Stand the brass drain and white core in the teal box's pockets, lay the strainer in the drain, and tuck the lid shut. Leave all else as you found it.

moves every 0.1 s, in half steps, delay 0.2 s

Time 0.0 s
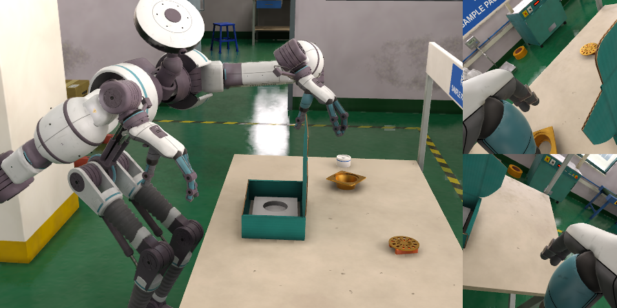C519 R465637585500600500587500451119t521486652i530630654m506630655e348644620 L574634698500600501413499549119t522514652i530370654m506370654e581611818

hold
L504504502t500497501i500503501m500504500
L511512506t500495501m500502500
L525528512499502499500t500482504i500511503m500506501
L541544517499506499500t500499500i500501500m500501500
L553560521500508500500m500501500
L563568523500512500500e493536554
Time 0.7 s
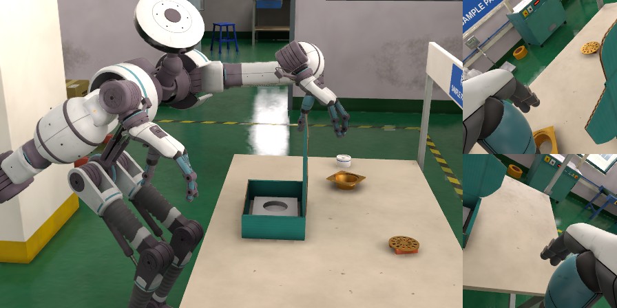C519 R465637585500600500587500451119t521486652i530630654m506630655e348644620 L576637699500600501413500550112t522507654i530375655m506373655e581613820

L567576524500514500500e491538561
L569576526499516499500e489538558
L563574523499516499500e489540549
L553566518497514500500e489534541
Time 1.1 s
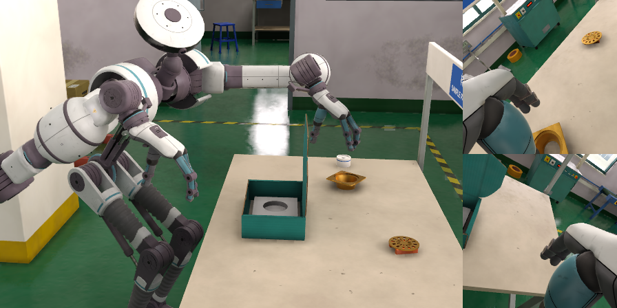C519 R465637585500600500587500451119t521486652i530630654m506630655e348644620 L588650703500600501417499556115t522510653i530374654m506374655e579621830

L536554512499510501500
L521536508
L510520505
L504508502499500499500
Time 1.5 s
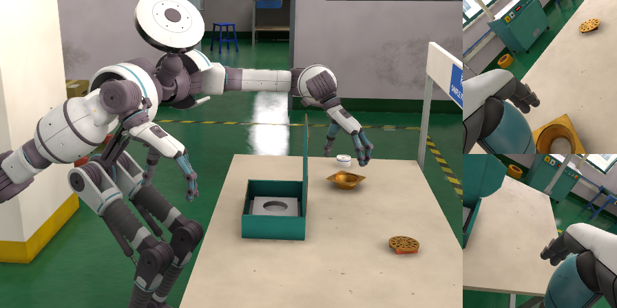C519 R465637585500600500587500451119t521486652i530630654m506630655e348644620 L599664707500600500423499564116t522510653i530373654m506374655e577627839

hold
hold
L499506499
L499512499500502500500
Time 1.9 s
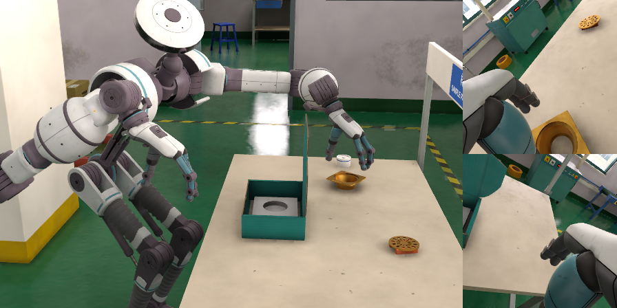C519 R465637585500600500587500451119t521486652i530630654m506630655e348644620 L600666708500600500424500565116t522510653i530373654m506374655e577629840

L497524500500504500500
L497534500500504500500
L497540500
L499538499500502500500
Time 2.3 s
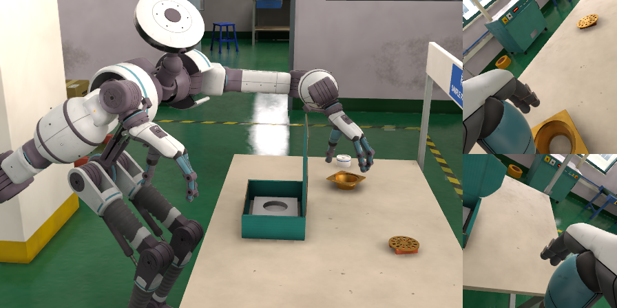C519 R465637585500600500587500451119t521486652i530630654m506630655e348644620 L600670708500600500425500566116t522510653i530373654m506374655e576631840

L500534500e498508504
L500526500
L500516500
L500508500
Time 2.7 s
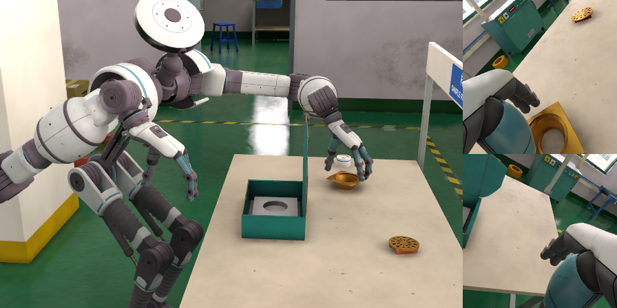C519 R465637585500600500587500451119t521486652i530630654m506630655e348644620 L599677707500600500426500567116t522510653i530373654m506374655e576634841

L500504500
hold
hold
hold
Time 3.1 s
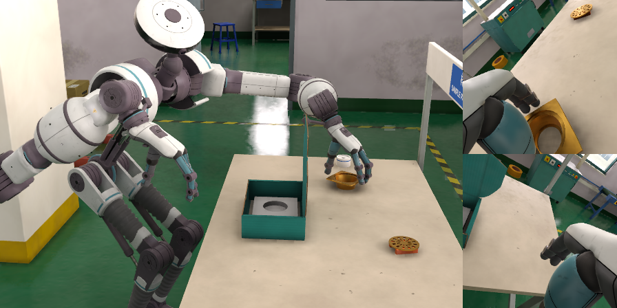C519 R465637585500600500587500451119t521486652i530630654m506630655e348644620 L599679708500600500425500567116t522510653i530373654m506374655e576634841

Lt500495501i500505501m500503500
Lt500491501i500508501m500506500
Lt500488500i500511500m500509500
Lt500489500i500510500m500511500
Lt499491500i500509500m500511500
Lt500498500i500499500m500499500
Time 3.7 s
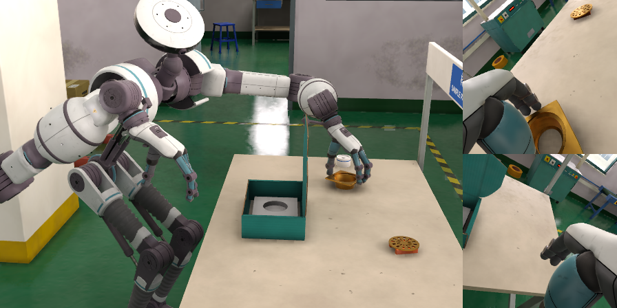C519 R465637585500600500587500451119t521486652i530630654m506630655e349644620 L599679708500600500425500567097t522500654i530383655m506381655e576634841

Lt500492501i500502501m500499500
Lt500487502i500505501m500500499
Lt500487501i500508501m500503500
Lt500488501i500509501m500505500
Lt501493500i500507500m500504500
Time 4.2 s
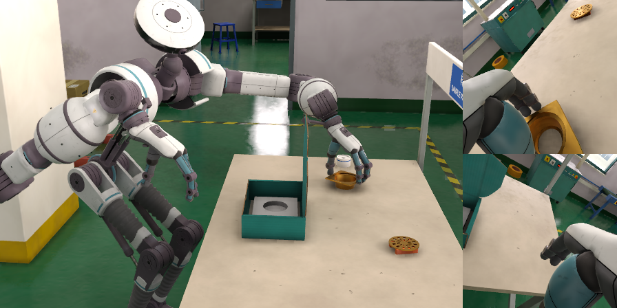C519 R465637585500600500587500451119t521486652i530630654m506630655e349644620 L599679708500600500425500567094t521497654i530383655m506382654e576634841

Lt501497500i500504500m500502500
hold
Lt500497500i500502500
Lt500498500i500501500m500501500
Lt500499500i500500501m500499500
Lt500500501i500499500
Li500499500m500498500
Lt500501500i500499500
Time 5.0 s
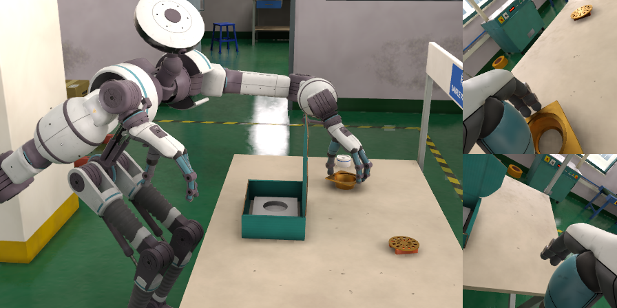C519 R465637585500600500587500451119t521486652i530630654m506630655e349644620 L599678708500600500425500567095t522499653i530383655m506383654e576634841

Lt500502500i500497500m500497500
Lt500508500i500493500m500494500
Lt500509499m500494500
Lt500505499i500497500
Lm500499500
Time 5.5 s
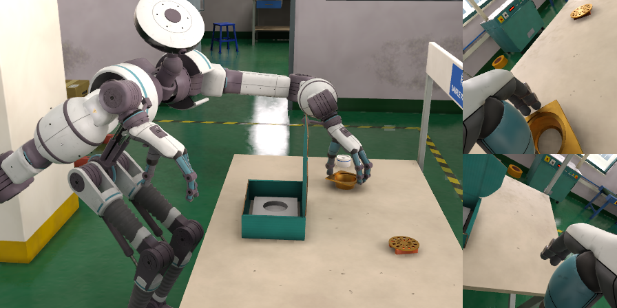C519 R465637585500600500587500451119t521486652i530630654m506630655e349644620 L599679708500600500425500567103t521503654i530379655m506379654e576634841

hold
L500502500
L503506500
L504510502
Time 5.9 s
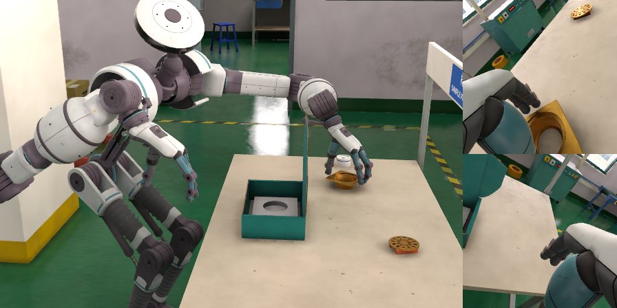C519 R465637585500600500587500451119t521486652i530630654m506630655e349644620 L599679708500600500425500567112t521508653i530376655m506376654e576634841

L504508502
hold
hold
hold
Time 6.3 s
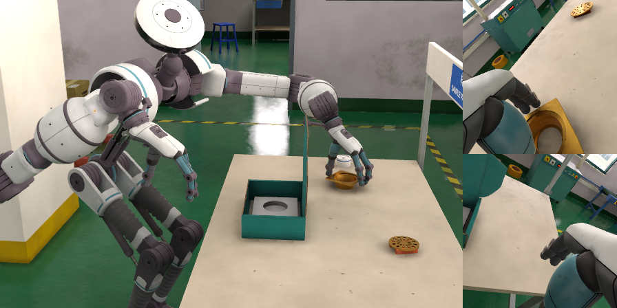C519 R465637585500600500587500451119t521486652i530630654m506630655e349644620 L600680708500600500425500567112t521508653i530376655m506376654e576635841

Lt500496500i500503500m500504500
Lt500492500i500507500m500508500
Lt500489500i500509500m500510500
Lt500489500i500510500m500511500
Lt500499500i500501500m500501500
Lt500494501i500501500m500501500
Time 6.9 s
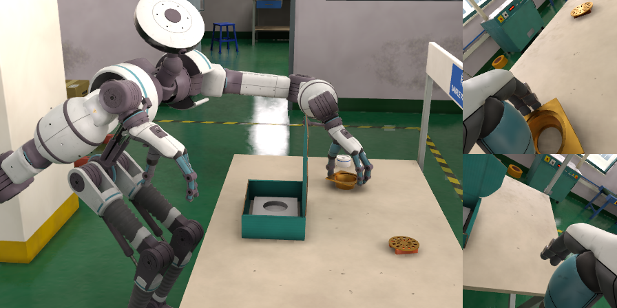C519 R465637585500600500587500451119t521486652i530630654m506630655e349644620 L600680708500600500425500567096t522501653i530384655m506384654e576635841

Lt500487501i500504501m500502500
Lt500484501i500507501m500504500
Lt500486501m500505500
Lt500486501i500509501m500507500
hold
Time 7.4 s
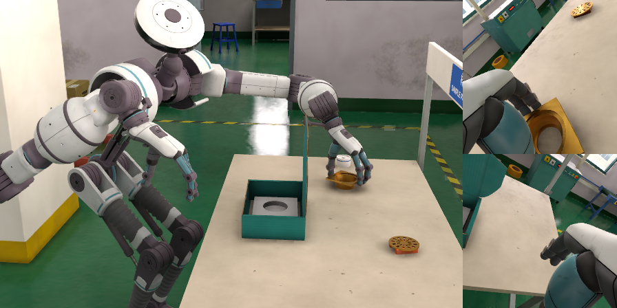C519 R465637585500600500587500451119t521486652i530630654m506630655e349644620 L600680708500600500425500567095t522499653i530383655m506383654e576635841

hold
L497490500
L491476503
L479456509500504500500
L463442516501506501500
L443434524500510503500e498466524
L426434526499510501500
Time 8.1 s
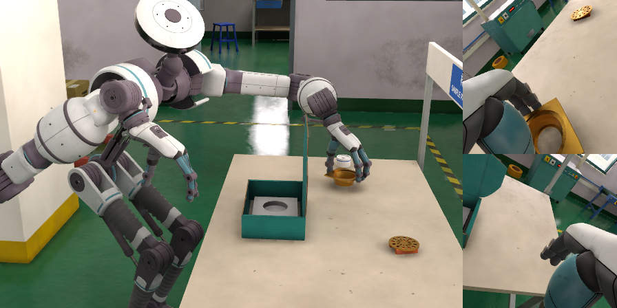C519 R465637585500600500587500451119t521486652i530630654m506630655e349644620 L598676708500600500426500567095t522499653i530384655m506383654e576633842

L413438530499512501500
L404446527500514500500
L400454523501514501500e497476511
L396458516501514501500e501474504
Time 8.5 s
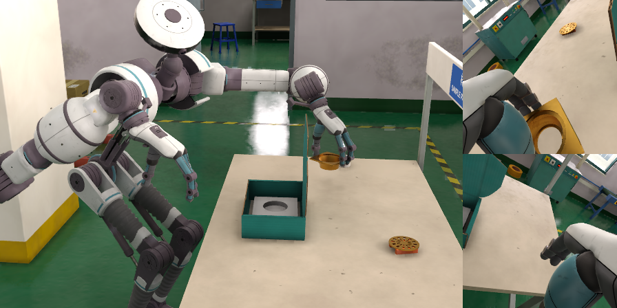C519 R465637585500600500587500451119t521486652i530630654m506630655e349644620 L584663713500600499431501572095t522499653i530384655m506383654e575628847

L394464507501514501500e505476487
L393470497501514501500e509482469
L394474482501514501500e515484452
L396482466501514501500e519486427
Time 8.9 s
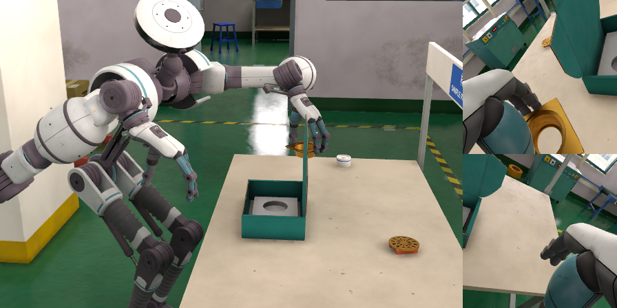C519 R465637585500600500587500451119t521486652i530630654m506630655e349644620 L564654717500600499438501579095t522499653i530384655m506383654e575623849

L405490446501512501500e521486406
L417496430503510500500
L436502415503510500500
L453506404501510501500
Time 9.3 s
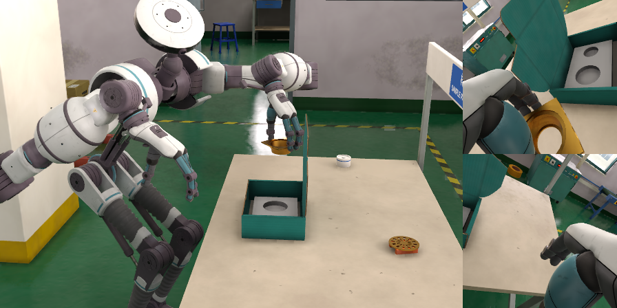C519 R465637585500600500587500451119t521486652i530630654m506630655e348644620 L543650711500600500446501584095t522499653i530384655m506383654e579620835

L472510395499508501500e502504385
L486514392499506501500e497504395
L497516390499506501500e493506402
L507520388497506500500e490512411
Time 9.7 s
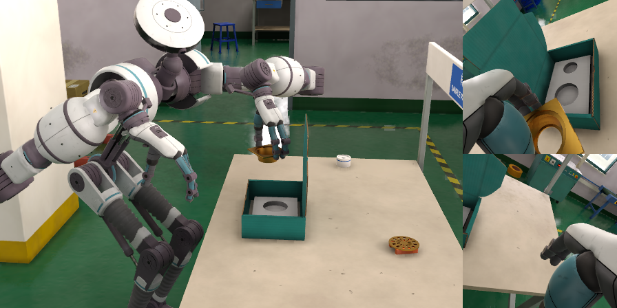C519 R465637585500600500587500451119t521486652i530630654m506630655e348644620 L533651692500600501451499587095t522499653i530384655m506383654e581620811

L516526391497506500500
L518532400
L518538417497504500500
L515542434
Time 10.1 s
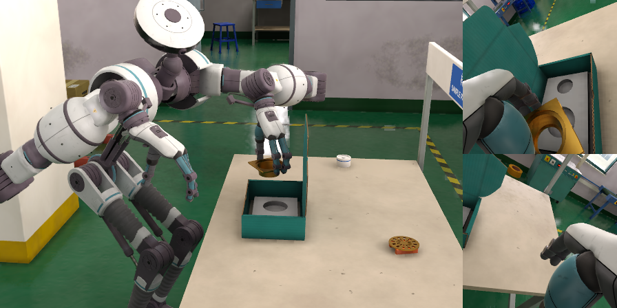C519 R465637585500600500587500451119t521486652i530630654m506630655e348644620 L533655670500600501455499589095t522499653i530384655m506383654e579622791

L511538459
L508526479
L506514495
Le501498504
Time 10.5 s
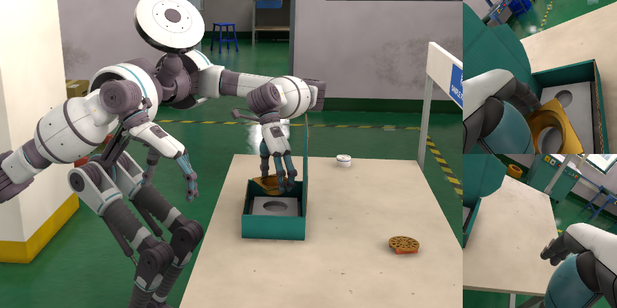C519 R465637585500600500587500451119t521486652i530630654m506630655e348644620 L536663655499600501457499590095t522499653i530384655m506383654e576627781

hold
hold
hold
L501504501
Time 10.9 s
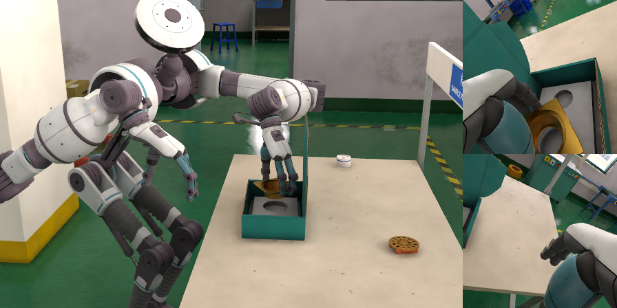C519 R465637585500600500587500451119t521486652i530630654m506630655e349644620 L537665655500600500457500590095t522499653i530384655m506383654e576627781

L501510501
L503522503
L500530503
L500536503
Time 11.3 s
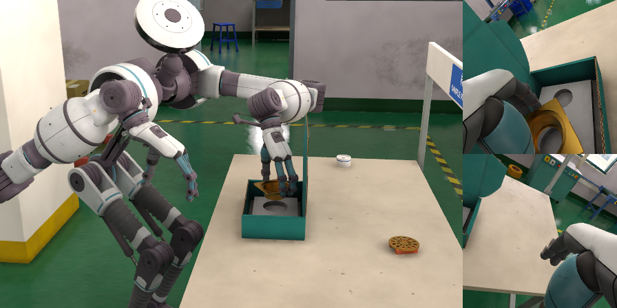C519 R465637585500600500587500451119t521486652i530630654m506630655e348644620 L537667655500600500457500590095t522499653i530384655m506383654e576629782

L500536500
L501532499
L500528500
L500520500e500504503
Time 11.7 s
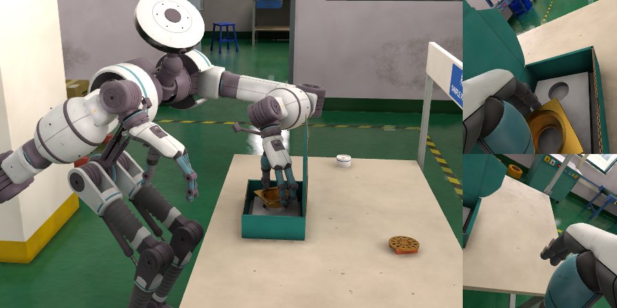C519 R465637585500600500587500451119t521486652i530630654m506630655e348644620 L537674655499600500457499590095t522499653i530384655m506383654e576634783

L500516500
L500510500
L500508500
hold
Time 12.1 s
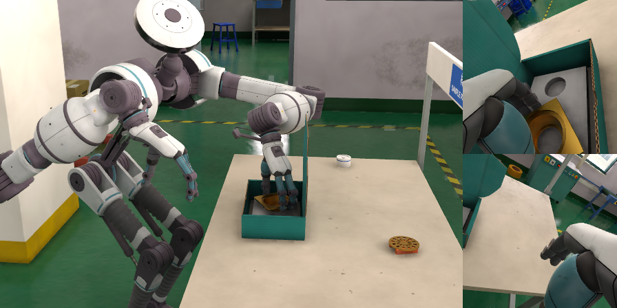C519 R465637585500600500587500451119t521486652i530630654m506630655e348644620 L537678655500600500457500590095t522499653i530384655m506383654e576634783

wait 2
Lt500493500i500504500m500503500
Lt500501500i500501500m500501500
Li500499500m500499500
hold
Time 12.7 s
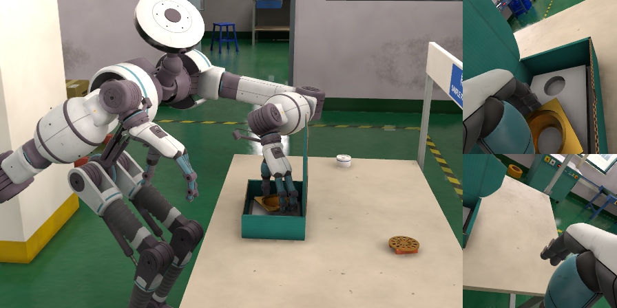C519 R465637585500600500587500451119t521486652i530630654m506630655e348644620 L537678655500600500457500590095t522499653i530384655m506383654e576635783

Lt500500501i500499500m500498500
Lt500501500i500499500m500498500
Lt500505500i500495500m500495500
Li500495500m500496500
Lm500498500
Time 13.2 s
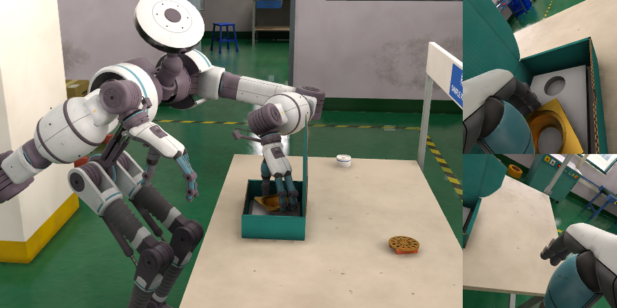C519 R465637585500600500587500451119t521486652i530630654m506630655e348644620 L537678655500600500457500590100t521502653i530382655m506381654e576635783

Li499500500
hold
Li500501500
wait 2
L500488500
L499474501
L498450507499502499500
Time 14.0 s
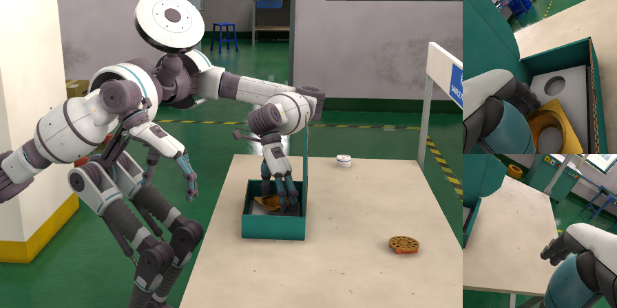C519 R465637585500600500587500451119t521486652i530630654m506630655e348644620 L537678655500600500457500590108t521507653i530378655m506378654e576635783

L498432518499504499500
L498422538499508499500e513454531
L496426559499514499500
L498442582497518497500
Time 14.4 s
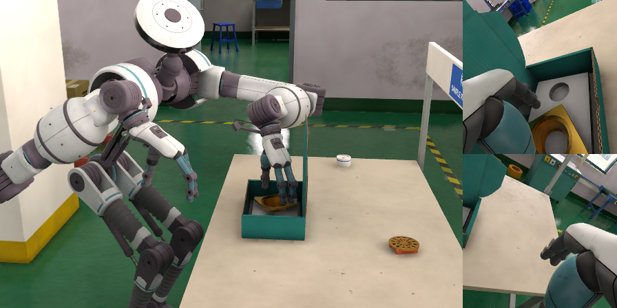C519 R465637585500600500587500451119t521486652i530630654m506630655e348644620 L537670657500600499458501591108t521507653i530378655m506378654e577631784

L499462600496522496500
L503482613496524496500e512498626
L507494618493524496500e505504642
L512502618492522497500e494510651
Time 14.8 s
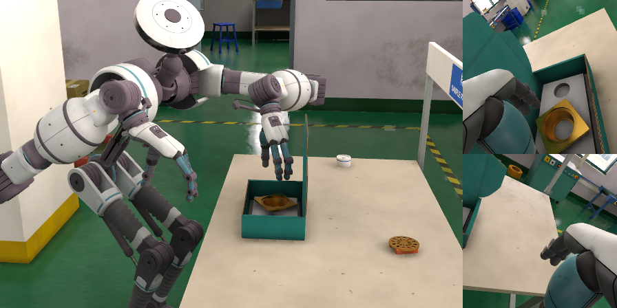C519 R465637585501600500587500451119t521486652i530630654m506630655e349645620 L536657674503600496471505596108t521507653i530378655m506378654e580625806

L521506615492520497500e486514659
L535508613493518498500
L548506606490514498500
L564506597490506501500
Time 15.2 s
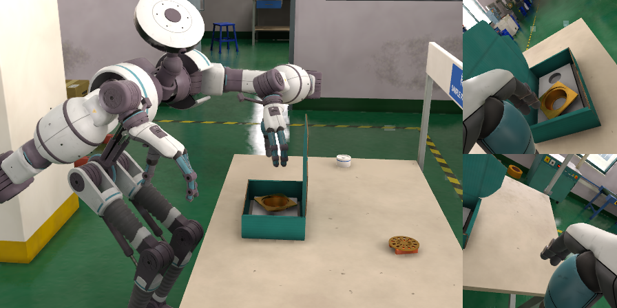C519 R465637585501600500587499451119t521486652i530630654m506630655e348644620 L538657694505599490484511598108t521507653i530378655m506378654e579627829

L577502587490500501500e450496639
L588502576493492501500
L594502568496488501500
L597506565500482503500
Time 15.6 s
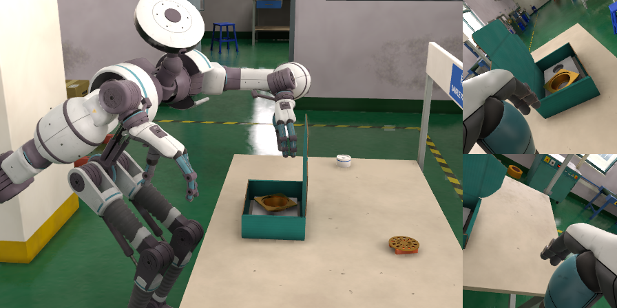C519 R465637585501600500587499451119t521486652i530630654m506630655e348645620 L550657714505598482490518598108t521507653i530378655m506378654e570629859

L599508564503478503500
L594512565506476503500e469486549
L592512568508474503500e472484543
L590514569511474503500e475486540
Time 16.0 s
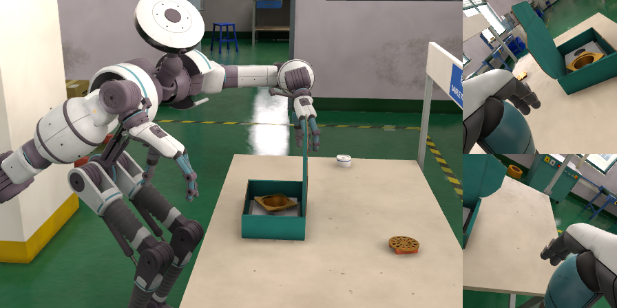C519 R465637585500600500587500451119t521486652i530630654m506630655e348644620 L572659729506598482477519595108t521507653i530378655m506378654e560627879

L587518572513474505500e478490532
L586520573513472505500e479492528
L583520573513472507500e481492526
L572520567513476507500
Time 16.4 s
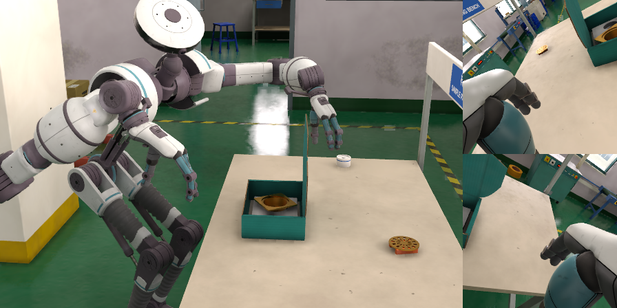C519 R465637585500600500587500451119t521486652i530630654m506630655e348645620 L588661742505599489461512591108t521507653i530378655m506378654e556625884

L559520557511480506500
L543516539508486503500
L526512525506490500500
L511506512503496500500
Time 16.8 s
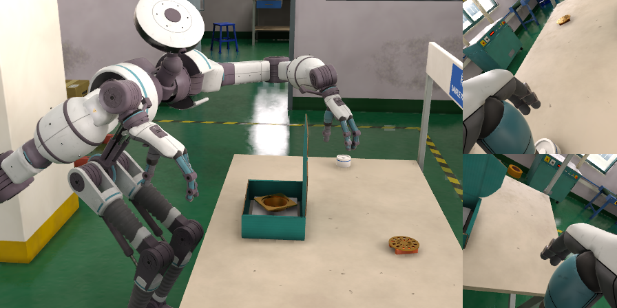C519 R465637585500600500587500451119t521486652i530630654m506630655e348644620 L603666757501600498445502583108t521507653i530378655m506378654e553624889

L503502503
hold
hold
L500506497t500496500i500504500m500504500
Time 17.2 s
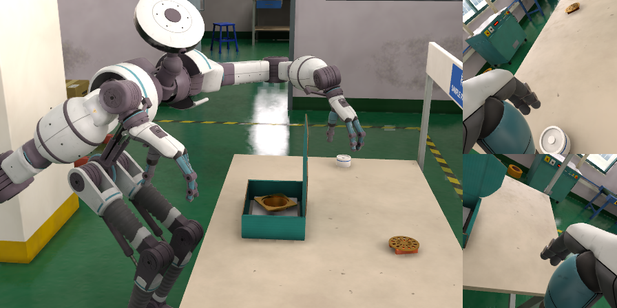C519 R465637585500600500587500451119t521486652i530630654m506630655e348644620 L606667760500600500442500582108t521507653i530378655m506378654e553624889

L502514493t500493500i500507500m500507500
L502526490t500490500i500510500m500510500
L503536489t500489500i500510500m500511500
L503542492500498500500t500489500i500510500m500511500
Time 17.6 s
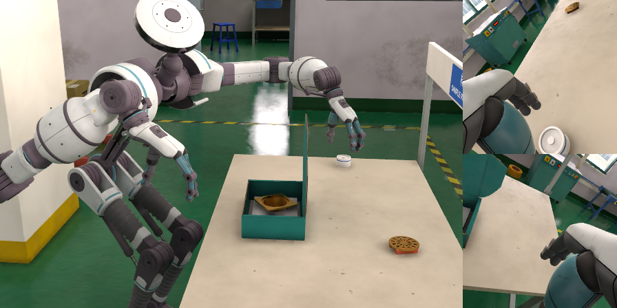C519 R465637585500600500587500451119t521486652i530630654m506630655e348644620 L606668759500600500443500582101t522503653i530382655m506381654e553624888

L502542493t500497500i500502500m500501500
L500534497t500493500i500504500m500502500
L500524500t500499500i500502500m500502500
L500514500i500501500m500501500
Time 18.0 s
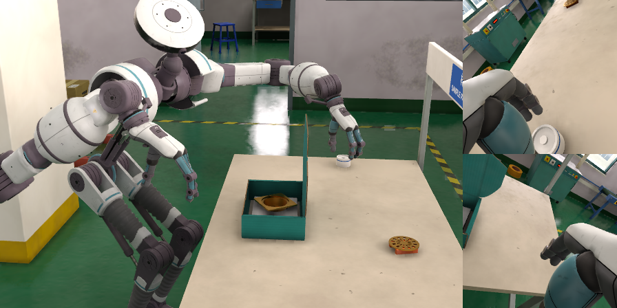C519 R465637585500600500587500451119t521486652i530630654m506630655e348644620 L606677757500600500442500581079t522491653i530393655m506392654e554627887

Lt500495500i500504500m500503500
L500502500t499500500i500501500m500500501
Lt500495500i500503500m500502500
L500500500t500502500i500499500
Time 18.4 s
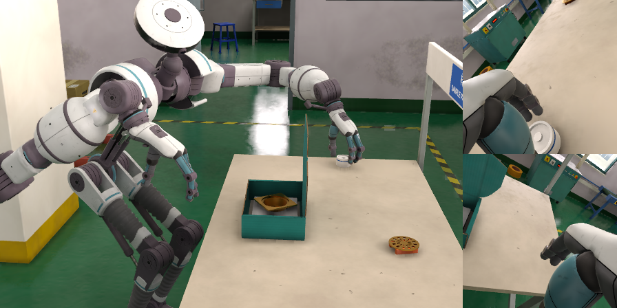C519 R465637585500600500587500451119t521486652i530630654m506630655e348644620 L606680757500600500442500581072t522487653i530396655m506394654e554628887

Lt500501500
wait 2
Lt500499500i500502500m500502500
Lt500495500i500505500m500505500
Lt500492500i500509500m500508500
Lt500489500i500510500m500510500
Lt500489500i500511500m500511500
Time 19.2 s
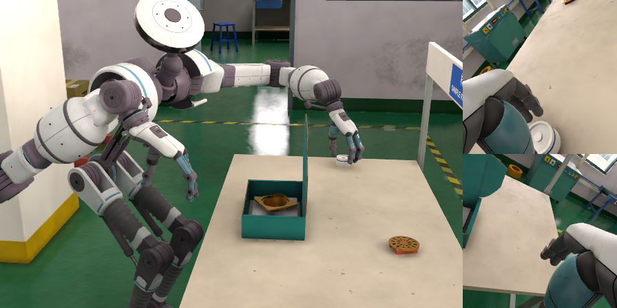C519 R465637585500600500587500451119t521486652i530630654m506630655e348644620 L606680757500600500442500581069t521486653i530398655m506397654e554628887

Lt500490500i500511500m500511500
Lt500491500i500505500m500510500
Lt500500499i500501499m500500499
Lt500494499i500502499m500499499
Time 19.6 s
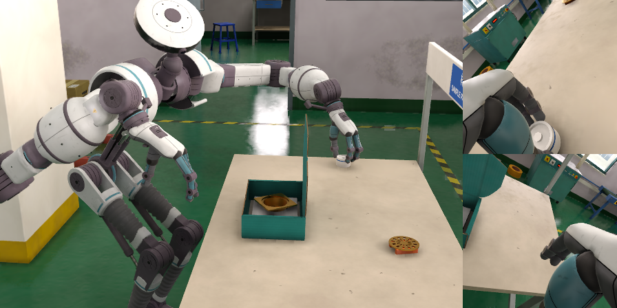C519 R465637585500600500587500451119t521486652i530630654m506630655e348644620 L606680757500600500442500581045t521476654i530411655m506410655e554628887

Lt500490498i500506499m500501499
Lt501489498m500503499
Lt501488498i500509499m500506499
hold
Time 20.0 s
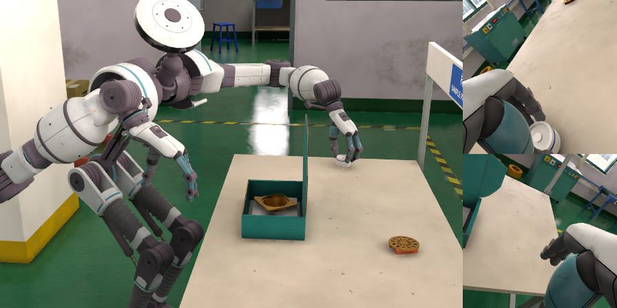C519 R465637585500600500587500451119t521486652i530630654m506630655e348644620 L606680757500600500442500581045t521475653i530410654m506409654e554628887

hold
hold
L499490499
L493476496
L479458487501498499500e507484493
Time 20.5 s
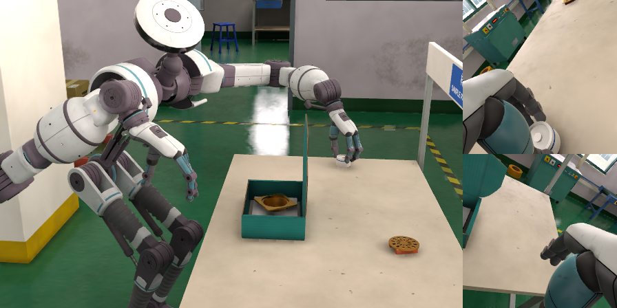C519 R465637585500600500587500451119t521486652i530630654m506630655e348644620 L606680757500600500442500581044t522475653i530412655m505410655e554628887

L464446476e512482489
L446438463501496499500e518484481
L432440454500494500500e522490474
L419446447500494500500e528490463
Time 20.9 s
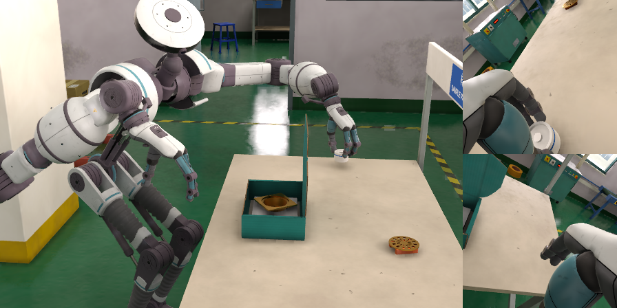C519 R465637585500600500587500451119t521486652i530630654m506630655e348644620 L603672755501600500441500581044t522475653i530412655m505410655e555625886

L412456442503494500500
L411462438503492500500
L411468435501492499500
L411470435500494500500e543492423
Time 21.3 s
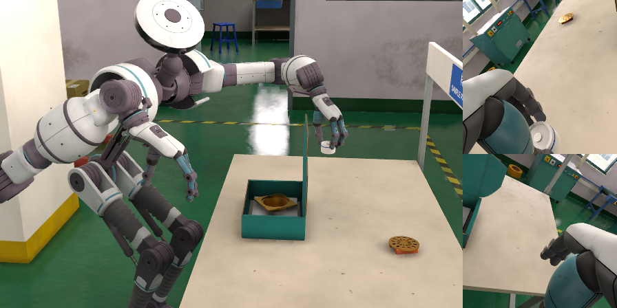C519 R465637585500600500587500451119t521486652i530630654m506630655e349644620 L587661745501600501438500578044t522475653i530412655m505410655e560624879

L411472435500494500500e544484409
L411474432501492501500
L411476430503492500500
L413478428503492500500
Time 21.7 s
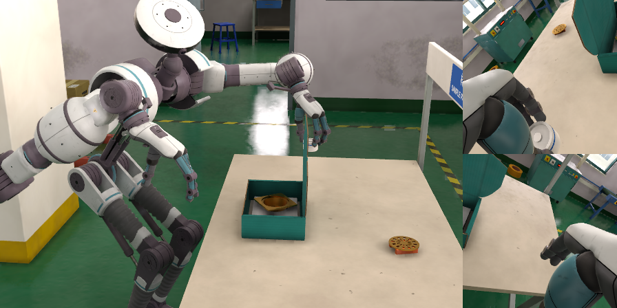C519 R465637585500600500587500451119t521486652i530630654m506630655e348644620 L567654730502600501433500574044t522475653i530412655m505410655e572621858

L416480426500494500500e535482371
L419482423501494501500e529476368
L422484420501492501500e522478361
L426486413501492501500e514482355
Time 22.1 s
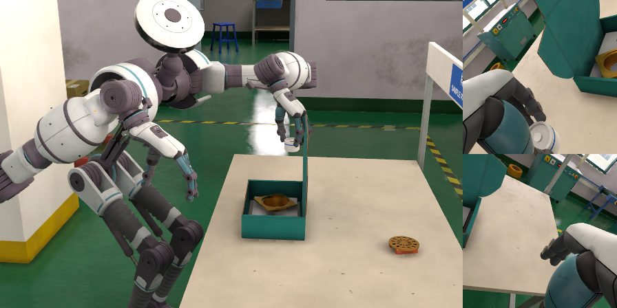C519 R465637585500600500587500451119t521486652i530630654m506630655e348644620 L552650717502600502429500571044t522475653i530412655m505410655e578620839

L435492408500492503500e504484359
L443496402500494503500e495486364
L455502400500494503500e487490369
L469506394499494501500e482498379
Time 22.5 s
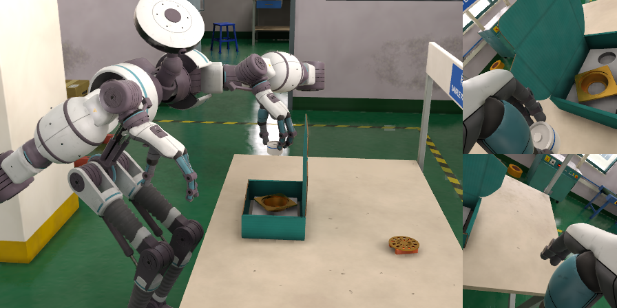C519 R465637585500600500587500451119t521486652i530630654m506630655e348644620 L536647697500600503425498566044t522475653i530412655m505410655e580615803

L479512390499494501500e479500390
L489516389499494501500e477502403
L497518390497494500500
L506522390
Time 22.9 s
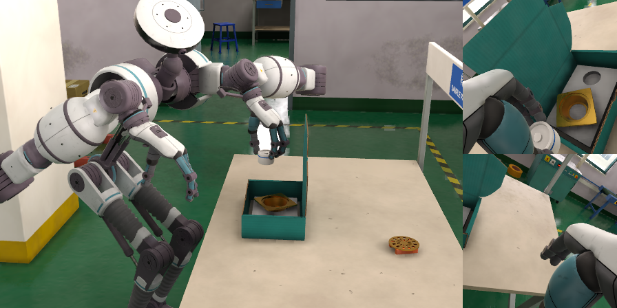C519 R465637585500600500587500451119t521486652i530630654m506630655e349644620 L530649678499600504423497563044t522475653i530412655m505410655e578614785

L509526390496496498500
L514528390496496498500e469510427
L516530391496496498500e468508431
L517536396496496498500e465512431
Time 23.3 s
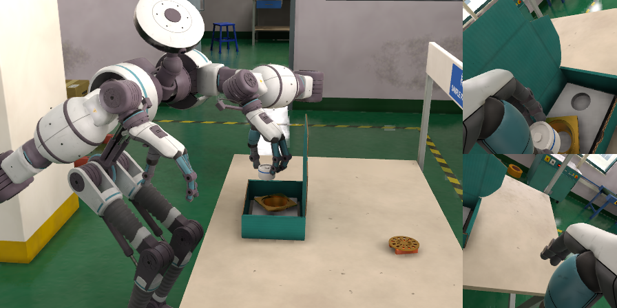C519 R465637585500600500587500451119t521486652i530630654m506630655e348644620 L530653656499600503420497560044t522475653i530412655m505410655e572616766

L515544403496496498500e465520437
L515552420e472524453
L514550440496498498500
L511544465
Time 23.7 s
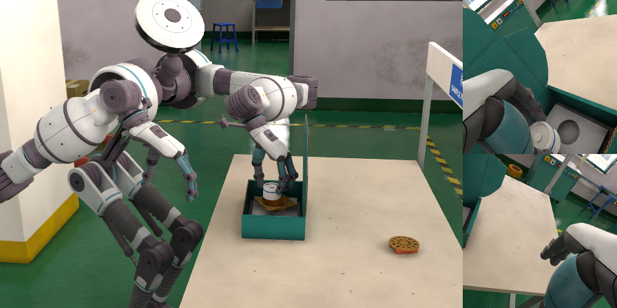C519 R465637585500600500587500451119t521486652i530630654m506630655e348644620 L533660635499600502418498558044t522475653i530412655m505410655e564618751

L506532483
hold
hold
L501500501499500499500
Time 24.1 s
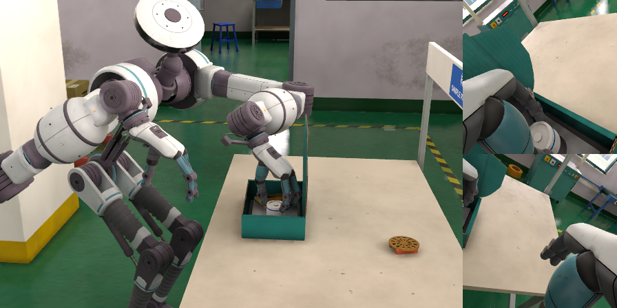C519 R465637585500600500587500451119t521486652i530630654m506630655e348644620 L534669626499600501418499557044t522475653i530412655m505410655e561623746

hold
hold
hold
L500502500
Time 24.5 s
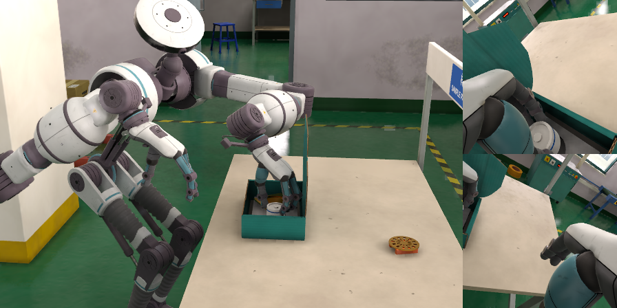C519 R465637585500600500587500451119t521486652i530630654m506630655e348644620 L534670626500600500418500557044t522475653i530412655m505410655e561623746

L498504504
L497508506i499508498m501506498
L497508506
L497510503
L499510501
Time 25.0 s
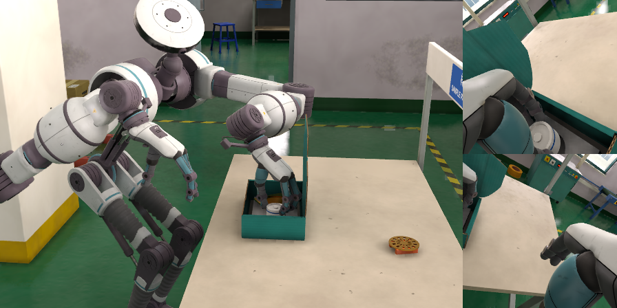C519 R465637585500600500587500451119t521486652i530630654m506630655e348644620 L534670626500600500418500557043t522475653i530412655m505410655e561624747

L500512500
L500512500
L500512500
L500510500
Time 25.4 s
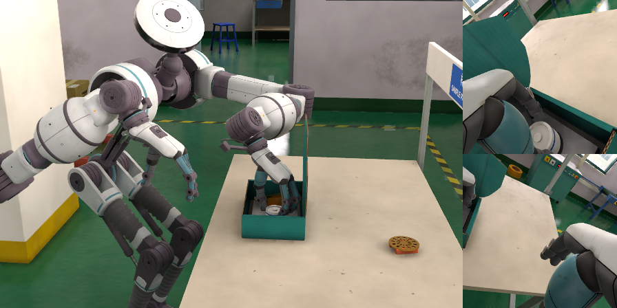C519 R465637585500600500587500451119t521486652i530630654m506630655e348644620 L534673627500600500418500557043t522475653i530412654m506410654e561625747

L500510500
L500512500
L500500500
hold
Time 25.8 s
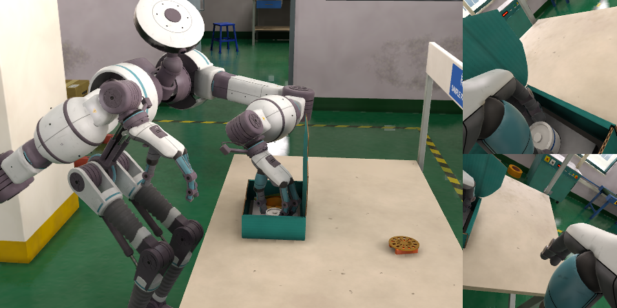C519 R465637585500600500587500451119t521486652i530630654m506630655e348644620 L534675627500600500418500557043t522475653i530412654m506410654e561626747

hold
hold
hold
hold
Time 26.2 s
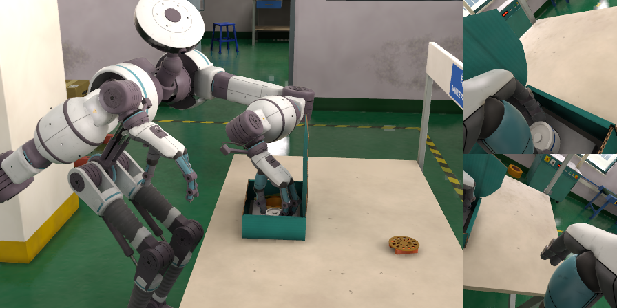C519 R465637585500600500587500451119t521486652i530630654m506630655e348644620 L534675627500600500418500557043t522475653i530412654m506411654e561627747

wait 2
L500502500
L499506499
L497508500
L499512501
L500500500
hold
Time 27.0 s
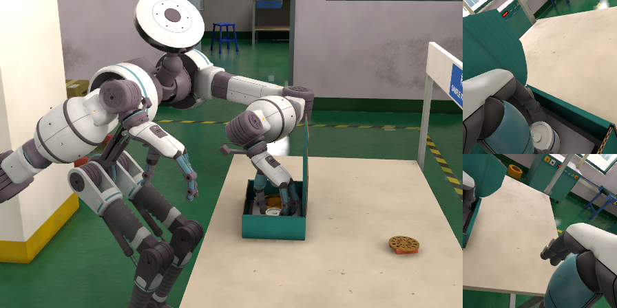C519 R465637585500600500587500451119t521486652i530630654m506630655e348644620 L534675627500600500418500557043t522475653i530412654m506410654e561627747

hold
hold
hold
hold
hold
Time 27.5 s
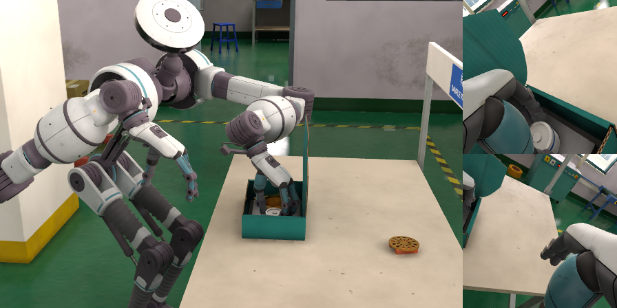C519 R465637585500600500587500451119t521486652i530630654m506630655e348644620 L534675626500600500418500557043t522475653i530412654m506410654e561627747

L500502500
hold
hold
hold
hold
L501502499
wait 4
L501502499
hold
hold
Lt500486498
L500504500t501482497i499510498m501506499
L500506500t501481496
L501510499
L501512499
L503516500
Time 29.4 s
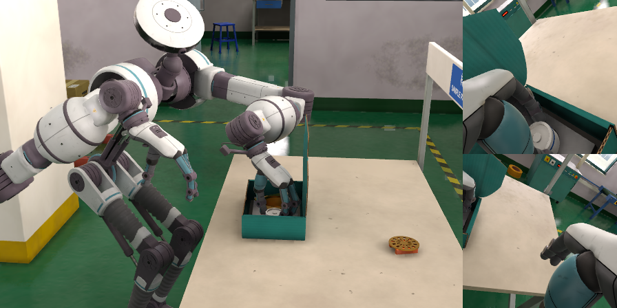C519 R465637585500600500587500451119t521486652i530630654m506630655e348644620 L534675626500600500418500557043t522475653i530413654m506410654e561627747

L503518500
L503520500
L503522500
L503522500
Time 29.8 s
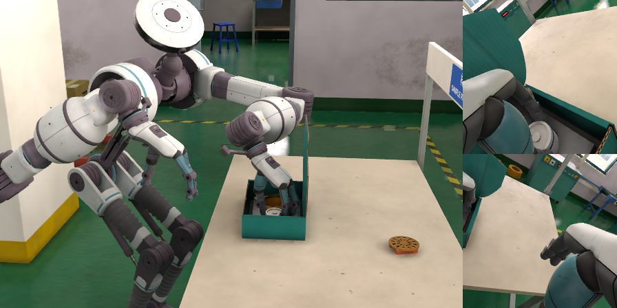C519 R464637585500600500587500451119t521486652i530630654m506630655e348644620 L534676626500600500418500557043t522474653i530413654m506410654e561628747

L501516501m500509498
L501512501
L501514501t499484497
hold
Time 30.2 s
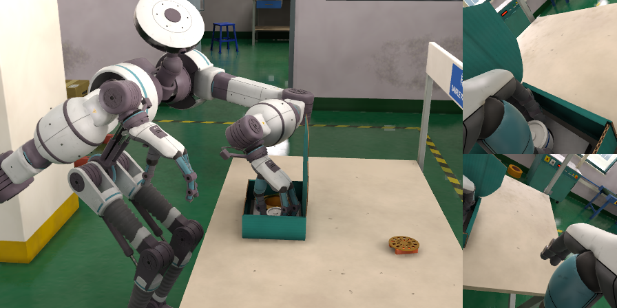C519 R465637585500600500587500451119t521486652i530630654m506630655e348644620 L534678626500600500418500557040t523473653i529416654m506409655e561629746

hold
hold
L503506503t499486498i500506499m501508498
L503504503t499494499i500502499m500503499
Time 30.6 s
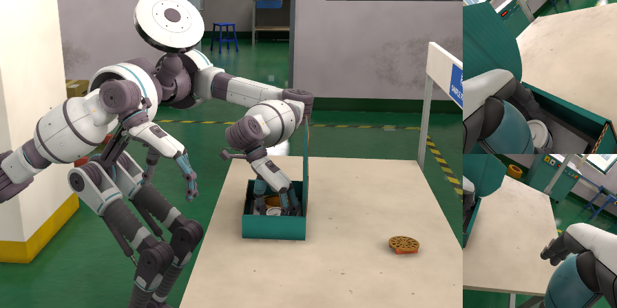C519 R465637585500600500587500451119t521486652i530630654m506630655e348644620 L534678626500600500418500557040t523473653i529416654m506409655e560629746

L503504503t500501500i500499500m499500500
Lm500499500
Lt500501500i500499500
Lm500499500
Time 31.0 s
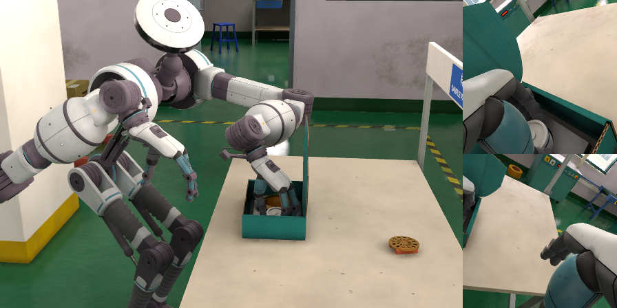C519 R465637585500600500587500451119t521486652i530630654m506630655e348644620 L534678626500600500418500557042t523474653i530415654m506408655e561629747

Lt499502500i500498500m500498500
Lt499506500i500492500m500494500
Lt498511500i500485500m500492500
Lt499508500i500489501m500494500
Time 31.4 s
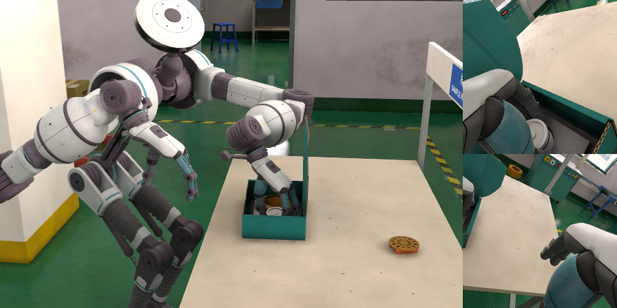C519 R465637585500600500587500451119t521486652i530630654m506630655e348644620 L534679626500600500418500557045t523476653i530413654m506407655e561630747

Lt499504500
Lt499497500i500501500m500502499
L500496497504500499500t500495500m500501500
L499492493511500497500t500490500i500505500m500503500
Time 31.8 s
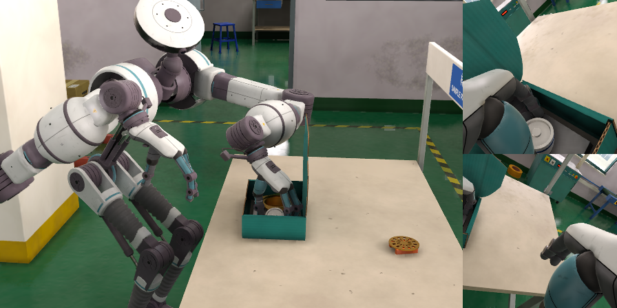C519 R465637585500600500587500451119t521486652i530630654m506630655e348644620 L534679626500600500418500557065t522485653i530400655m506400655e561630747

L497488491516500496500t500499500i500501500
L496488490518500496500
L500492494513498496500i500499500
hold
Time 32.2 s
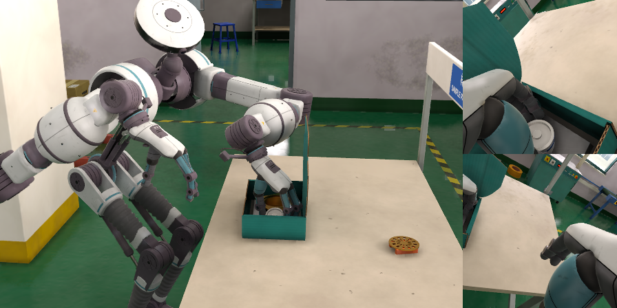C519 R465637585500600500587500451119t521486652i530630654m506630655e348644620 L534677625502600508418497557055t522479653i530403655m506403654e557626742

L501500501
hold
hold
Lt500497500i500503500m500503500
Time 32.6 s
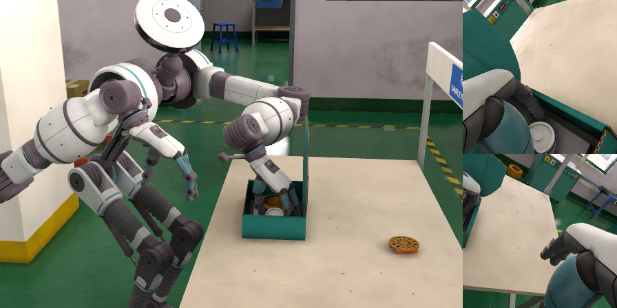C519 R465637585500600500587500451119t521486652i530630654m506630655e348644620 L534676625503599512417495556058t521481653i530403655m506403654e556625740

Lt500494500i500506500m500506500
Lt500490500i500509500m500509500
Lt500489500i500510500m500511500
Lt500499500i500500499m500499500
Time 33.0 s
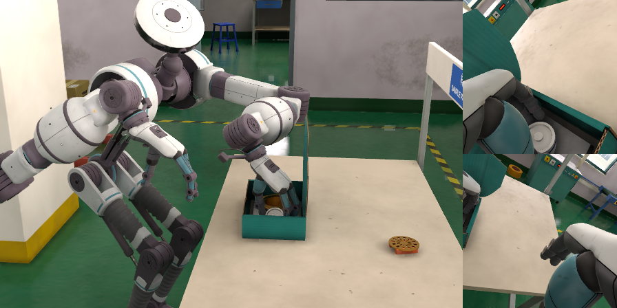C519 R465637585500600500587500451119t521486652i530630654m506630655e348644620 L534676625503599512417495556050t521478653i530407655m506407654e556625740

Lt500493499i500502499m500500499
Lt501487497i500506498m500502498
Lt501485497i500508499m500504498
Lt501484497i500511498m500507498
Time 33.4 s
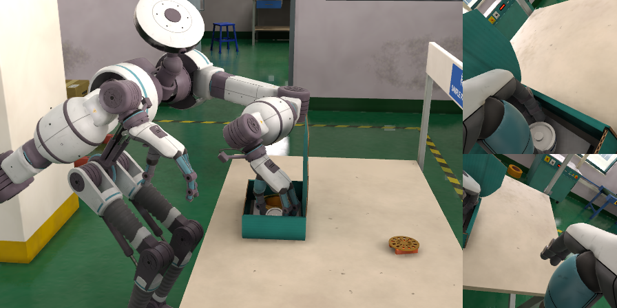C519 R465637585500600500587500451119t521486652i530630654m506630655e348644620 L534676625503599512417495556047t521476653i530409654m506409655e556625740

hold
hold
L500500500499500501500
L501500501493500504500e511502514
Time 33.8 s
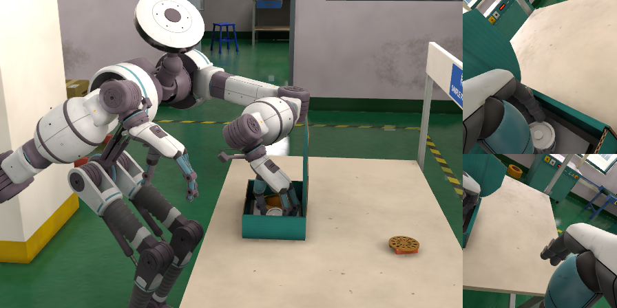C519 R465637585500600500587500451119t521486652i530630654m506630655e348644620 L534676625503599512417495556044t522474653i530410654m506409654e556625740

L504498504487500507500e518506525
L504496507483500511500
L504496507480500511500
L504498507480500511500i499508499m501509498
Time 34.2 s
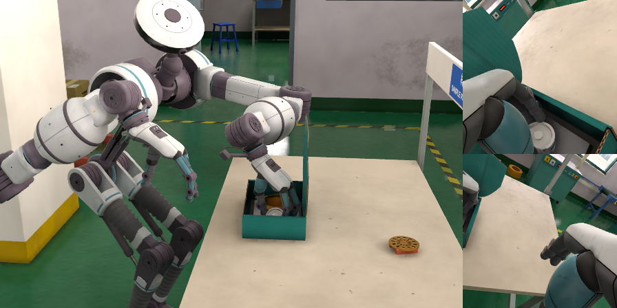C519 R465637585500600500587500451119t521486652i530630654m506630655e348644620 L534676625500600506417496556044t522474653i530410654m506409654e558626742

L504500507481500509500
L505502506481500509500
L503504506483500508500
L504506507481500507500t499485497i500503499m501511497
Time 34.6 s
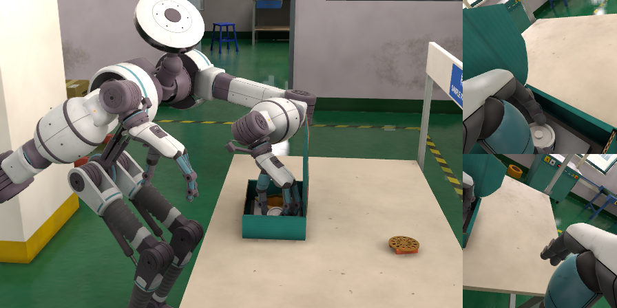C519 R465637585500600500587500451119t521486652i530630654m506630655e348644620 L534676626493599493418498557040t522472653i530416654m506408655e563631750

L503508509481500507500e516524537
L503510509481500507500
L501500499503500500500
hold
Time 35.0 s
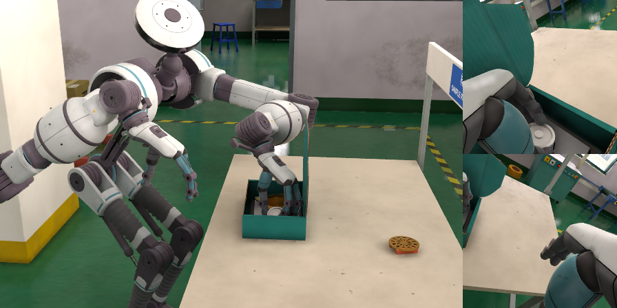C519 R465637585500600500587500451119t521486652i530630654m506630655e348644620 L535676627488597480418502557039t523472653i530416653m506408654e566636758

hold
L500504500501500499500
hold
hold
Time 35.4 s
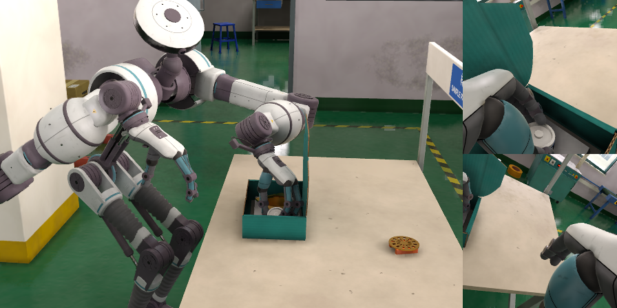C519 R465638585500600500587500451119t521486652i530630654m506630655e348644620 L535676626489598483418501557040t523472653i530416653m506408654e566636757

Lt498489498i500502500m500508498
Lt499496500i500501500m500503500
Lt500501500i500499500m500499500
hold
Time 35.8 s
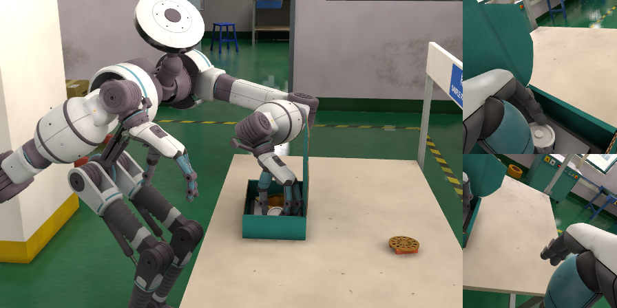C519 R465637585500600500587500451119t521486652i530630654m506630655e348644620 L535676627489598483418501557040t523472653i530416653m506408655e566635757

Lt500501500i500498500
Li500498500m500499500
Lt500503500i500496500m500497500
Lt499508500i500491501m500493500
Lt499508500i500490501
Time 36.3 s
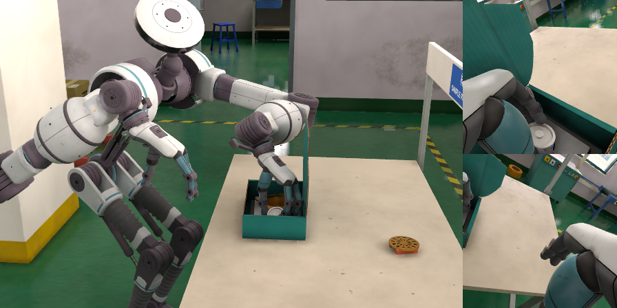C519 R465637585500600500587500451119t521486652i530630654m506630655e348644620 L535676627489598483418501557044t523474653i530414653m506406655e566635757

Lm500497500
Lt499502500i500496500m500501500
hold
hold
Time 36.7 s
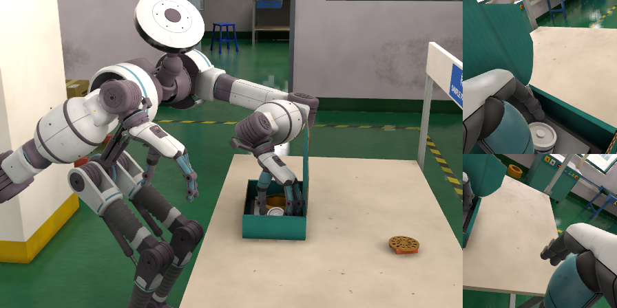C519 R465637585500600500587500451119t521486652i530630654m506630655e348644620 L535676627489598483418501557059t522482653i530404654m506400655e566635757

hold
L499502499510498496500
L499504496519498491500
L497506491526498487500
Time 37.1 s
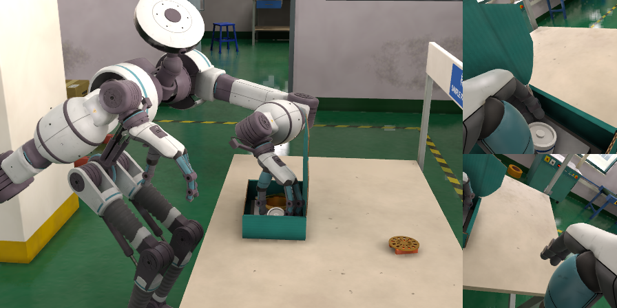C519 R465637585500600500587500451119t521486652i530630654m506630655e348644620 L535676627489598483418501557060t522482653i530402654m506401655e566635757

L497510491529496487500
L497506494529496487500
L499504496524496488500
L500502497514498492500
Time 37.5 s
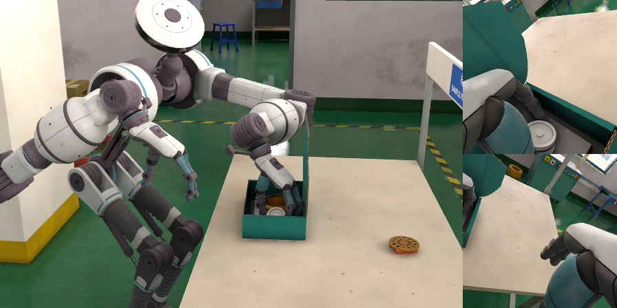C519 R465637585500600500587500451119t521486652i530630654m506630655e348644620 L535677626497600498417498555060t522482653i530402654m506401655e561630748

hold
hold
hold
hold
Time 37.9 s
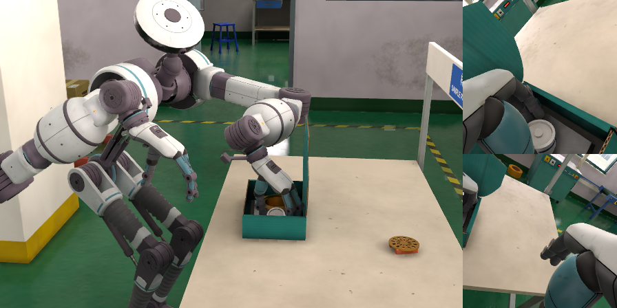C519 R465637585500600500587500451119t521486652i530630654m506630655e348644620 L535678626502600510416497553060t522482653i530402654m506401655e557627742

Lt500496500i499503500m500504500
Lt500492500i499507500m500508500
Lt500489500i500510500m500510500
Lt500489500i500511500m500511500
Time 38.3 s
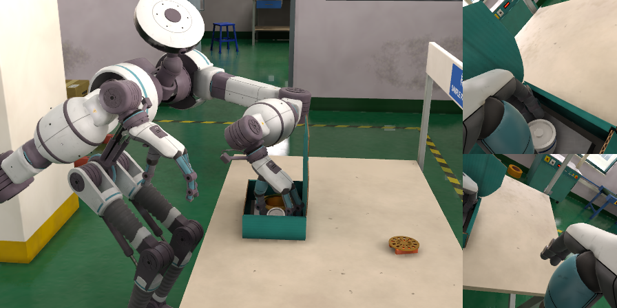C519 R465637585500600500587500451119t521486652i530630654m506630655e348644620 L535678626502600510416497554059t522482653i530403654m506402655e557627742

Lt500502500i500499500m500506500
Lt500495499i500502499m500501499
Lt501488498i500506499m500502498
Lt501482496i500510498m500504497
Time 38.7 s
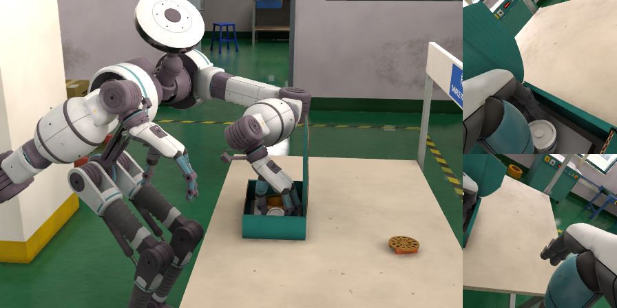C519 R465637585500600500587500451119t521486652i530630654m506630655e348644620 L535677626502600510416497553046t522477654i530409655m506411656e557627742

Lt501483497m500505498
L500500500t501483497i500511498m500507499
hold
hold
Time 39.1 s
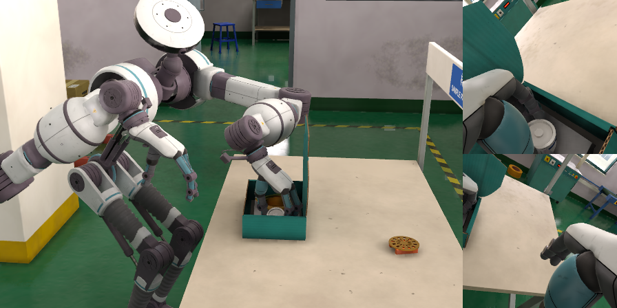C519 R465637585500600500587500451119t521486652i530630654m506630655e348644620 L535678626502600510416497554045t522475653i530410654m506410654e557627742

Li499511498
hold
L500498500494500503500
L501496501487500507500
L504494504480500511500
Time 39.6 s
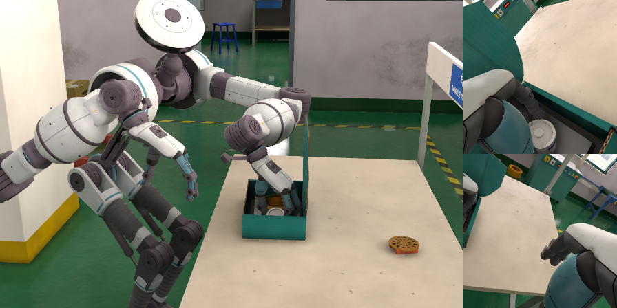C519 R465637585500600500587500451119t521486652i530630654m506630655e348644620 L535678626502600510416497554044t522475653i530410654m505411655e557627742

L504494507473500512500e528524547
L505496509471500513500
L504496507473500512500
L503498506477500511500
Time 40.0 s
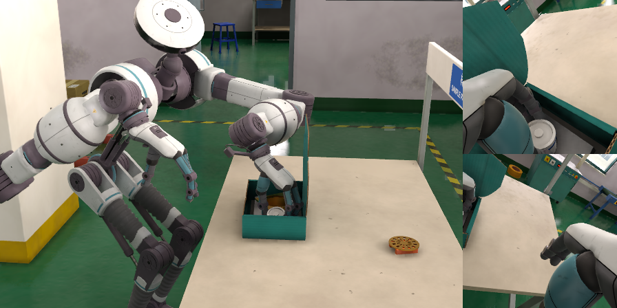C519 R465637585500600500587500451119t521486652i530630654m506630655e348644620 L535677626496600497416499554044t522475653i530410654m505411655e561631748

L501500504481500509500
L501500504489500505500
L501500501
hold
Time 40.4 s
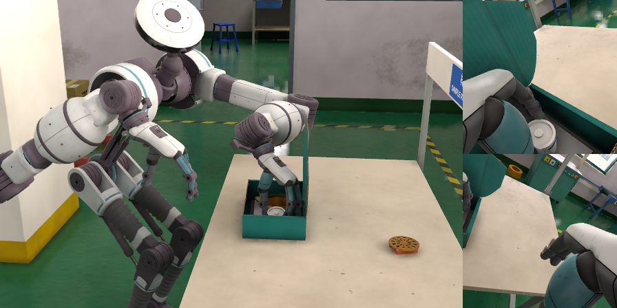C519 R465637585500600500587500451119t521486652i530630654m506630655e348644620 L535676627488597479416501554044t522475653i530410654m505411655e566638758

hold
hold
L500500500499500501500
L500502503496498501500
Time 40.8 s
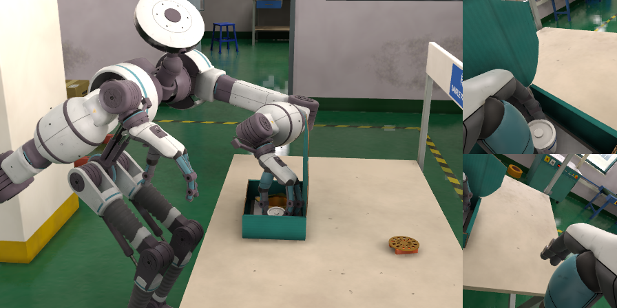C519 R465637585500600500587500451119t521486652i530630654m506630655e348644620 L536676627488597478416502554044t522475653i530410654m505411655e566638759

L500504503493498501500
L500506503493500501500
L501506501493500501500
L500506503493500501500
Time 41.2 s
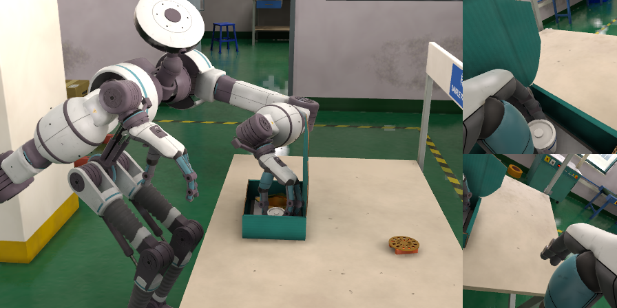C519 R465637585500600500587500451119t521486652i530630654m506630655e348644620 L536676627488596475415503553044t522475653i530410654m505411655e566639760

L500508503491500503500
L501510504491500503500
L500500500500500500500
hold
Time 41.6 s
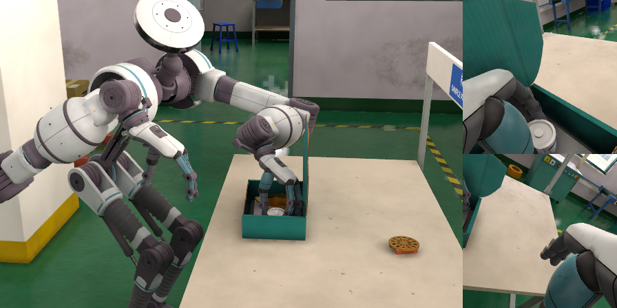C519 R465637585500600500587500451119t521486652i530630654m506630655e348644620 L536677627487594470415505553044t522475653i530410654m505411655e567642763

hold
hold
hold
hold
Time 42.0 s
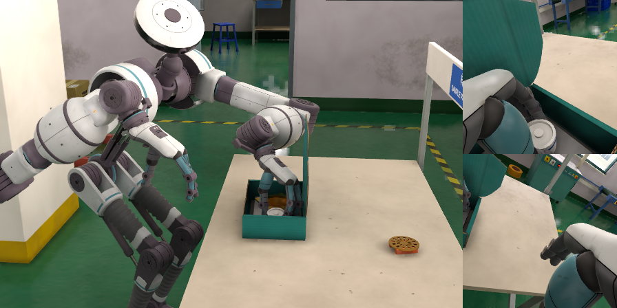C519 R465637585500600500587500451119t521486652i530630654m506630655e348644620 L535677627487595471415505553044t522475653i530410654m505411655e567642763

hold
L501502501496500501500
L503502503490500504500
L503502506487500507500
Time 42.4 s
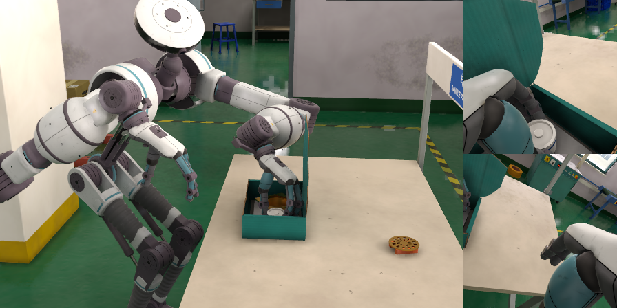C519 R465637585500600500587500451119t521486652i530630654m506630655e348644620 L535677627487595470415505553044t522475653i530410654m505411655e567642763

L501504504489500505500
L503502503491500503500
hold
hold
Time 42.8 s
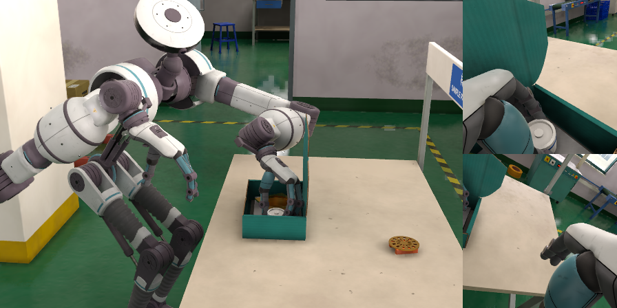C519 R465637585500600500587500451119t521486652i530630654m506630655e348644620 L536677628484592463415506553044t522475653i530410654m505411655e568646767

hold
L500502497
L500500497
L499500496
hold
L500502497
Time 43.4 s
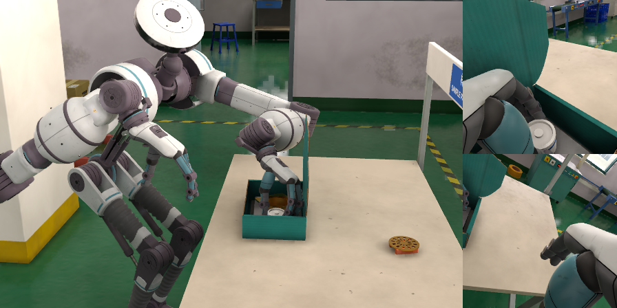C519 R465637585500600500587500451119t521486652i530630654m506630655e348644620 L536677628484591462415507553044t522475653i530410654m505411655e568647767

L501504499
L501506499
hold
L499506499
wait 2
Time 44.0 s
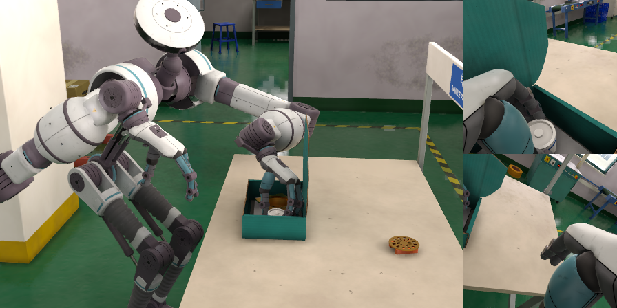C519 R465637585500600500587500451119t521486652i530630654m506630655e348644620 L536677627484591462415507553044t522475653i530410654m505411655e568647767

hold
L500504500
L500502500t500483497m501506498
L503502500501500504500e501496501
L504504499501500507500e501498501
L504504499501500507500e501500504
L504504499
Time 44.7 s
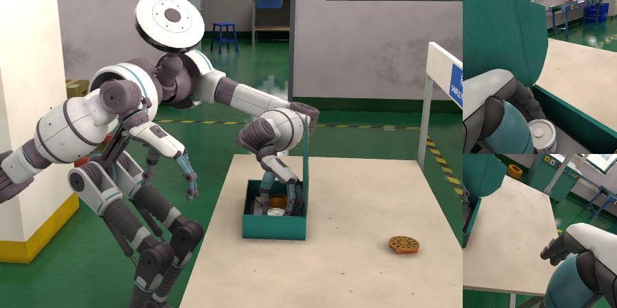C519 R465637585500600500587500451119t521486652i530630654m506630655e348644620 L536677627482591463415505553044t521475653i530410654m506411655e568647767

L504506499500500500500
L503508500
L500510500500500497500
L500512500500500497500
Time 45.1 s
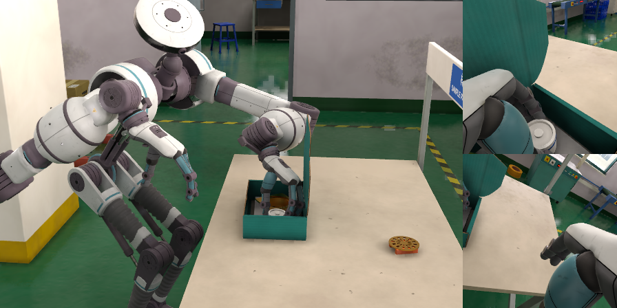C519 R465637585500600500587500451119t521486652i530630654m506630655e348644620 L536677627481591463415504553044t521475653i530410654m506411655e568647768

L500512500
hold
hold
hold
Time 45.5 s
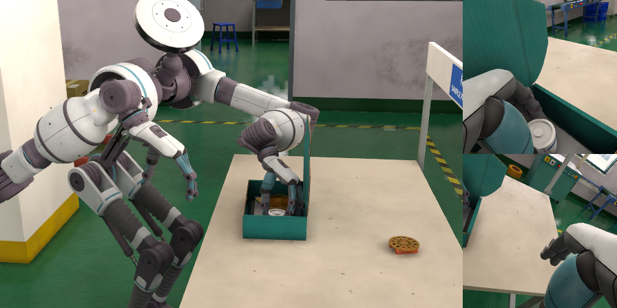C519 R465637585500600500587500451119t521486652i530630654m506630655e348644620 L536678627482591462415505553044t521475653i530410654m506411655e568647768

L501508499t500492499i500505499m500503499
L501504499t500501500i500501500m500501500
Li500499500m500499500
hold
Lt500500499i500499500m500498500
L500504500500500500500t500501500i500499500m500498500
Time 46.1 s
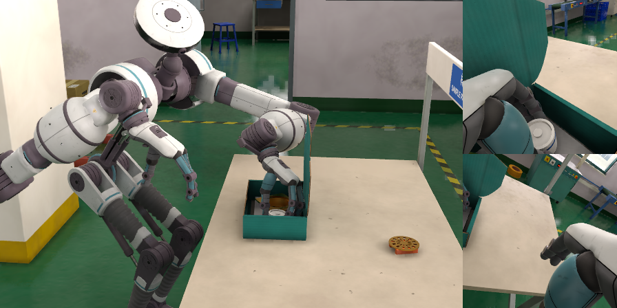C519 R465637585500600500587500451119t521486652i530630654m506630655e348644620 L536678627482591463415505553047t522477653i530409654m506410655e568647768

Lt500504500i500495500m500493500
Lt500505500m500491500
L501502499t500502500m500491500
L501500499501500499500m500492501
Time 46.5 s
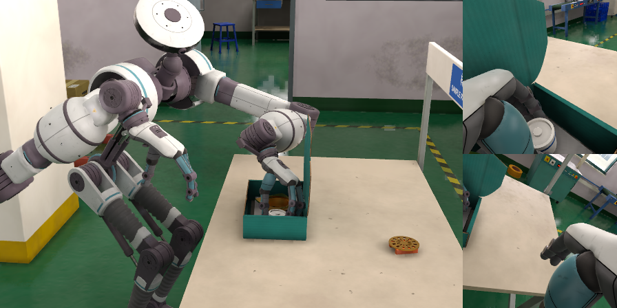C519 R465637585500600500587500451119t521486652i530630654m506630655e348644620 L536678627483591462415506553052t521479653i530406654m506408654e568648768

L500494497506500497500m499493501
L499486496513502493500
L497476494520504489500
L497472494524506485500m500501500e496438457
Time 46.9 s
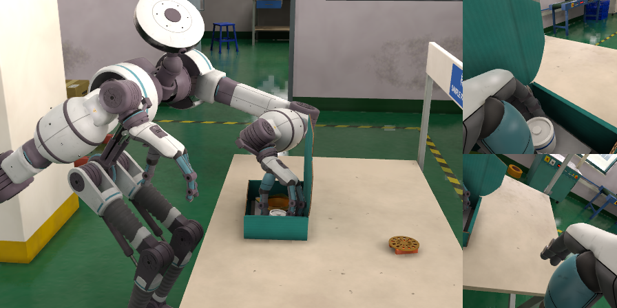C519 R465637585500600500587500451119t521486652i530630654m506630655e348644620 L536678627484592465415506553058t521481653i530404654m506400655e568647767

L495474494526506487500m500504500e491436453
L496478496527504485500
L496482496529504487500m500503500
L496484496527504488500
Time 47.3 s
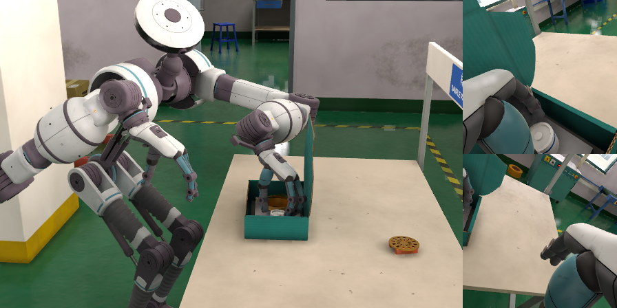C519 R465637585500600500587500451119t521486652i530630654m506630655e349644620 L536673627491598481418504557058t521481653i530404654m505401655e567636759

L496488496521504491500
L497492497516502493500
L500496500
hold
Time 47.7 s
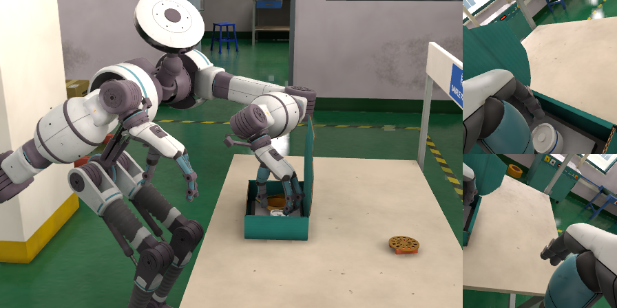C519 R465637585500600500587500451119t521486652i530630654m506630655e348644620 L535670627499600499419500559057t521481653i530404654m505403655e562626749

hold
L501502499m500501500
Lt500496500i500504500m500504500
L503502497t500493500i500507500m500508500
L503502497499500499500t500490500i500510500m500510500
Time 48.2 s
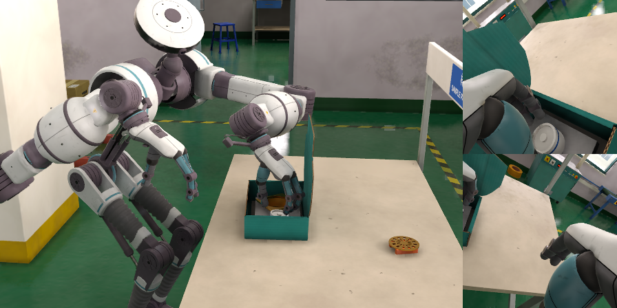C519 R465637585500600500587500451119t521486652i530630654m506630655e348644620 L536670627500600500419500559056t521481653i530404654m505404655e562626748

L504502499t500489500i500511500m500511500
L504502499t500490500i500511500m500511500
L504502499500502500500t500491500i500511500m500511500
Lt500491500i500505500m500506500
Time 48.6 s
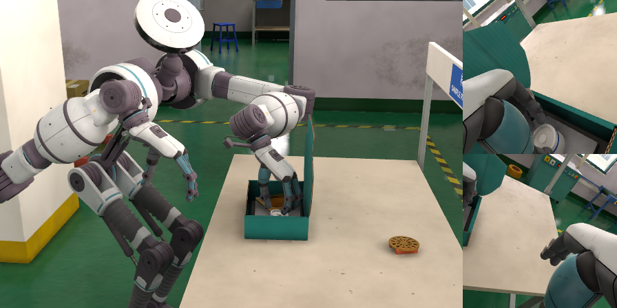C519 R465637585500600500587500451119t521486652i530630654m506630655e348644620 L536670626500600500419500559030t522468653i530418655m505418655e562626748

L501502499t500498500i500504500m500504500
Lt500497500
Lt500499499i500503499m500502499
Lt501490497i500507498m501504498
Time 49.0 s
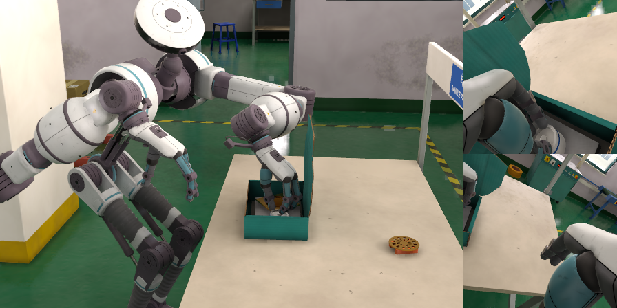C519 R465637585500600500587500451119t521486652i530630654m506630655e348644620 L537671626500600500420500560017t522462653i530424655m505424655e562626748

Lt500498500i499500500m501500500
Lt500497500i500502500m500501500
Lt500492498i500505498m500502499
Lt499502501i500498501m500499501
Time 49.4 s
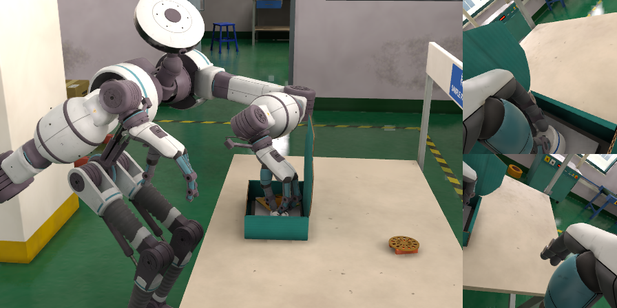C519 R465637585500600500587500451119t521486652i530630654m506630655e348644620 L537671626500600500420500560009t522457652i530427654m506426654e562626748

hold
Lm500497501
hold
hold
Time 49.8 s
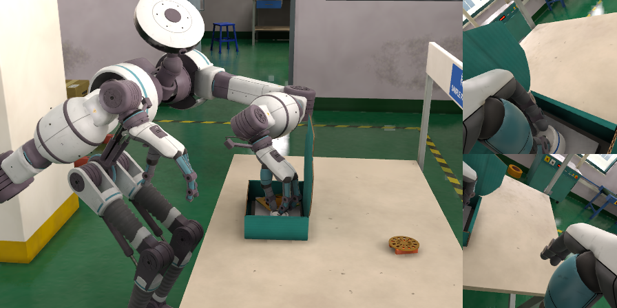C519 R465637585500600500587500451119t521486652i530630654m506630655e348644620 L537671626500600500420500560013t521458653i530425655m506425655e562626748

hold
L500504500
L500506500
L499508501
L497510500
L497512500t501501500e500498500
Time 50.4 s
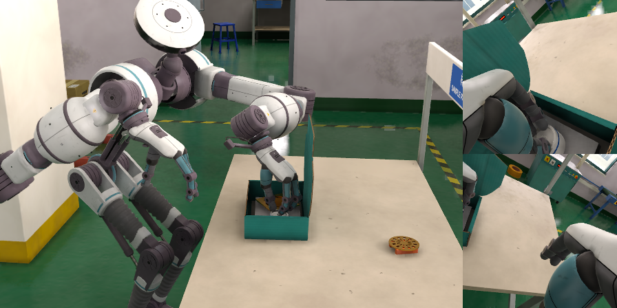C519 R465637585500600500587500451119t521486652i530630654m506630655e348644620 L537671626500600500420500560013t521459653i530425655m506425654e562627748

L497514500
L497516500t501503501
L497520500
L497522500
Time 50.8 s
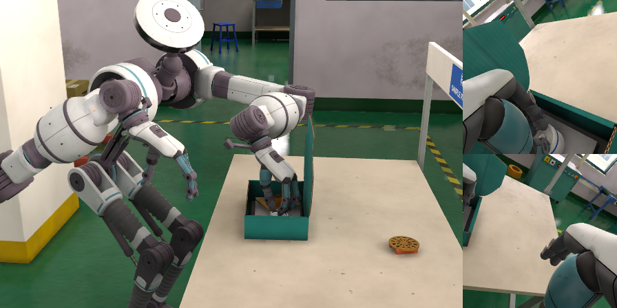C519 R465637585500600500587500451119t521486652i530630654m506630655e348644620 L536671626500600500420500560011t520457652i530425655m506425654e562626748

L499524499t502505502
L500528500t503506502
L500530500t503508502
L501534499
L500536497t503510503
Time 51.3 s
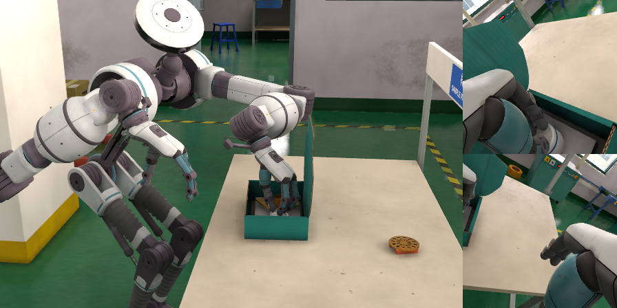C519 R464637586500600500587499451119t521486652i530630654m506630655e348644620 L536671627500600499420500560010t520455652i530425655m506425654e562627748

L500538497
L502504496t504511503
Lt504512503
L500506497t502508502
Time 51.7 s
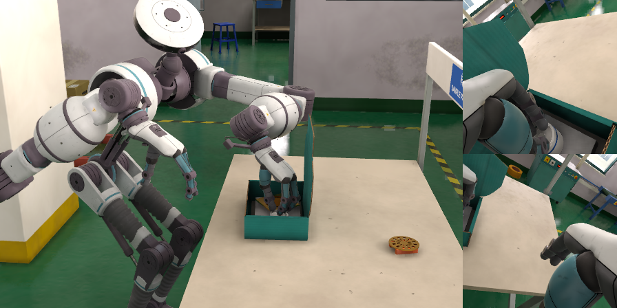C519 R464637586500600500587499451119t521486652i530630654m506630655e348644620 L536671627499600500420500560010t520455652i530425655m506425654e562627748

Lt498497500
Lt498495499
Lt498495499
Lt498495499
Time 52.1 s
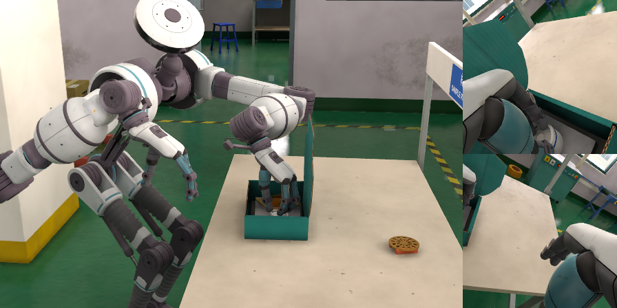C519 R465637585500600500587500451119t521486652i530630654m506630655e348644620 L535672626500600500420500560018t523463655i530425655m506425654e562627748

Lt498496499
Lt498495498
L500500500t499494499i500504500m500503500
L500496500t500494500i500506500m500505500
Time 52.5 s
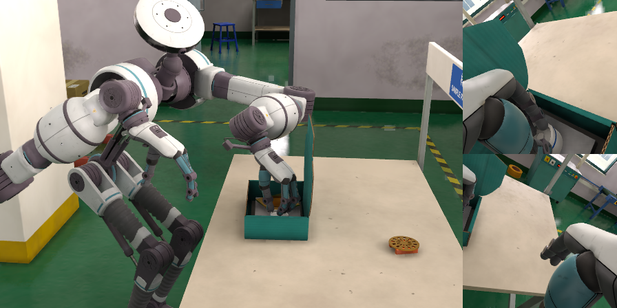C519 R465637585500600500587500451119t521486652i530630654m506630655e348644620 L536672626500600500420500560015t521461654i530425655m506425654e562627748

L500492500501506499500t501501500i500506500m500505500
L500494500500518497500i500507500m500505500
L497496500502530496500i500506500m500505500
L496498501503536494500t500501500m500505500e515492524
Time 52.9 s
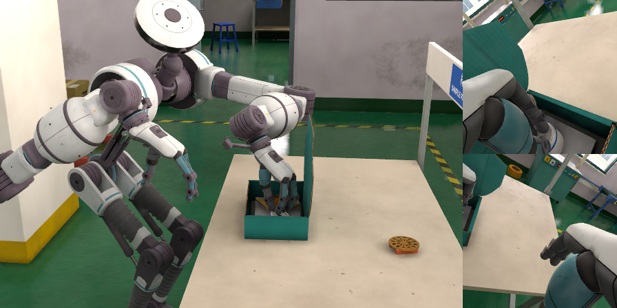C519 R465637585500600500587500451119t521486652i530630654m506630655e348644620 L536671626501600500422500562007t521457653i530431655m506429655e562626748

L496498501503538494500t500495499i500504498m500501499
L497500503503540497500t502480494i500512494m500505497
L497502503503540497500t500498500i500499500m500502500
L497502503503540497500t500499501e514496523
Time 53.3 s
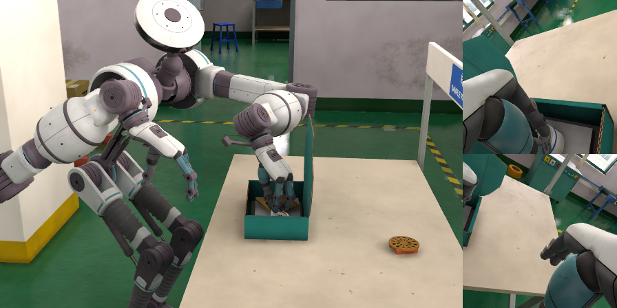C519 R465637585500600500587500451119t521486652i530630654m506630655e348644620 L535670627505600502440502580000t522457653i530438654m506434654e564625752

L496502501502538496500t500500501
L496500501502532496500t500497501
L499500501501524499500t500496500
Lt500496500
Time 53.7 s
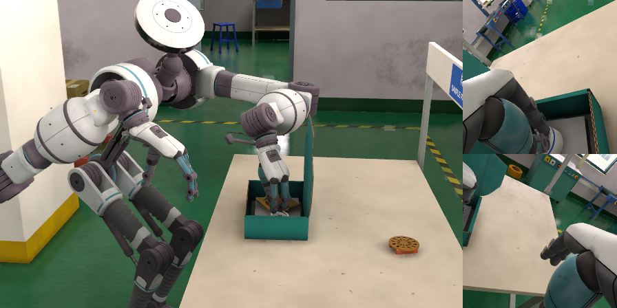C519 R465637585500600500587500451119t521486652i530630654m506630655e348644620 L534671627508600502464501593000t521453653i530435655m506436654e567625756

L500500500500504500500t501489496i500508497m500503498
Lt503477490i499517493m500508496
Lt503479491i499516493
Lt502487496i499511496m500503499
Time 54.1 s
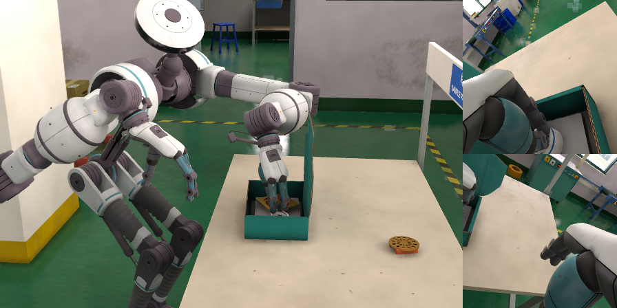C519 R465637585500600500587500451119t521486652i530630654m506630655e348644620 L534671627509600502472501596000t521449653i530436655m506437653e568625758

L501506501t501496498i501505498m500499500
L501514501t501502500i501501499m500497501
L500518503
L500522503t500501500
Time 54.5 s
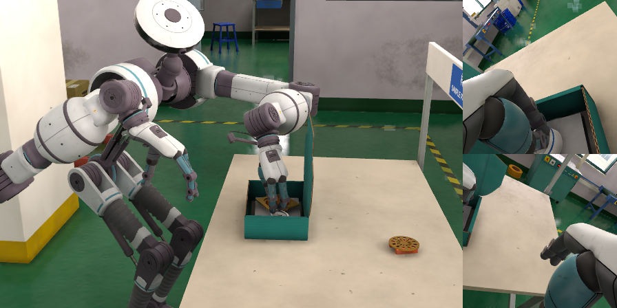C519 R465637585500600500587500451119t521486652i530630654m506630655e348644620 L534671627509600501471501596000t521449652i530436654m506438653e568625758

L500526503t502490496i500507498m501503499
L500532500t504476490i499515493m501508496
L500536500t506467484i499521489m501511494
L500542503m501509495
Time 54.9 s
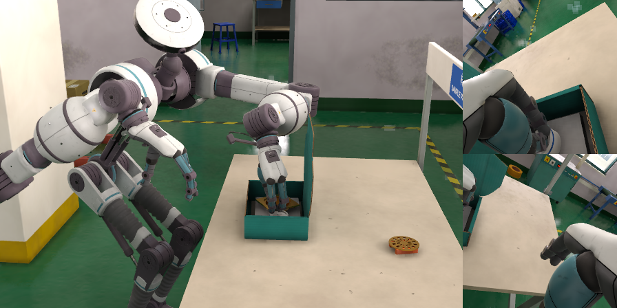C519 R464637585500600500587499451119t521486652i530630654m506630655e348644620 L534671627509600500471502596000t520450652i530438654m506438653e568626758

L500542503t506469485i499520490
L504542504t507468486
L506542503
hold
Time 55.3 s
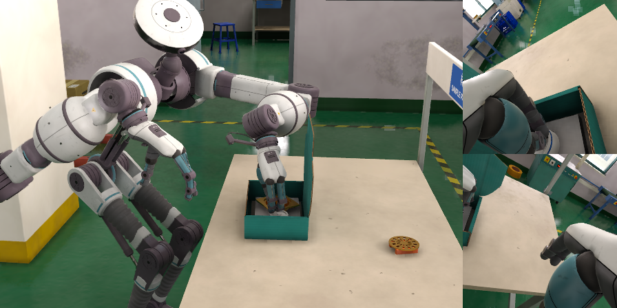C519 R464637586501600500587499451119t521486652i530630654m506630655e348644620 L533672627509600499472503596000t518448651i528439653m507439653e568627758

Li500521490
L506544500508500500500t507469485
L504550496516500499500
L502552493523500498500
L500554492526500498500
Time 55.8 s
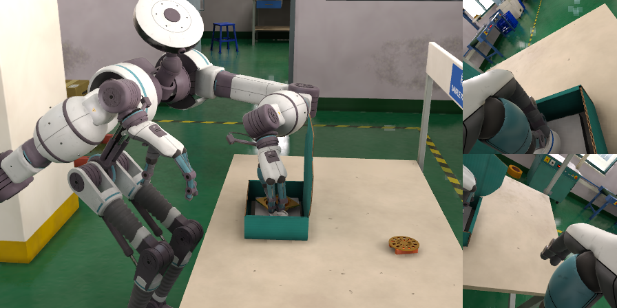C519 R464637586500600500587499451119t521486652i530630654m506630655e349644620 L534672627508600500471502596000t519447651i530439653m507438653e567627758

L502556490526500498500
L505556490526500495500
L504556493523500495500
L506554497i498516492
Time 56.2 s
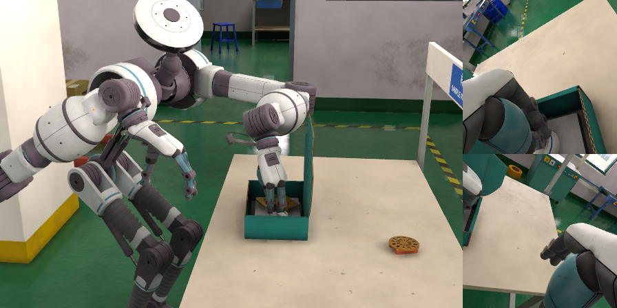C519 R464637586500600499587499451119t521486652i530630654m506630655e348644620 L533672626509599512472490595000t518448651i531442652m507438653e564624751

hold
hold
hold
hold
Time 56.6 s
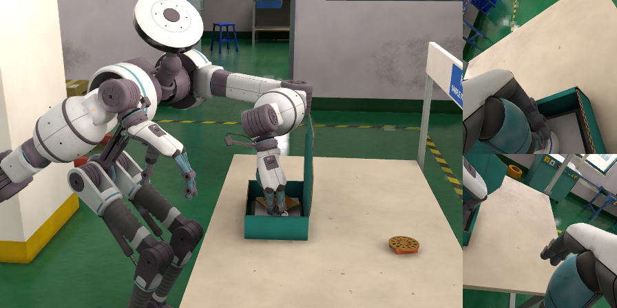C519 R464637586500600499587499451119t521486652i530630654m506630655e348644620 L532672624510597521472483594000t517448652i530443651m507438653e560621745

L504516499
L504520502
L504508502
L505492506496500498500
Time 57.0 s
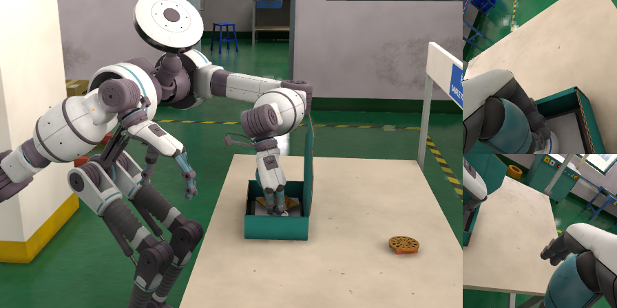C519 R464637586501600500587499451119t521486652i530630654m506630655e348644620 L532672625510597522472482594000t518448652i530442652m507438653e560621745

L510490507485500493500i499519490
L510492510475502488500
L508498512472504488500e528508547
L507500510476504489500
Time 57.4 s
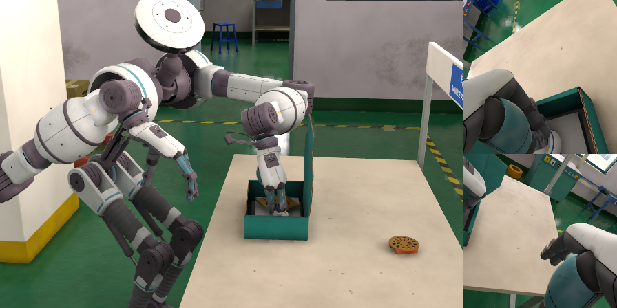C519 R465637585500600500587500451119t521486652i530630654m506630655e349644620 L533671625512598518471486595000t518447651i530440653m507438653e562621747

L505502506486502494500
hold
Lt507472486i499517491m499508495
Lt505478490i500512494m499505497
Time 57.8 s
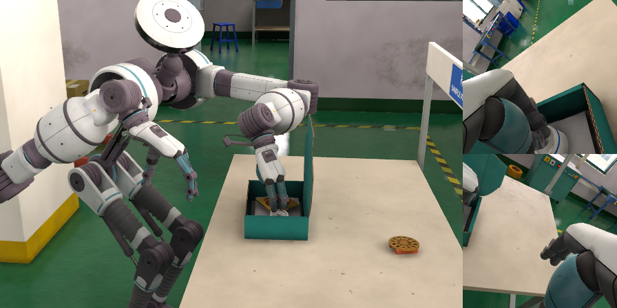C519 R465637585500600500587500451119t521486652i530630654m506630655e349644620 L535670626520598502473503596000t518447651i530440653m507438653e566623755

Lt504486494i500508497m499503499
L499502499t503494497i500503499m500500501
L499508499t502502500i499498501m500498501
L499512496t501504500i500496501m500497501
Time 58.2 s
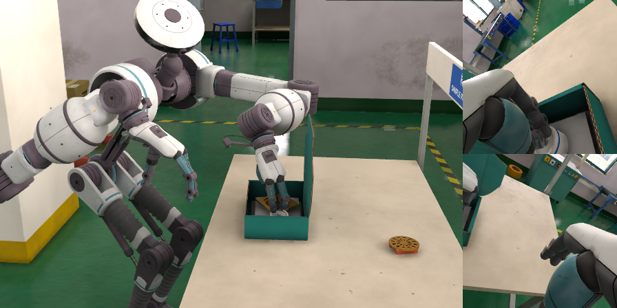C519 R465637585500600500587500451119t521486652i530630654m506630655e348644620 L535670626520598502473504596000t519446651i532440653m505438653e566623755

L497510494
L497508491
L497508491t503489496i499507497m500504498
L497508494t505476490i498517492m501509495
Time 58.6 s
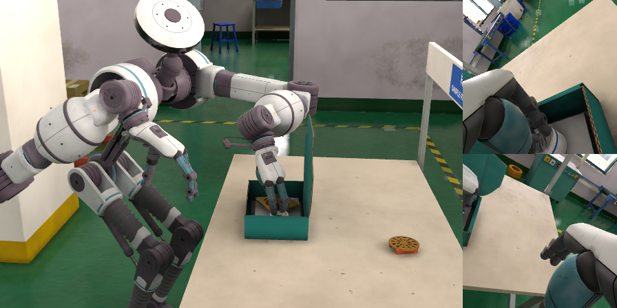C519 R465637585500600500587500451119t521486652i530630654m506630655e349644620 L535671625520598502473504596000t518450651i532436654m505435655e566624754

Lt506469486i498521489m501512494
L500504500t506472487i497520490
Lt506475488m502510495
Li501521490
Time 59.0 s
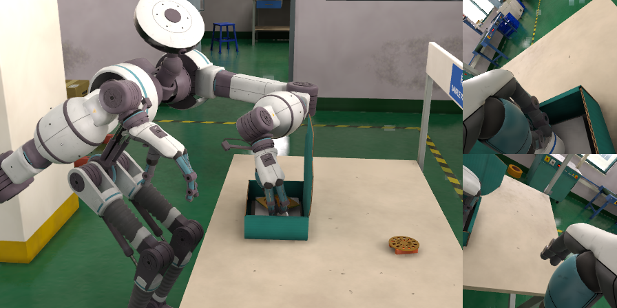C519 R465637585500600500587500451119t521486652i530630654m506630655e348644620 L534672624520598502473504596000t517443648i530439653m504437653e565624753

hold
Lt509475488
Lt509474488i501522489m502511494
L501496501
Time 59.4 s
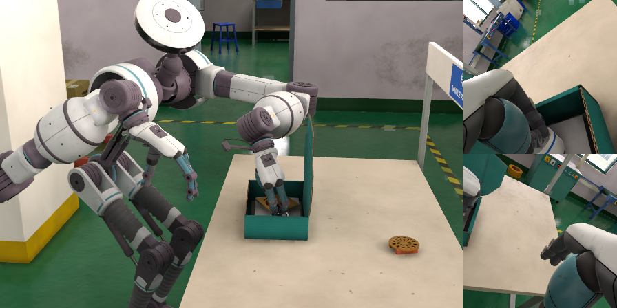C519 R465637585500600500587500451119t521486652i530630654m506630655e349644620 L534673624520598502473503596000t516443649i528438653m505436654e565624754

L505490506t508479490i501518491m502509495
L510488510t506486494i501513494m501507497
L514492515t505493497i502509497m500505498
L511496514t504500499i503504499m500502499
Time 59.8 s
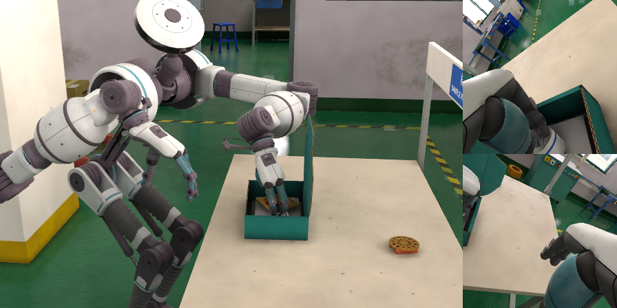C519 R465637585500600500587500451119t521486652i530630654m506630655e348644620 L535672624520598502473503596000t517442649i528438654m505436654e566624754

L510502513t502507501i500498501m500499500
L505506509t501508502i500497501m500498501
L503510506
L500512503t502503502i500499501m500501500
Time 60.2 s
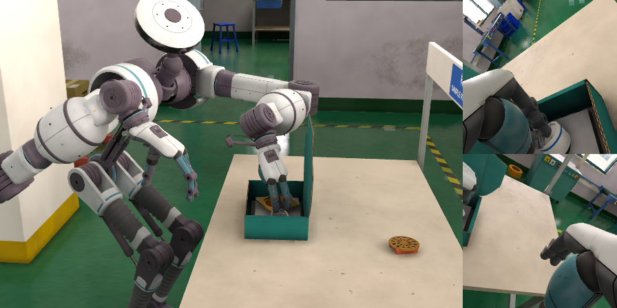C519 R465637585500600500587500451119t521486652i530630654m506630655e348644620 L537671628520598502473504596000t518445649i532438654m505435655e567624757

L498518504t504488496i499509496m501506497e503502506
L498522504t506475490i497519491m501511495
L498526504t506471486i497522488m502511493
L497530506t505474488m502510494
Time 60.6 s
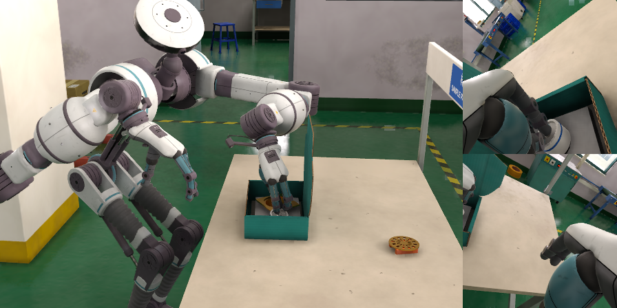C519 R465637585500600500587500451119t521486652i530630654m506630655e348644620 L537671628520598501473504596000t518447650i532436655m505435655e568624758

R501502499 L497534508t506476488i497521489
Lt507477489i499523489
Lt507477489
Lt507477489i499525488m502511494
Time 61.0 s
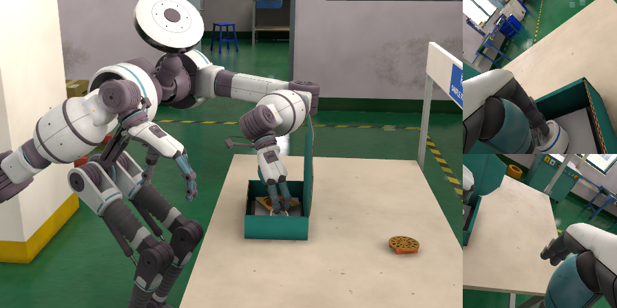C519 R464637585500600500587499451119t521486652i530630654m506630655e348644620 L536672628520598500473506596000t518441648i529435655m505437654e568624758

Lt506479489i499524489m502510495
Lt505485492i499520491m501508496
Lt503492495i500515494m501506497
L500528508t503492496i498517494m501507497
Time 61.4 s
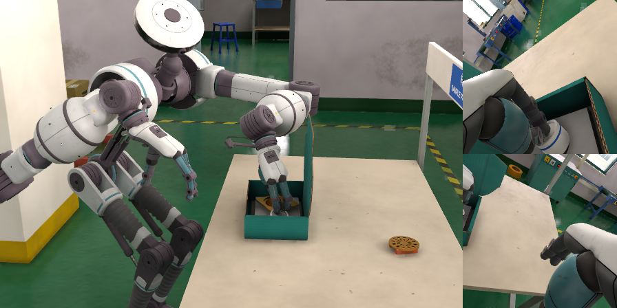C519 R465637585500600500587500451119t521486652i530630654m506630655e348644620 L537672628519598499473506596000t519440648i530434655m505436654e568625759

L496522507t501496499i493511496m501504498
L500512506t502494498i494512495m501504498
L501500504t502493497i495514493m501505497
L501492504t503492497i496516493
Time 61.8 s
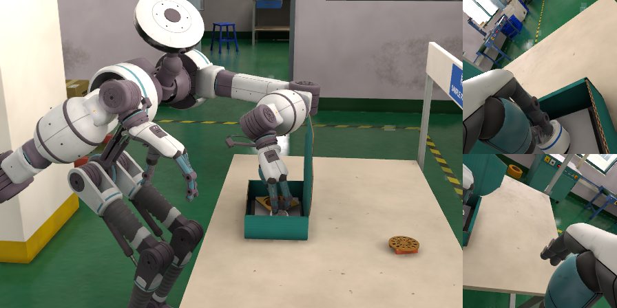C519 R465637585500600500587500451119t521486652i530630654m506630655e348644620 L537671628519598499472506596000t521438647i535436655m505438653e568625759

L500488508t504491497i497516493
L498486513t503495498i497513495m501504498
L498490513t501502500i498508497m501502499
L497496511t500509502i498503499m500499500
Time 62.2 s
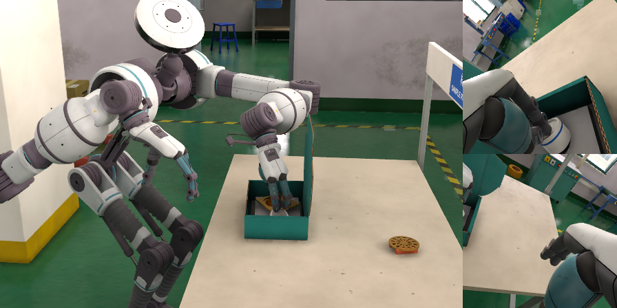C519 R465637585500600500587500451119t521486652i530630654m506630655e349644620 L537670629519598502473504596000t520437648i533436655m505438654e568623759

Lt500513503i499500500m500498501
Lt499512503
Lt499512503i500500501
Lm499497501
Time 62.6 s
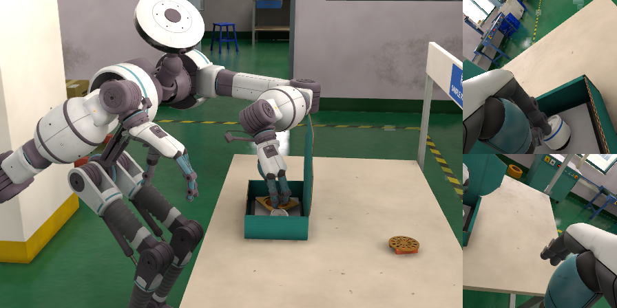C519 R465637585500600500587500451119t521486652i530630654m506630655e348644620 L536669632520598502473504596000t520440647i532435655m505438654e569623760

Lt498512503i501499501
L500506500m499496502
L501510499
L501516499t501494498i499506497m500502499e500500500
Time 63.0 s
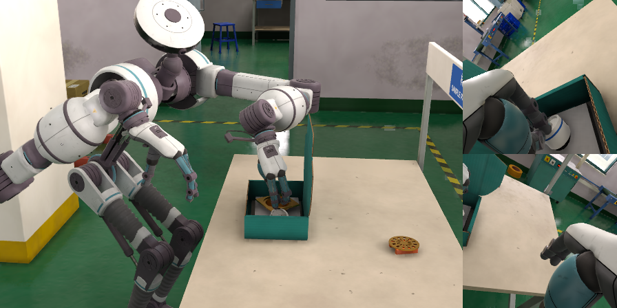C519 R465637585500600500587500451119t521486652i530630654m506630655e348644620 L536669632520598502473504596000t519450649i533434656m504436654e569623760

L501516499t503484495i498512495m501507497
L500520500t503486496i498507496m501505497
L501522501t502492499i499501499m501502499
L501522501t502499501i500494502m501499501
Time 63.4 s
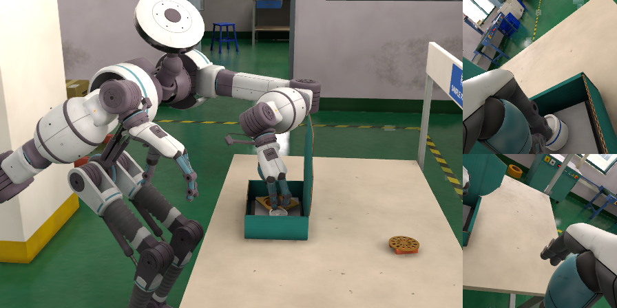C519 R465637585500600500587500451119t521486652i530630654m506630655e348644620 L536671631520598502473504596000t518449649i532443653m504438654e569623760

L503524503t502502501i501492503m500498501
L501526504t502502500
L501530504t501502500
L501526501i501496501
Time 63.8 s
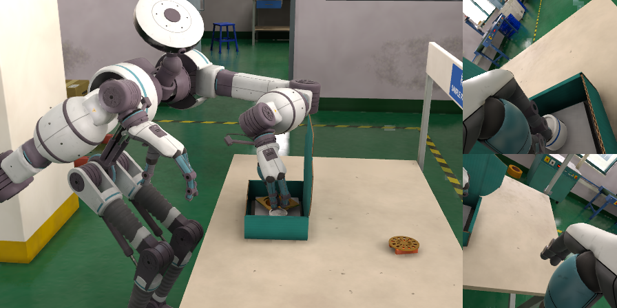C519 R464637586500600500587499451119t521486652i530630654m506630655e348644620 L536672632519598501473504596000t518450650i532439655m505436655e569624761

L500516503m501500500
L498516504
L498518504
hold
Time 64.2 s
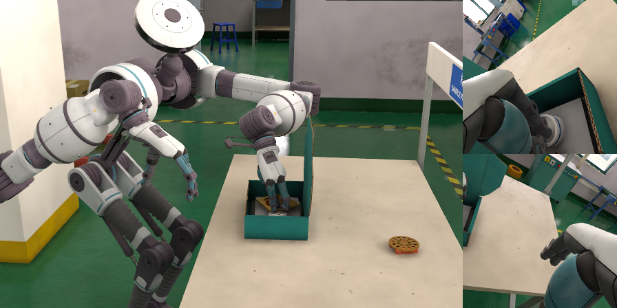C519 R465637585500600500587500451119t521486652i530630654m506630655e349644620 L536673632519598501473504596000t518452650i531441654m505436655e569625761

hold
L500504500t501499500i501494502m500501499
L499492499
L500486489
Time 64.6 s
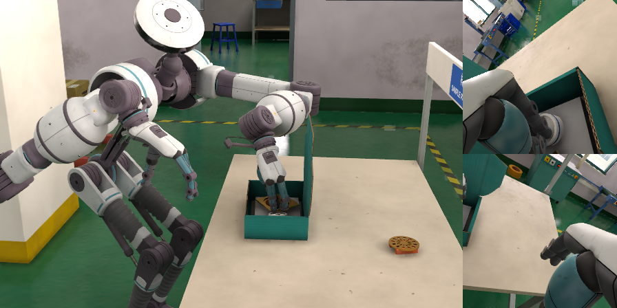C519 R465637585500600500587500451119t521486652i530630654m506630655e348644620 L536674633519598501473504596000t518452650i531441654m506436655e569625761

L503482480t502494498i500500499m500502499
L505486476t504480493i499511494m501506497
L506494475t505471488i498518491m501510495
L503506483t504479492i499511494m501507497
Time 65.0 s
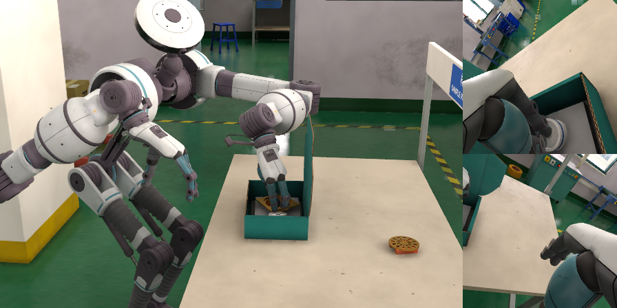C519 R465637585500600500587500451119t521486652i530630654m506630655e348644620 L537671630520598502473503596000t519449650i532440654m506437654e568624759

L503514492t503488496i501507497m500505498
L502518496t504496498i506504499m500503499e500504500
L500518494t501504500i500497501m499500499
L499520493t500507501i499495502m500499500
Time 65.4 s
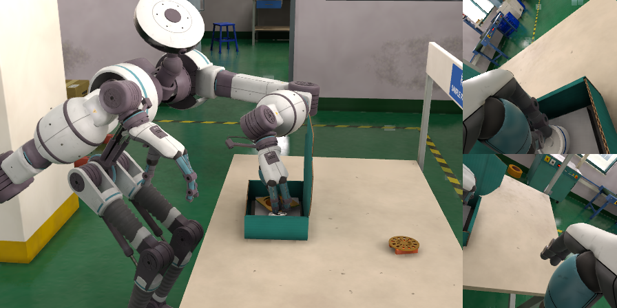C519 R465637585500600500587500451119t521486652i530630654m506630655e348644620 L537672627520598502473503596000t519445649i533440654m506437654e567624757

L499522493
L500524494
L500528497
L501528499m500501500
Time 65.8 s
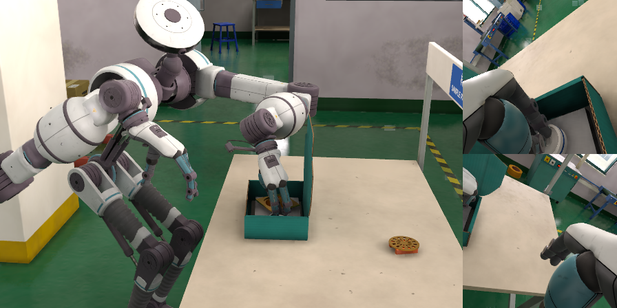C519 R465637585500600500587499451119t521486652i530630654m506630655e349644620 L537674626520598501473504596000t518451650i531441654m505436654e567625756

hold
Li502493503
hold
hold
L500514500
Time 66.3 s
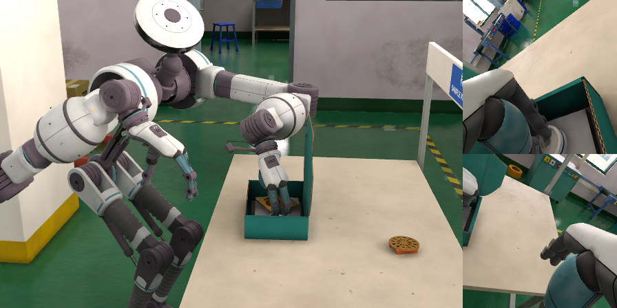C519 R465637586500600500587499451119t521486652i530630654m506630655e349644620 L537674626519598501473505596000t517452650i531442653m506436654e567626756

L500500500
L500476508e503478503
L499450520500502500500e509466516
L502432542500504500500t502487496i499505497m501504497e519462534
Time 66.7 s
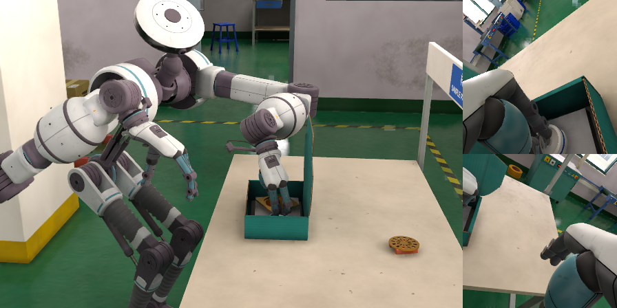C519 R465637585500600500587500451119t521486652i530630654m506630655e349645620 L537674626519598501473504596000t518452650i532441654m506437654e567626756

L504436565500506500500t504474490i498515492m501509495e528468556
L506452588501510501500t505468486i498519489m501511494e535478577
L509464602500510503500t504477490i498512493m501508496e537488594
L508474611500510503500t503487494i499506497m500506497e537494606
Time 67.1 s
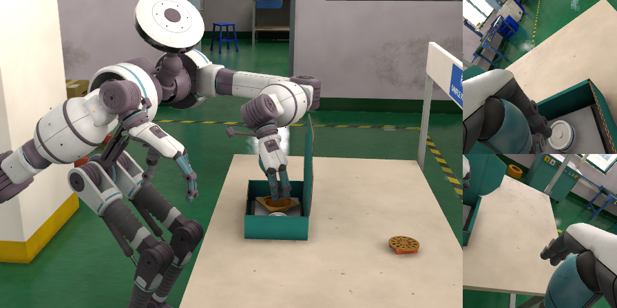C519 R465637585500600500587500451119t521486652i530630654m506630655e348644620 L537662635520598501476504597000t519446649i534442653m506438653e572618767

L508482613501510504500t503495497i501503499m500504498e532498610
L511484613501510504500t500503500i497495502m499502499e527498612
L511486613503508506500t500509503i499492503m500499501e521500612
L512488615503508506500e517502616
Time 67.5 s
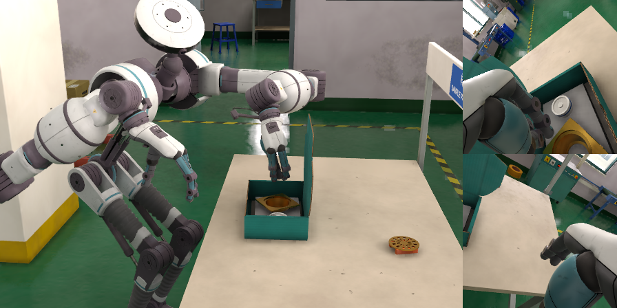C519 R465637585500600500587500451119t521486652i530630654m506630655e348645620 L539657655518598499483505598000t519443648i534442652m505437654e577617783

L514488614503508506500e511502619
L520490614501506507500t501497499i499503499m500502499e504504623
L521492612501504507500t503481493i498513494m501506496e498502629
L530496610501500510500t505469486i497522489m501511494e491506630
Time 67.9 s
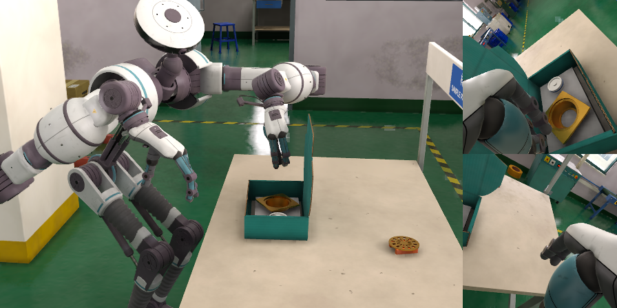C519 R465637585501600500587499451119t521486652i530630654m506630655e348645620 L541654680515599498489504599000t519451650i533435655m505436655e581618813

L538498604500498511500t504474488i497518491m501509495e482508630
L555506593500492514500t504483492i500513494m501506497e477514621
L570512577500488514500t505490496i506509497m501504498e474516607
L588518549498484513500t504498499i506504499m501501500e478516579
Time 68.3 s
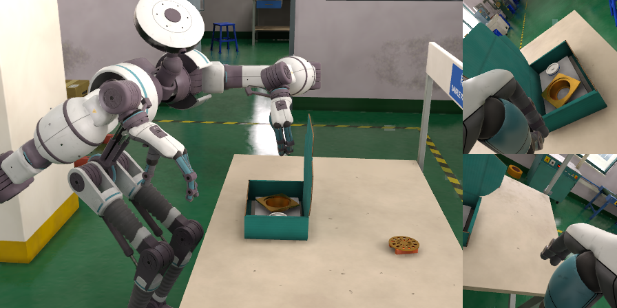C519 R465637585501600500587499451119t521486652i530630654m506630655e348645620 L546653699510599497489504599000t516445648i525437654m504437654e579619833

L600518524497484511500t501505502i499497502m500499501e483514549
L608522500500484508500t500508502i499495502m500498501e494514517
L611518486500486506500e502510493
L610518476501490501500e508508473
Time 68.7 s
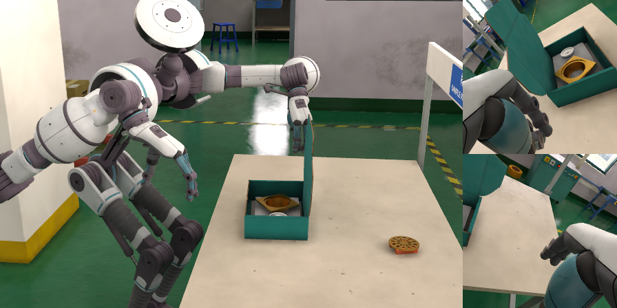C519 R465637585500600500587500451119t521486652i530630654m506630655e348644620 L562656710501600495479505598000t519446649i533438654m505437654e574622850

L610514470501494499500t502489497i499508497m501504498e509506469
L608512469503496497500t504475490i498518492m501509495e511502459
L608512469502498496500t505469486i497522489m501511494e513502452
L608510466503500494500t504479491i496514493m501507496e513502452
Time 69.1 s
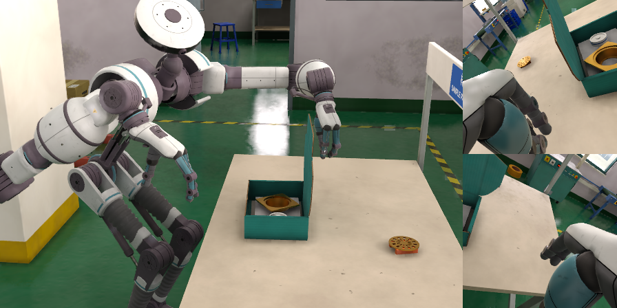C519 R465637585500600500587500451119t521486652i530630654m506630655e348644620 L584659707498600496472503596000t519450650i532436655m505436654e575624847

L608510466503500494500t503490496i497506497m502504498e513502444
L608508466504500493500t503498499i500503499m502502499e511500442
L604508467503502492500t500505501i498496502m501500500e510500441
L596508470t499511503i499494503m500499501e509500442
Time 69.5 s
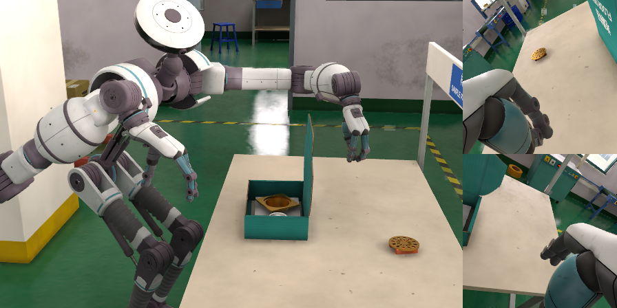C519 R465637585500600500587500451119t521486652i530630654m506630655e349644620 L609661700500600499471501596000t520440647i534442652m505437654e579625834

L583506474503502494500t499511503i500495502m500498501e506500448
L559506480m499498501e505496456
L537502487502500496500e504496472
L519500493t502489496i500506497m500504498
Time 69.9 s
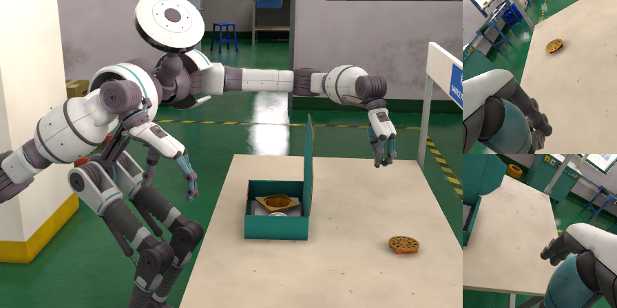C519 R465637585500600500587500451119t521486652i530630654m506630655e348644620 L626663695503600500473501596000t519447649i533435656m505436655e580625825

Lt504474490i499513493m501509495
Lt505468486i498517490m502512494
Lt504478491i497510494m502508496
Lt503490495i499503498m502505497
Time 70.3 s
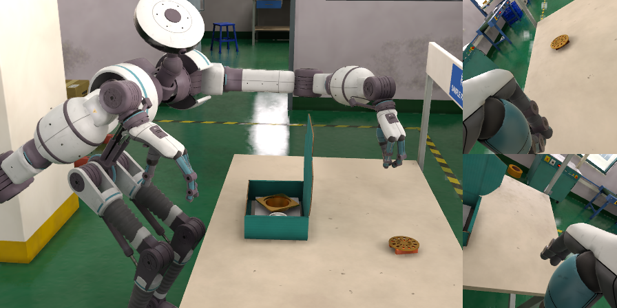C519 R465637585500600500587500451119t521486652i530630654m506630655e348644620 L631663693504600501473500596000t518446649i534443653m504437654e580624821

Lt503498498i503500500m501504498
Lt500505501i499494503m500502500
Lt499511503i500491504m500499501 B501497500
Lt499511503 B503493500
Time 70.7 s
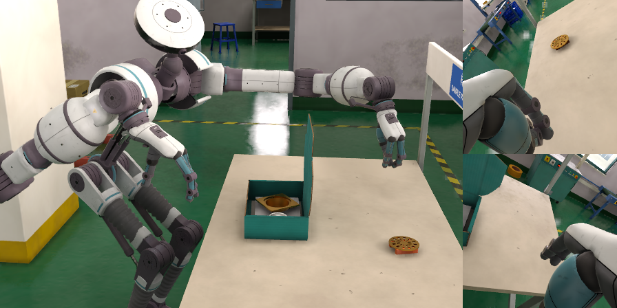C519 R465637585500600500587500451119t521486652i530630654m506630655e348644620 L631663693505600501473500596000t519440647i534444652m505436654e580624821

B506487500
B508481499
Lt502489497i499508497m500505498 B510476499
Lt505474490i498517492m501509495 B512472499
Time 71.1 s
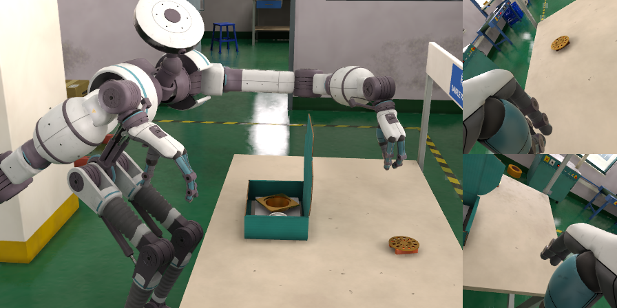C519 R465637583500600499587499451119t521486652i530630654m506630655e348644617 L631663691505600501473501596000t517451650i533435655m505435655e580624819

Lt506468486i497521489m502511494 B514468500
Lt504477490i495514492m502509495 B515465500
Lt502488494i498506497m501507496 B516462499
Lt504495497i504503499m501506497 B517461499
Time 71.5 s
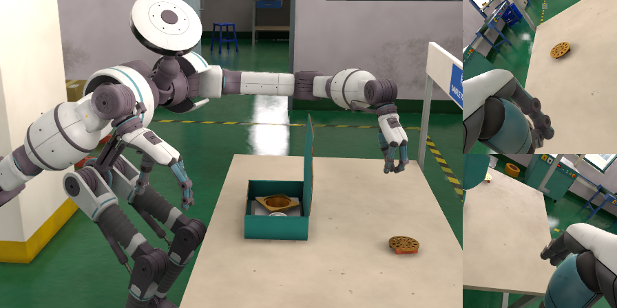C519 R463637571500600500587500451119t521486652i530630654m506630655e346644606 L629663678505600501473501596000t519440647i533445651m504437654e579624807

Lt504501500i505498502m501504499 B517461499
Lt500509503i501493504m501501501 B517461499
Lt499512503i501491504m501499501 B517462499
B516464499
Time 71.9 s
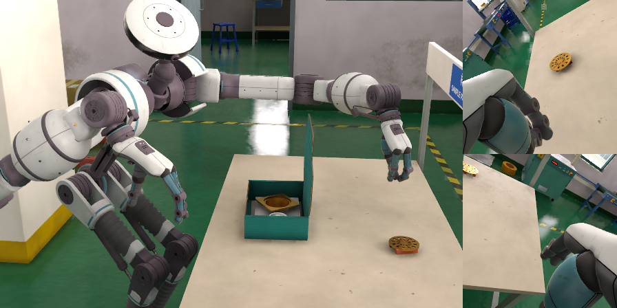C519 R460638551500600500587500451119t521486652i530630654m506630655e344644585 L627663658505600501473500596000t518441647i533443652m504435655e576624785

Li502494502m500499500 B514467500
Lt501498500i500503499m500502499 B513470500
Lt504482494i498513494m501507496 B511474500
Lt506469487i497520489m502512493 B509479499
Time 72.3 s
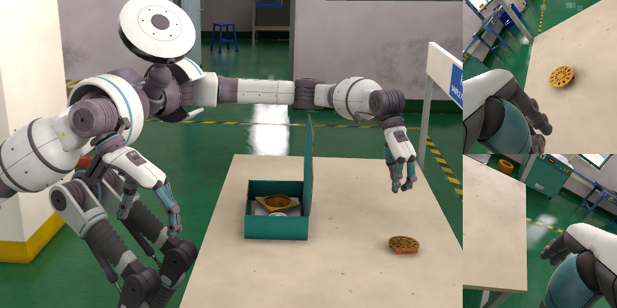C519 R458638537500600500587500450119t521486652i530630654m506630655e342644573 L626663644505600501473500596000t517451649i534435656m505434655e575624773

Lt505474489i497515492m501510495 B507485499
Lt505483493i501509495m501507497 B504490500
Lt506491497i506506498m501505498
Lt505499499i506501500m502503499
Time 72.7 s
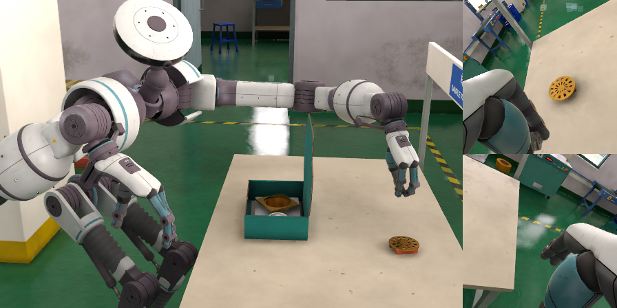C519 R457638527500600500587500450119t521486652i530630654m506630655e341644563 L624663634505600501473500596000t514444648i526441653m504435654e574624763

Lt501507502i500494503m501500500
Lt501509502i500492503m500499500
hold
Lt500505501
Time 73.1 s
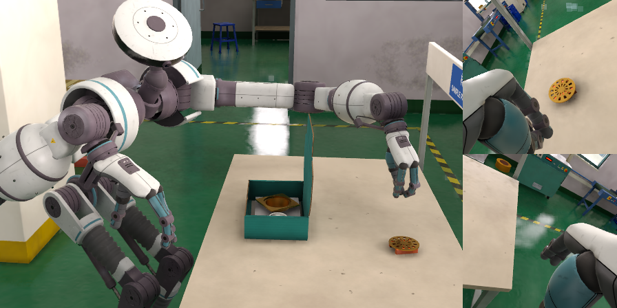C519 R457637527500600500587500450119t521486652i530630654m506630655e341644562 L624663634505600501473500596000t517444648i533441654m504435655e574624762

Lt501490497i499507497m501504498
Lt504476491i498517492m502509496
Lt506469487i497521489m502512494
Lt504479491i496512494m501508496
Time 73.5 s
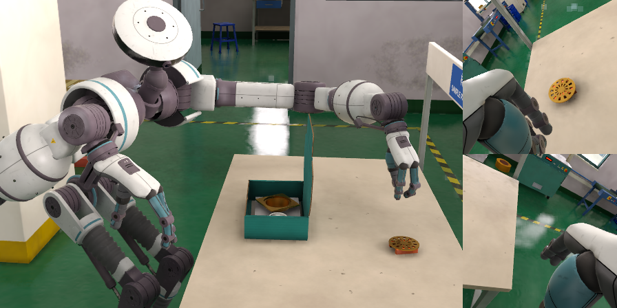C519 R457637526500600500587500450119t521486652i530630654m506630655e341644562 L624663633505600501473500596000t518450649i533436655m504435655e574624762

Lt503490496i498505498m501506497
L500502494t504495497i502502499m501504498
L498504483t500514502i499485504m500490501
L494508464t499537505i502466506m498470504
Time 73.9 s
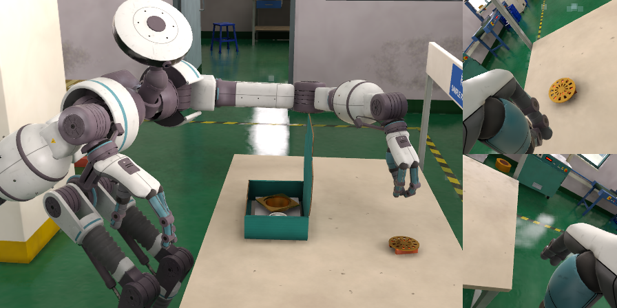C519 R457637526500600500587500450119t521486652i530630654m506630655e341644562 L624663633505600501473500596000t519440647i534444652m504436654e574624762

L490512440500502500500t498544505i504458505m500466502
L489516419500502503500t500534502i500469501m501480499
L484520399500502503500t501516500i497485498m502489498e497502407
L482524393500502503500t502505501e491502404
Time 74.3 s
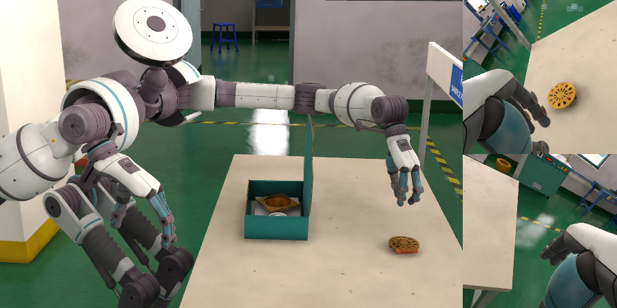C519 R457637527500600500587500450119t521486652i530630654m506630655e341644562 L623665627505600501474500596037t518469652i535414658m503410657e574625756

L482526399499500501500t502501501i497499499e490504405
L484524416497498503500
L487522440t502499500i499501499m501500499
L494518464499498501500
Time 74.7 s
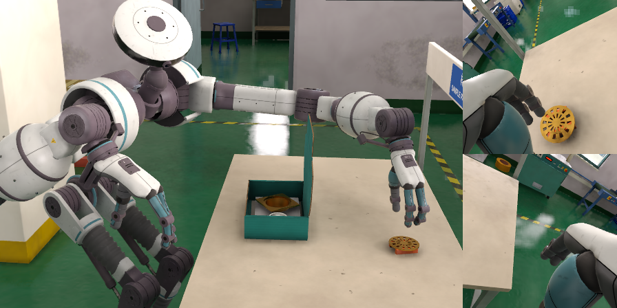C519 R457637526500600500587500450119t521486652i530630654m506630655e341644562 L620669606502600501475500597065t519485652i532399656m505400655e573626736

L496510484t501499501
L499504496i499500500
Lt501499501
hold
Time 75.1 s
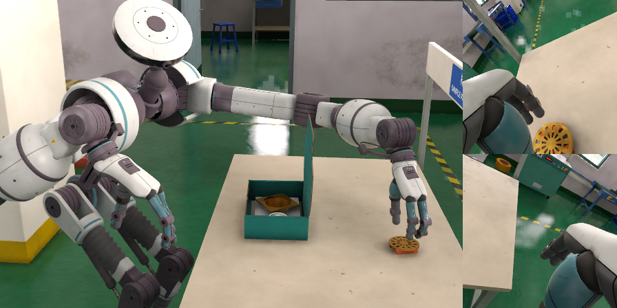C519 R457637526500600500587500450119t521486652i530630654m506630655e341644562 L618673597500600500474500596064t520484653i531400655m506400654e571628728

hold
L500502500i500501500
L500506500
L501508499
L501510499
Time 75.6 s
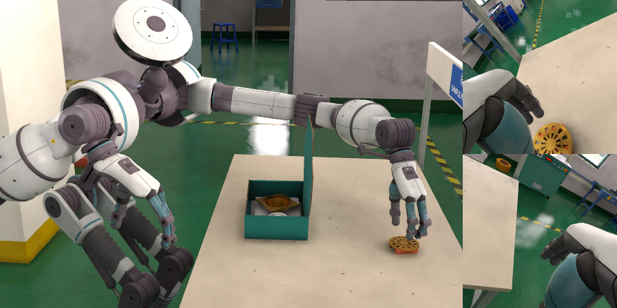C519 R457637527500600500587500450119t521486652i530630654m506630655e341644562 L618673597500600500474500596063t521483653i530400655m506400654e571628728

L501510499
L500512500
L500512500
L500510500
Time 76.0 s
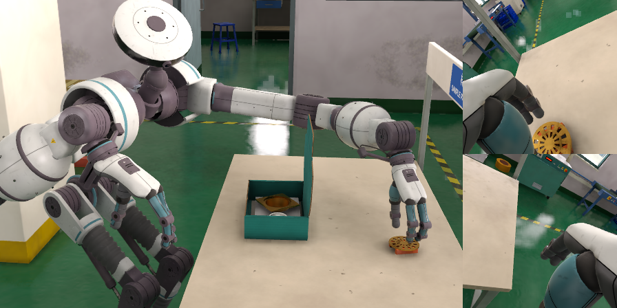C519 R457637527500600500587500450119t521486652i530630654m506630655e341644562 L618675597500600500474500596063t521483653i530401655m506400654e571629728

L500510500
L500510500
L500510500
L500506500
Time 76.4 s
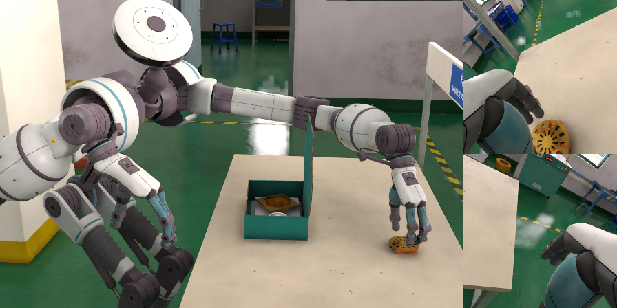C519 R457637527500600500587500450119t521486652i530630654m506630655e341644562 L618677597500600500474500596063t521483653i530401655m506400654e571630728

L500506500
L500506500
L500508500
L500506500
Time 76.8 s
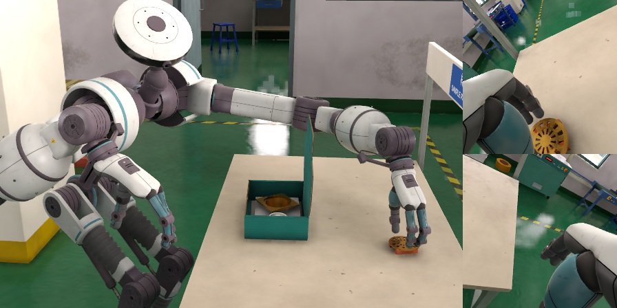C519 R457637527500600500587500450119t521486652i530630654m506630655e341644562 L618679597500600500474500596063t521483653i530401655m506400654e571631728

L500506500
L500506500
L500508500
L500506500
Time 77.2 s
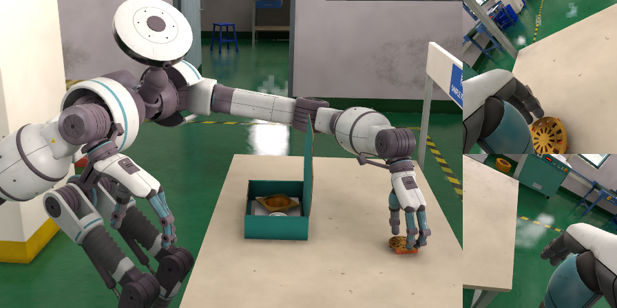C519 R457637527500600500587500450119t521486652i530630654m506630655e341644562 L618680597500600500474500596063t521483653i530401655m506400654e571632728

L500506500
L500506500
L500508500
L500500500
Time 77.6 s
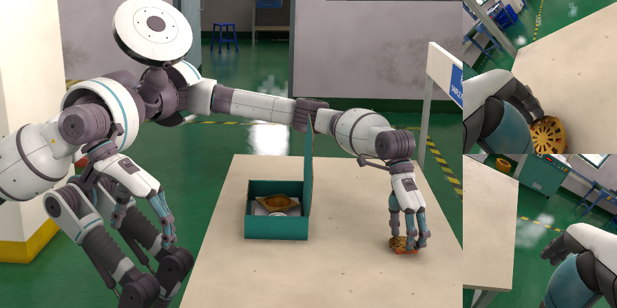C519 R457637527500600500587500450119t521486652i530630654m506630655e341644562 L618681597500600500474500596062t521483653i530401655m506400654e571632728

hold
Lt500501500i499500499
hold
hold
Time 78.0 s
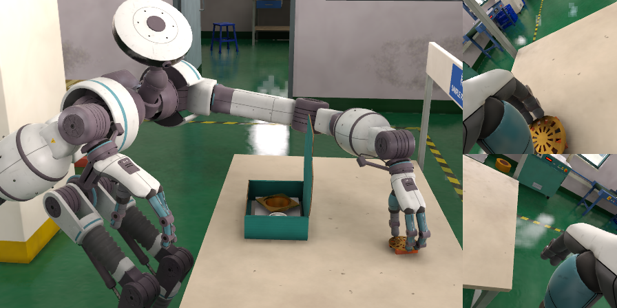C519 R457637527500600500587500450119t521486652i530630654m506630655e341644562 L618681597500600500474500596063t521484653i530401654m506400654e571632728

hold
Lt500497500i501503501m500503500
Lt500495500i501505501m500505500
hold
Lt500495500i500505500m500499500
Lt500496500i500505500m500498500
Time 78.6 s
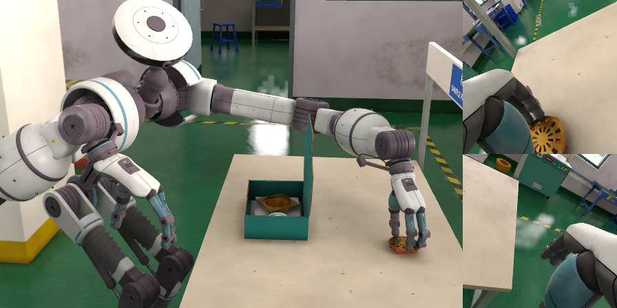C519 R457637527500600500587500450119t521486652i530630654m506630655e341644562 L618681597500600500474500596058t521481653i530404655m506402655e571632728

Lt500496500
Li500503499m500503499
Lt501490498i500507498m500506499
Lt501483497i499511498m500507499
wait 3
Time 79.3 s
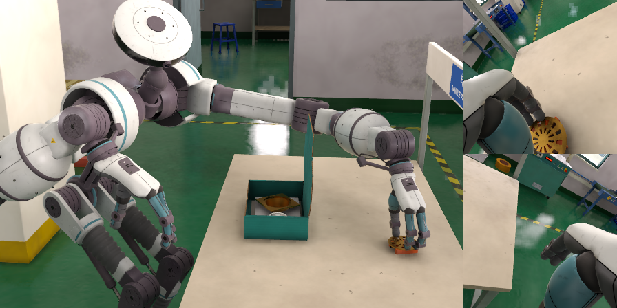C519 R457637527500600500587500450119t521486652i530630654m506630655e341644562 L618681597500600500474500596054t521480653i530407655m505403654e571632728

L500490500
L499474501500500503500
L493448507
L487426515500504500500
L478408523500506500500e509456527
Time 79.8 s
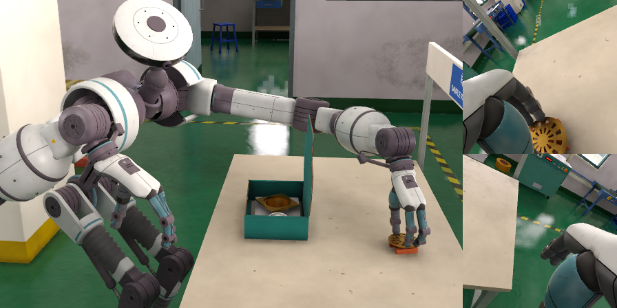C519 R457637526500600500587500450119t521486652i530630654m506630655e341644562 L618678597499600500474500596054t521480653i530407655m505403654e571632728

L469398529501508501500e509450533
L462396536501508501500e509454538
L455400540501510501500e509456538
L454402544501510501500
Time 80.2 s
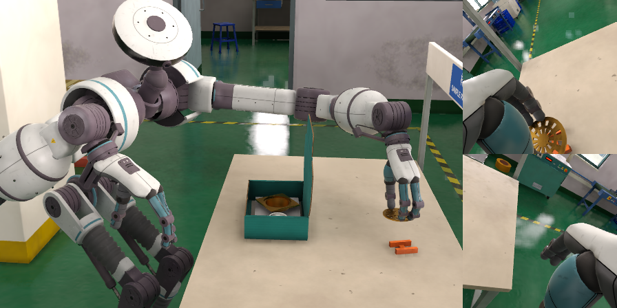C519 R457637527500600500587500450119t521486652i530630654m506630655e341644562 L613659602500600500478500598054t520480653i530407655m505403654e572624733

L451404544501510501500
L448406544501508501500
L444406545503508503500e502456534
L441408545503508503500e500452535
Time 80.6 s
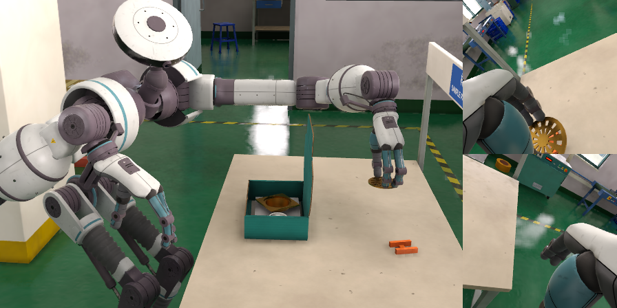C519 R457637527500600500587500450119t521486652i530630654m506630655e341644562 L602637612500600500485500599054t520480653i530407655m505403654e574614743

L437410544501508501500
L432414542501508501500
L430416542
L424422539e496462528
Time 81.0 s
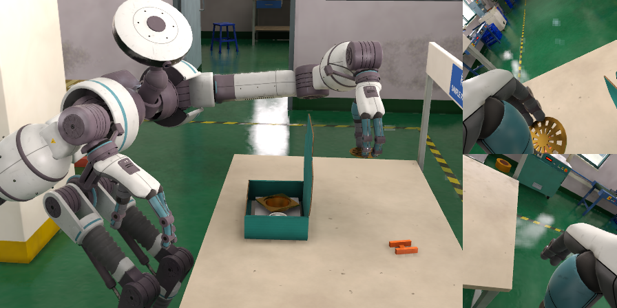C519 R457637527500600500587500450119t521486652i530630654m506630655e341644562 L591621620500600501490499599054t520480653i530407655m505403654e574607749

L417426537e495460527
L413436536e494458525
L406442534501498501500
L400462531503494503500
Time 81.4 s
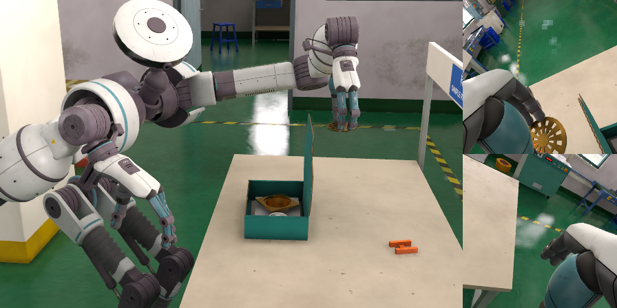C519 R457637526500600500587500450119t521486652i530630654m506630655e341644562 L573604628500600501491499600054t520480653i530407655m505403654e573598756

L397482531500490503500
L400510528500490503500e496488528
L407534530500490503500
L421562530501490501500
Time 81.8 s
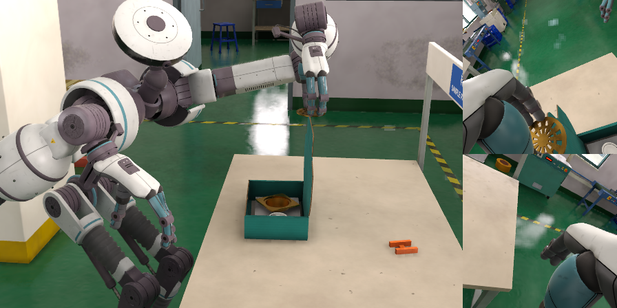C519 R457638526500600500587500450119t521486652i530630654m506630655e341644562 L555599634499600501486499599054t520479653i530407655m505403654e572594760

L437582529500492500500
L455598528
L469606529499498501500e502550542
L481610529e500552547
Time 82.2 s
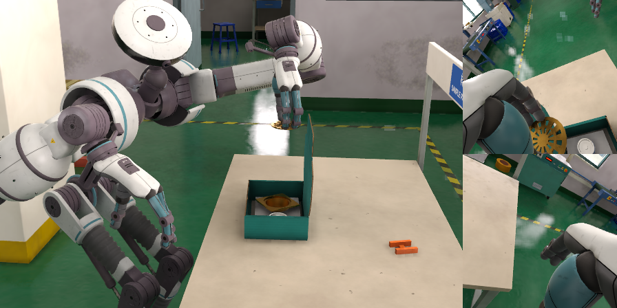C519 R457637527500600500587500450119t521486652i530630654m506630655e341644562 L540612640500600501480499598054t520479653i530407655m505403654e572596766

L486610529e499556545
L494612528e497562544
L496612525500502500500e495558544
L499612525
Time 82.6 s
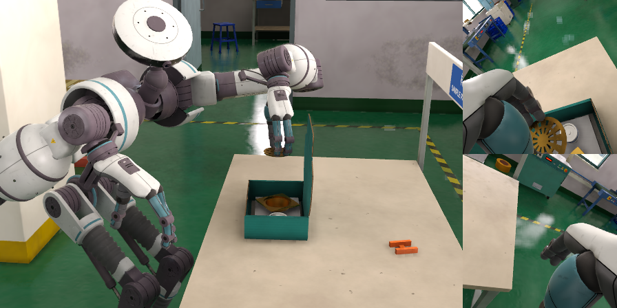C519 R457637527500600500587500450119t521486652i530630654m506630655e341645562 L536635646499600500479500598054t520479653i530407655m505403654e572607774

L502610526500504500500
L502602520
L504588516e491544531
L501564510
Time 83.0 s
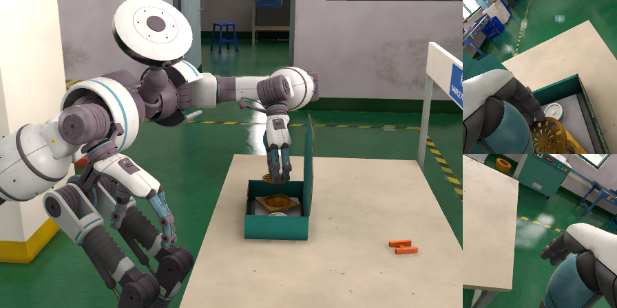C519 R457637527500600500587500450119t521486652i530630654m506630655e341644562 L536657651499600500481499598054t520479653i530407655m505403654e571619783

L501540504
L500518500
hold
hold
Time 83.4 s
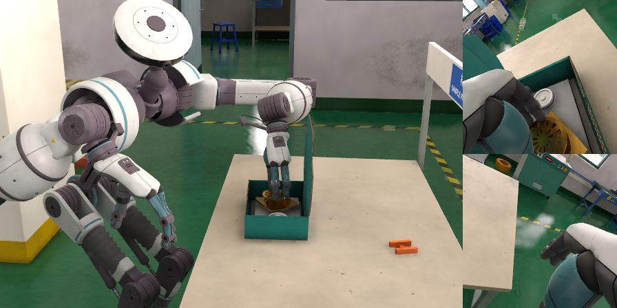C519 R457637527500600500587500450119t521486652i530630654m506630655e341644562 L536669653499600500481500598054t520479653i530407655m505403654e569627787

hold
L501500501
L501502501
L503504503499500499500
L504506504
L504506507
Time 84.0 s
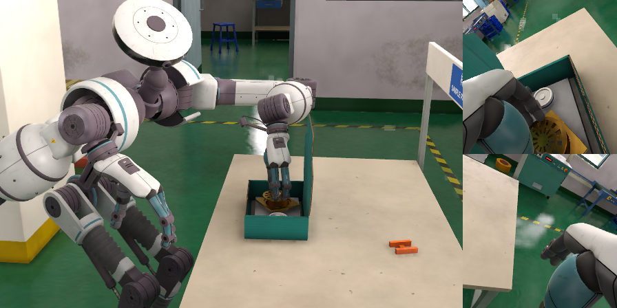C519 R457637527500600500587500450119t521486652i530630654m506630655e341644562 L536670653499600500481499598054t520479653i530407655m505403654e569627787

L503506506
L503508503
L501508501
L501510501
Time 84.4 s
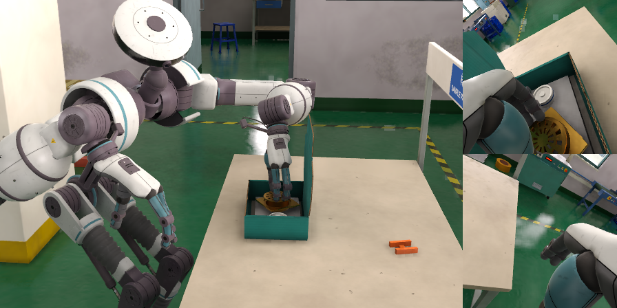C519 R457637527500600500587500450119t521486652i530630654m506630655e341644562 L537671654500600500481500598054t520479653i530407655m505403654e568628789

L500510500
L500510500
L500510500
L500510500
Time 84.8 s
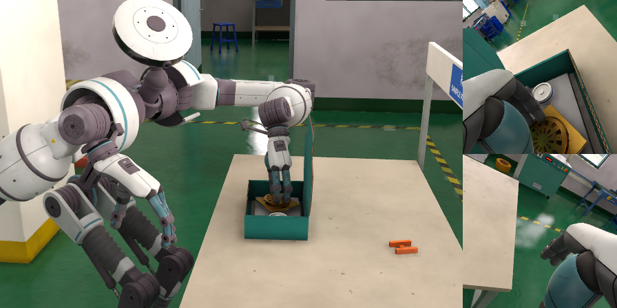C519 R457637527500600500587500450119t521486652i530630654m506630655e341644562 L537673654500600500481500598054t520479653i530407655m505403654e568629790

L500508500
L500504500
L500500500
hold
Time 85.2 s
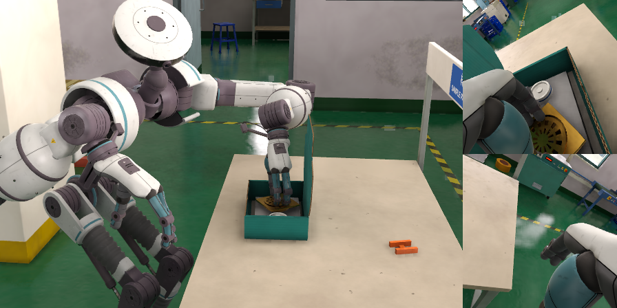C519 R457637527500600500587500450119t521486652i530630654m506630655e341644562 L537675654500600500481500598054t520479653i530407655m505403654e568630790

hold
hold
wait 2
Lt502485498i500510498
L500498500t502493499i500503499m500502499
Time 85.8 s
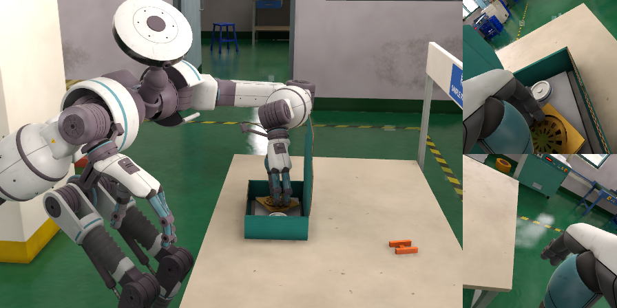C519 R457637527500600500587500450119t521486652i530630654m506630655e341644562 L537675654500600500481500598054t520479653i530407655m505403654e568630789

Lt501502500i500495500m500497500
Lt501506500i500492500m500496500
Lt500507500i500492500m500496500
Lt500505500
Li500499500
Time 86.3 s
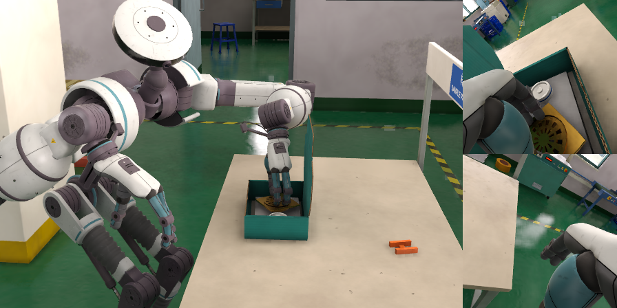C519 R457637527500600500587500450119t521486652i530630654m506630655e341644562 L537674654500600500481500598058t521481653i530403655m505401654e568630789

L500494500
L500484500
L500464500
L500440503
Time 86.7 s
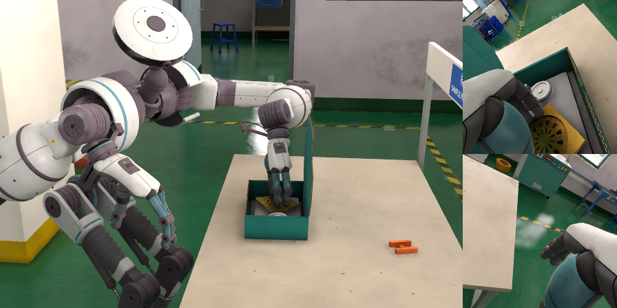C519 R457637527500600500587500450119t521486652i530630654m506630655e341644562 L537674654500600500481500598066t521486653i530399655m505399654e568630790

L498418507497500503500
L497404514494500503500e498456521
L495398524491498505500e492454532
L492398532490498510500e486458546
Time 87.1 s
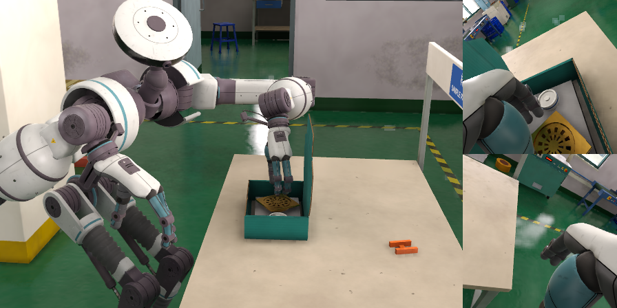C519 R457637526500600500587500450119t521486652i530630654m506630655e341644562 L537663655500600499481501598066t521486653i530399655m505399654e569625790

L489406538490498512500
L491416537490498510500
L492436529491498508500
L494456520494498505500
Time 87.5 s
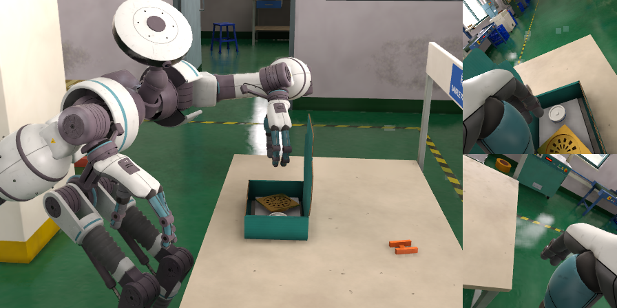C519 R457637527500600500587500450119t521486652i530630654m506630655e341644562 L535641661494599491480507598066t521486653i530399655m505399654e565616800

L494478511498498504500
L498492504500500503500
hold
hold
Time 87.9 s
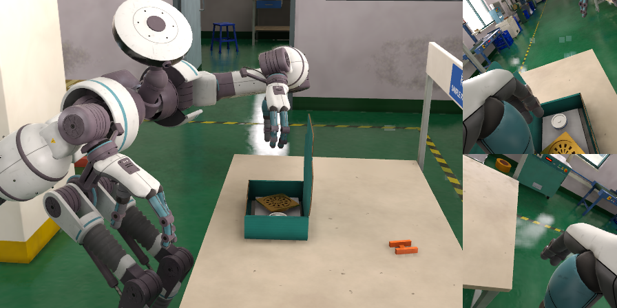C519 R457637527500600500587500450119t521486652i530630654m506630655e341644562 L534633665491599487478510597066t521486653i530399655m505399654e563614803

hold
B500499500
B498497502
B496493504
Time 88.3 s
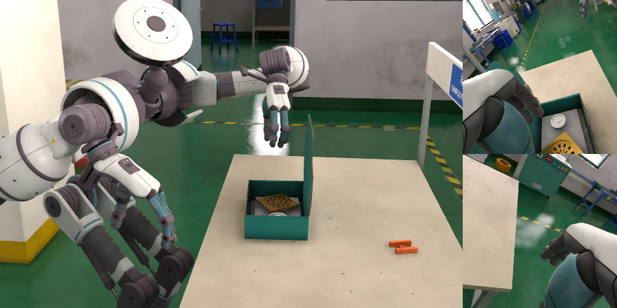C519 R457637527500600500587500450119t521486652i530630654m506630655e341644562 L534632665490599487478510597066t521486653i530399655m505399654e563614804

B494488506
B492483507
B489480509
B487476511
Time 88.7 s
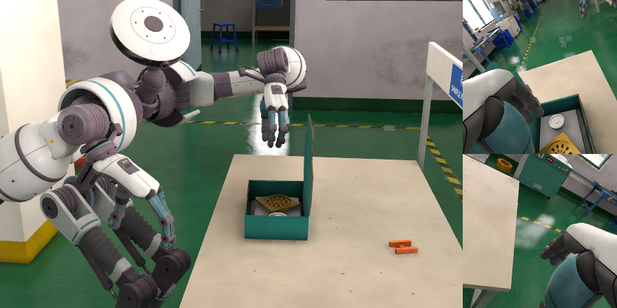C519 R456637525500600500588500452119t521486652i530630654m506630655e339644559 L531633664490599487477510597066t521486653i530399655m505399654e558614803

B486473513
B485470515
L499500499 B483467516
B482465517
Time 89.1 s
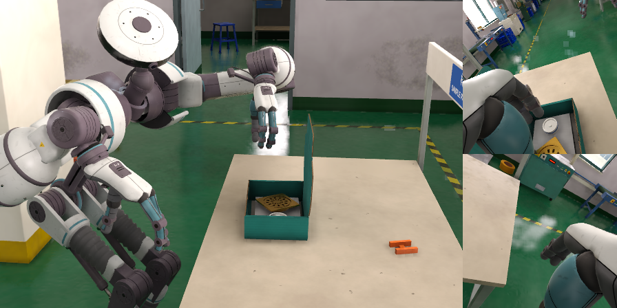C519 R453637521500600500589500454119t521486652i530630654m506630655e336644552 L524632662490599487474510596066t521486653i530399655m505399654e549614802

B481463517
B480461518
B479459519
B479458520
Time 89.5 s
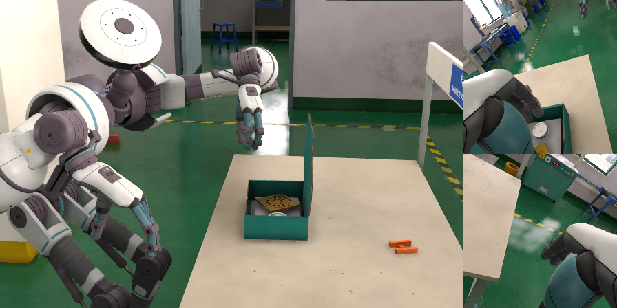C519 R448637513500600500591500459119t521486652i530630654m506630655e329644537 L511633659491599486469510594066t521486653i530399655m505399654e527614800

B479458520
B479458520
B479459520
B479460519
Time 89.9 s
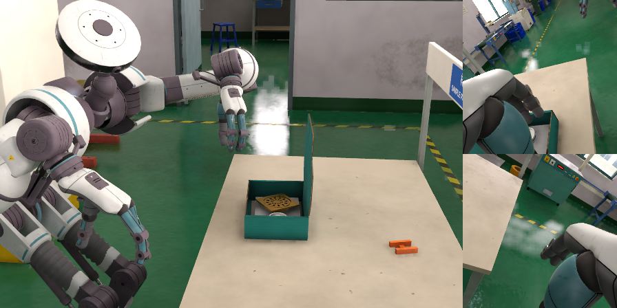C519 R444637506500600500593500464119t521486652i530630654m506630655e325644526 L500632654492599486464510593066t521486653i530399655m505399654e511614797

B480461518
B481463518
B482465517
B483468516
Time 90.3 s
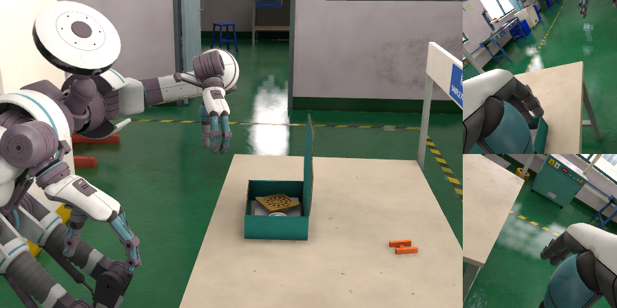C519 R440637499500600500595500469119t521486652i530630654m506630655e320644512 L488632649493599486459510591066t521486653i530399655m505399654e492614792

B485470514
B487473512
B488477511
B490481509
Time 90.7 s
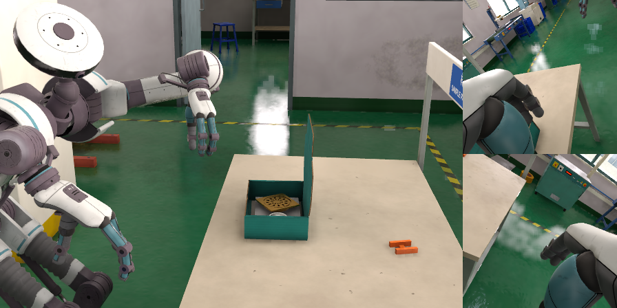C519 R438637492500600500596500473119t521486652i530630654m506630655e317644500 L479632645493599485455510589066t521486653i530399655m505399654e476614788

B492485508
B494489505
B496493503
hold
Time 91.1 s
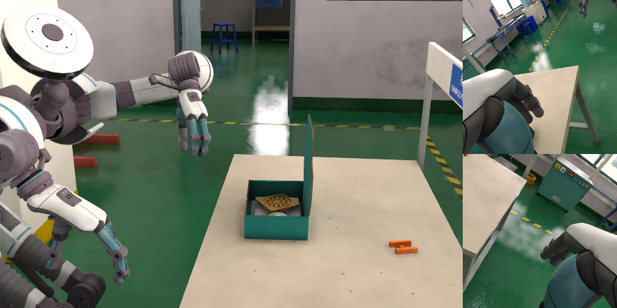C519 R436637488500600500597500475119t521486652i530630654m506630655e315644493 L474632642494599485453510588066t521486653i530399655m505399654e466614784

hold
hold
hold
R500494500 L500494500
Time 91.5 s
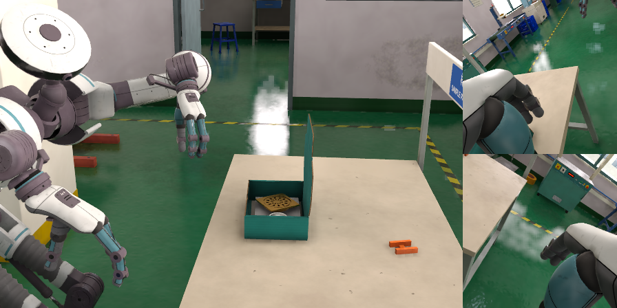C519 R436637488500600500597500476119t521486652i530630654m506630655e315644491 L473633642494599485453510588066t521486653i530399655m505399654e464614783

R499486499e503492500 L499484499e504510493
R499474499e504484502 L499474499e506508489
R500464500e504474502 L500466500e503498489
R499458501e503464500 L499458501e502486490
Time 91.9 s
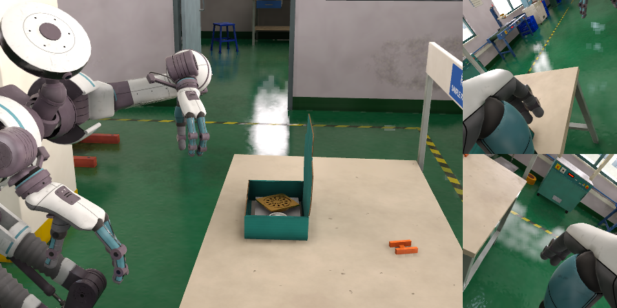C519 R436635488500600500597500476119t521486652i530630654m506630655e315644491 L473630642494599485453510588066t521486653i530399655m505399654e464615783

R499448501e501456499 L500448500e503480489
R500442500e503450497 L500440500e503474486
R501440499e503448497 L500440500e503470489
R500444500e501450499 L500446500500500497500e502468490
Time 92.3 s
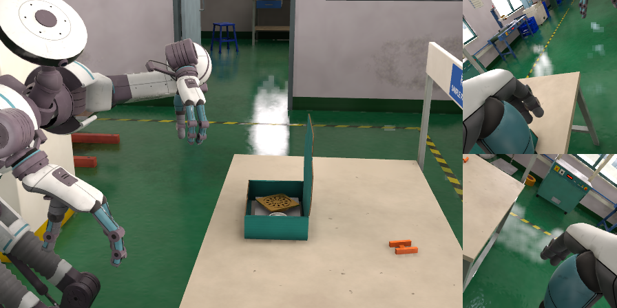C519 R436626488500600500597500476119t521486652i530630654m506630655e316637491 L473621642494599485453510588066t521486653i530399655m505399654e465613781

R500450500499500499500e500454500 L500452500e499466493
R500452500e500456500 L500452500e499466493
R500458500e500458500 L500456500e497466494
R501456501e500458500 L500456500e497464494
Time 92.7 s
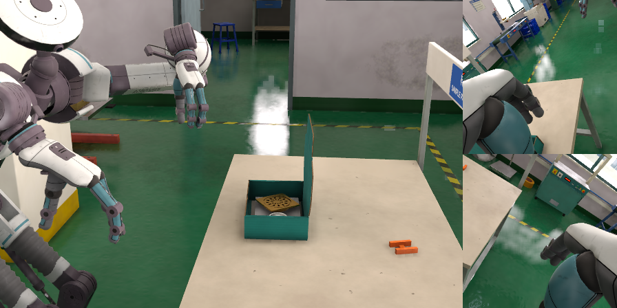C519 R436614488501600499597499476119t521486652i530630654m506630655e317626490 L473610642495599485453511588066t521486653i530399655m505399654e465606779

R500452500e500456500 L500452500e497464494
R500448500e500452500 L500450500e497462494
R500450500e500452500 L500450500e497460494
R500454500e499454501 L500456500e494460497
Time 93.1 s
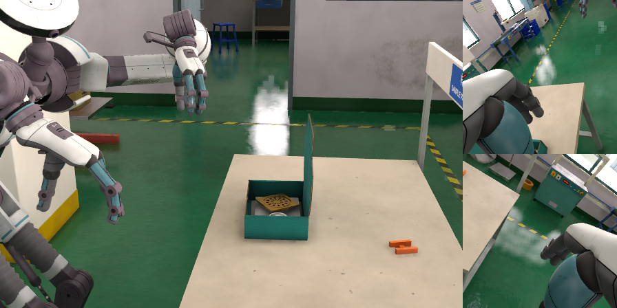C519 R436605488501600499597499476119t521486652i530630654m506630655e317617490 L473600642495599485453511588066t521486653i530399655m505399654e465599777

R500454500501500499500e499454501 L500454500e494460497
R500452500e496454501 L500452500e494460497
R499456501e496456501 L497454500e493462498
R499458501e497456503 L497458500e490462498
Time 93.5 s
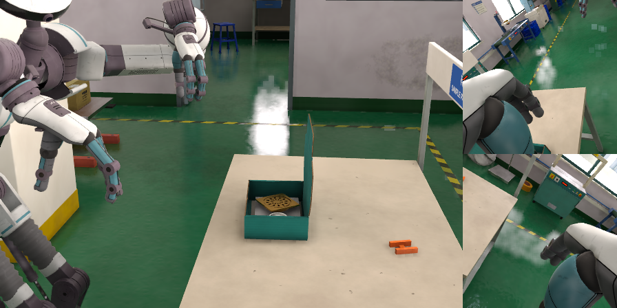C519 R436594488502600500597498476119t521486652i530630654m506630655e316605490 L473589642495599485453511588066t521486653i530399655m505399654e464589776

R500452500e496450501 L500452500e489458497
R500448500e496444501 L500448500e489454497
R500452500e494446503 L500454500e487456498
R500458500e494448503 L500458500e484460498
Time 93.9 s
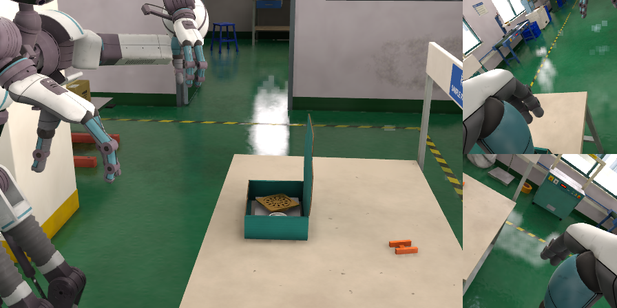C519 R436585488502600500597498476119t521486652i530630654m506630655e316598491 L473581642495599485453511588066t521486653i530399655m505399654e462583776

R500460500e491446503 L500460500e482462498
R500464500e490448504 L501464499e479464498
R500476500499500501500e490456504 L501478499e476470501
R503488500e494470503 L503488500e484486498
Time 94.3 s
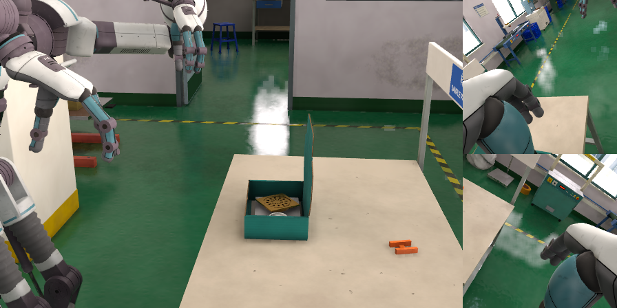C519 R436577488502600500597498475119t521486652i530630654m506630655e315586491 L473572642495599485453511588066t521486653i530399655m505399654e459574775

R503502500501500501500e499488501 L503502500500500503500e493506496
R503508500501500501500e503502500 Le502514493
L501496499
hold
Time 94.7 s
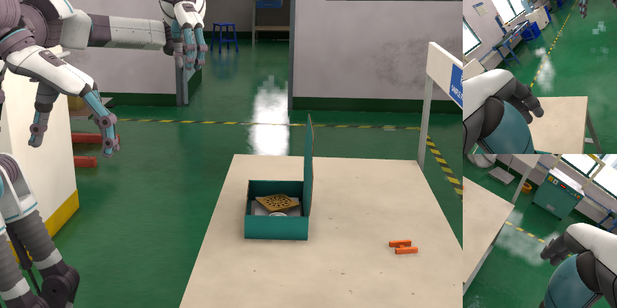C519 R436576488500600500597500476119t521486652i530630654m506630655e313580492 L473571642493599485453510588066t521486653i530399655m505398654e456572775

hold
R503500509t500501500i500499500m500499500 L508498506499498501500t500498500i500501500m500501500
R511510520500498500500t500504501i500496501m500495500 L524504513496498501500t500495500i500505500m500504500
R523524539499496499500t500505501i500497501m500498500 L547514527491496505500t500491500i500508500m500508500
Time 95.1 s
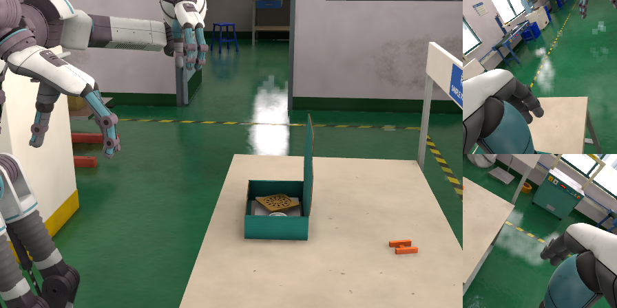C519 R436575488500600500597500476119t521486652i530630654m506630655e313580492 L473571642493599485453510588066t521486653i530399655m505399654e456572775

R534532556500494497500t500515504i500490503m500493501 L567520539486496508500t500489500i500510500m500510500
R543542572499494496500t500501500i500499500m500498500 L585526549481494512500t500489500i500511500m500511500
R549548581499492496500 L595528554478494512500t500492500i500505500m500505500
R551552586499492496500 L600532557477496511500t500498500i500505500m500505500
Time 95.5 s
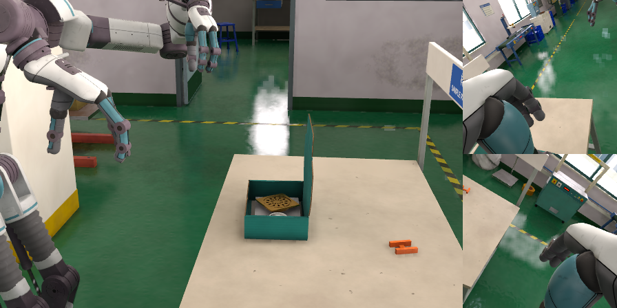C519 R441581496501600500598499478107t521496654i530622656m506625655e314580492 L483574647489597478450514586048t521476653i530408655m505408654e452575780

R551554586502492496500t500498500e540522501 L600536554476496509500t500498500
R553554585500492494500e554552507 L600538554476496509500t500494499i500506499
R554556586500492494500 L599542552474498508500t499500500i500501500
R553556585500492494500 L600544551471498508500t500497500i500502500m500501500
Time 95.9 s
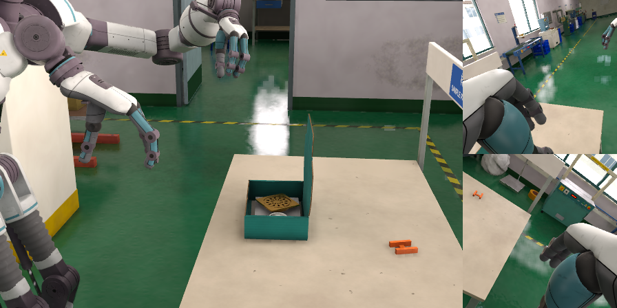C519 R451592514503600499599496483114t521491653i530625654m506625655e319579491 L503580658482591462446523581036t522471653i530415655m505414654e444583787

R553552585502492496500 L599544549471498508500t500501500i500498500
R551554586500492497500 L598546551471498508500e496546479
R551554586499492496500 L596550549471498508500t500501500
R550554585500492494500 L596552547470496509500
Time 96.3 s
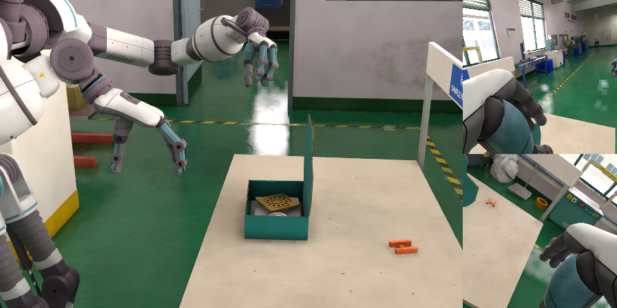C519 R462603531506600499599494489114t521491653i530626654m506625655e332593494 L522589667477580445444535575032t521468653i530416654m505415654e441592786

R550556585502492496500 L592558545470494509500
R551556583502492496500 L591560544470492509500
R551554583499492496500 L589564542470490509500
R550554585499492496500 L585570529470488509500
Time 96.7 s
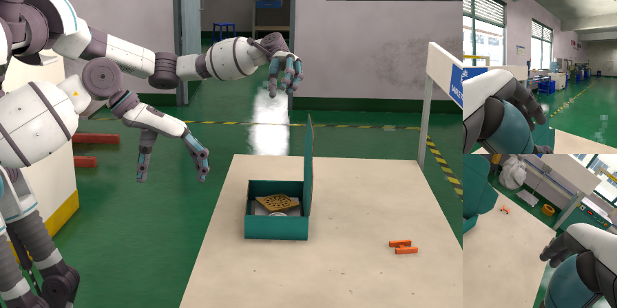C519 R472615548509600500599491494114t521491653i530626654m506625655e345607501 L542599677475565429439547564034t521469653i530415654m505415654e442603778

R550554585500492494500 L577574518473488509500e522536430
R550554585500492494500 L562570499477490508500e522528433
R550554585500492494500 L544558486483492505500e517522440
R550556585502492496500 L525542477490494504500e510520455
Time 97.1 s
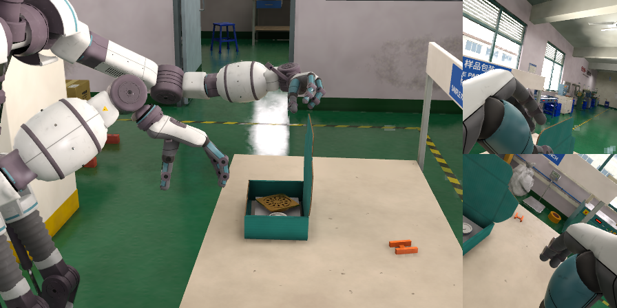C519 R483626565512599500599488500114t521491653i530626654m506625655e358618510 L558613682477547415432554549034t521469653i530415654m505415654e446612764

R550554585502492496500 L512526478496496501500e505512473
R547556585500492494500 L503512486
R549554586500492494500
R550554585500492494500
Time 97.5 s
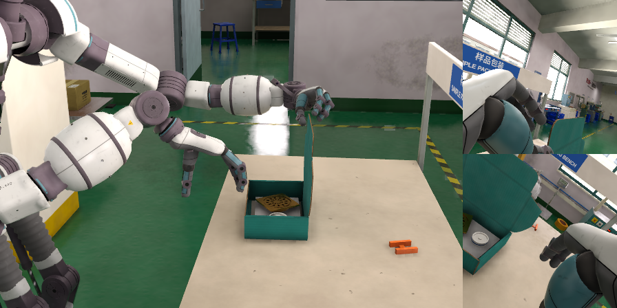C519 R494638585514599501599486506114t521491653i530626654m506625655e371630524 L563621678479540411429556542034t521469653i530415654m505415654e448616754

R551554583499492496500
R550556585500492494500
R550556585502492496500
R549556583502492496500
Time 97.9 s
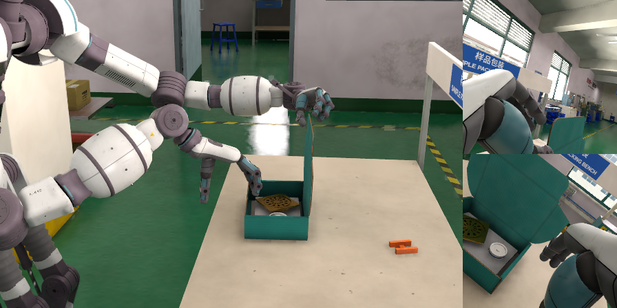C519 R503648600516599501598484511114t521491653i530626654m506625655e377635534 L563621678479541411429556543034t521469653i530415654m505415654e448616754

R550554582500492494500
R546550575500494494500
R538542563502494496500
R527530543e520506530
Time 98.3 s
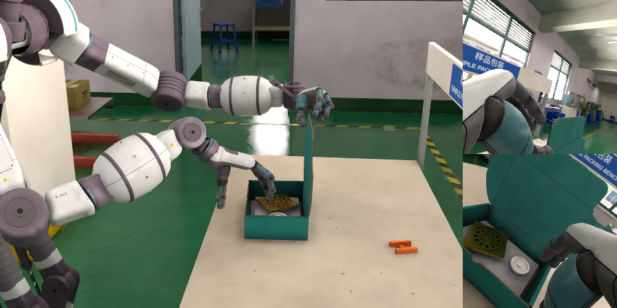C519 R515661619519598503597481517114t521491653i530626654m506625655e387642551 L563621678479541411429556543034t521469653i530415654m505415654e448616754

R518520527500498497500
R508508512
R501502504
hold
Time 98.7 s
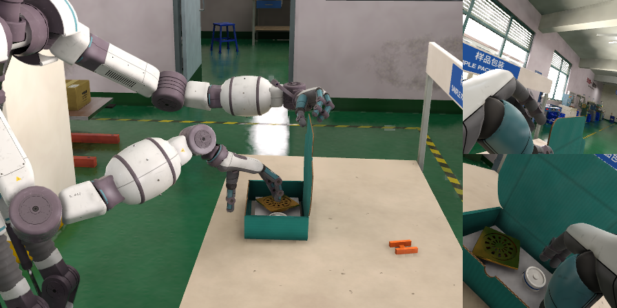C519 R519665626520598504596480519114t521491653i530626654m506625655e390643555 L563621678479541411429556543034t521469653i530415654m505415654e448616754

hold
hold
R501508499 L499502496
R503516497 L497504489
R503532494 L498510477
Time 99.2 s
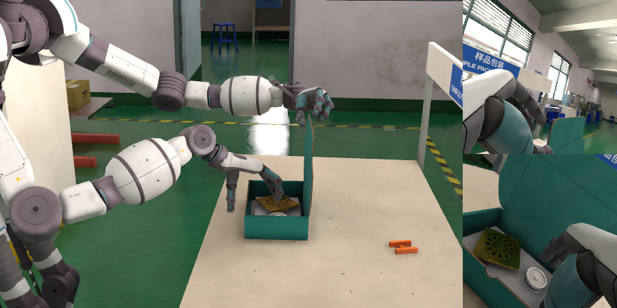C519 R519665626521598504596479518114t521491653i530626654m506625655e390643556 L563621678479541411429556543034t521469653i530415654m505415654e448616754

R503540492 L497514470
R503544492 L495518463499502499500
R503538494 L494516462
R503530497 L494514462499500499500
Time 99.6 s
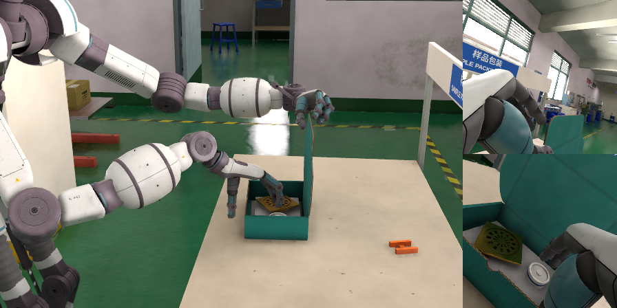C519 R519672625520598504596479518114t521491653i530626654m506625655e388645556 L563623673479541411429556543034t521469653i530415654m505415654e448618752

R500520500 L494514467500500494500
R500512500 L491510476498500486500
R500508500 L489502486498500477500
R500508500501500501500 L486498494498500469500e487516498
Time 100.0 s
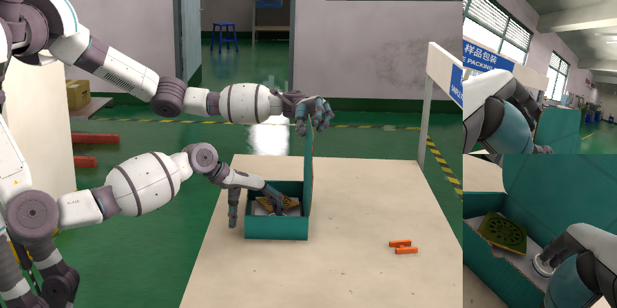C519 R520677624521598504596479518114t521491653i530626654m506625654e387646557 L561626666479541411431559543034t521469653i530415654m505415654e448621748

L486496500498500463500e487516498
L486496502497500462500e486520497
R500506500 L484498501497500462500e487522493
L482498501497500462500e485522493
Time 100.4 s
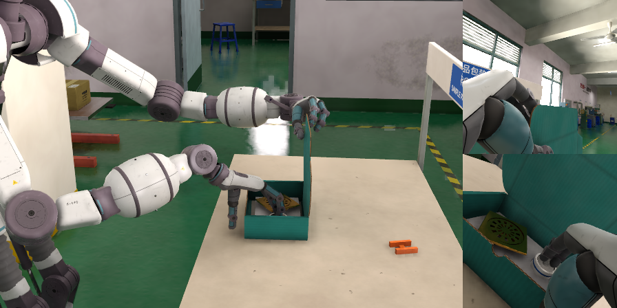C519 R520677624521598504596478518114t521491653i530626654m506626654e387646557 L559625665488543410444571542034t521469653i530415654m505415654e445624747

L480498499497502462500e485520493
L479498501497502462500e487520493
L479500501497502462500i500501501e486520491
Rm500498501 L479500501495500460500t498499500e486518491
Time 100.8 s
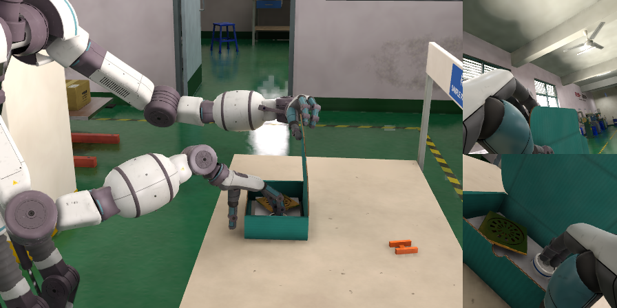C519 R520678624521598504596478518115t521491653i530626654m506626654e387646557 L556625665500543410465585540035t522470653i530414654m505415654e442629746

L479502501495502460500t497498500e488516490
L479504501498502460500i500501500
L479504501498502460500t495497499
Rm501497501 L482506501498502460500t494496499
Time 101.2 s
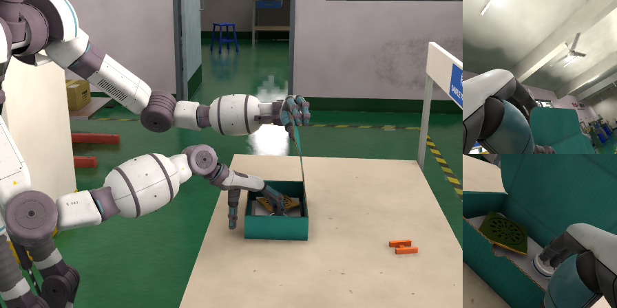C519 R520677624521598504596478518115t521491653i530626654m506626654e387646557 L552625665511539409489592538037t524471654i529414655m505415654e439633745

L483508500495502460500t493495499i501502499
L487510501497502459500t492495499
L489512500497502459500t490495499
L492512500497502459500i502503499
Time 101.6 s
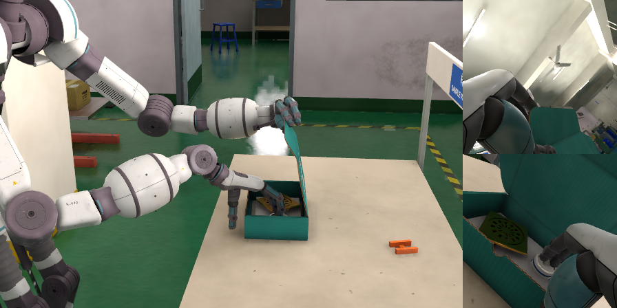C519 R520677624522598504596478518115t521491653i530626654m506626655e387646557 L548626665521533408514592537036t526471654i529414655m505415654e437636743

L493512498497502459500t489496498e506498486
Rm501496501 L494514500498502458500t488497498e509494489
L494516500498502458500t488498498e510494488
L494518500497502459500t488499499i501503499e510494485
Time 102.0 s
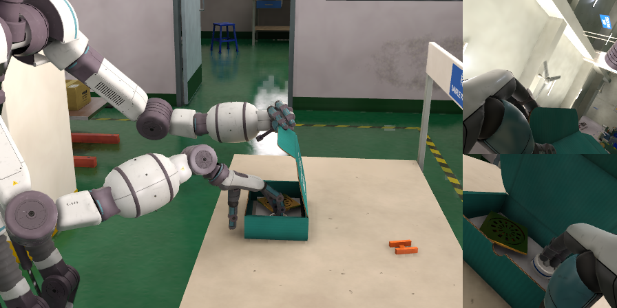C519 R520677624522598504596478518115t521491653i530626654m506626655e387646557 L546628666529524407538586535034t525468653i529414655m505415654e436638739

L494520500498500460500t489500499i501503499
Rm500496500 L497522500500500462500t491502500i501503500
L499524501500502465500t493503500
L500524500501502475500t495505501i501503500
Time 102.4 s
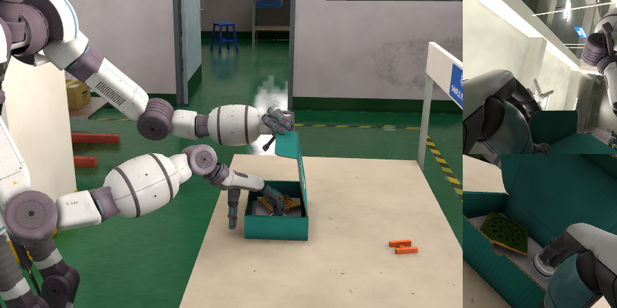C519 R520677624522598504596478518115t521491653i530626654m506626655e387646557 L545630666534514407560573533030t519465652i530414654m505415654e437637737

L501524499500500486500t497506501
L503520500502500493500t500507501
L503516500t502507501
Lt503507501i500504499
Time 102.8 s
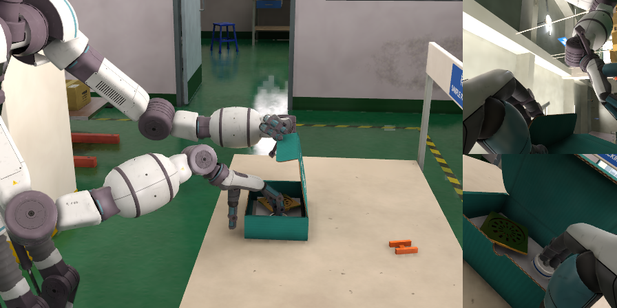C519 R520677624522598504596478518114t521491653i530626654m506625654e387646557 L544634666536506407573561532030t514465652i530414655m505415654e439637735

Lt504506501
Rm500496501 Lt504504501
Lt503503501
Lt502501500
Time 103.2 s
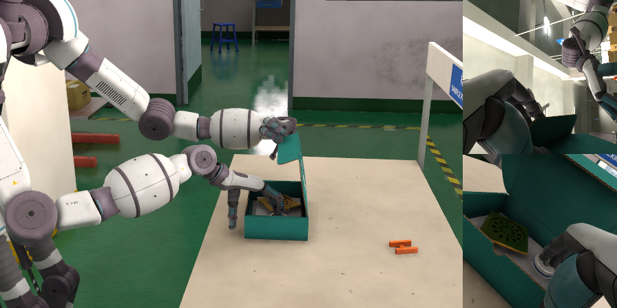C519 R520677624522598504596478518114t521491653i530626654m506625654e387646557 L544635666536505407574559532035t518471653i530415655m505415654e439636734

Rt500503500i500496500m500495500 L501502507t502504500i500499499m500496500
Rt500507500i500492500m500493500 L498500518t501506500i500494500m500492500
Rt500509500i500490500m500489500 L493496537t500508500i500490500m500490500
Rt500510500i500490500m500487500 L487490559503498503500t500508500i500487500m500489500
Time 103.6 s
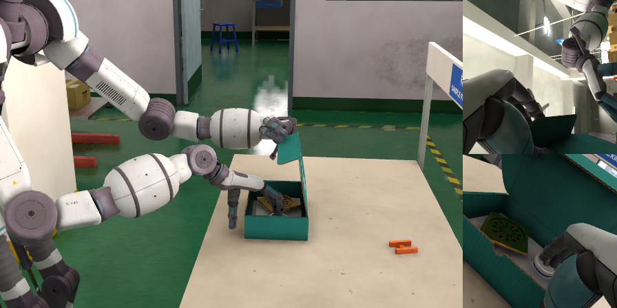C519 R520677624522598504596478518110t521493653i530623655m506625654e387646557 L544635666536506407574559532041t521474654i530413654m505413654e439637735

R499502499t500510500i500490500m500487501 L485482575503494506500t500507499i500488499m500492500e470508559
R497492500t500511500i500489500m500487501 L488476580504490510500t500504500i500494500
R499474499t500511500i500488500m500487501 L492474571507484516500i500499500
R500448497500498503500t500508500i500495500m500489500 L500474555508476520500t500501500i500502500
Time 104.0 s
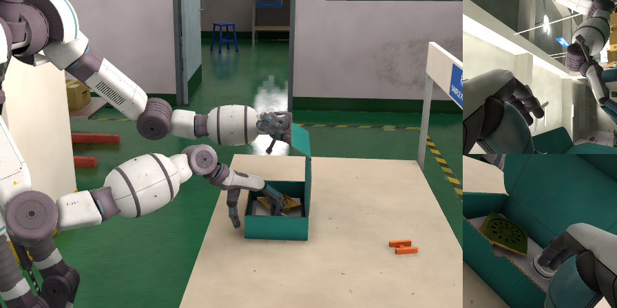C519 R520677624522597505596478518091t522503653i530612654m506618654e387646557 L542633676538507408572560534062t521483653i530399654m505401654e435638742

R502422487500496500500t500502500i500496500m500495500 L507474540509472521500i500502500
R499408476499492496500t500502500m500496500e517462459 L513478531508472523500
R500414456499488493500t500506500i500494500 L519484523508470526500
R505426435500480489500t500499500i500499500 L524486516506470527500
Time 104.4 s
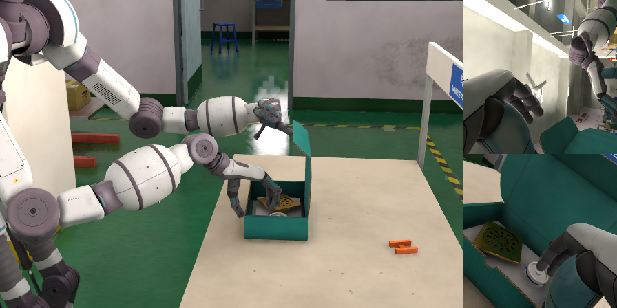C519 R520667624521598505596478520069t522514653i530602655m506603655e389643555 L543628688549518415558566548065t521485653i530398654m505400654e425641754

R509450414502476487500t500501500i500499500m500499500 L528490512505470526500e474500536
R514466399502474482500t500499500i500502500 L532492508504470527500
R520482393505474479500 L537498504502470528500
R526488390506476478500 L541500500501470527500
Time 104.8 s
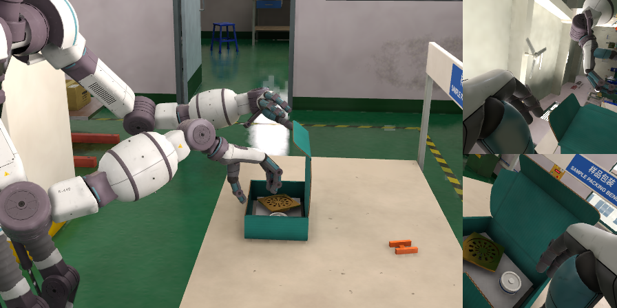C519 R521652612528596507591472531065t522515654i530599655m506601655e388635541 L548625693560533427534572561065t521485653i530399654m505400654e419641762

R538484395506480475500i500501500 L542502498501470527500
R548480402508484473500 L544508494498472527500
R562474420509488472500 L544510494495472527500
R574468441511492471500 L543516493492472527500e509480519
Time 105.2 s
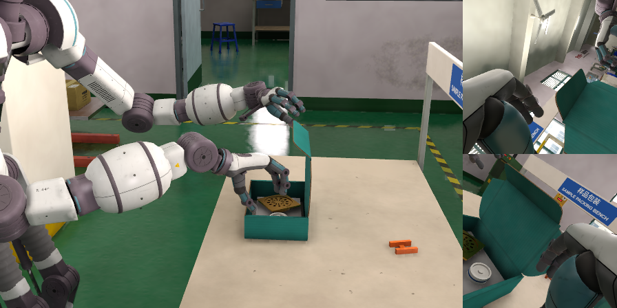C519 R527648591541590515579457544065t522515654i530600655m506601655e382625526 L556626694566547441507575566065t521485653i530399654m505400654e418639767

R584466473511494471500 L543516490489470527500
R588466502511496471500 L540522487487470527500
R588466529511496473500 L536520483485474522500
R585470552509498475500 L530518477488478517500
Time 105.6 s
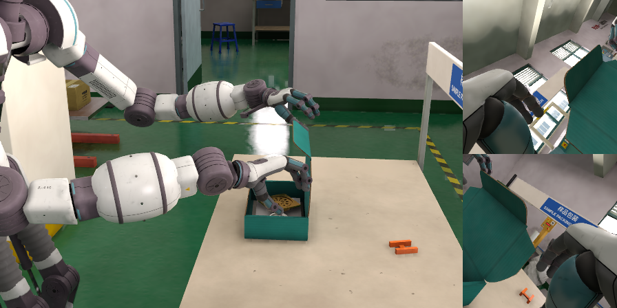C519 R542641579556579524565440546065t522515654i530601655m506601655e386621525 L564628692566557452479576561065t521485653i530399654m505400654e420635770

R575474564508500479500 L522516474490482512500
R560480567505500485500 L513508479493488507500
R542484556503500489500 L505506485496494504500
R524490543502500493500
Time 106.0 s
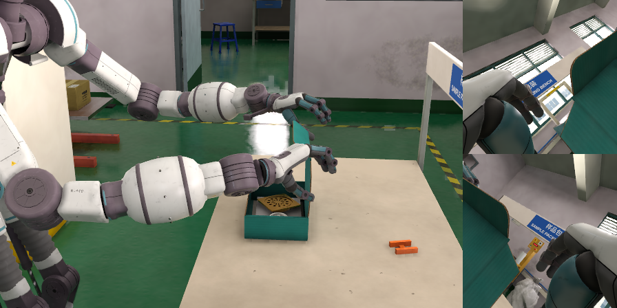C519 R561634589569566531552426542065t522515654i530601655m506601655e402628547 L571632688566562457459577548065t521485653i530399654m505400654e425629773

R509498524
hold
R500500503
hold
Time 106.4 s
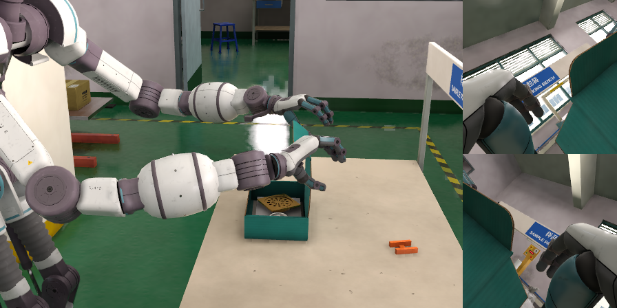C519 R566632596571563532549423541065t522515654i530601655m506601655e405629552 L571633687566562458457577547065t521485653i530399654m505400654e425628773

hold
hold
hold
R498500504501500499500 L499502496
R496500507501502499500 L499502490
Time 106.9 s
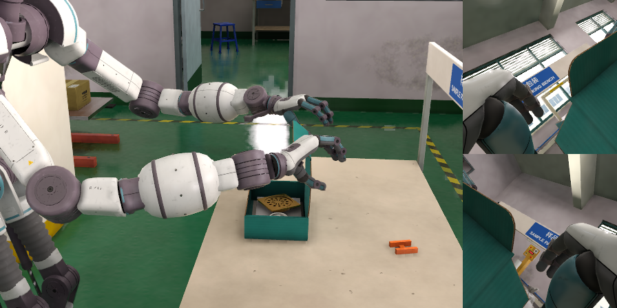C519 R566632597571563532549423541065t522515654i530601655m506601655e405629552 L571633687566562458457577547065t521485653i530399654m505400654e425628773

R493500513501506499500e490500490 L498502483e507494502
R491498514500508497500e488496481 L498500480501500499500
R491498511500512500500e488492473 L498502483501498499500e506492503
R490502504500514500500e487490469 L495504489501494501500e503494506
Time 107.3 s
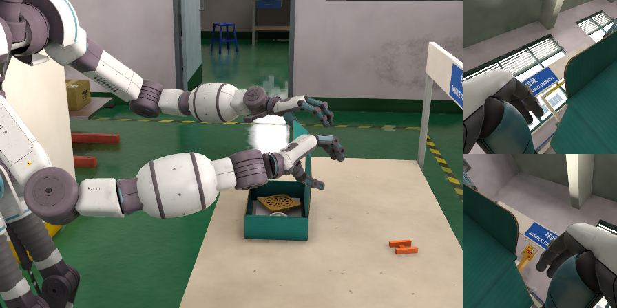C519 R565631599573562530550422539065t522515654i530601655m506601655e403629550 L571633684566562458458577547065t521485653i530399654m505400654e426627773

R491500503500514500500e486500480 L496500493500492500500e500494511
R490498507500514497500e484518504 L492492488500494497500e497500503
R488498511501516499500e479552548 L489494486500492497500e477552458
R488498508501520499500t502500500e474578586 L489496494499484499500e454602414
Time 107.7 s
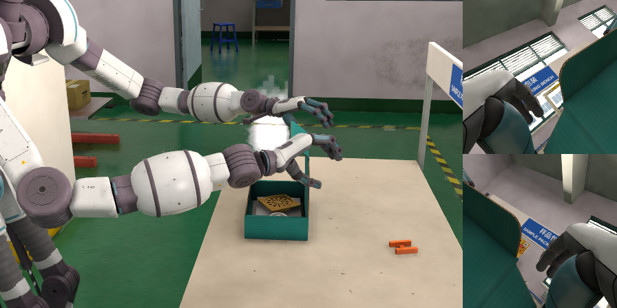C519 R563631599575562523553423535065t521515653i530601655m506601655e401628546 L571633682568562461456577546065t521485653i530399654m505400654e426626774

R489502503500522500500t504501500e473590614 L487504504499478501500e442618389
R486504502500526500500t506502500e472594639 L486506505500472500500t506497501e438614374
R483500505501530499500t507503500 L482502504499466499500t506496501e438608353
R477502511503532500500t508503500 L476504501499464499500t507496501e435596344
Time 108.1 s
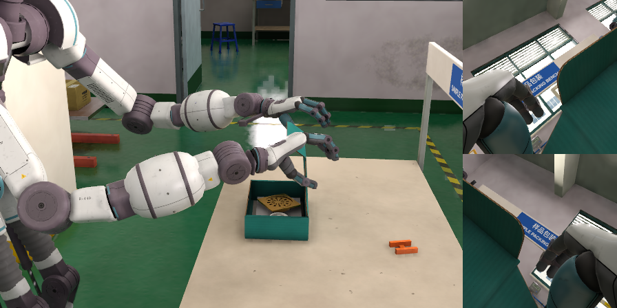C519 R560631599578561512556422527067t517513653i530601655m506601655e396644564 L568632682573562470451577540067t517487653i530399654m505400654e417645757

R476504515501528501500t509504501 L472504496499466501500e439580346
R475502521500524500500t510505501 L471502489499470501500t509495500e449560359
R478506523500516500500e482526600 L472504482499478501500t509496500e456542387
R482506525501510501500t507504500e484516565 L475504477500484500500t509496500e467526421
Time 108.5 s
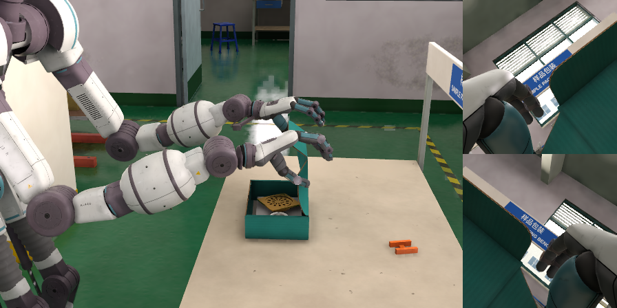C519 R556631600579561499560422517066t520514653i530601655m506601655e391655590 L563632683577562485444578529065t519485653i530399654m505400654e407660732

R487500524t505503500e488508536 L478500477e477516453
R488504528e489508524 L480504473t505498500e482510473
R489504529t502502500e493506513 L482502473t502499500e489508486
R493500531497498500500t501501500e496502498 L487500471503502500500t501501500
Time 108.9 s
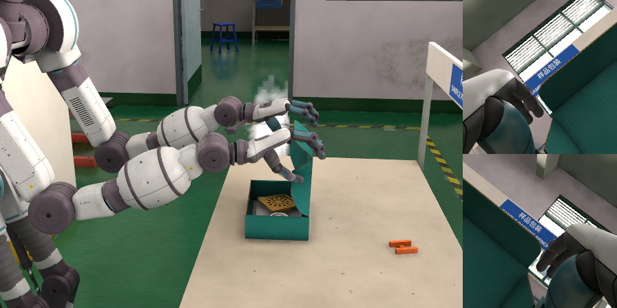C519 R553631605579561496561422514063t525517653i530601655m506601655e388658598 L559633679578561490442578525062t525482653i530399654m505400654e402663723

R496500528494492500500 L489500471504508499500t500501500
R498498527490486501500t500499500 L491498470507514499500t500502500
R498498524487480501500t500499500 L491498473513520499500t500501500
R498498527484476501500t500500501 L492496471517524498500t500501500
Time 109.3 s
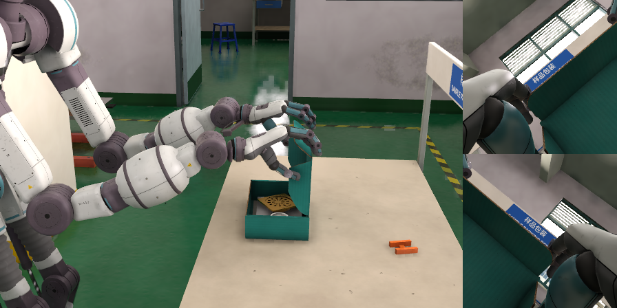C519 R552631610579561497560422519064t524517653i530601655m506601655e387658596 L557633674578561489444577529064t524483653i530399654m505400654e401663724

R496498525483472500500t500501500 L494496476518528496500
R497500523486472500500 L492498477516528496500
R498500513490478501500t502503500 L495500486510522499500t502498501
R498500507494486500500 L496500490506516500500
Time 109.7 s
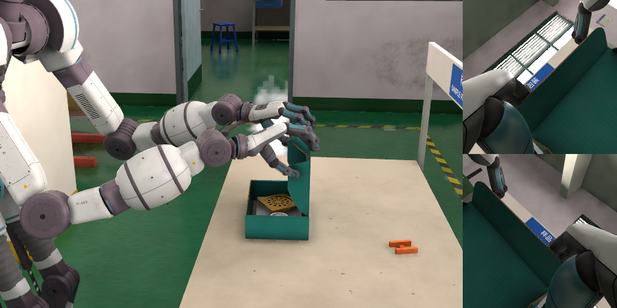C519 R551630616580561504554426540067t520514653i530601655m506601655e391650572 L555632668577561483453573549067t521487653i530399654m505400654e410654747

R498500504 Lt502496500
R500498503500498500500t503504500 Lt503496500
R500498503t503504500 L499500499
Lt503496500
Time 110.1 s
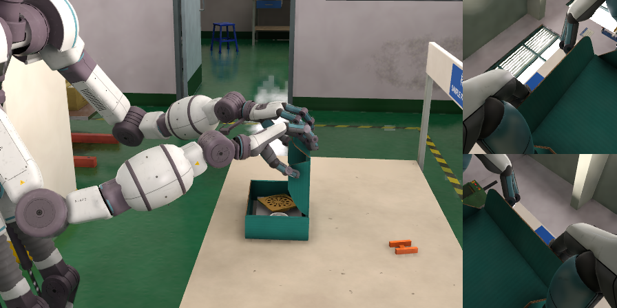C519 R551631617579561507552427545066t521514653i530601655m506601655e392646564 L555632667576561480457572555067t521487654i530399654m505400654e413649755

Rt503504500
Lt503496500
Rt504504500 Lt503496500
hold
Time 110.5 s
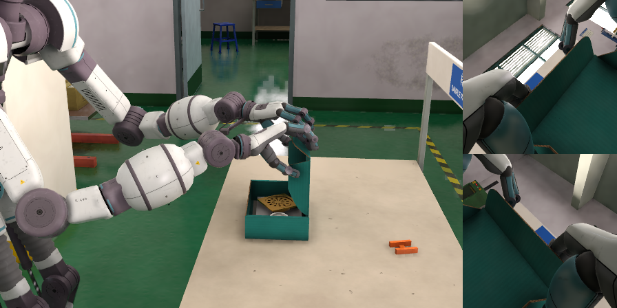C519 R551631617579561507552428546066t521514653i530601655m506601655e392646564 L555632667576562479457572555066t521486653i530399654m505400654e413649755

R496498501500498500500t504505500 L497498500499502499500t503496500
R491500503501494499500 L492500500500506497500
R484502504500486497500 L483500502502512496500
R474504505499478493500 L472504502500520494500
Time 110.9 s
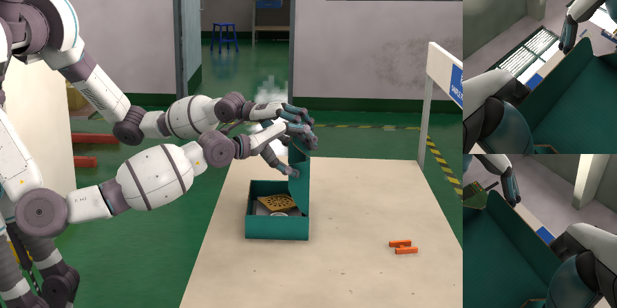C519 R550631617579561507551428546065t522516653i530601655m506601655e392646563 L554632667576561478458572555065t521485653i530399654m505400654e413648755

R469504505497474491500 L467504503499524493500
R467508506499472493500t502503500 L466508502499526493500i500501500
R470508503499474496500 L469510502500526494500
R472512496500476497500t501503499 L473512504502524496500t502496499i500502500
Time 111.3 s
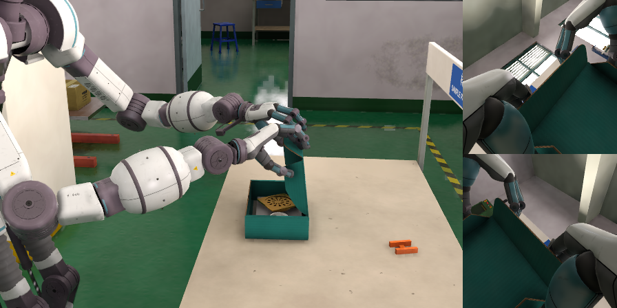C519 R545631619580557518541426554065t523516653i530601655m506601655e392636547 L549633667575558469469573560066t522485653i530398654m505400654e414639770

R475514496500478497500 L473514504500522497500
R473514495499478499500t500503499e541354433 L473514504500522497500
R470518498497476500500i501498500e538374456 L472518505503524497500i501503501
R470522498497476500500t499502500e535392473 L472522505503524497500t501497500
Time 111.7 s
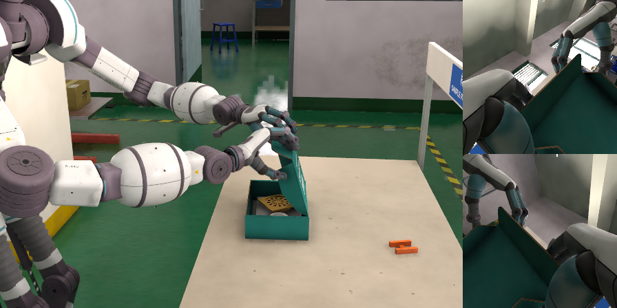C519 R539634619578555531528426561065t523516653i530602655m506601655e399604523 L542635667571555456483574565065t522484653i529398654m505400654e421616789

R472526499497476500500 L474528505503522500500
R476532501496478501500i500496500 L476532504504522502500t500497500i500504500
R480536499494480503500t500502501 L480536502504520502500
R483538500496482504500t500502501i500495500 L484538501506518503500t500498501
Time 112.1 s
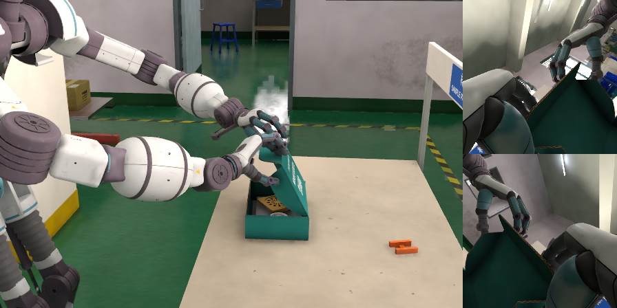C519 R532638619573554542517426565066t522516653i530603655m506601655e404587519 L536640668565554447494574567065t523484653i530397655m505400654e427599795

R487540498496484504500i500493500 L486542502506516503500i501507499
R489540497494486503500 L489540505506514503500t500498501
R489540494494488503500i500492500 L488540508506512503500i500508499
R486536494496490504500t500502500i500493500 L491536511506510503500i499508500
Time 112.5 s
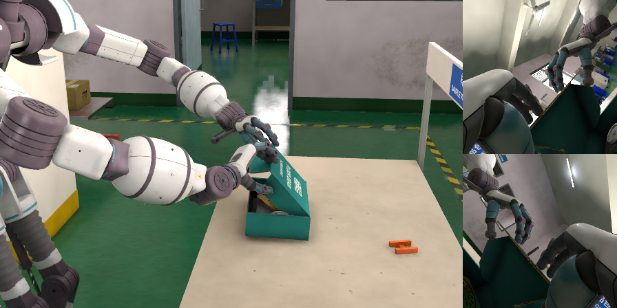C519 R528645619567556548510428569066t521516654i530602655m506601655e408581520 L531647669558556441501572569066t522484654i531397654m505400654e430593796

R485528493497490503500i500499500 L488528511504510502500
R485526493496492501500t500501500i500502500 L487526512504510502500t500499499i500503500e511484497
R487520493499494501500i500503500 L490522510i500501500
R495514494499496501500t500499500i500503500 L496514504503504500500t500500499i501500500
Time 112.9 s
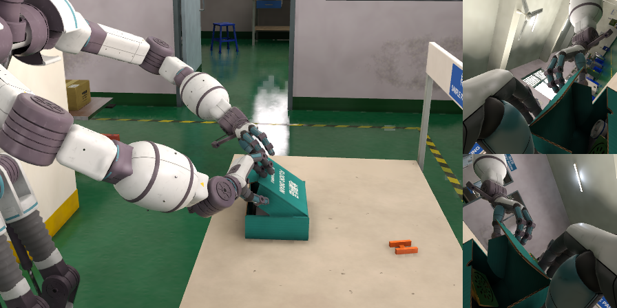C519 R525651617563558551507430571062t521517654i530597655m506601655e409580520 L529653672554558439505570571062t521483654i530403655m505400654e431591796

Rt500498500i500502500 Lt500502500
Li501500500
L499502501
hold
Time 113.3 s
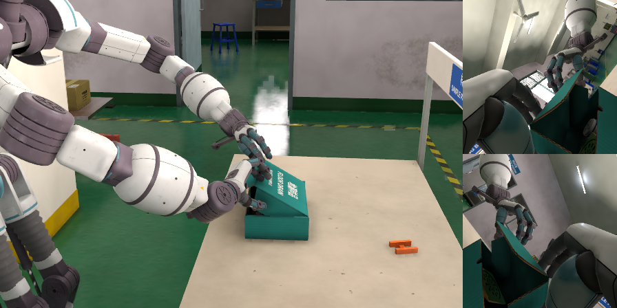C519 R524654616562559552506430572065t521516654i530601655m506601655e409580520 L528655673552559438506570572063t521484653i530401655m505400654e432590796

hold
R500496497 Lt500504500i500497500m500496500
R499490493 Li500496500
R495476486499502501500e493476487 Lt500503500i500496500
R491466479497504503500 Li500497500
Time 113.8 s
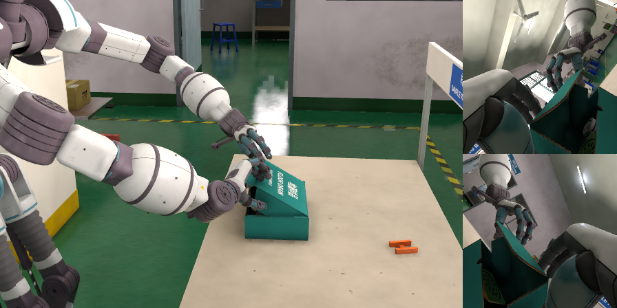C519 R524653615562559552506430572065t521515654i530601655m506601655e409579520 L528655673552559438506569572069t521487653i530398655m505397654e432590796

R484456474496512507500
R474458472493520513500 Li499500500
R468456472490526518500 Li500501500
R467456474488528519500
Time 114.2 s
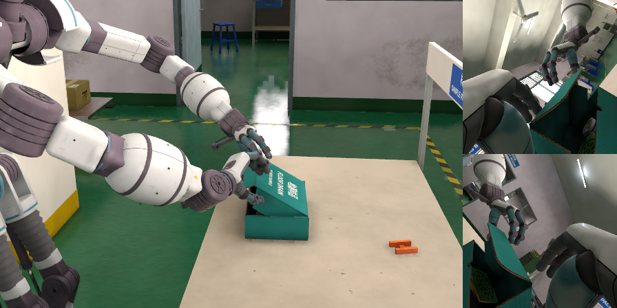C519 R521647611562562547513433573065t521515654i530601655m506601655e405574516 L528655673552559438506569572072t521488653i530395655m505396654e432590796

R471460478490530521500
R475468480492530521500
R482474484492528521500
R489478486491528522500
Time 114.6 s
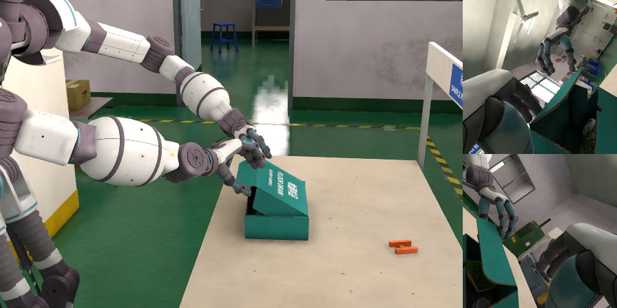C519 R515638605560575527540443572065t521515654i530601655m506601655e389574505 L528655673552559438506569572071t521488653i530396655m505396654e432590796

R497482491492530524500
R503486497494530522500e492568518
R508492509495530521500e513554526
R512496519497532523500
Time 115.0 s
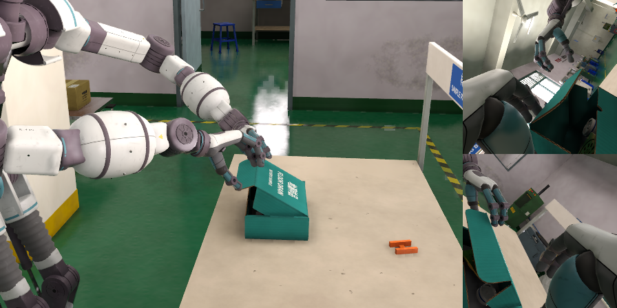C519 R513635602551585513559454566065t521515654i530601655m506601655e384584504 L528655673552559438506569572071t521488653i530396655m505396654e432590796

R516498532497532523500
R517500542497532523500
R518500554498532521500
R518500563501532521500
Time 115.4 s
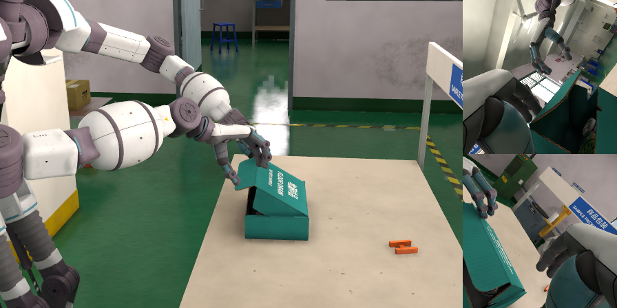C519 R515634607537593500581468550065t521515654i530601655m506601655e392594513 L528655673552559438506569572071t521488653i530396655m505396654e432590796

R519500573501530521500e580510570
R519500578501530521500e584506577
R519500587504532521500e585506587
R516506592504532521500e581510594
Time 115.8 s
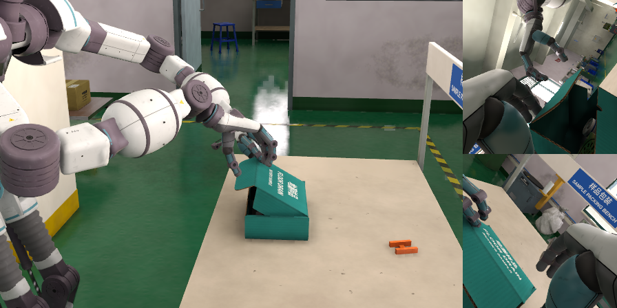C519 R518634620521598495593481531065t521515654i530601655m506601655e408597526 L528655673552559438506569572071t521488653i530396655m505396654e432590796

R517506597505532520500e578508600
R516508598505532520500e572508602
R513520595507530519500e561514602
R512530588507526516500e548518595
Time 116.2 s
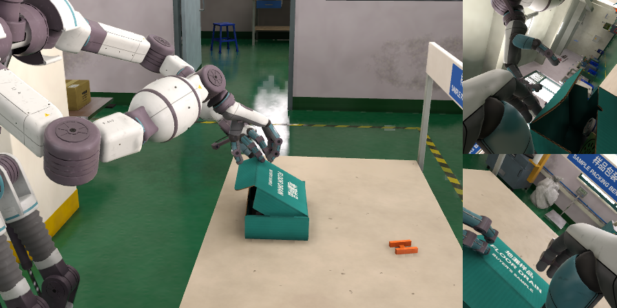C519 R520635636507600496599493511065t521515654i530601655m506601655e419599541 L528655673552559439506569572071t521488653i530396655m505396654e432590796

R510540565504520510500e528520573
R505546540503512506500e511522547
R502540517501506501500e501518521
R500534506
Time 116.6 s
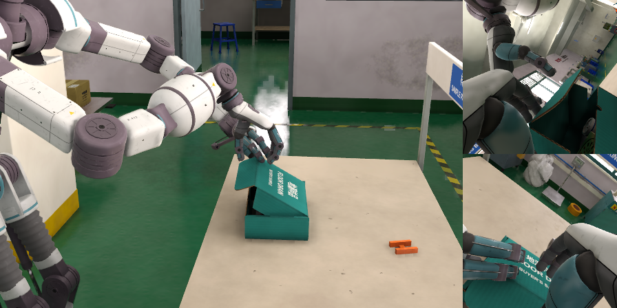C519 R522643653496600500600504493065t521515654i530601655m506601655e429603561 L528655673552559438506569572071t521488653i530396655m505396654e432590796

R500524500 L500494503
R500514500 L503484509
R500508500 L506474521503502503500
L512468530508504506500
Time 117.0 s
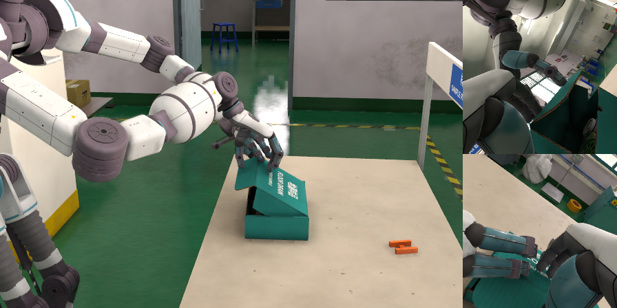C519 R522648653496600500600504492065t521515654i530601655m506601655e429605562 L528654673552559439506569572071t521488653i530396655m505396654e432590796

L524466537515506510500
L536472543522510518500e523436501
L543478548526512522500e530440491
L547486549528510526500e534448481
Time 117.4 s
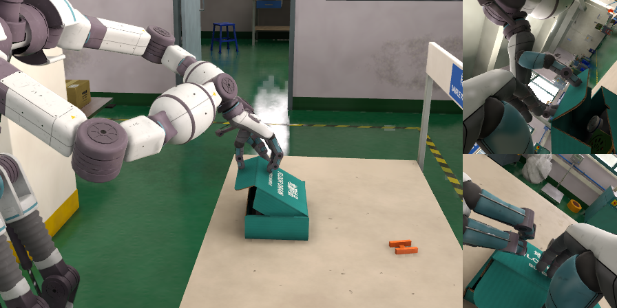C519 R522648653496600500600504492065t521515654i530601655m506601655e429606562 L531648680548566441505564576071t521488653i530396655m505396654e433582798

L550496538527508529500e548452466
L552506520526506533500
L557518487526506533500
L566522454526506530500
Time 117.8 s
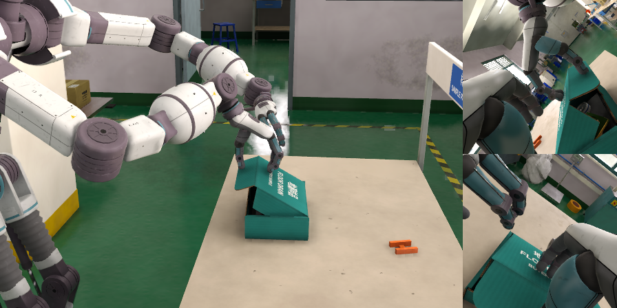C519 R522648653496600500600504492065t521515654i530601655m506601655e429606562 L540647689530582452501550586071t521488653i530396655m505396654e440571795

L571526427528506523500
L570530411529506519500
L566532404531506515500
L563534404528506512500
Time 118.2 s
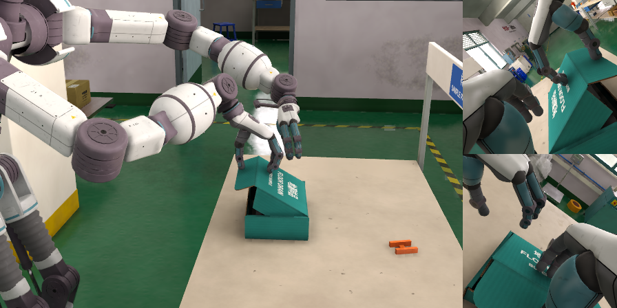C519 R522649653496600500600504492065t521515654i530601655m506601655e429606562 L552652681511593466497534594071t521488653i530396655m505396654e457565775

L555546415525506509500
L546560426522504506500
L531562446517502503500
L516552468
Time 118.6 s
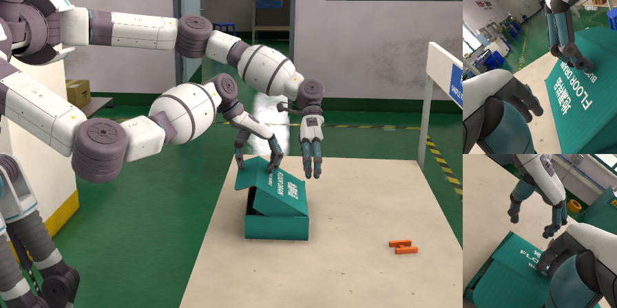C519 R522649653496600500600504492065t521515654i530601655m506601655e429606562 L564660664501599484499516599071t521488653i530396655m505396654e472567742

L505534487503500500500
hold
hold
hold
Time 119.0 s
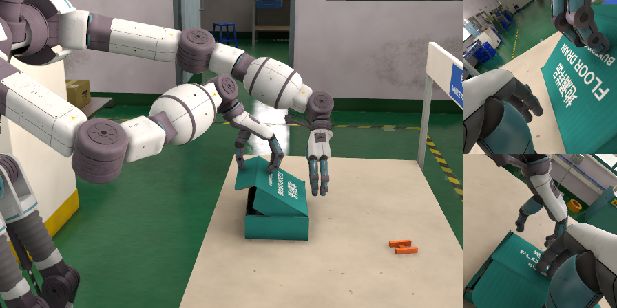C519 R522649653496600500600504492065t521515654i530601655m506601655e429606562 L567669659499599489499511599071t521488653i530396655m505396654e474575722

hold
hold
hold
L500504500
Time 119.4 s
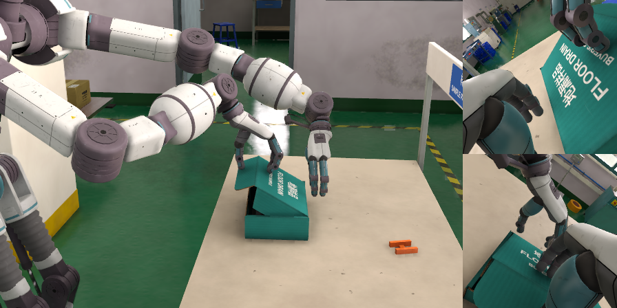C519 R522649653496600500600504492065t521515654i530601655m506601655e429606562 L567669658500599489499511599071t521488653i530396655m505396654e474575723

R500500500 L497508497
R500502497501500501500 L495514491
R502504496500500503500 L492518488
R502504496500500500500 L490520487
R500506497499500496500 L490518490
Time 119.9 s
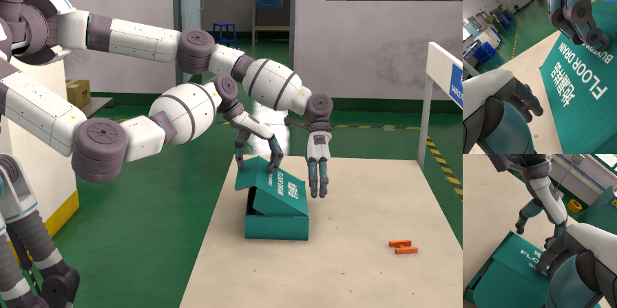C519 R522649653496600501600504492065t521515654i530601655m506601655e429606562 L567670658500599489499511599071t521488653i530396655m505396654e474576722

R501508499499500487500 L489512494
R504514499499500482500 L489508497
R509520497499500479500 L492504500
R514522498499500482500 L496502501
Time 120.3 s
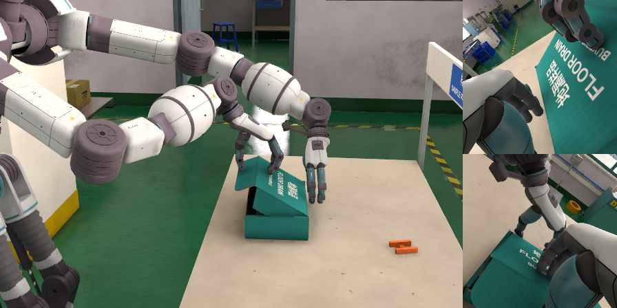C519 R522650652499600500600501492066t521515654i530601655m506601655e428607562 L565674656500599489499511599071t521488653i530396655m505396654e474577723

R520522498498500486500t500501499
R523520498t500502499
R526518498501500499500
R528516498501500504500t500504500e510492510
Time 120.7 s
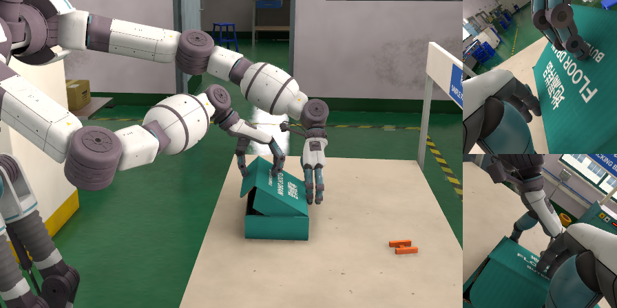C519 R526653652511599499599489492068t522513653i530601655m506601655e425610561 L564674656500599489499511599071t521488653i530396655m505396654e474577724

R526518498t500506500 Lt501500500
R518520499499500499500
R504528499499500490500i500498500m500498499 Lt502500500
R494532500499500484500t501509500i500496500
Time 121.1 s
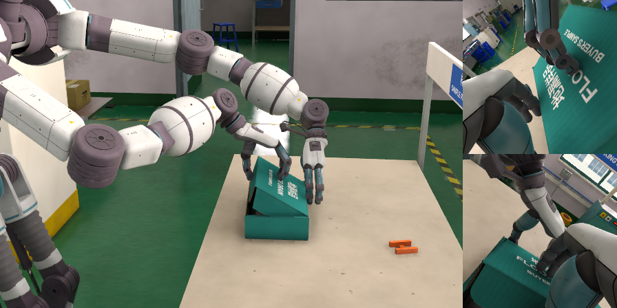C519 R530656652509600500599491492070t521511653i530601655m506601655e427609563 L564674656500599489499511599071t520488653i530396655m505396654e474577724

R486534500499500484500
R480530499499500490500 Lt502501501
R479524501501500504500
R477520502502500520500
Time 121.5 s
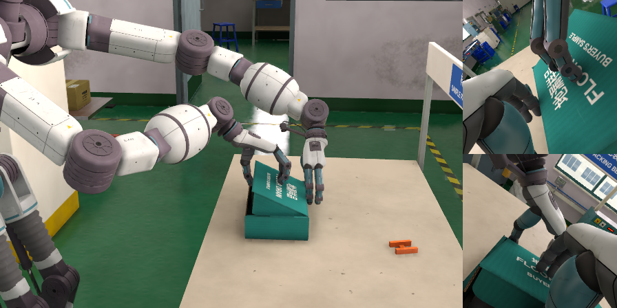C519 R529660652518598499598482492068t521512653i530599655m506602654e424613562 L563674656500599489499511599071t521487653i530396655m505396654e474577724

R482518501503500530500e514484509 Lt502500500
R486518500502500534500t500508500i500494500m500493500
R490522501502500531500t500507500m500493500
R494524503502500526500t500507500i500493500m500493500
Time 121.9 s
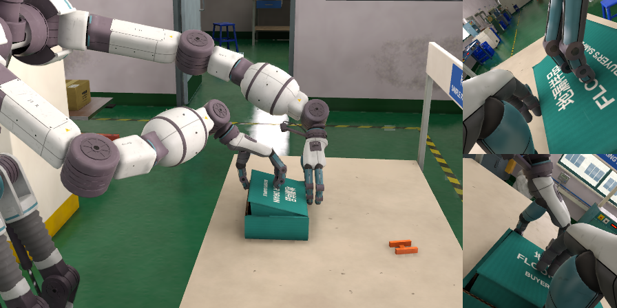C519 R525663652511599500599489492068t522515653i530602655m506605654e423614561 L564674656500599490499510599072t521488654i530396655m505396654e474577724

R496522501502500520500t500506500m500496500
R500512500501500513500t499494500i500501500m500502500
R497512500500500508500
R496512501i500502500
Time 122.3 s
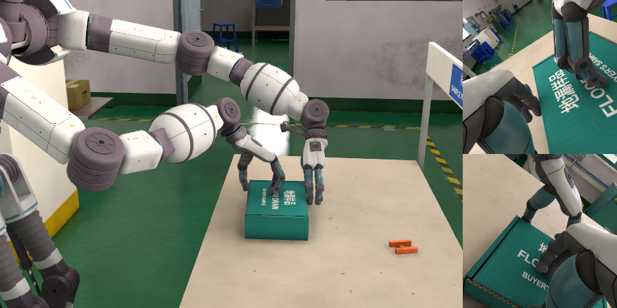C519 R524665652494600501600506492055t522523653i530599655m506598654e426612565 L564674656500599490499510599072t522488654i530396655m505396654e474577724

Rt500497500i500502500 Lt502499499
hold
hold
R497506500
R496498498
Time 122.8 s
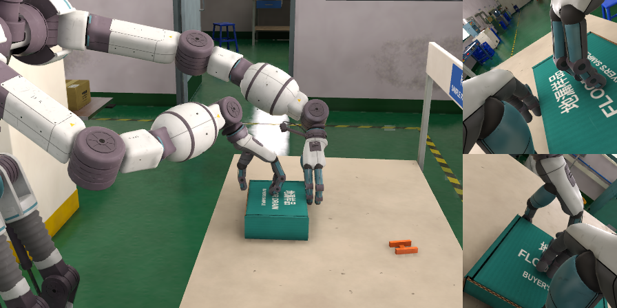C519 R523665652493600501599507492065t521515653i530601654m506601654e426612565 L563674656500599489500511599071t521487653i530396655m505396654e473577724

R489488494 Lt502501501
R478480488498500504500
R454480478498500504500i500499500 Lt501501501
R436490467e473500448
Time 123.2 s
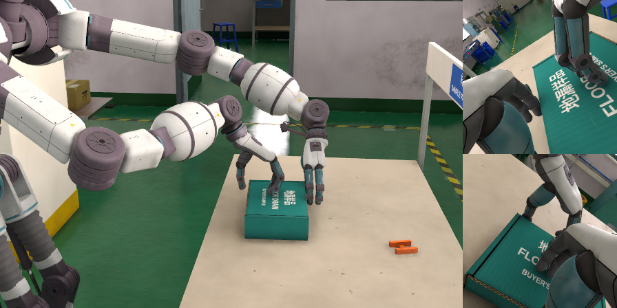C519 R521663651492600501599508492066t521515653i530602655m506601654e426611563 L564674656500599489499511599071t522488653i530396655m505396654e474577724

R444502473 L497502500501500499500
R469506482500500503500 Lt500501500
R489506497
Lt501500500
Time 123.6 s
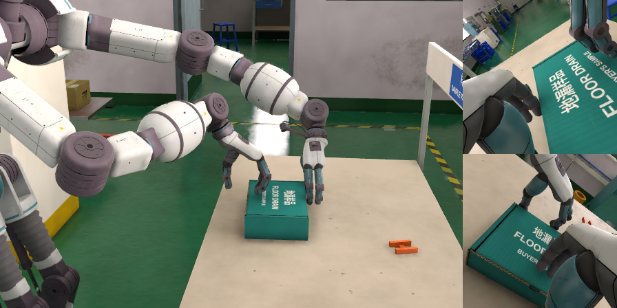C519 R511662646491600500599509492065t521515653i530601655m506601654e422612555 L563674656500599490500510599072t522488654i530396655m505396654e474577724

R500502503
hold
hold
hold
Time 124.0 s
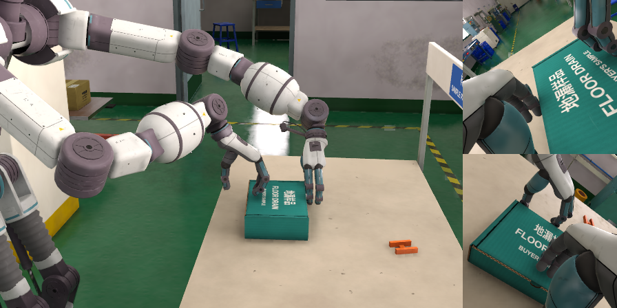C519 R511663646490599500599510492065t521515653i530601655m506601654e421612555 L564674656500600490500510600072t522488653i530396655m505396654e474576724

R500502500
R500504500 Lt500499499
R500508500
R500510500
R500512500
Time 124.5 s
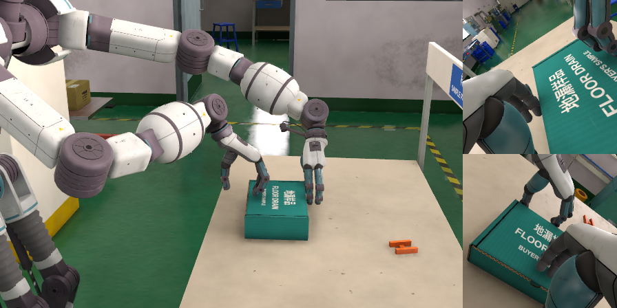C519 R511663646490599500599510492065t521515653i530601655m506601654e421612555 L564674656500599490500510599072t522488653i530396655m505396654e474576724

R500512500
R500512500 Lt500501501
R500512500500500497500
R499516501
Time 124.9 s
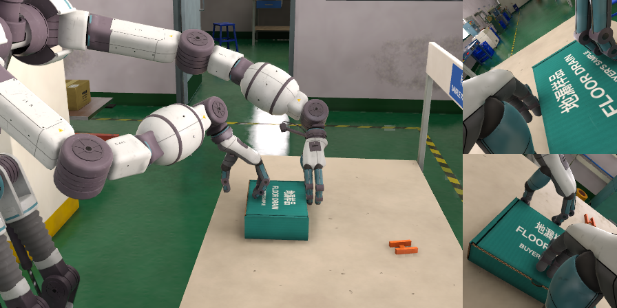C519 R511665646490599500599510492065t521515653i530601655m506601654e420613555 L564674656500599490500510599071t521487653i530396655m505396654e474576725

R499518501 Lt501500500
R500520500
R500518500
R497520500
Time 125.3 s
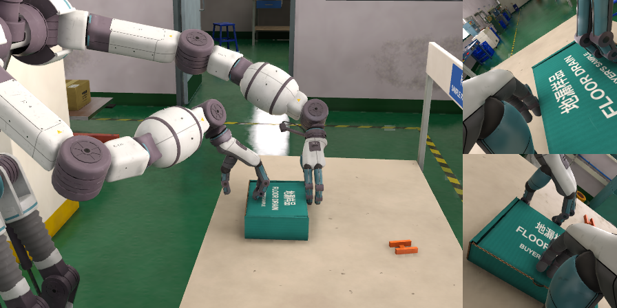C519 R511666646492600501599508492065t521515653i530600654m506601654e420614555 L563674656500599490500510599072t521488653i530396655m505396654e474577724

R497520500
Ri500503501
hold
Lt502499500
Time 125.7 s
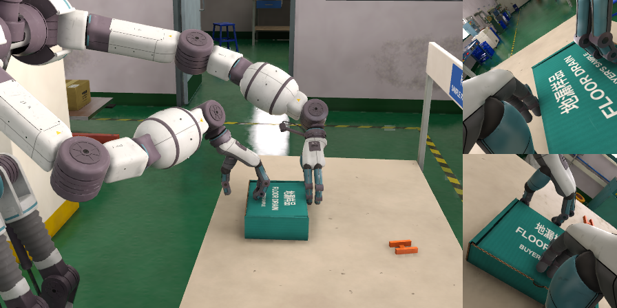C519 R511667646493600501599507492064t521515653i530599654m506601654e419614555 L563674656500600490500510600072t521488653i530396655m505396654e473577724

Ri501504501
R499516499t500497500i501508501m500503500 L504498499t502504500i500496500m500497500
R499510499t500494500i502512500m500507500 L507492499t502509500i500492500m500493500
R500500497t500490500i502518500m500510500 L510480502t503513500i500488500m500490500
R499486496t500489500i502523499m500511500 L514466509500496500500t502516500i500489500m500489500
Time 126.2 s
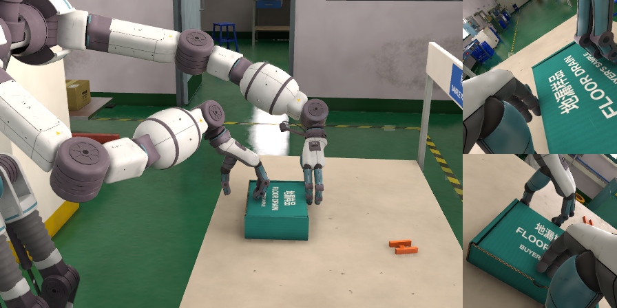C519 R511666646494600501599506492067t521514653i529600655m506602654e419615555 L563674656500600490500510600075t521489653i530394655m505394654e474577724

R492466486t500489500i501525498m500511500e503478483 L515448519500492500500t500512500i500490500m500489500
R481448474t500489500i500512499m500511500e495470466 L510430531499488499500t498509500i500491500m500489500
R467440457t500489500i499503500m500511500e484470449 L503418547499484499500t498507499i500490499m501489500e494424575
R455440444t501489499i499501501m500511500e472476438 L494414558500480500500t499506499i500492499m501491500
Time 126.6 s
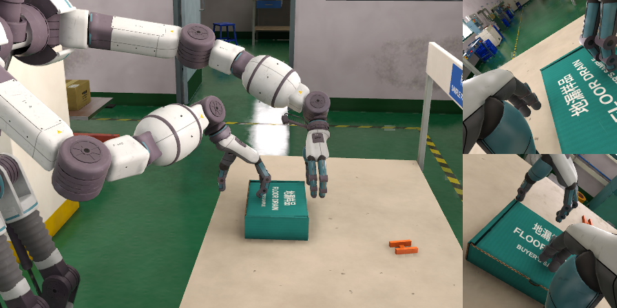C519 R510662644492600500599508492100t521501653i531626654m506616654e419613553 L566666658501600490496510599106t523507653i530380655m505381655e474572727

R448442433t501491499i499502500m500509500e464476430 L485422566499476501500
R447442429e460474428 L477434572499470501500
R450444432e459472431 L468448577499466501500
R455450441 L458460578499464501500e450434610
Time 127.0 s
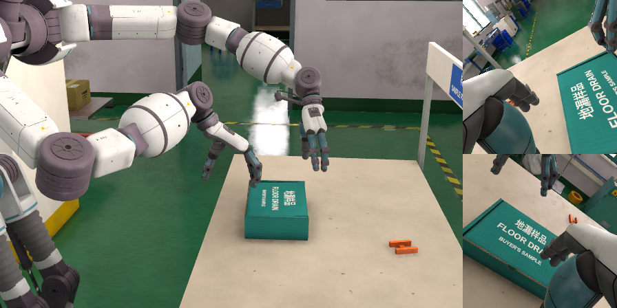C519 R500648631492600501599508492119t522487652i530630654m506629654e412606538 L564648672503599490478510597119t521513652i530370653m506370655e470552751

R463462452 L451472579501462501500e442452610
R475474468 L448474579501460501500e436462607
R488484481 L451472574500462500500e437462593
L457478565499468501500e446460571
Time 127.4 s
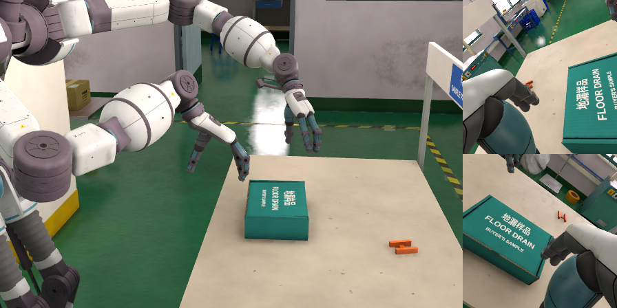C519 R492640621492600501599508492119t522486652i530630654m506630654e407603529 L556642686505600491456510589119t521513652i530370653m506370655e462542767

L466486551499474501500e459456544
L478492535500482500500e474464525
L488492517500490500500e487474510
L496500507501496501500e497488500
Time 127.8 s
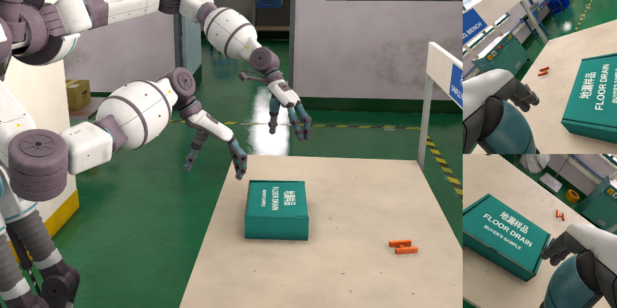C519 R491639620491600500599509492119t522486652i530630654m506630654e406602527 L548638698507599491438511577119t521513652i530370653m506370655e450534783

hold
R500498500
hold
hold
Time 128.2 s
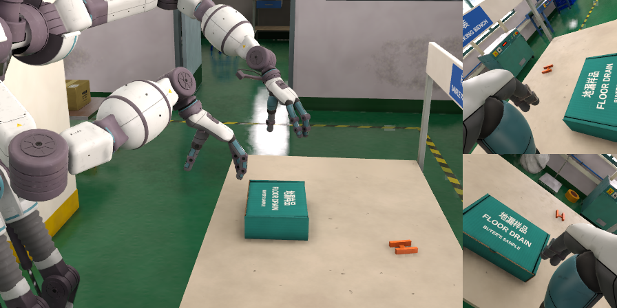C519 R492639620491600500599509492119t522486652i530630654m506630654e406601527 L547636700508599492435511576119t521513652i530370653m506370655e448530784

hold
hold
hold
hold
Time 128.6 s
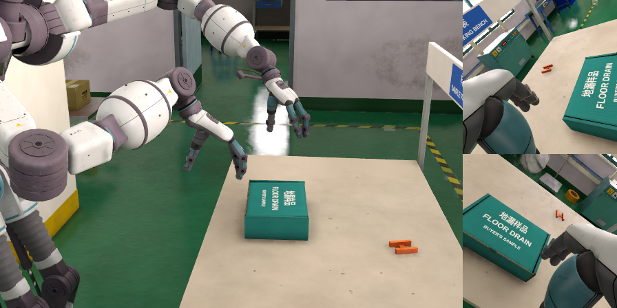C519 R491639620491600500599509492119t522486652i530630654m506630654e406601527 L547637700507599492436511576119t521513652i530370653m506370655e449530784

hold
hold
hold
hold
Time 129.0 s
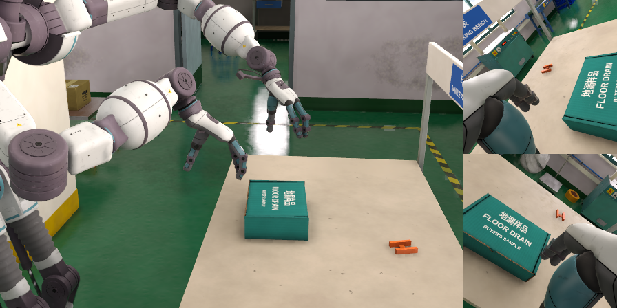C519 R491639620491600500599509492119t522486652i530630654m506630654e406601527 L547637700507599492436511576119t521513652i530370653m506370655e449530784

hold
hold
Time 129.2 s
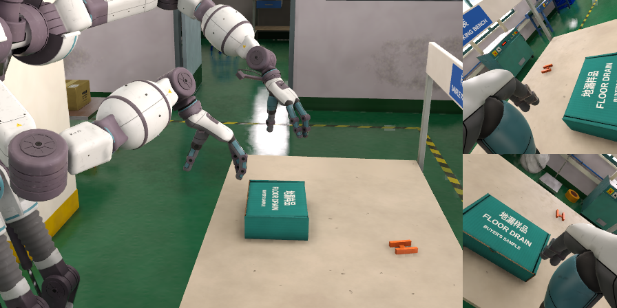C519 R491639620491600500599509492119t522486652i530630654m506630654e406601527 L547637700507599492436511576119t521513652i530370653m506370655e449530784

hold
hold
hold
hold
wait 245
done
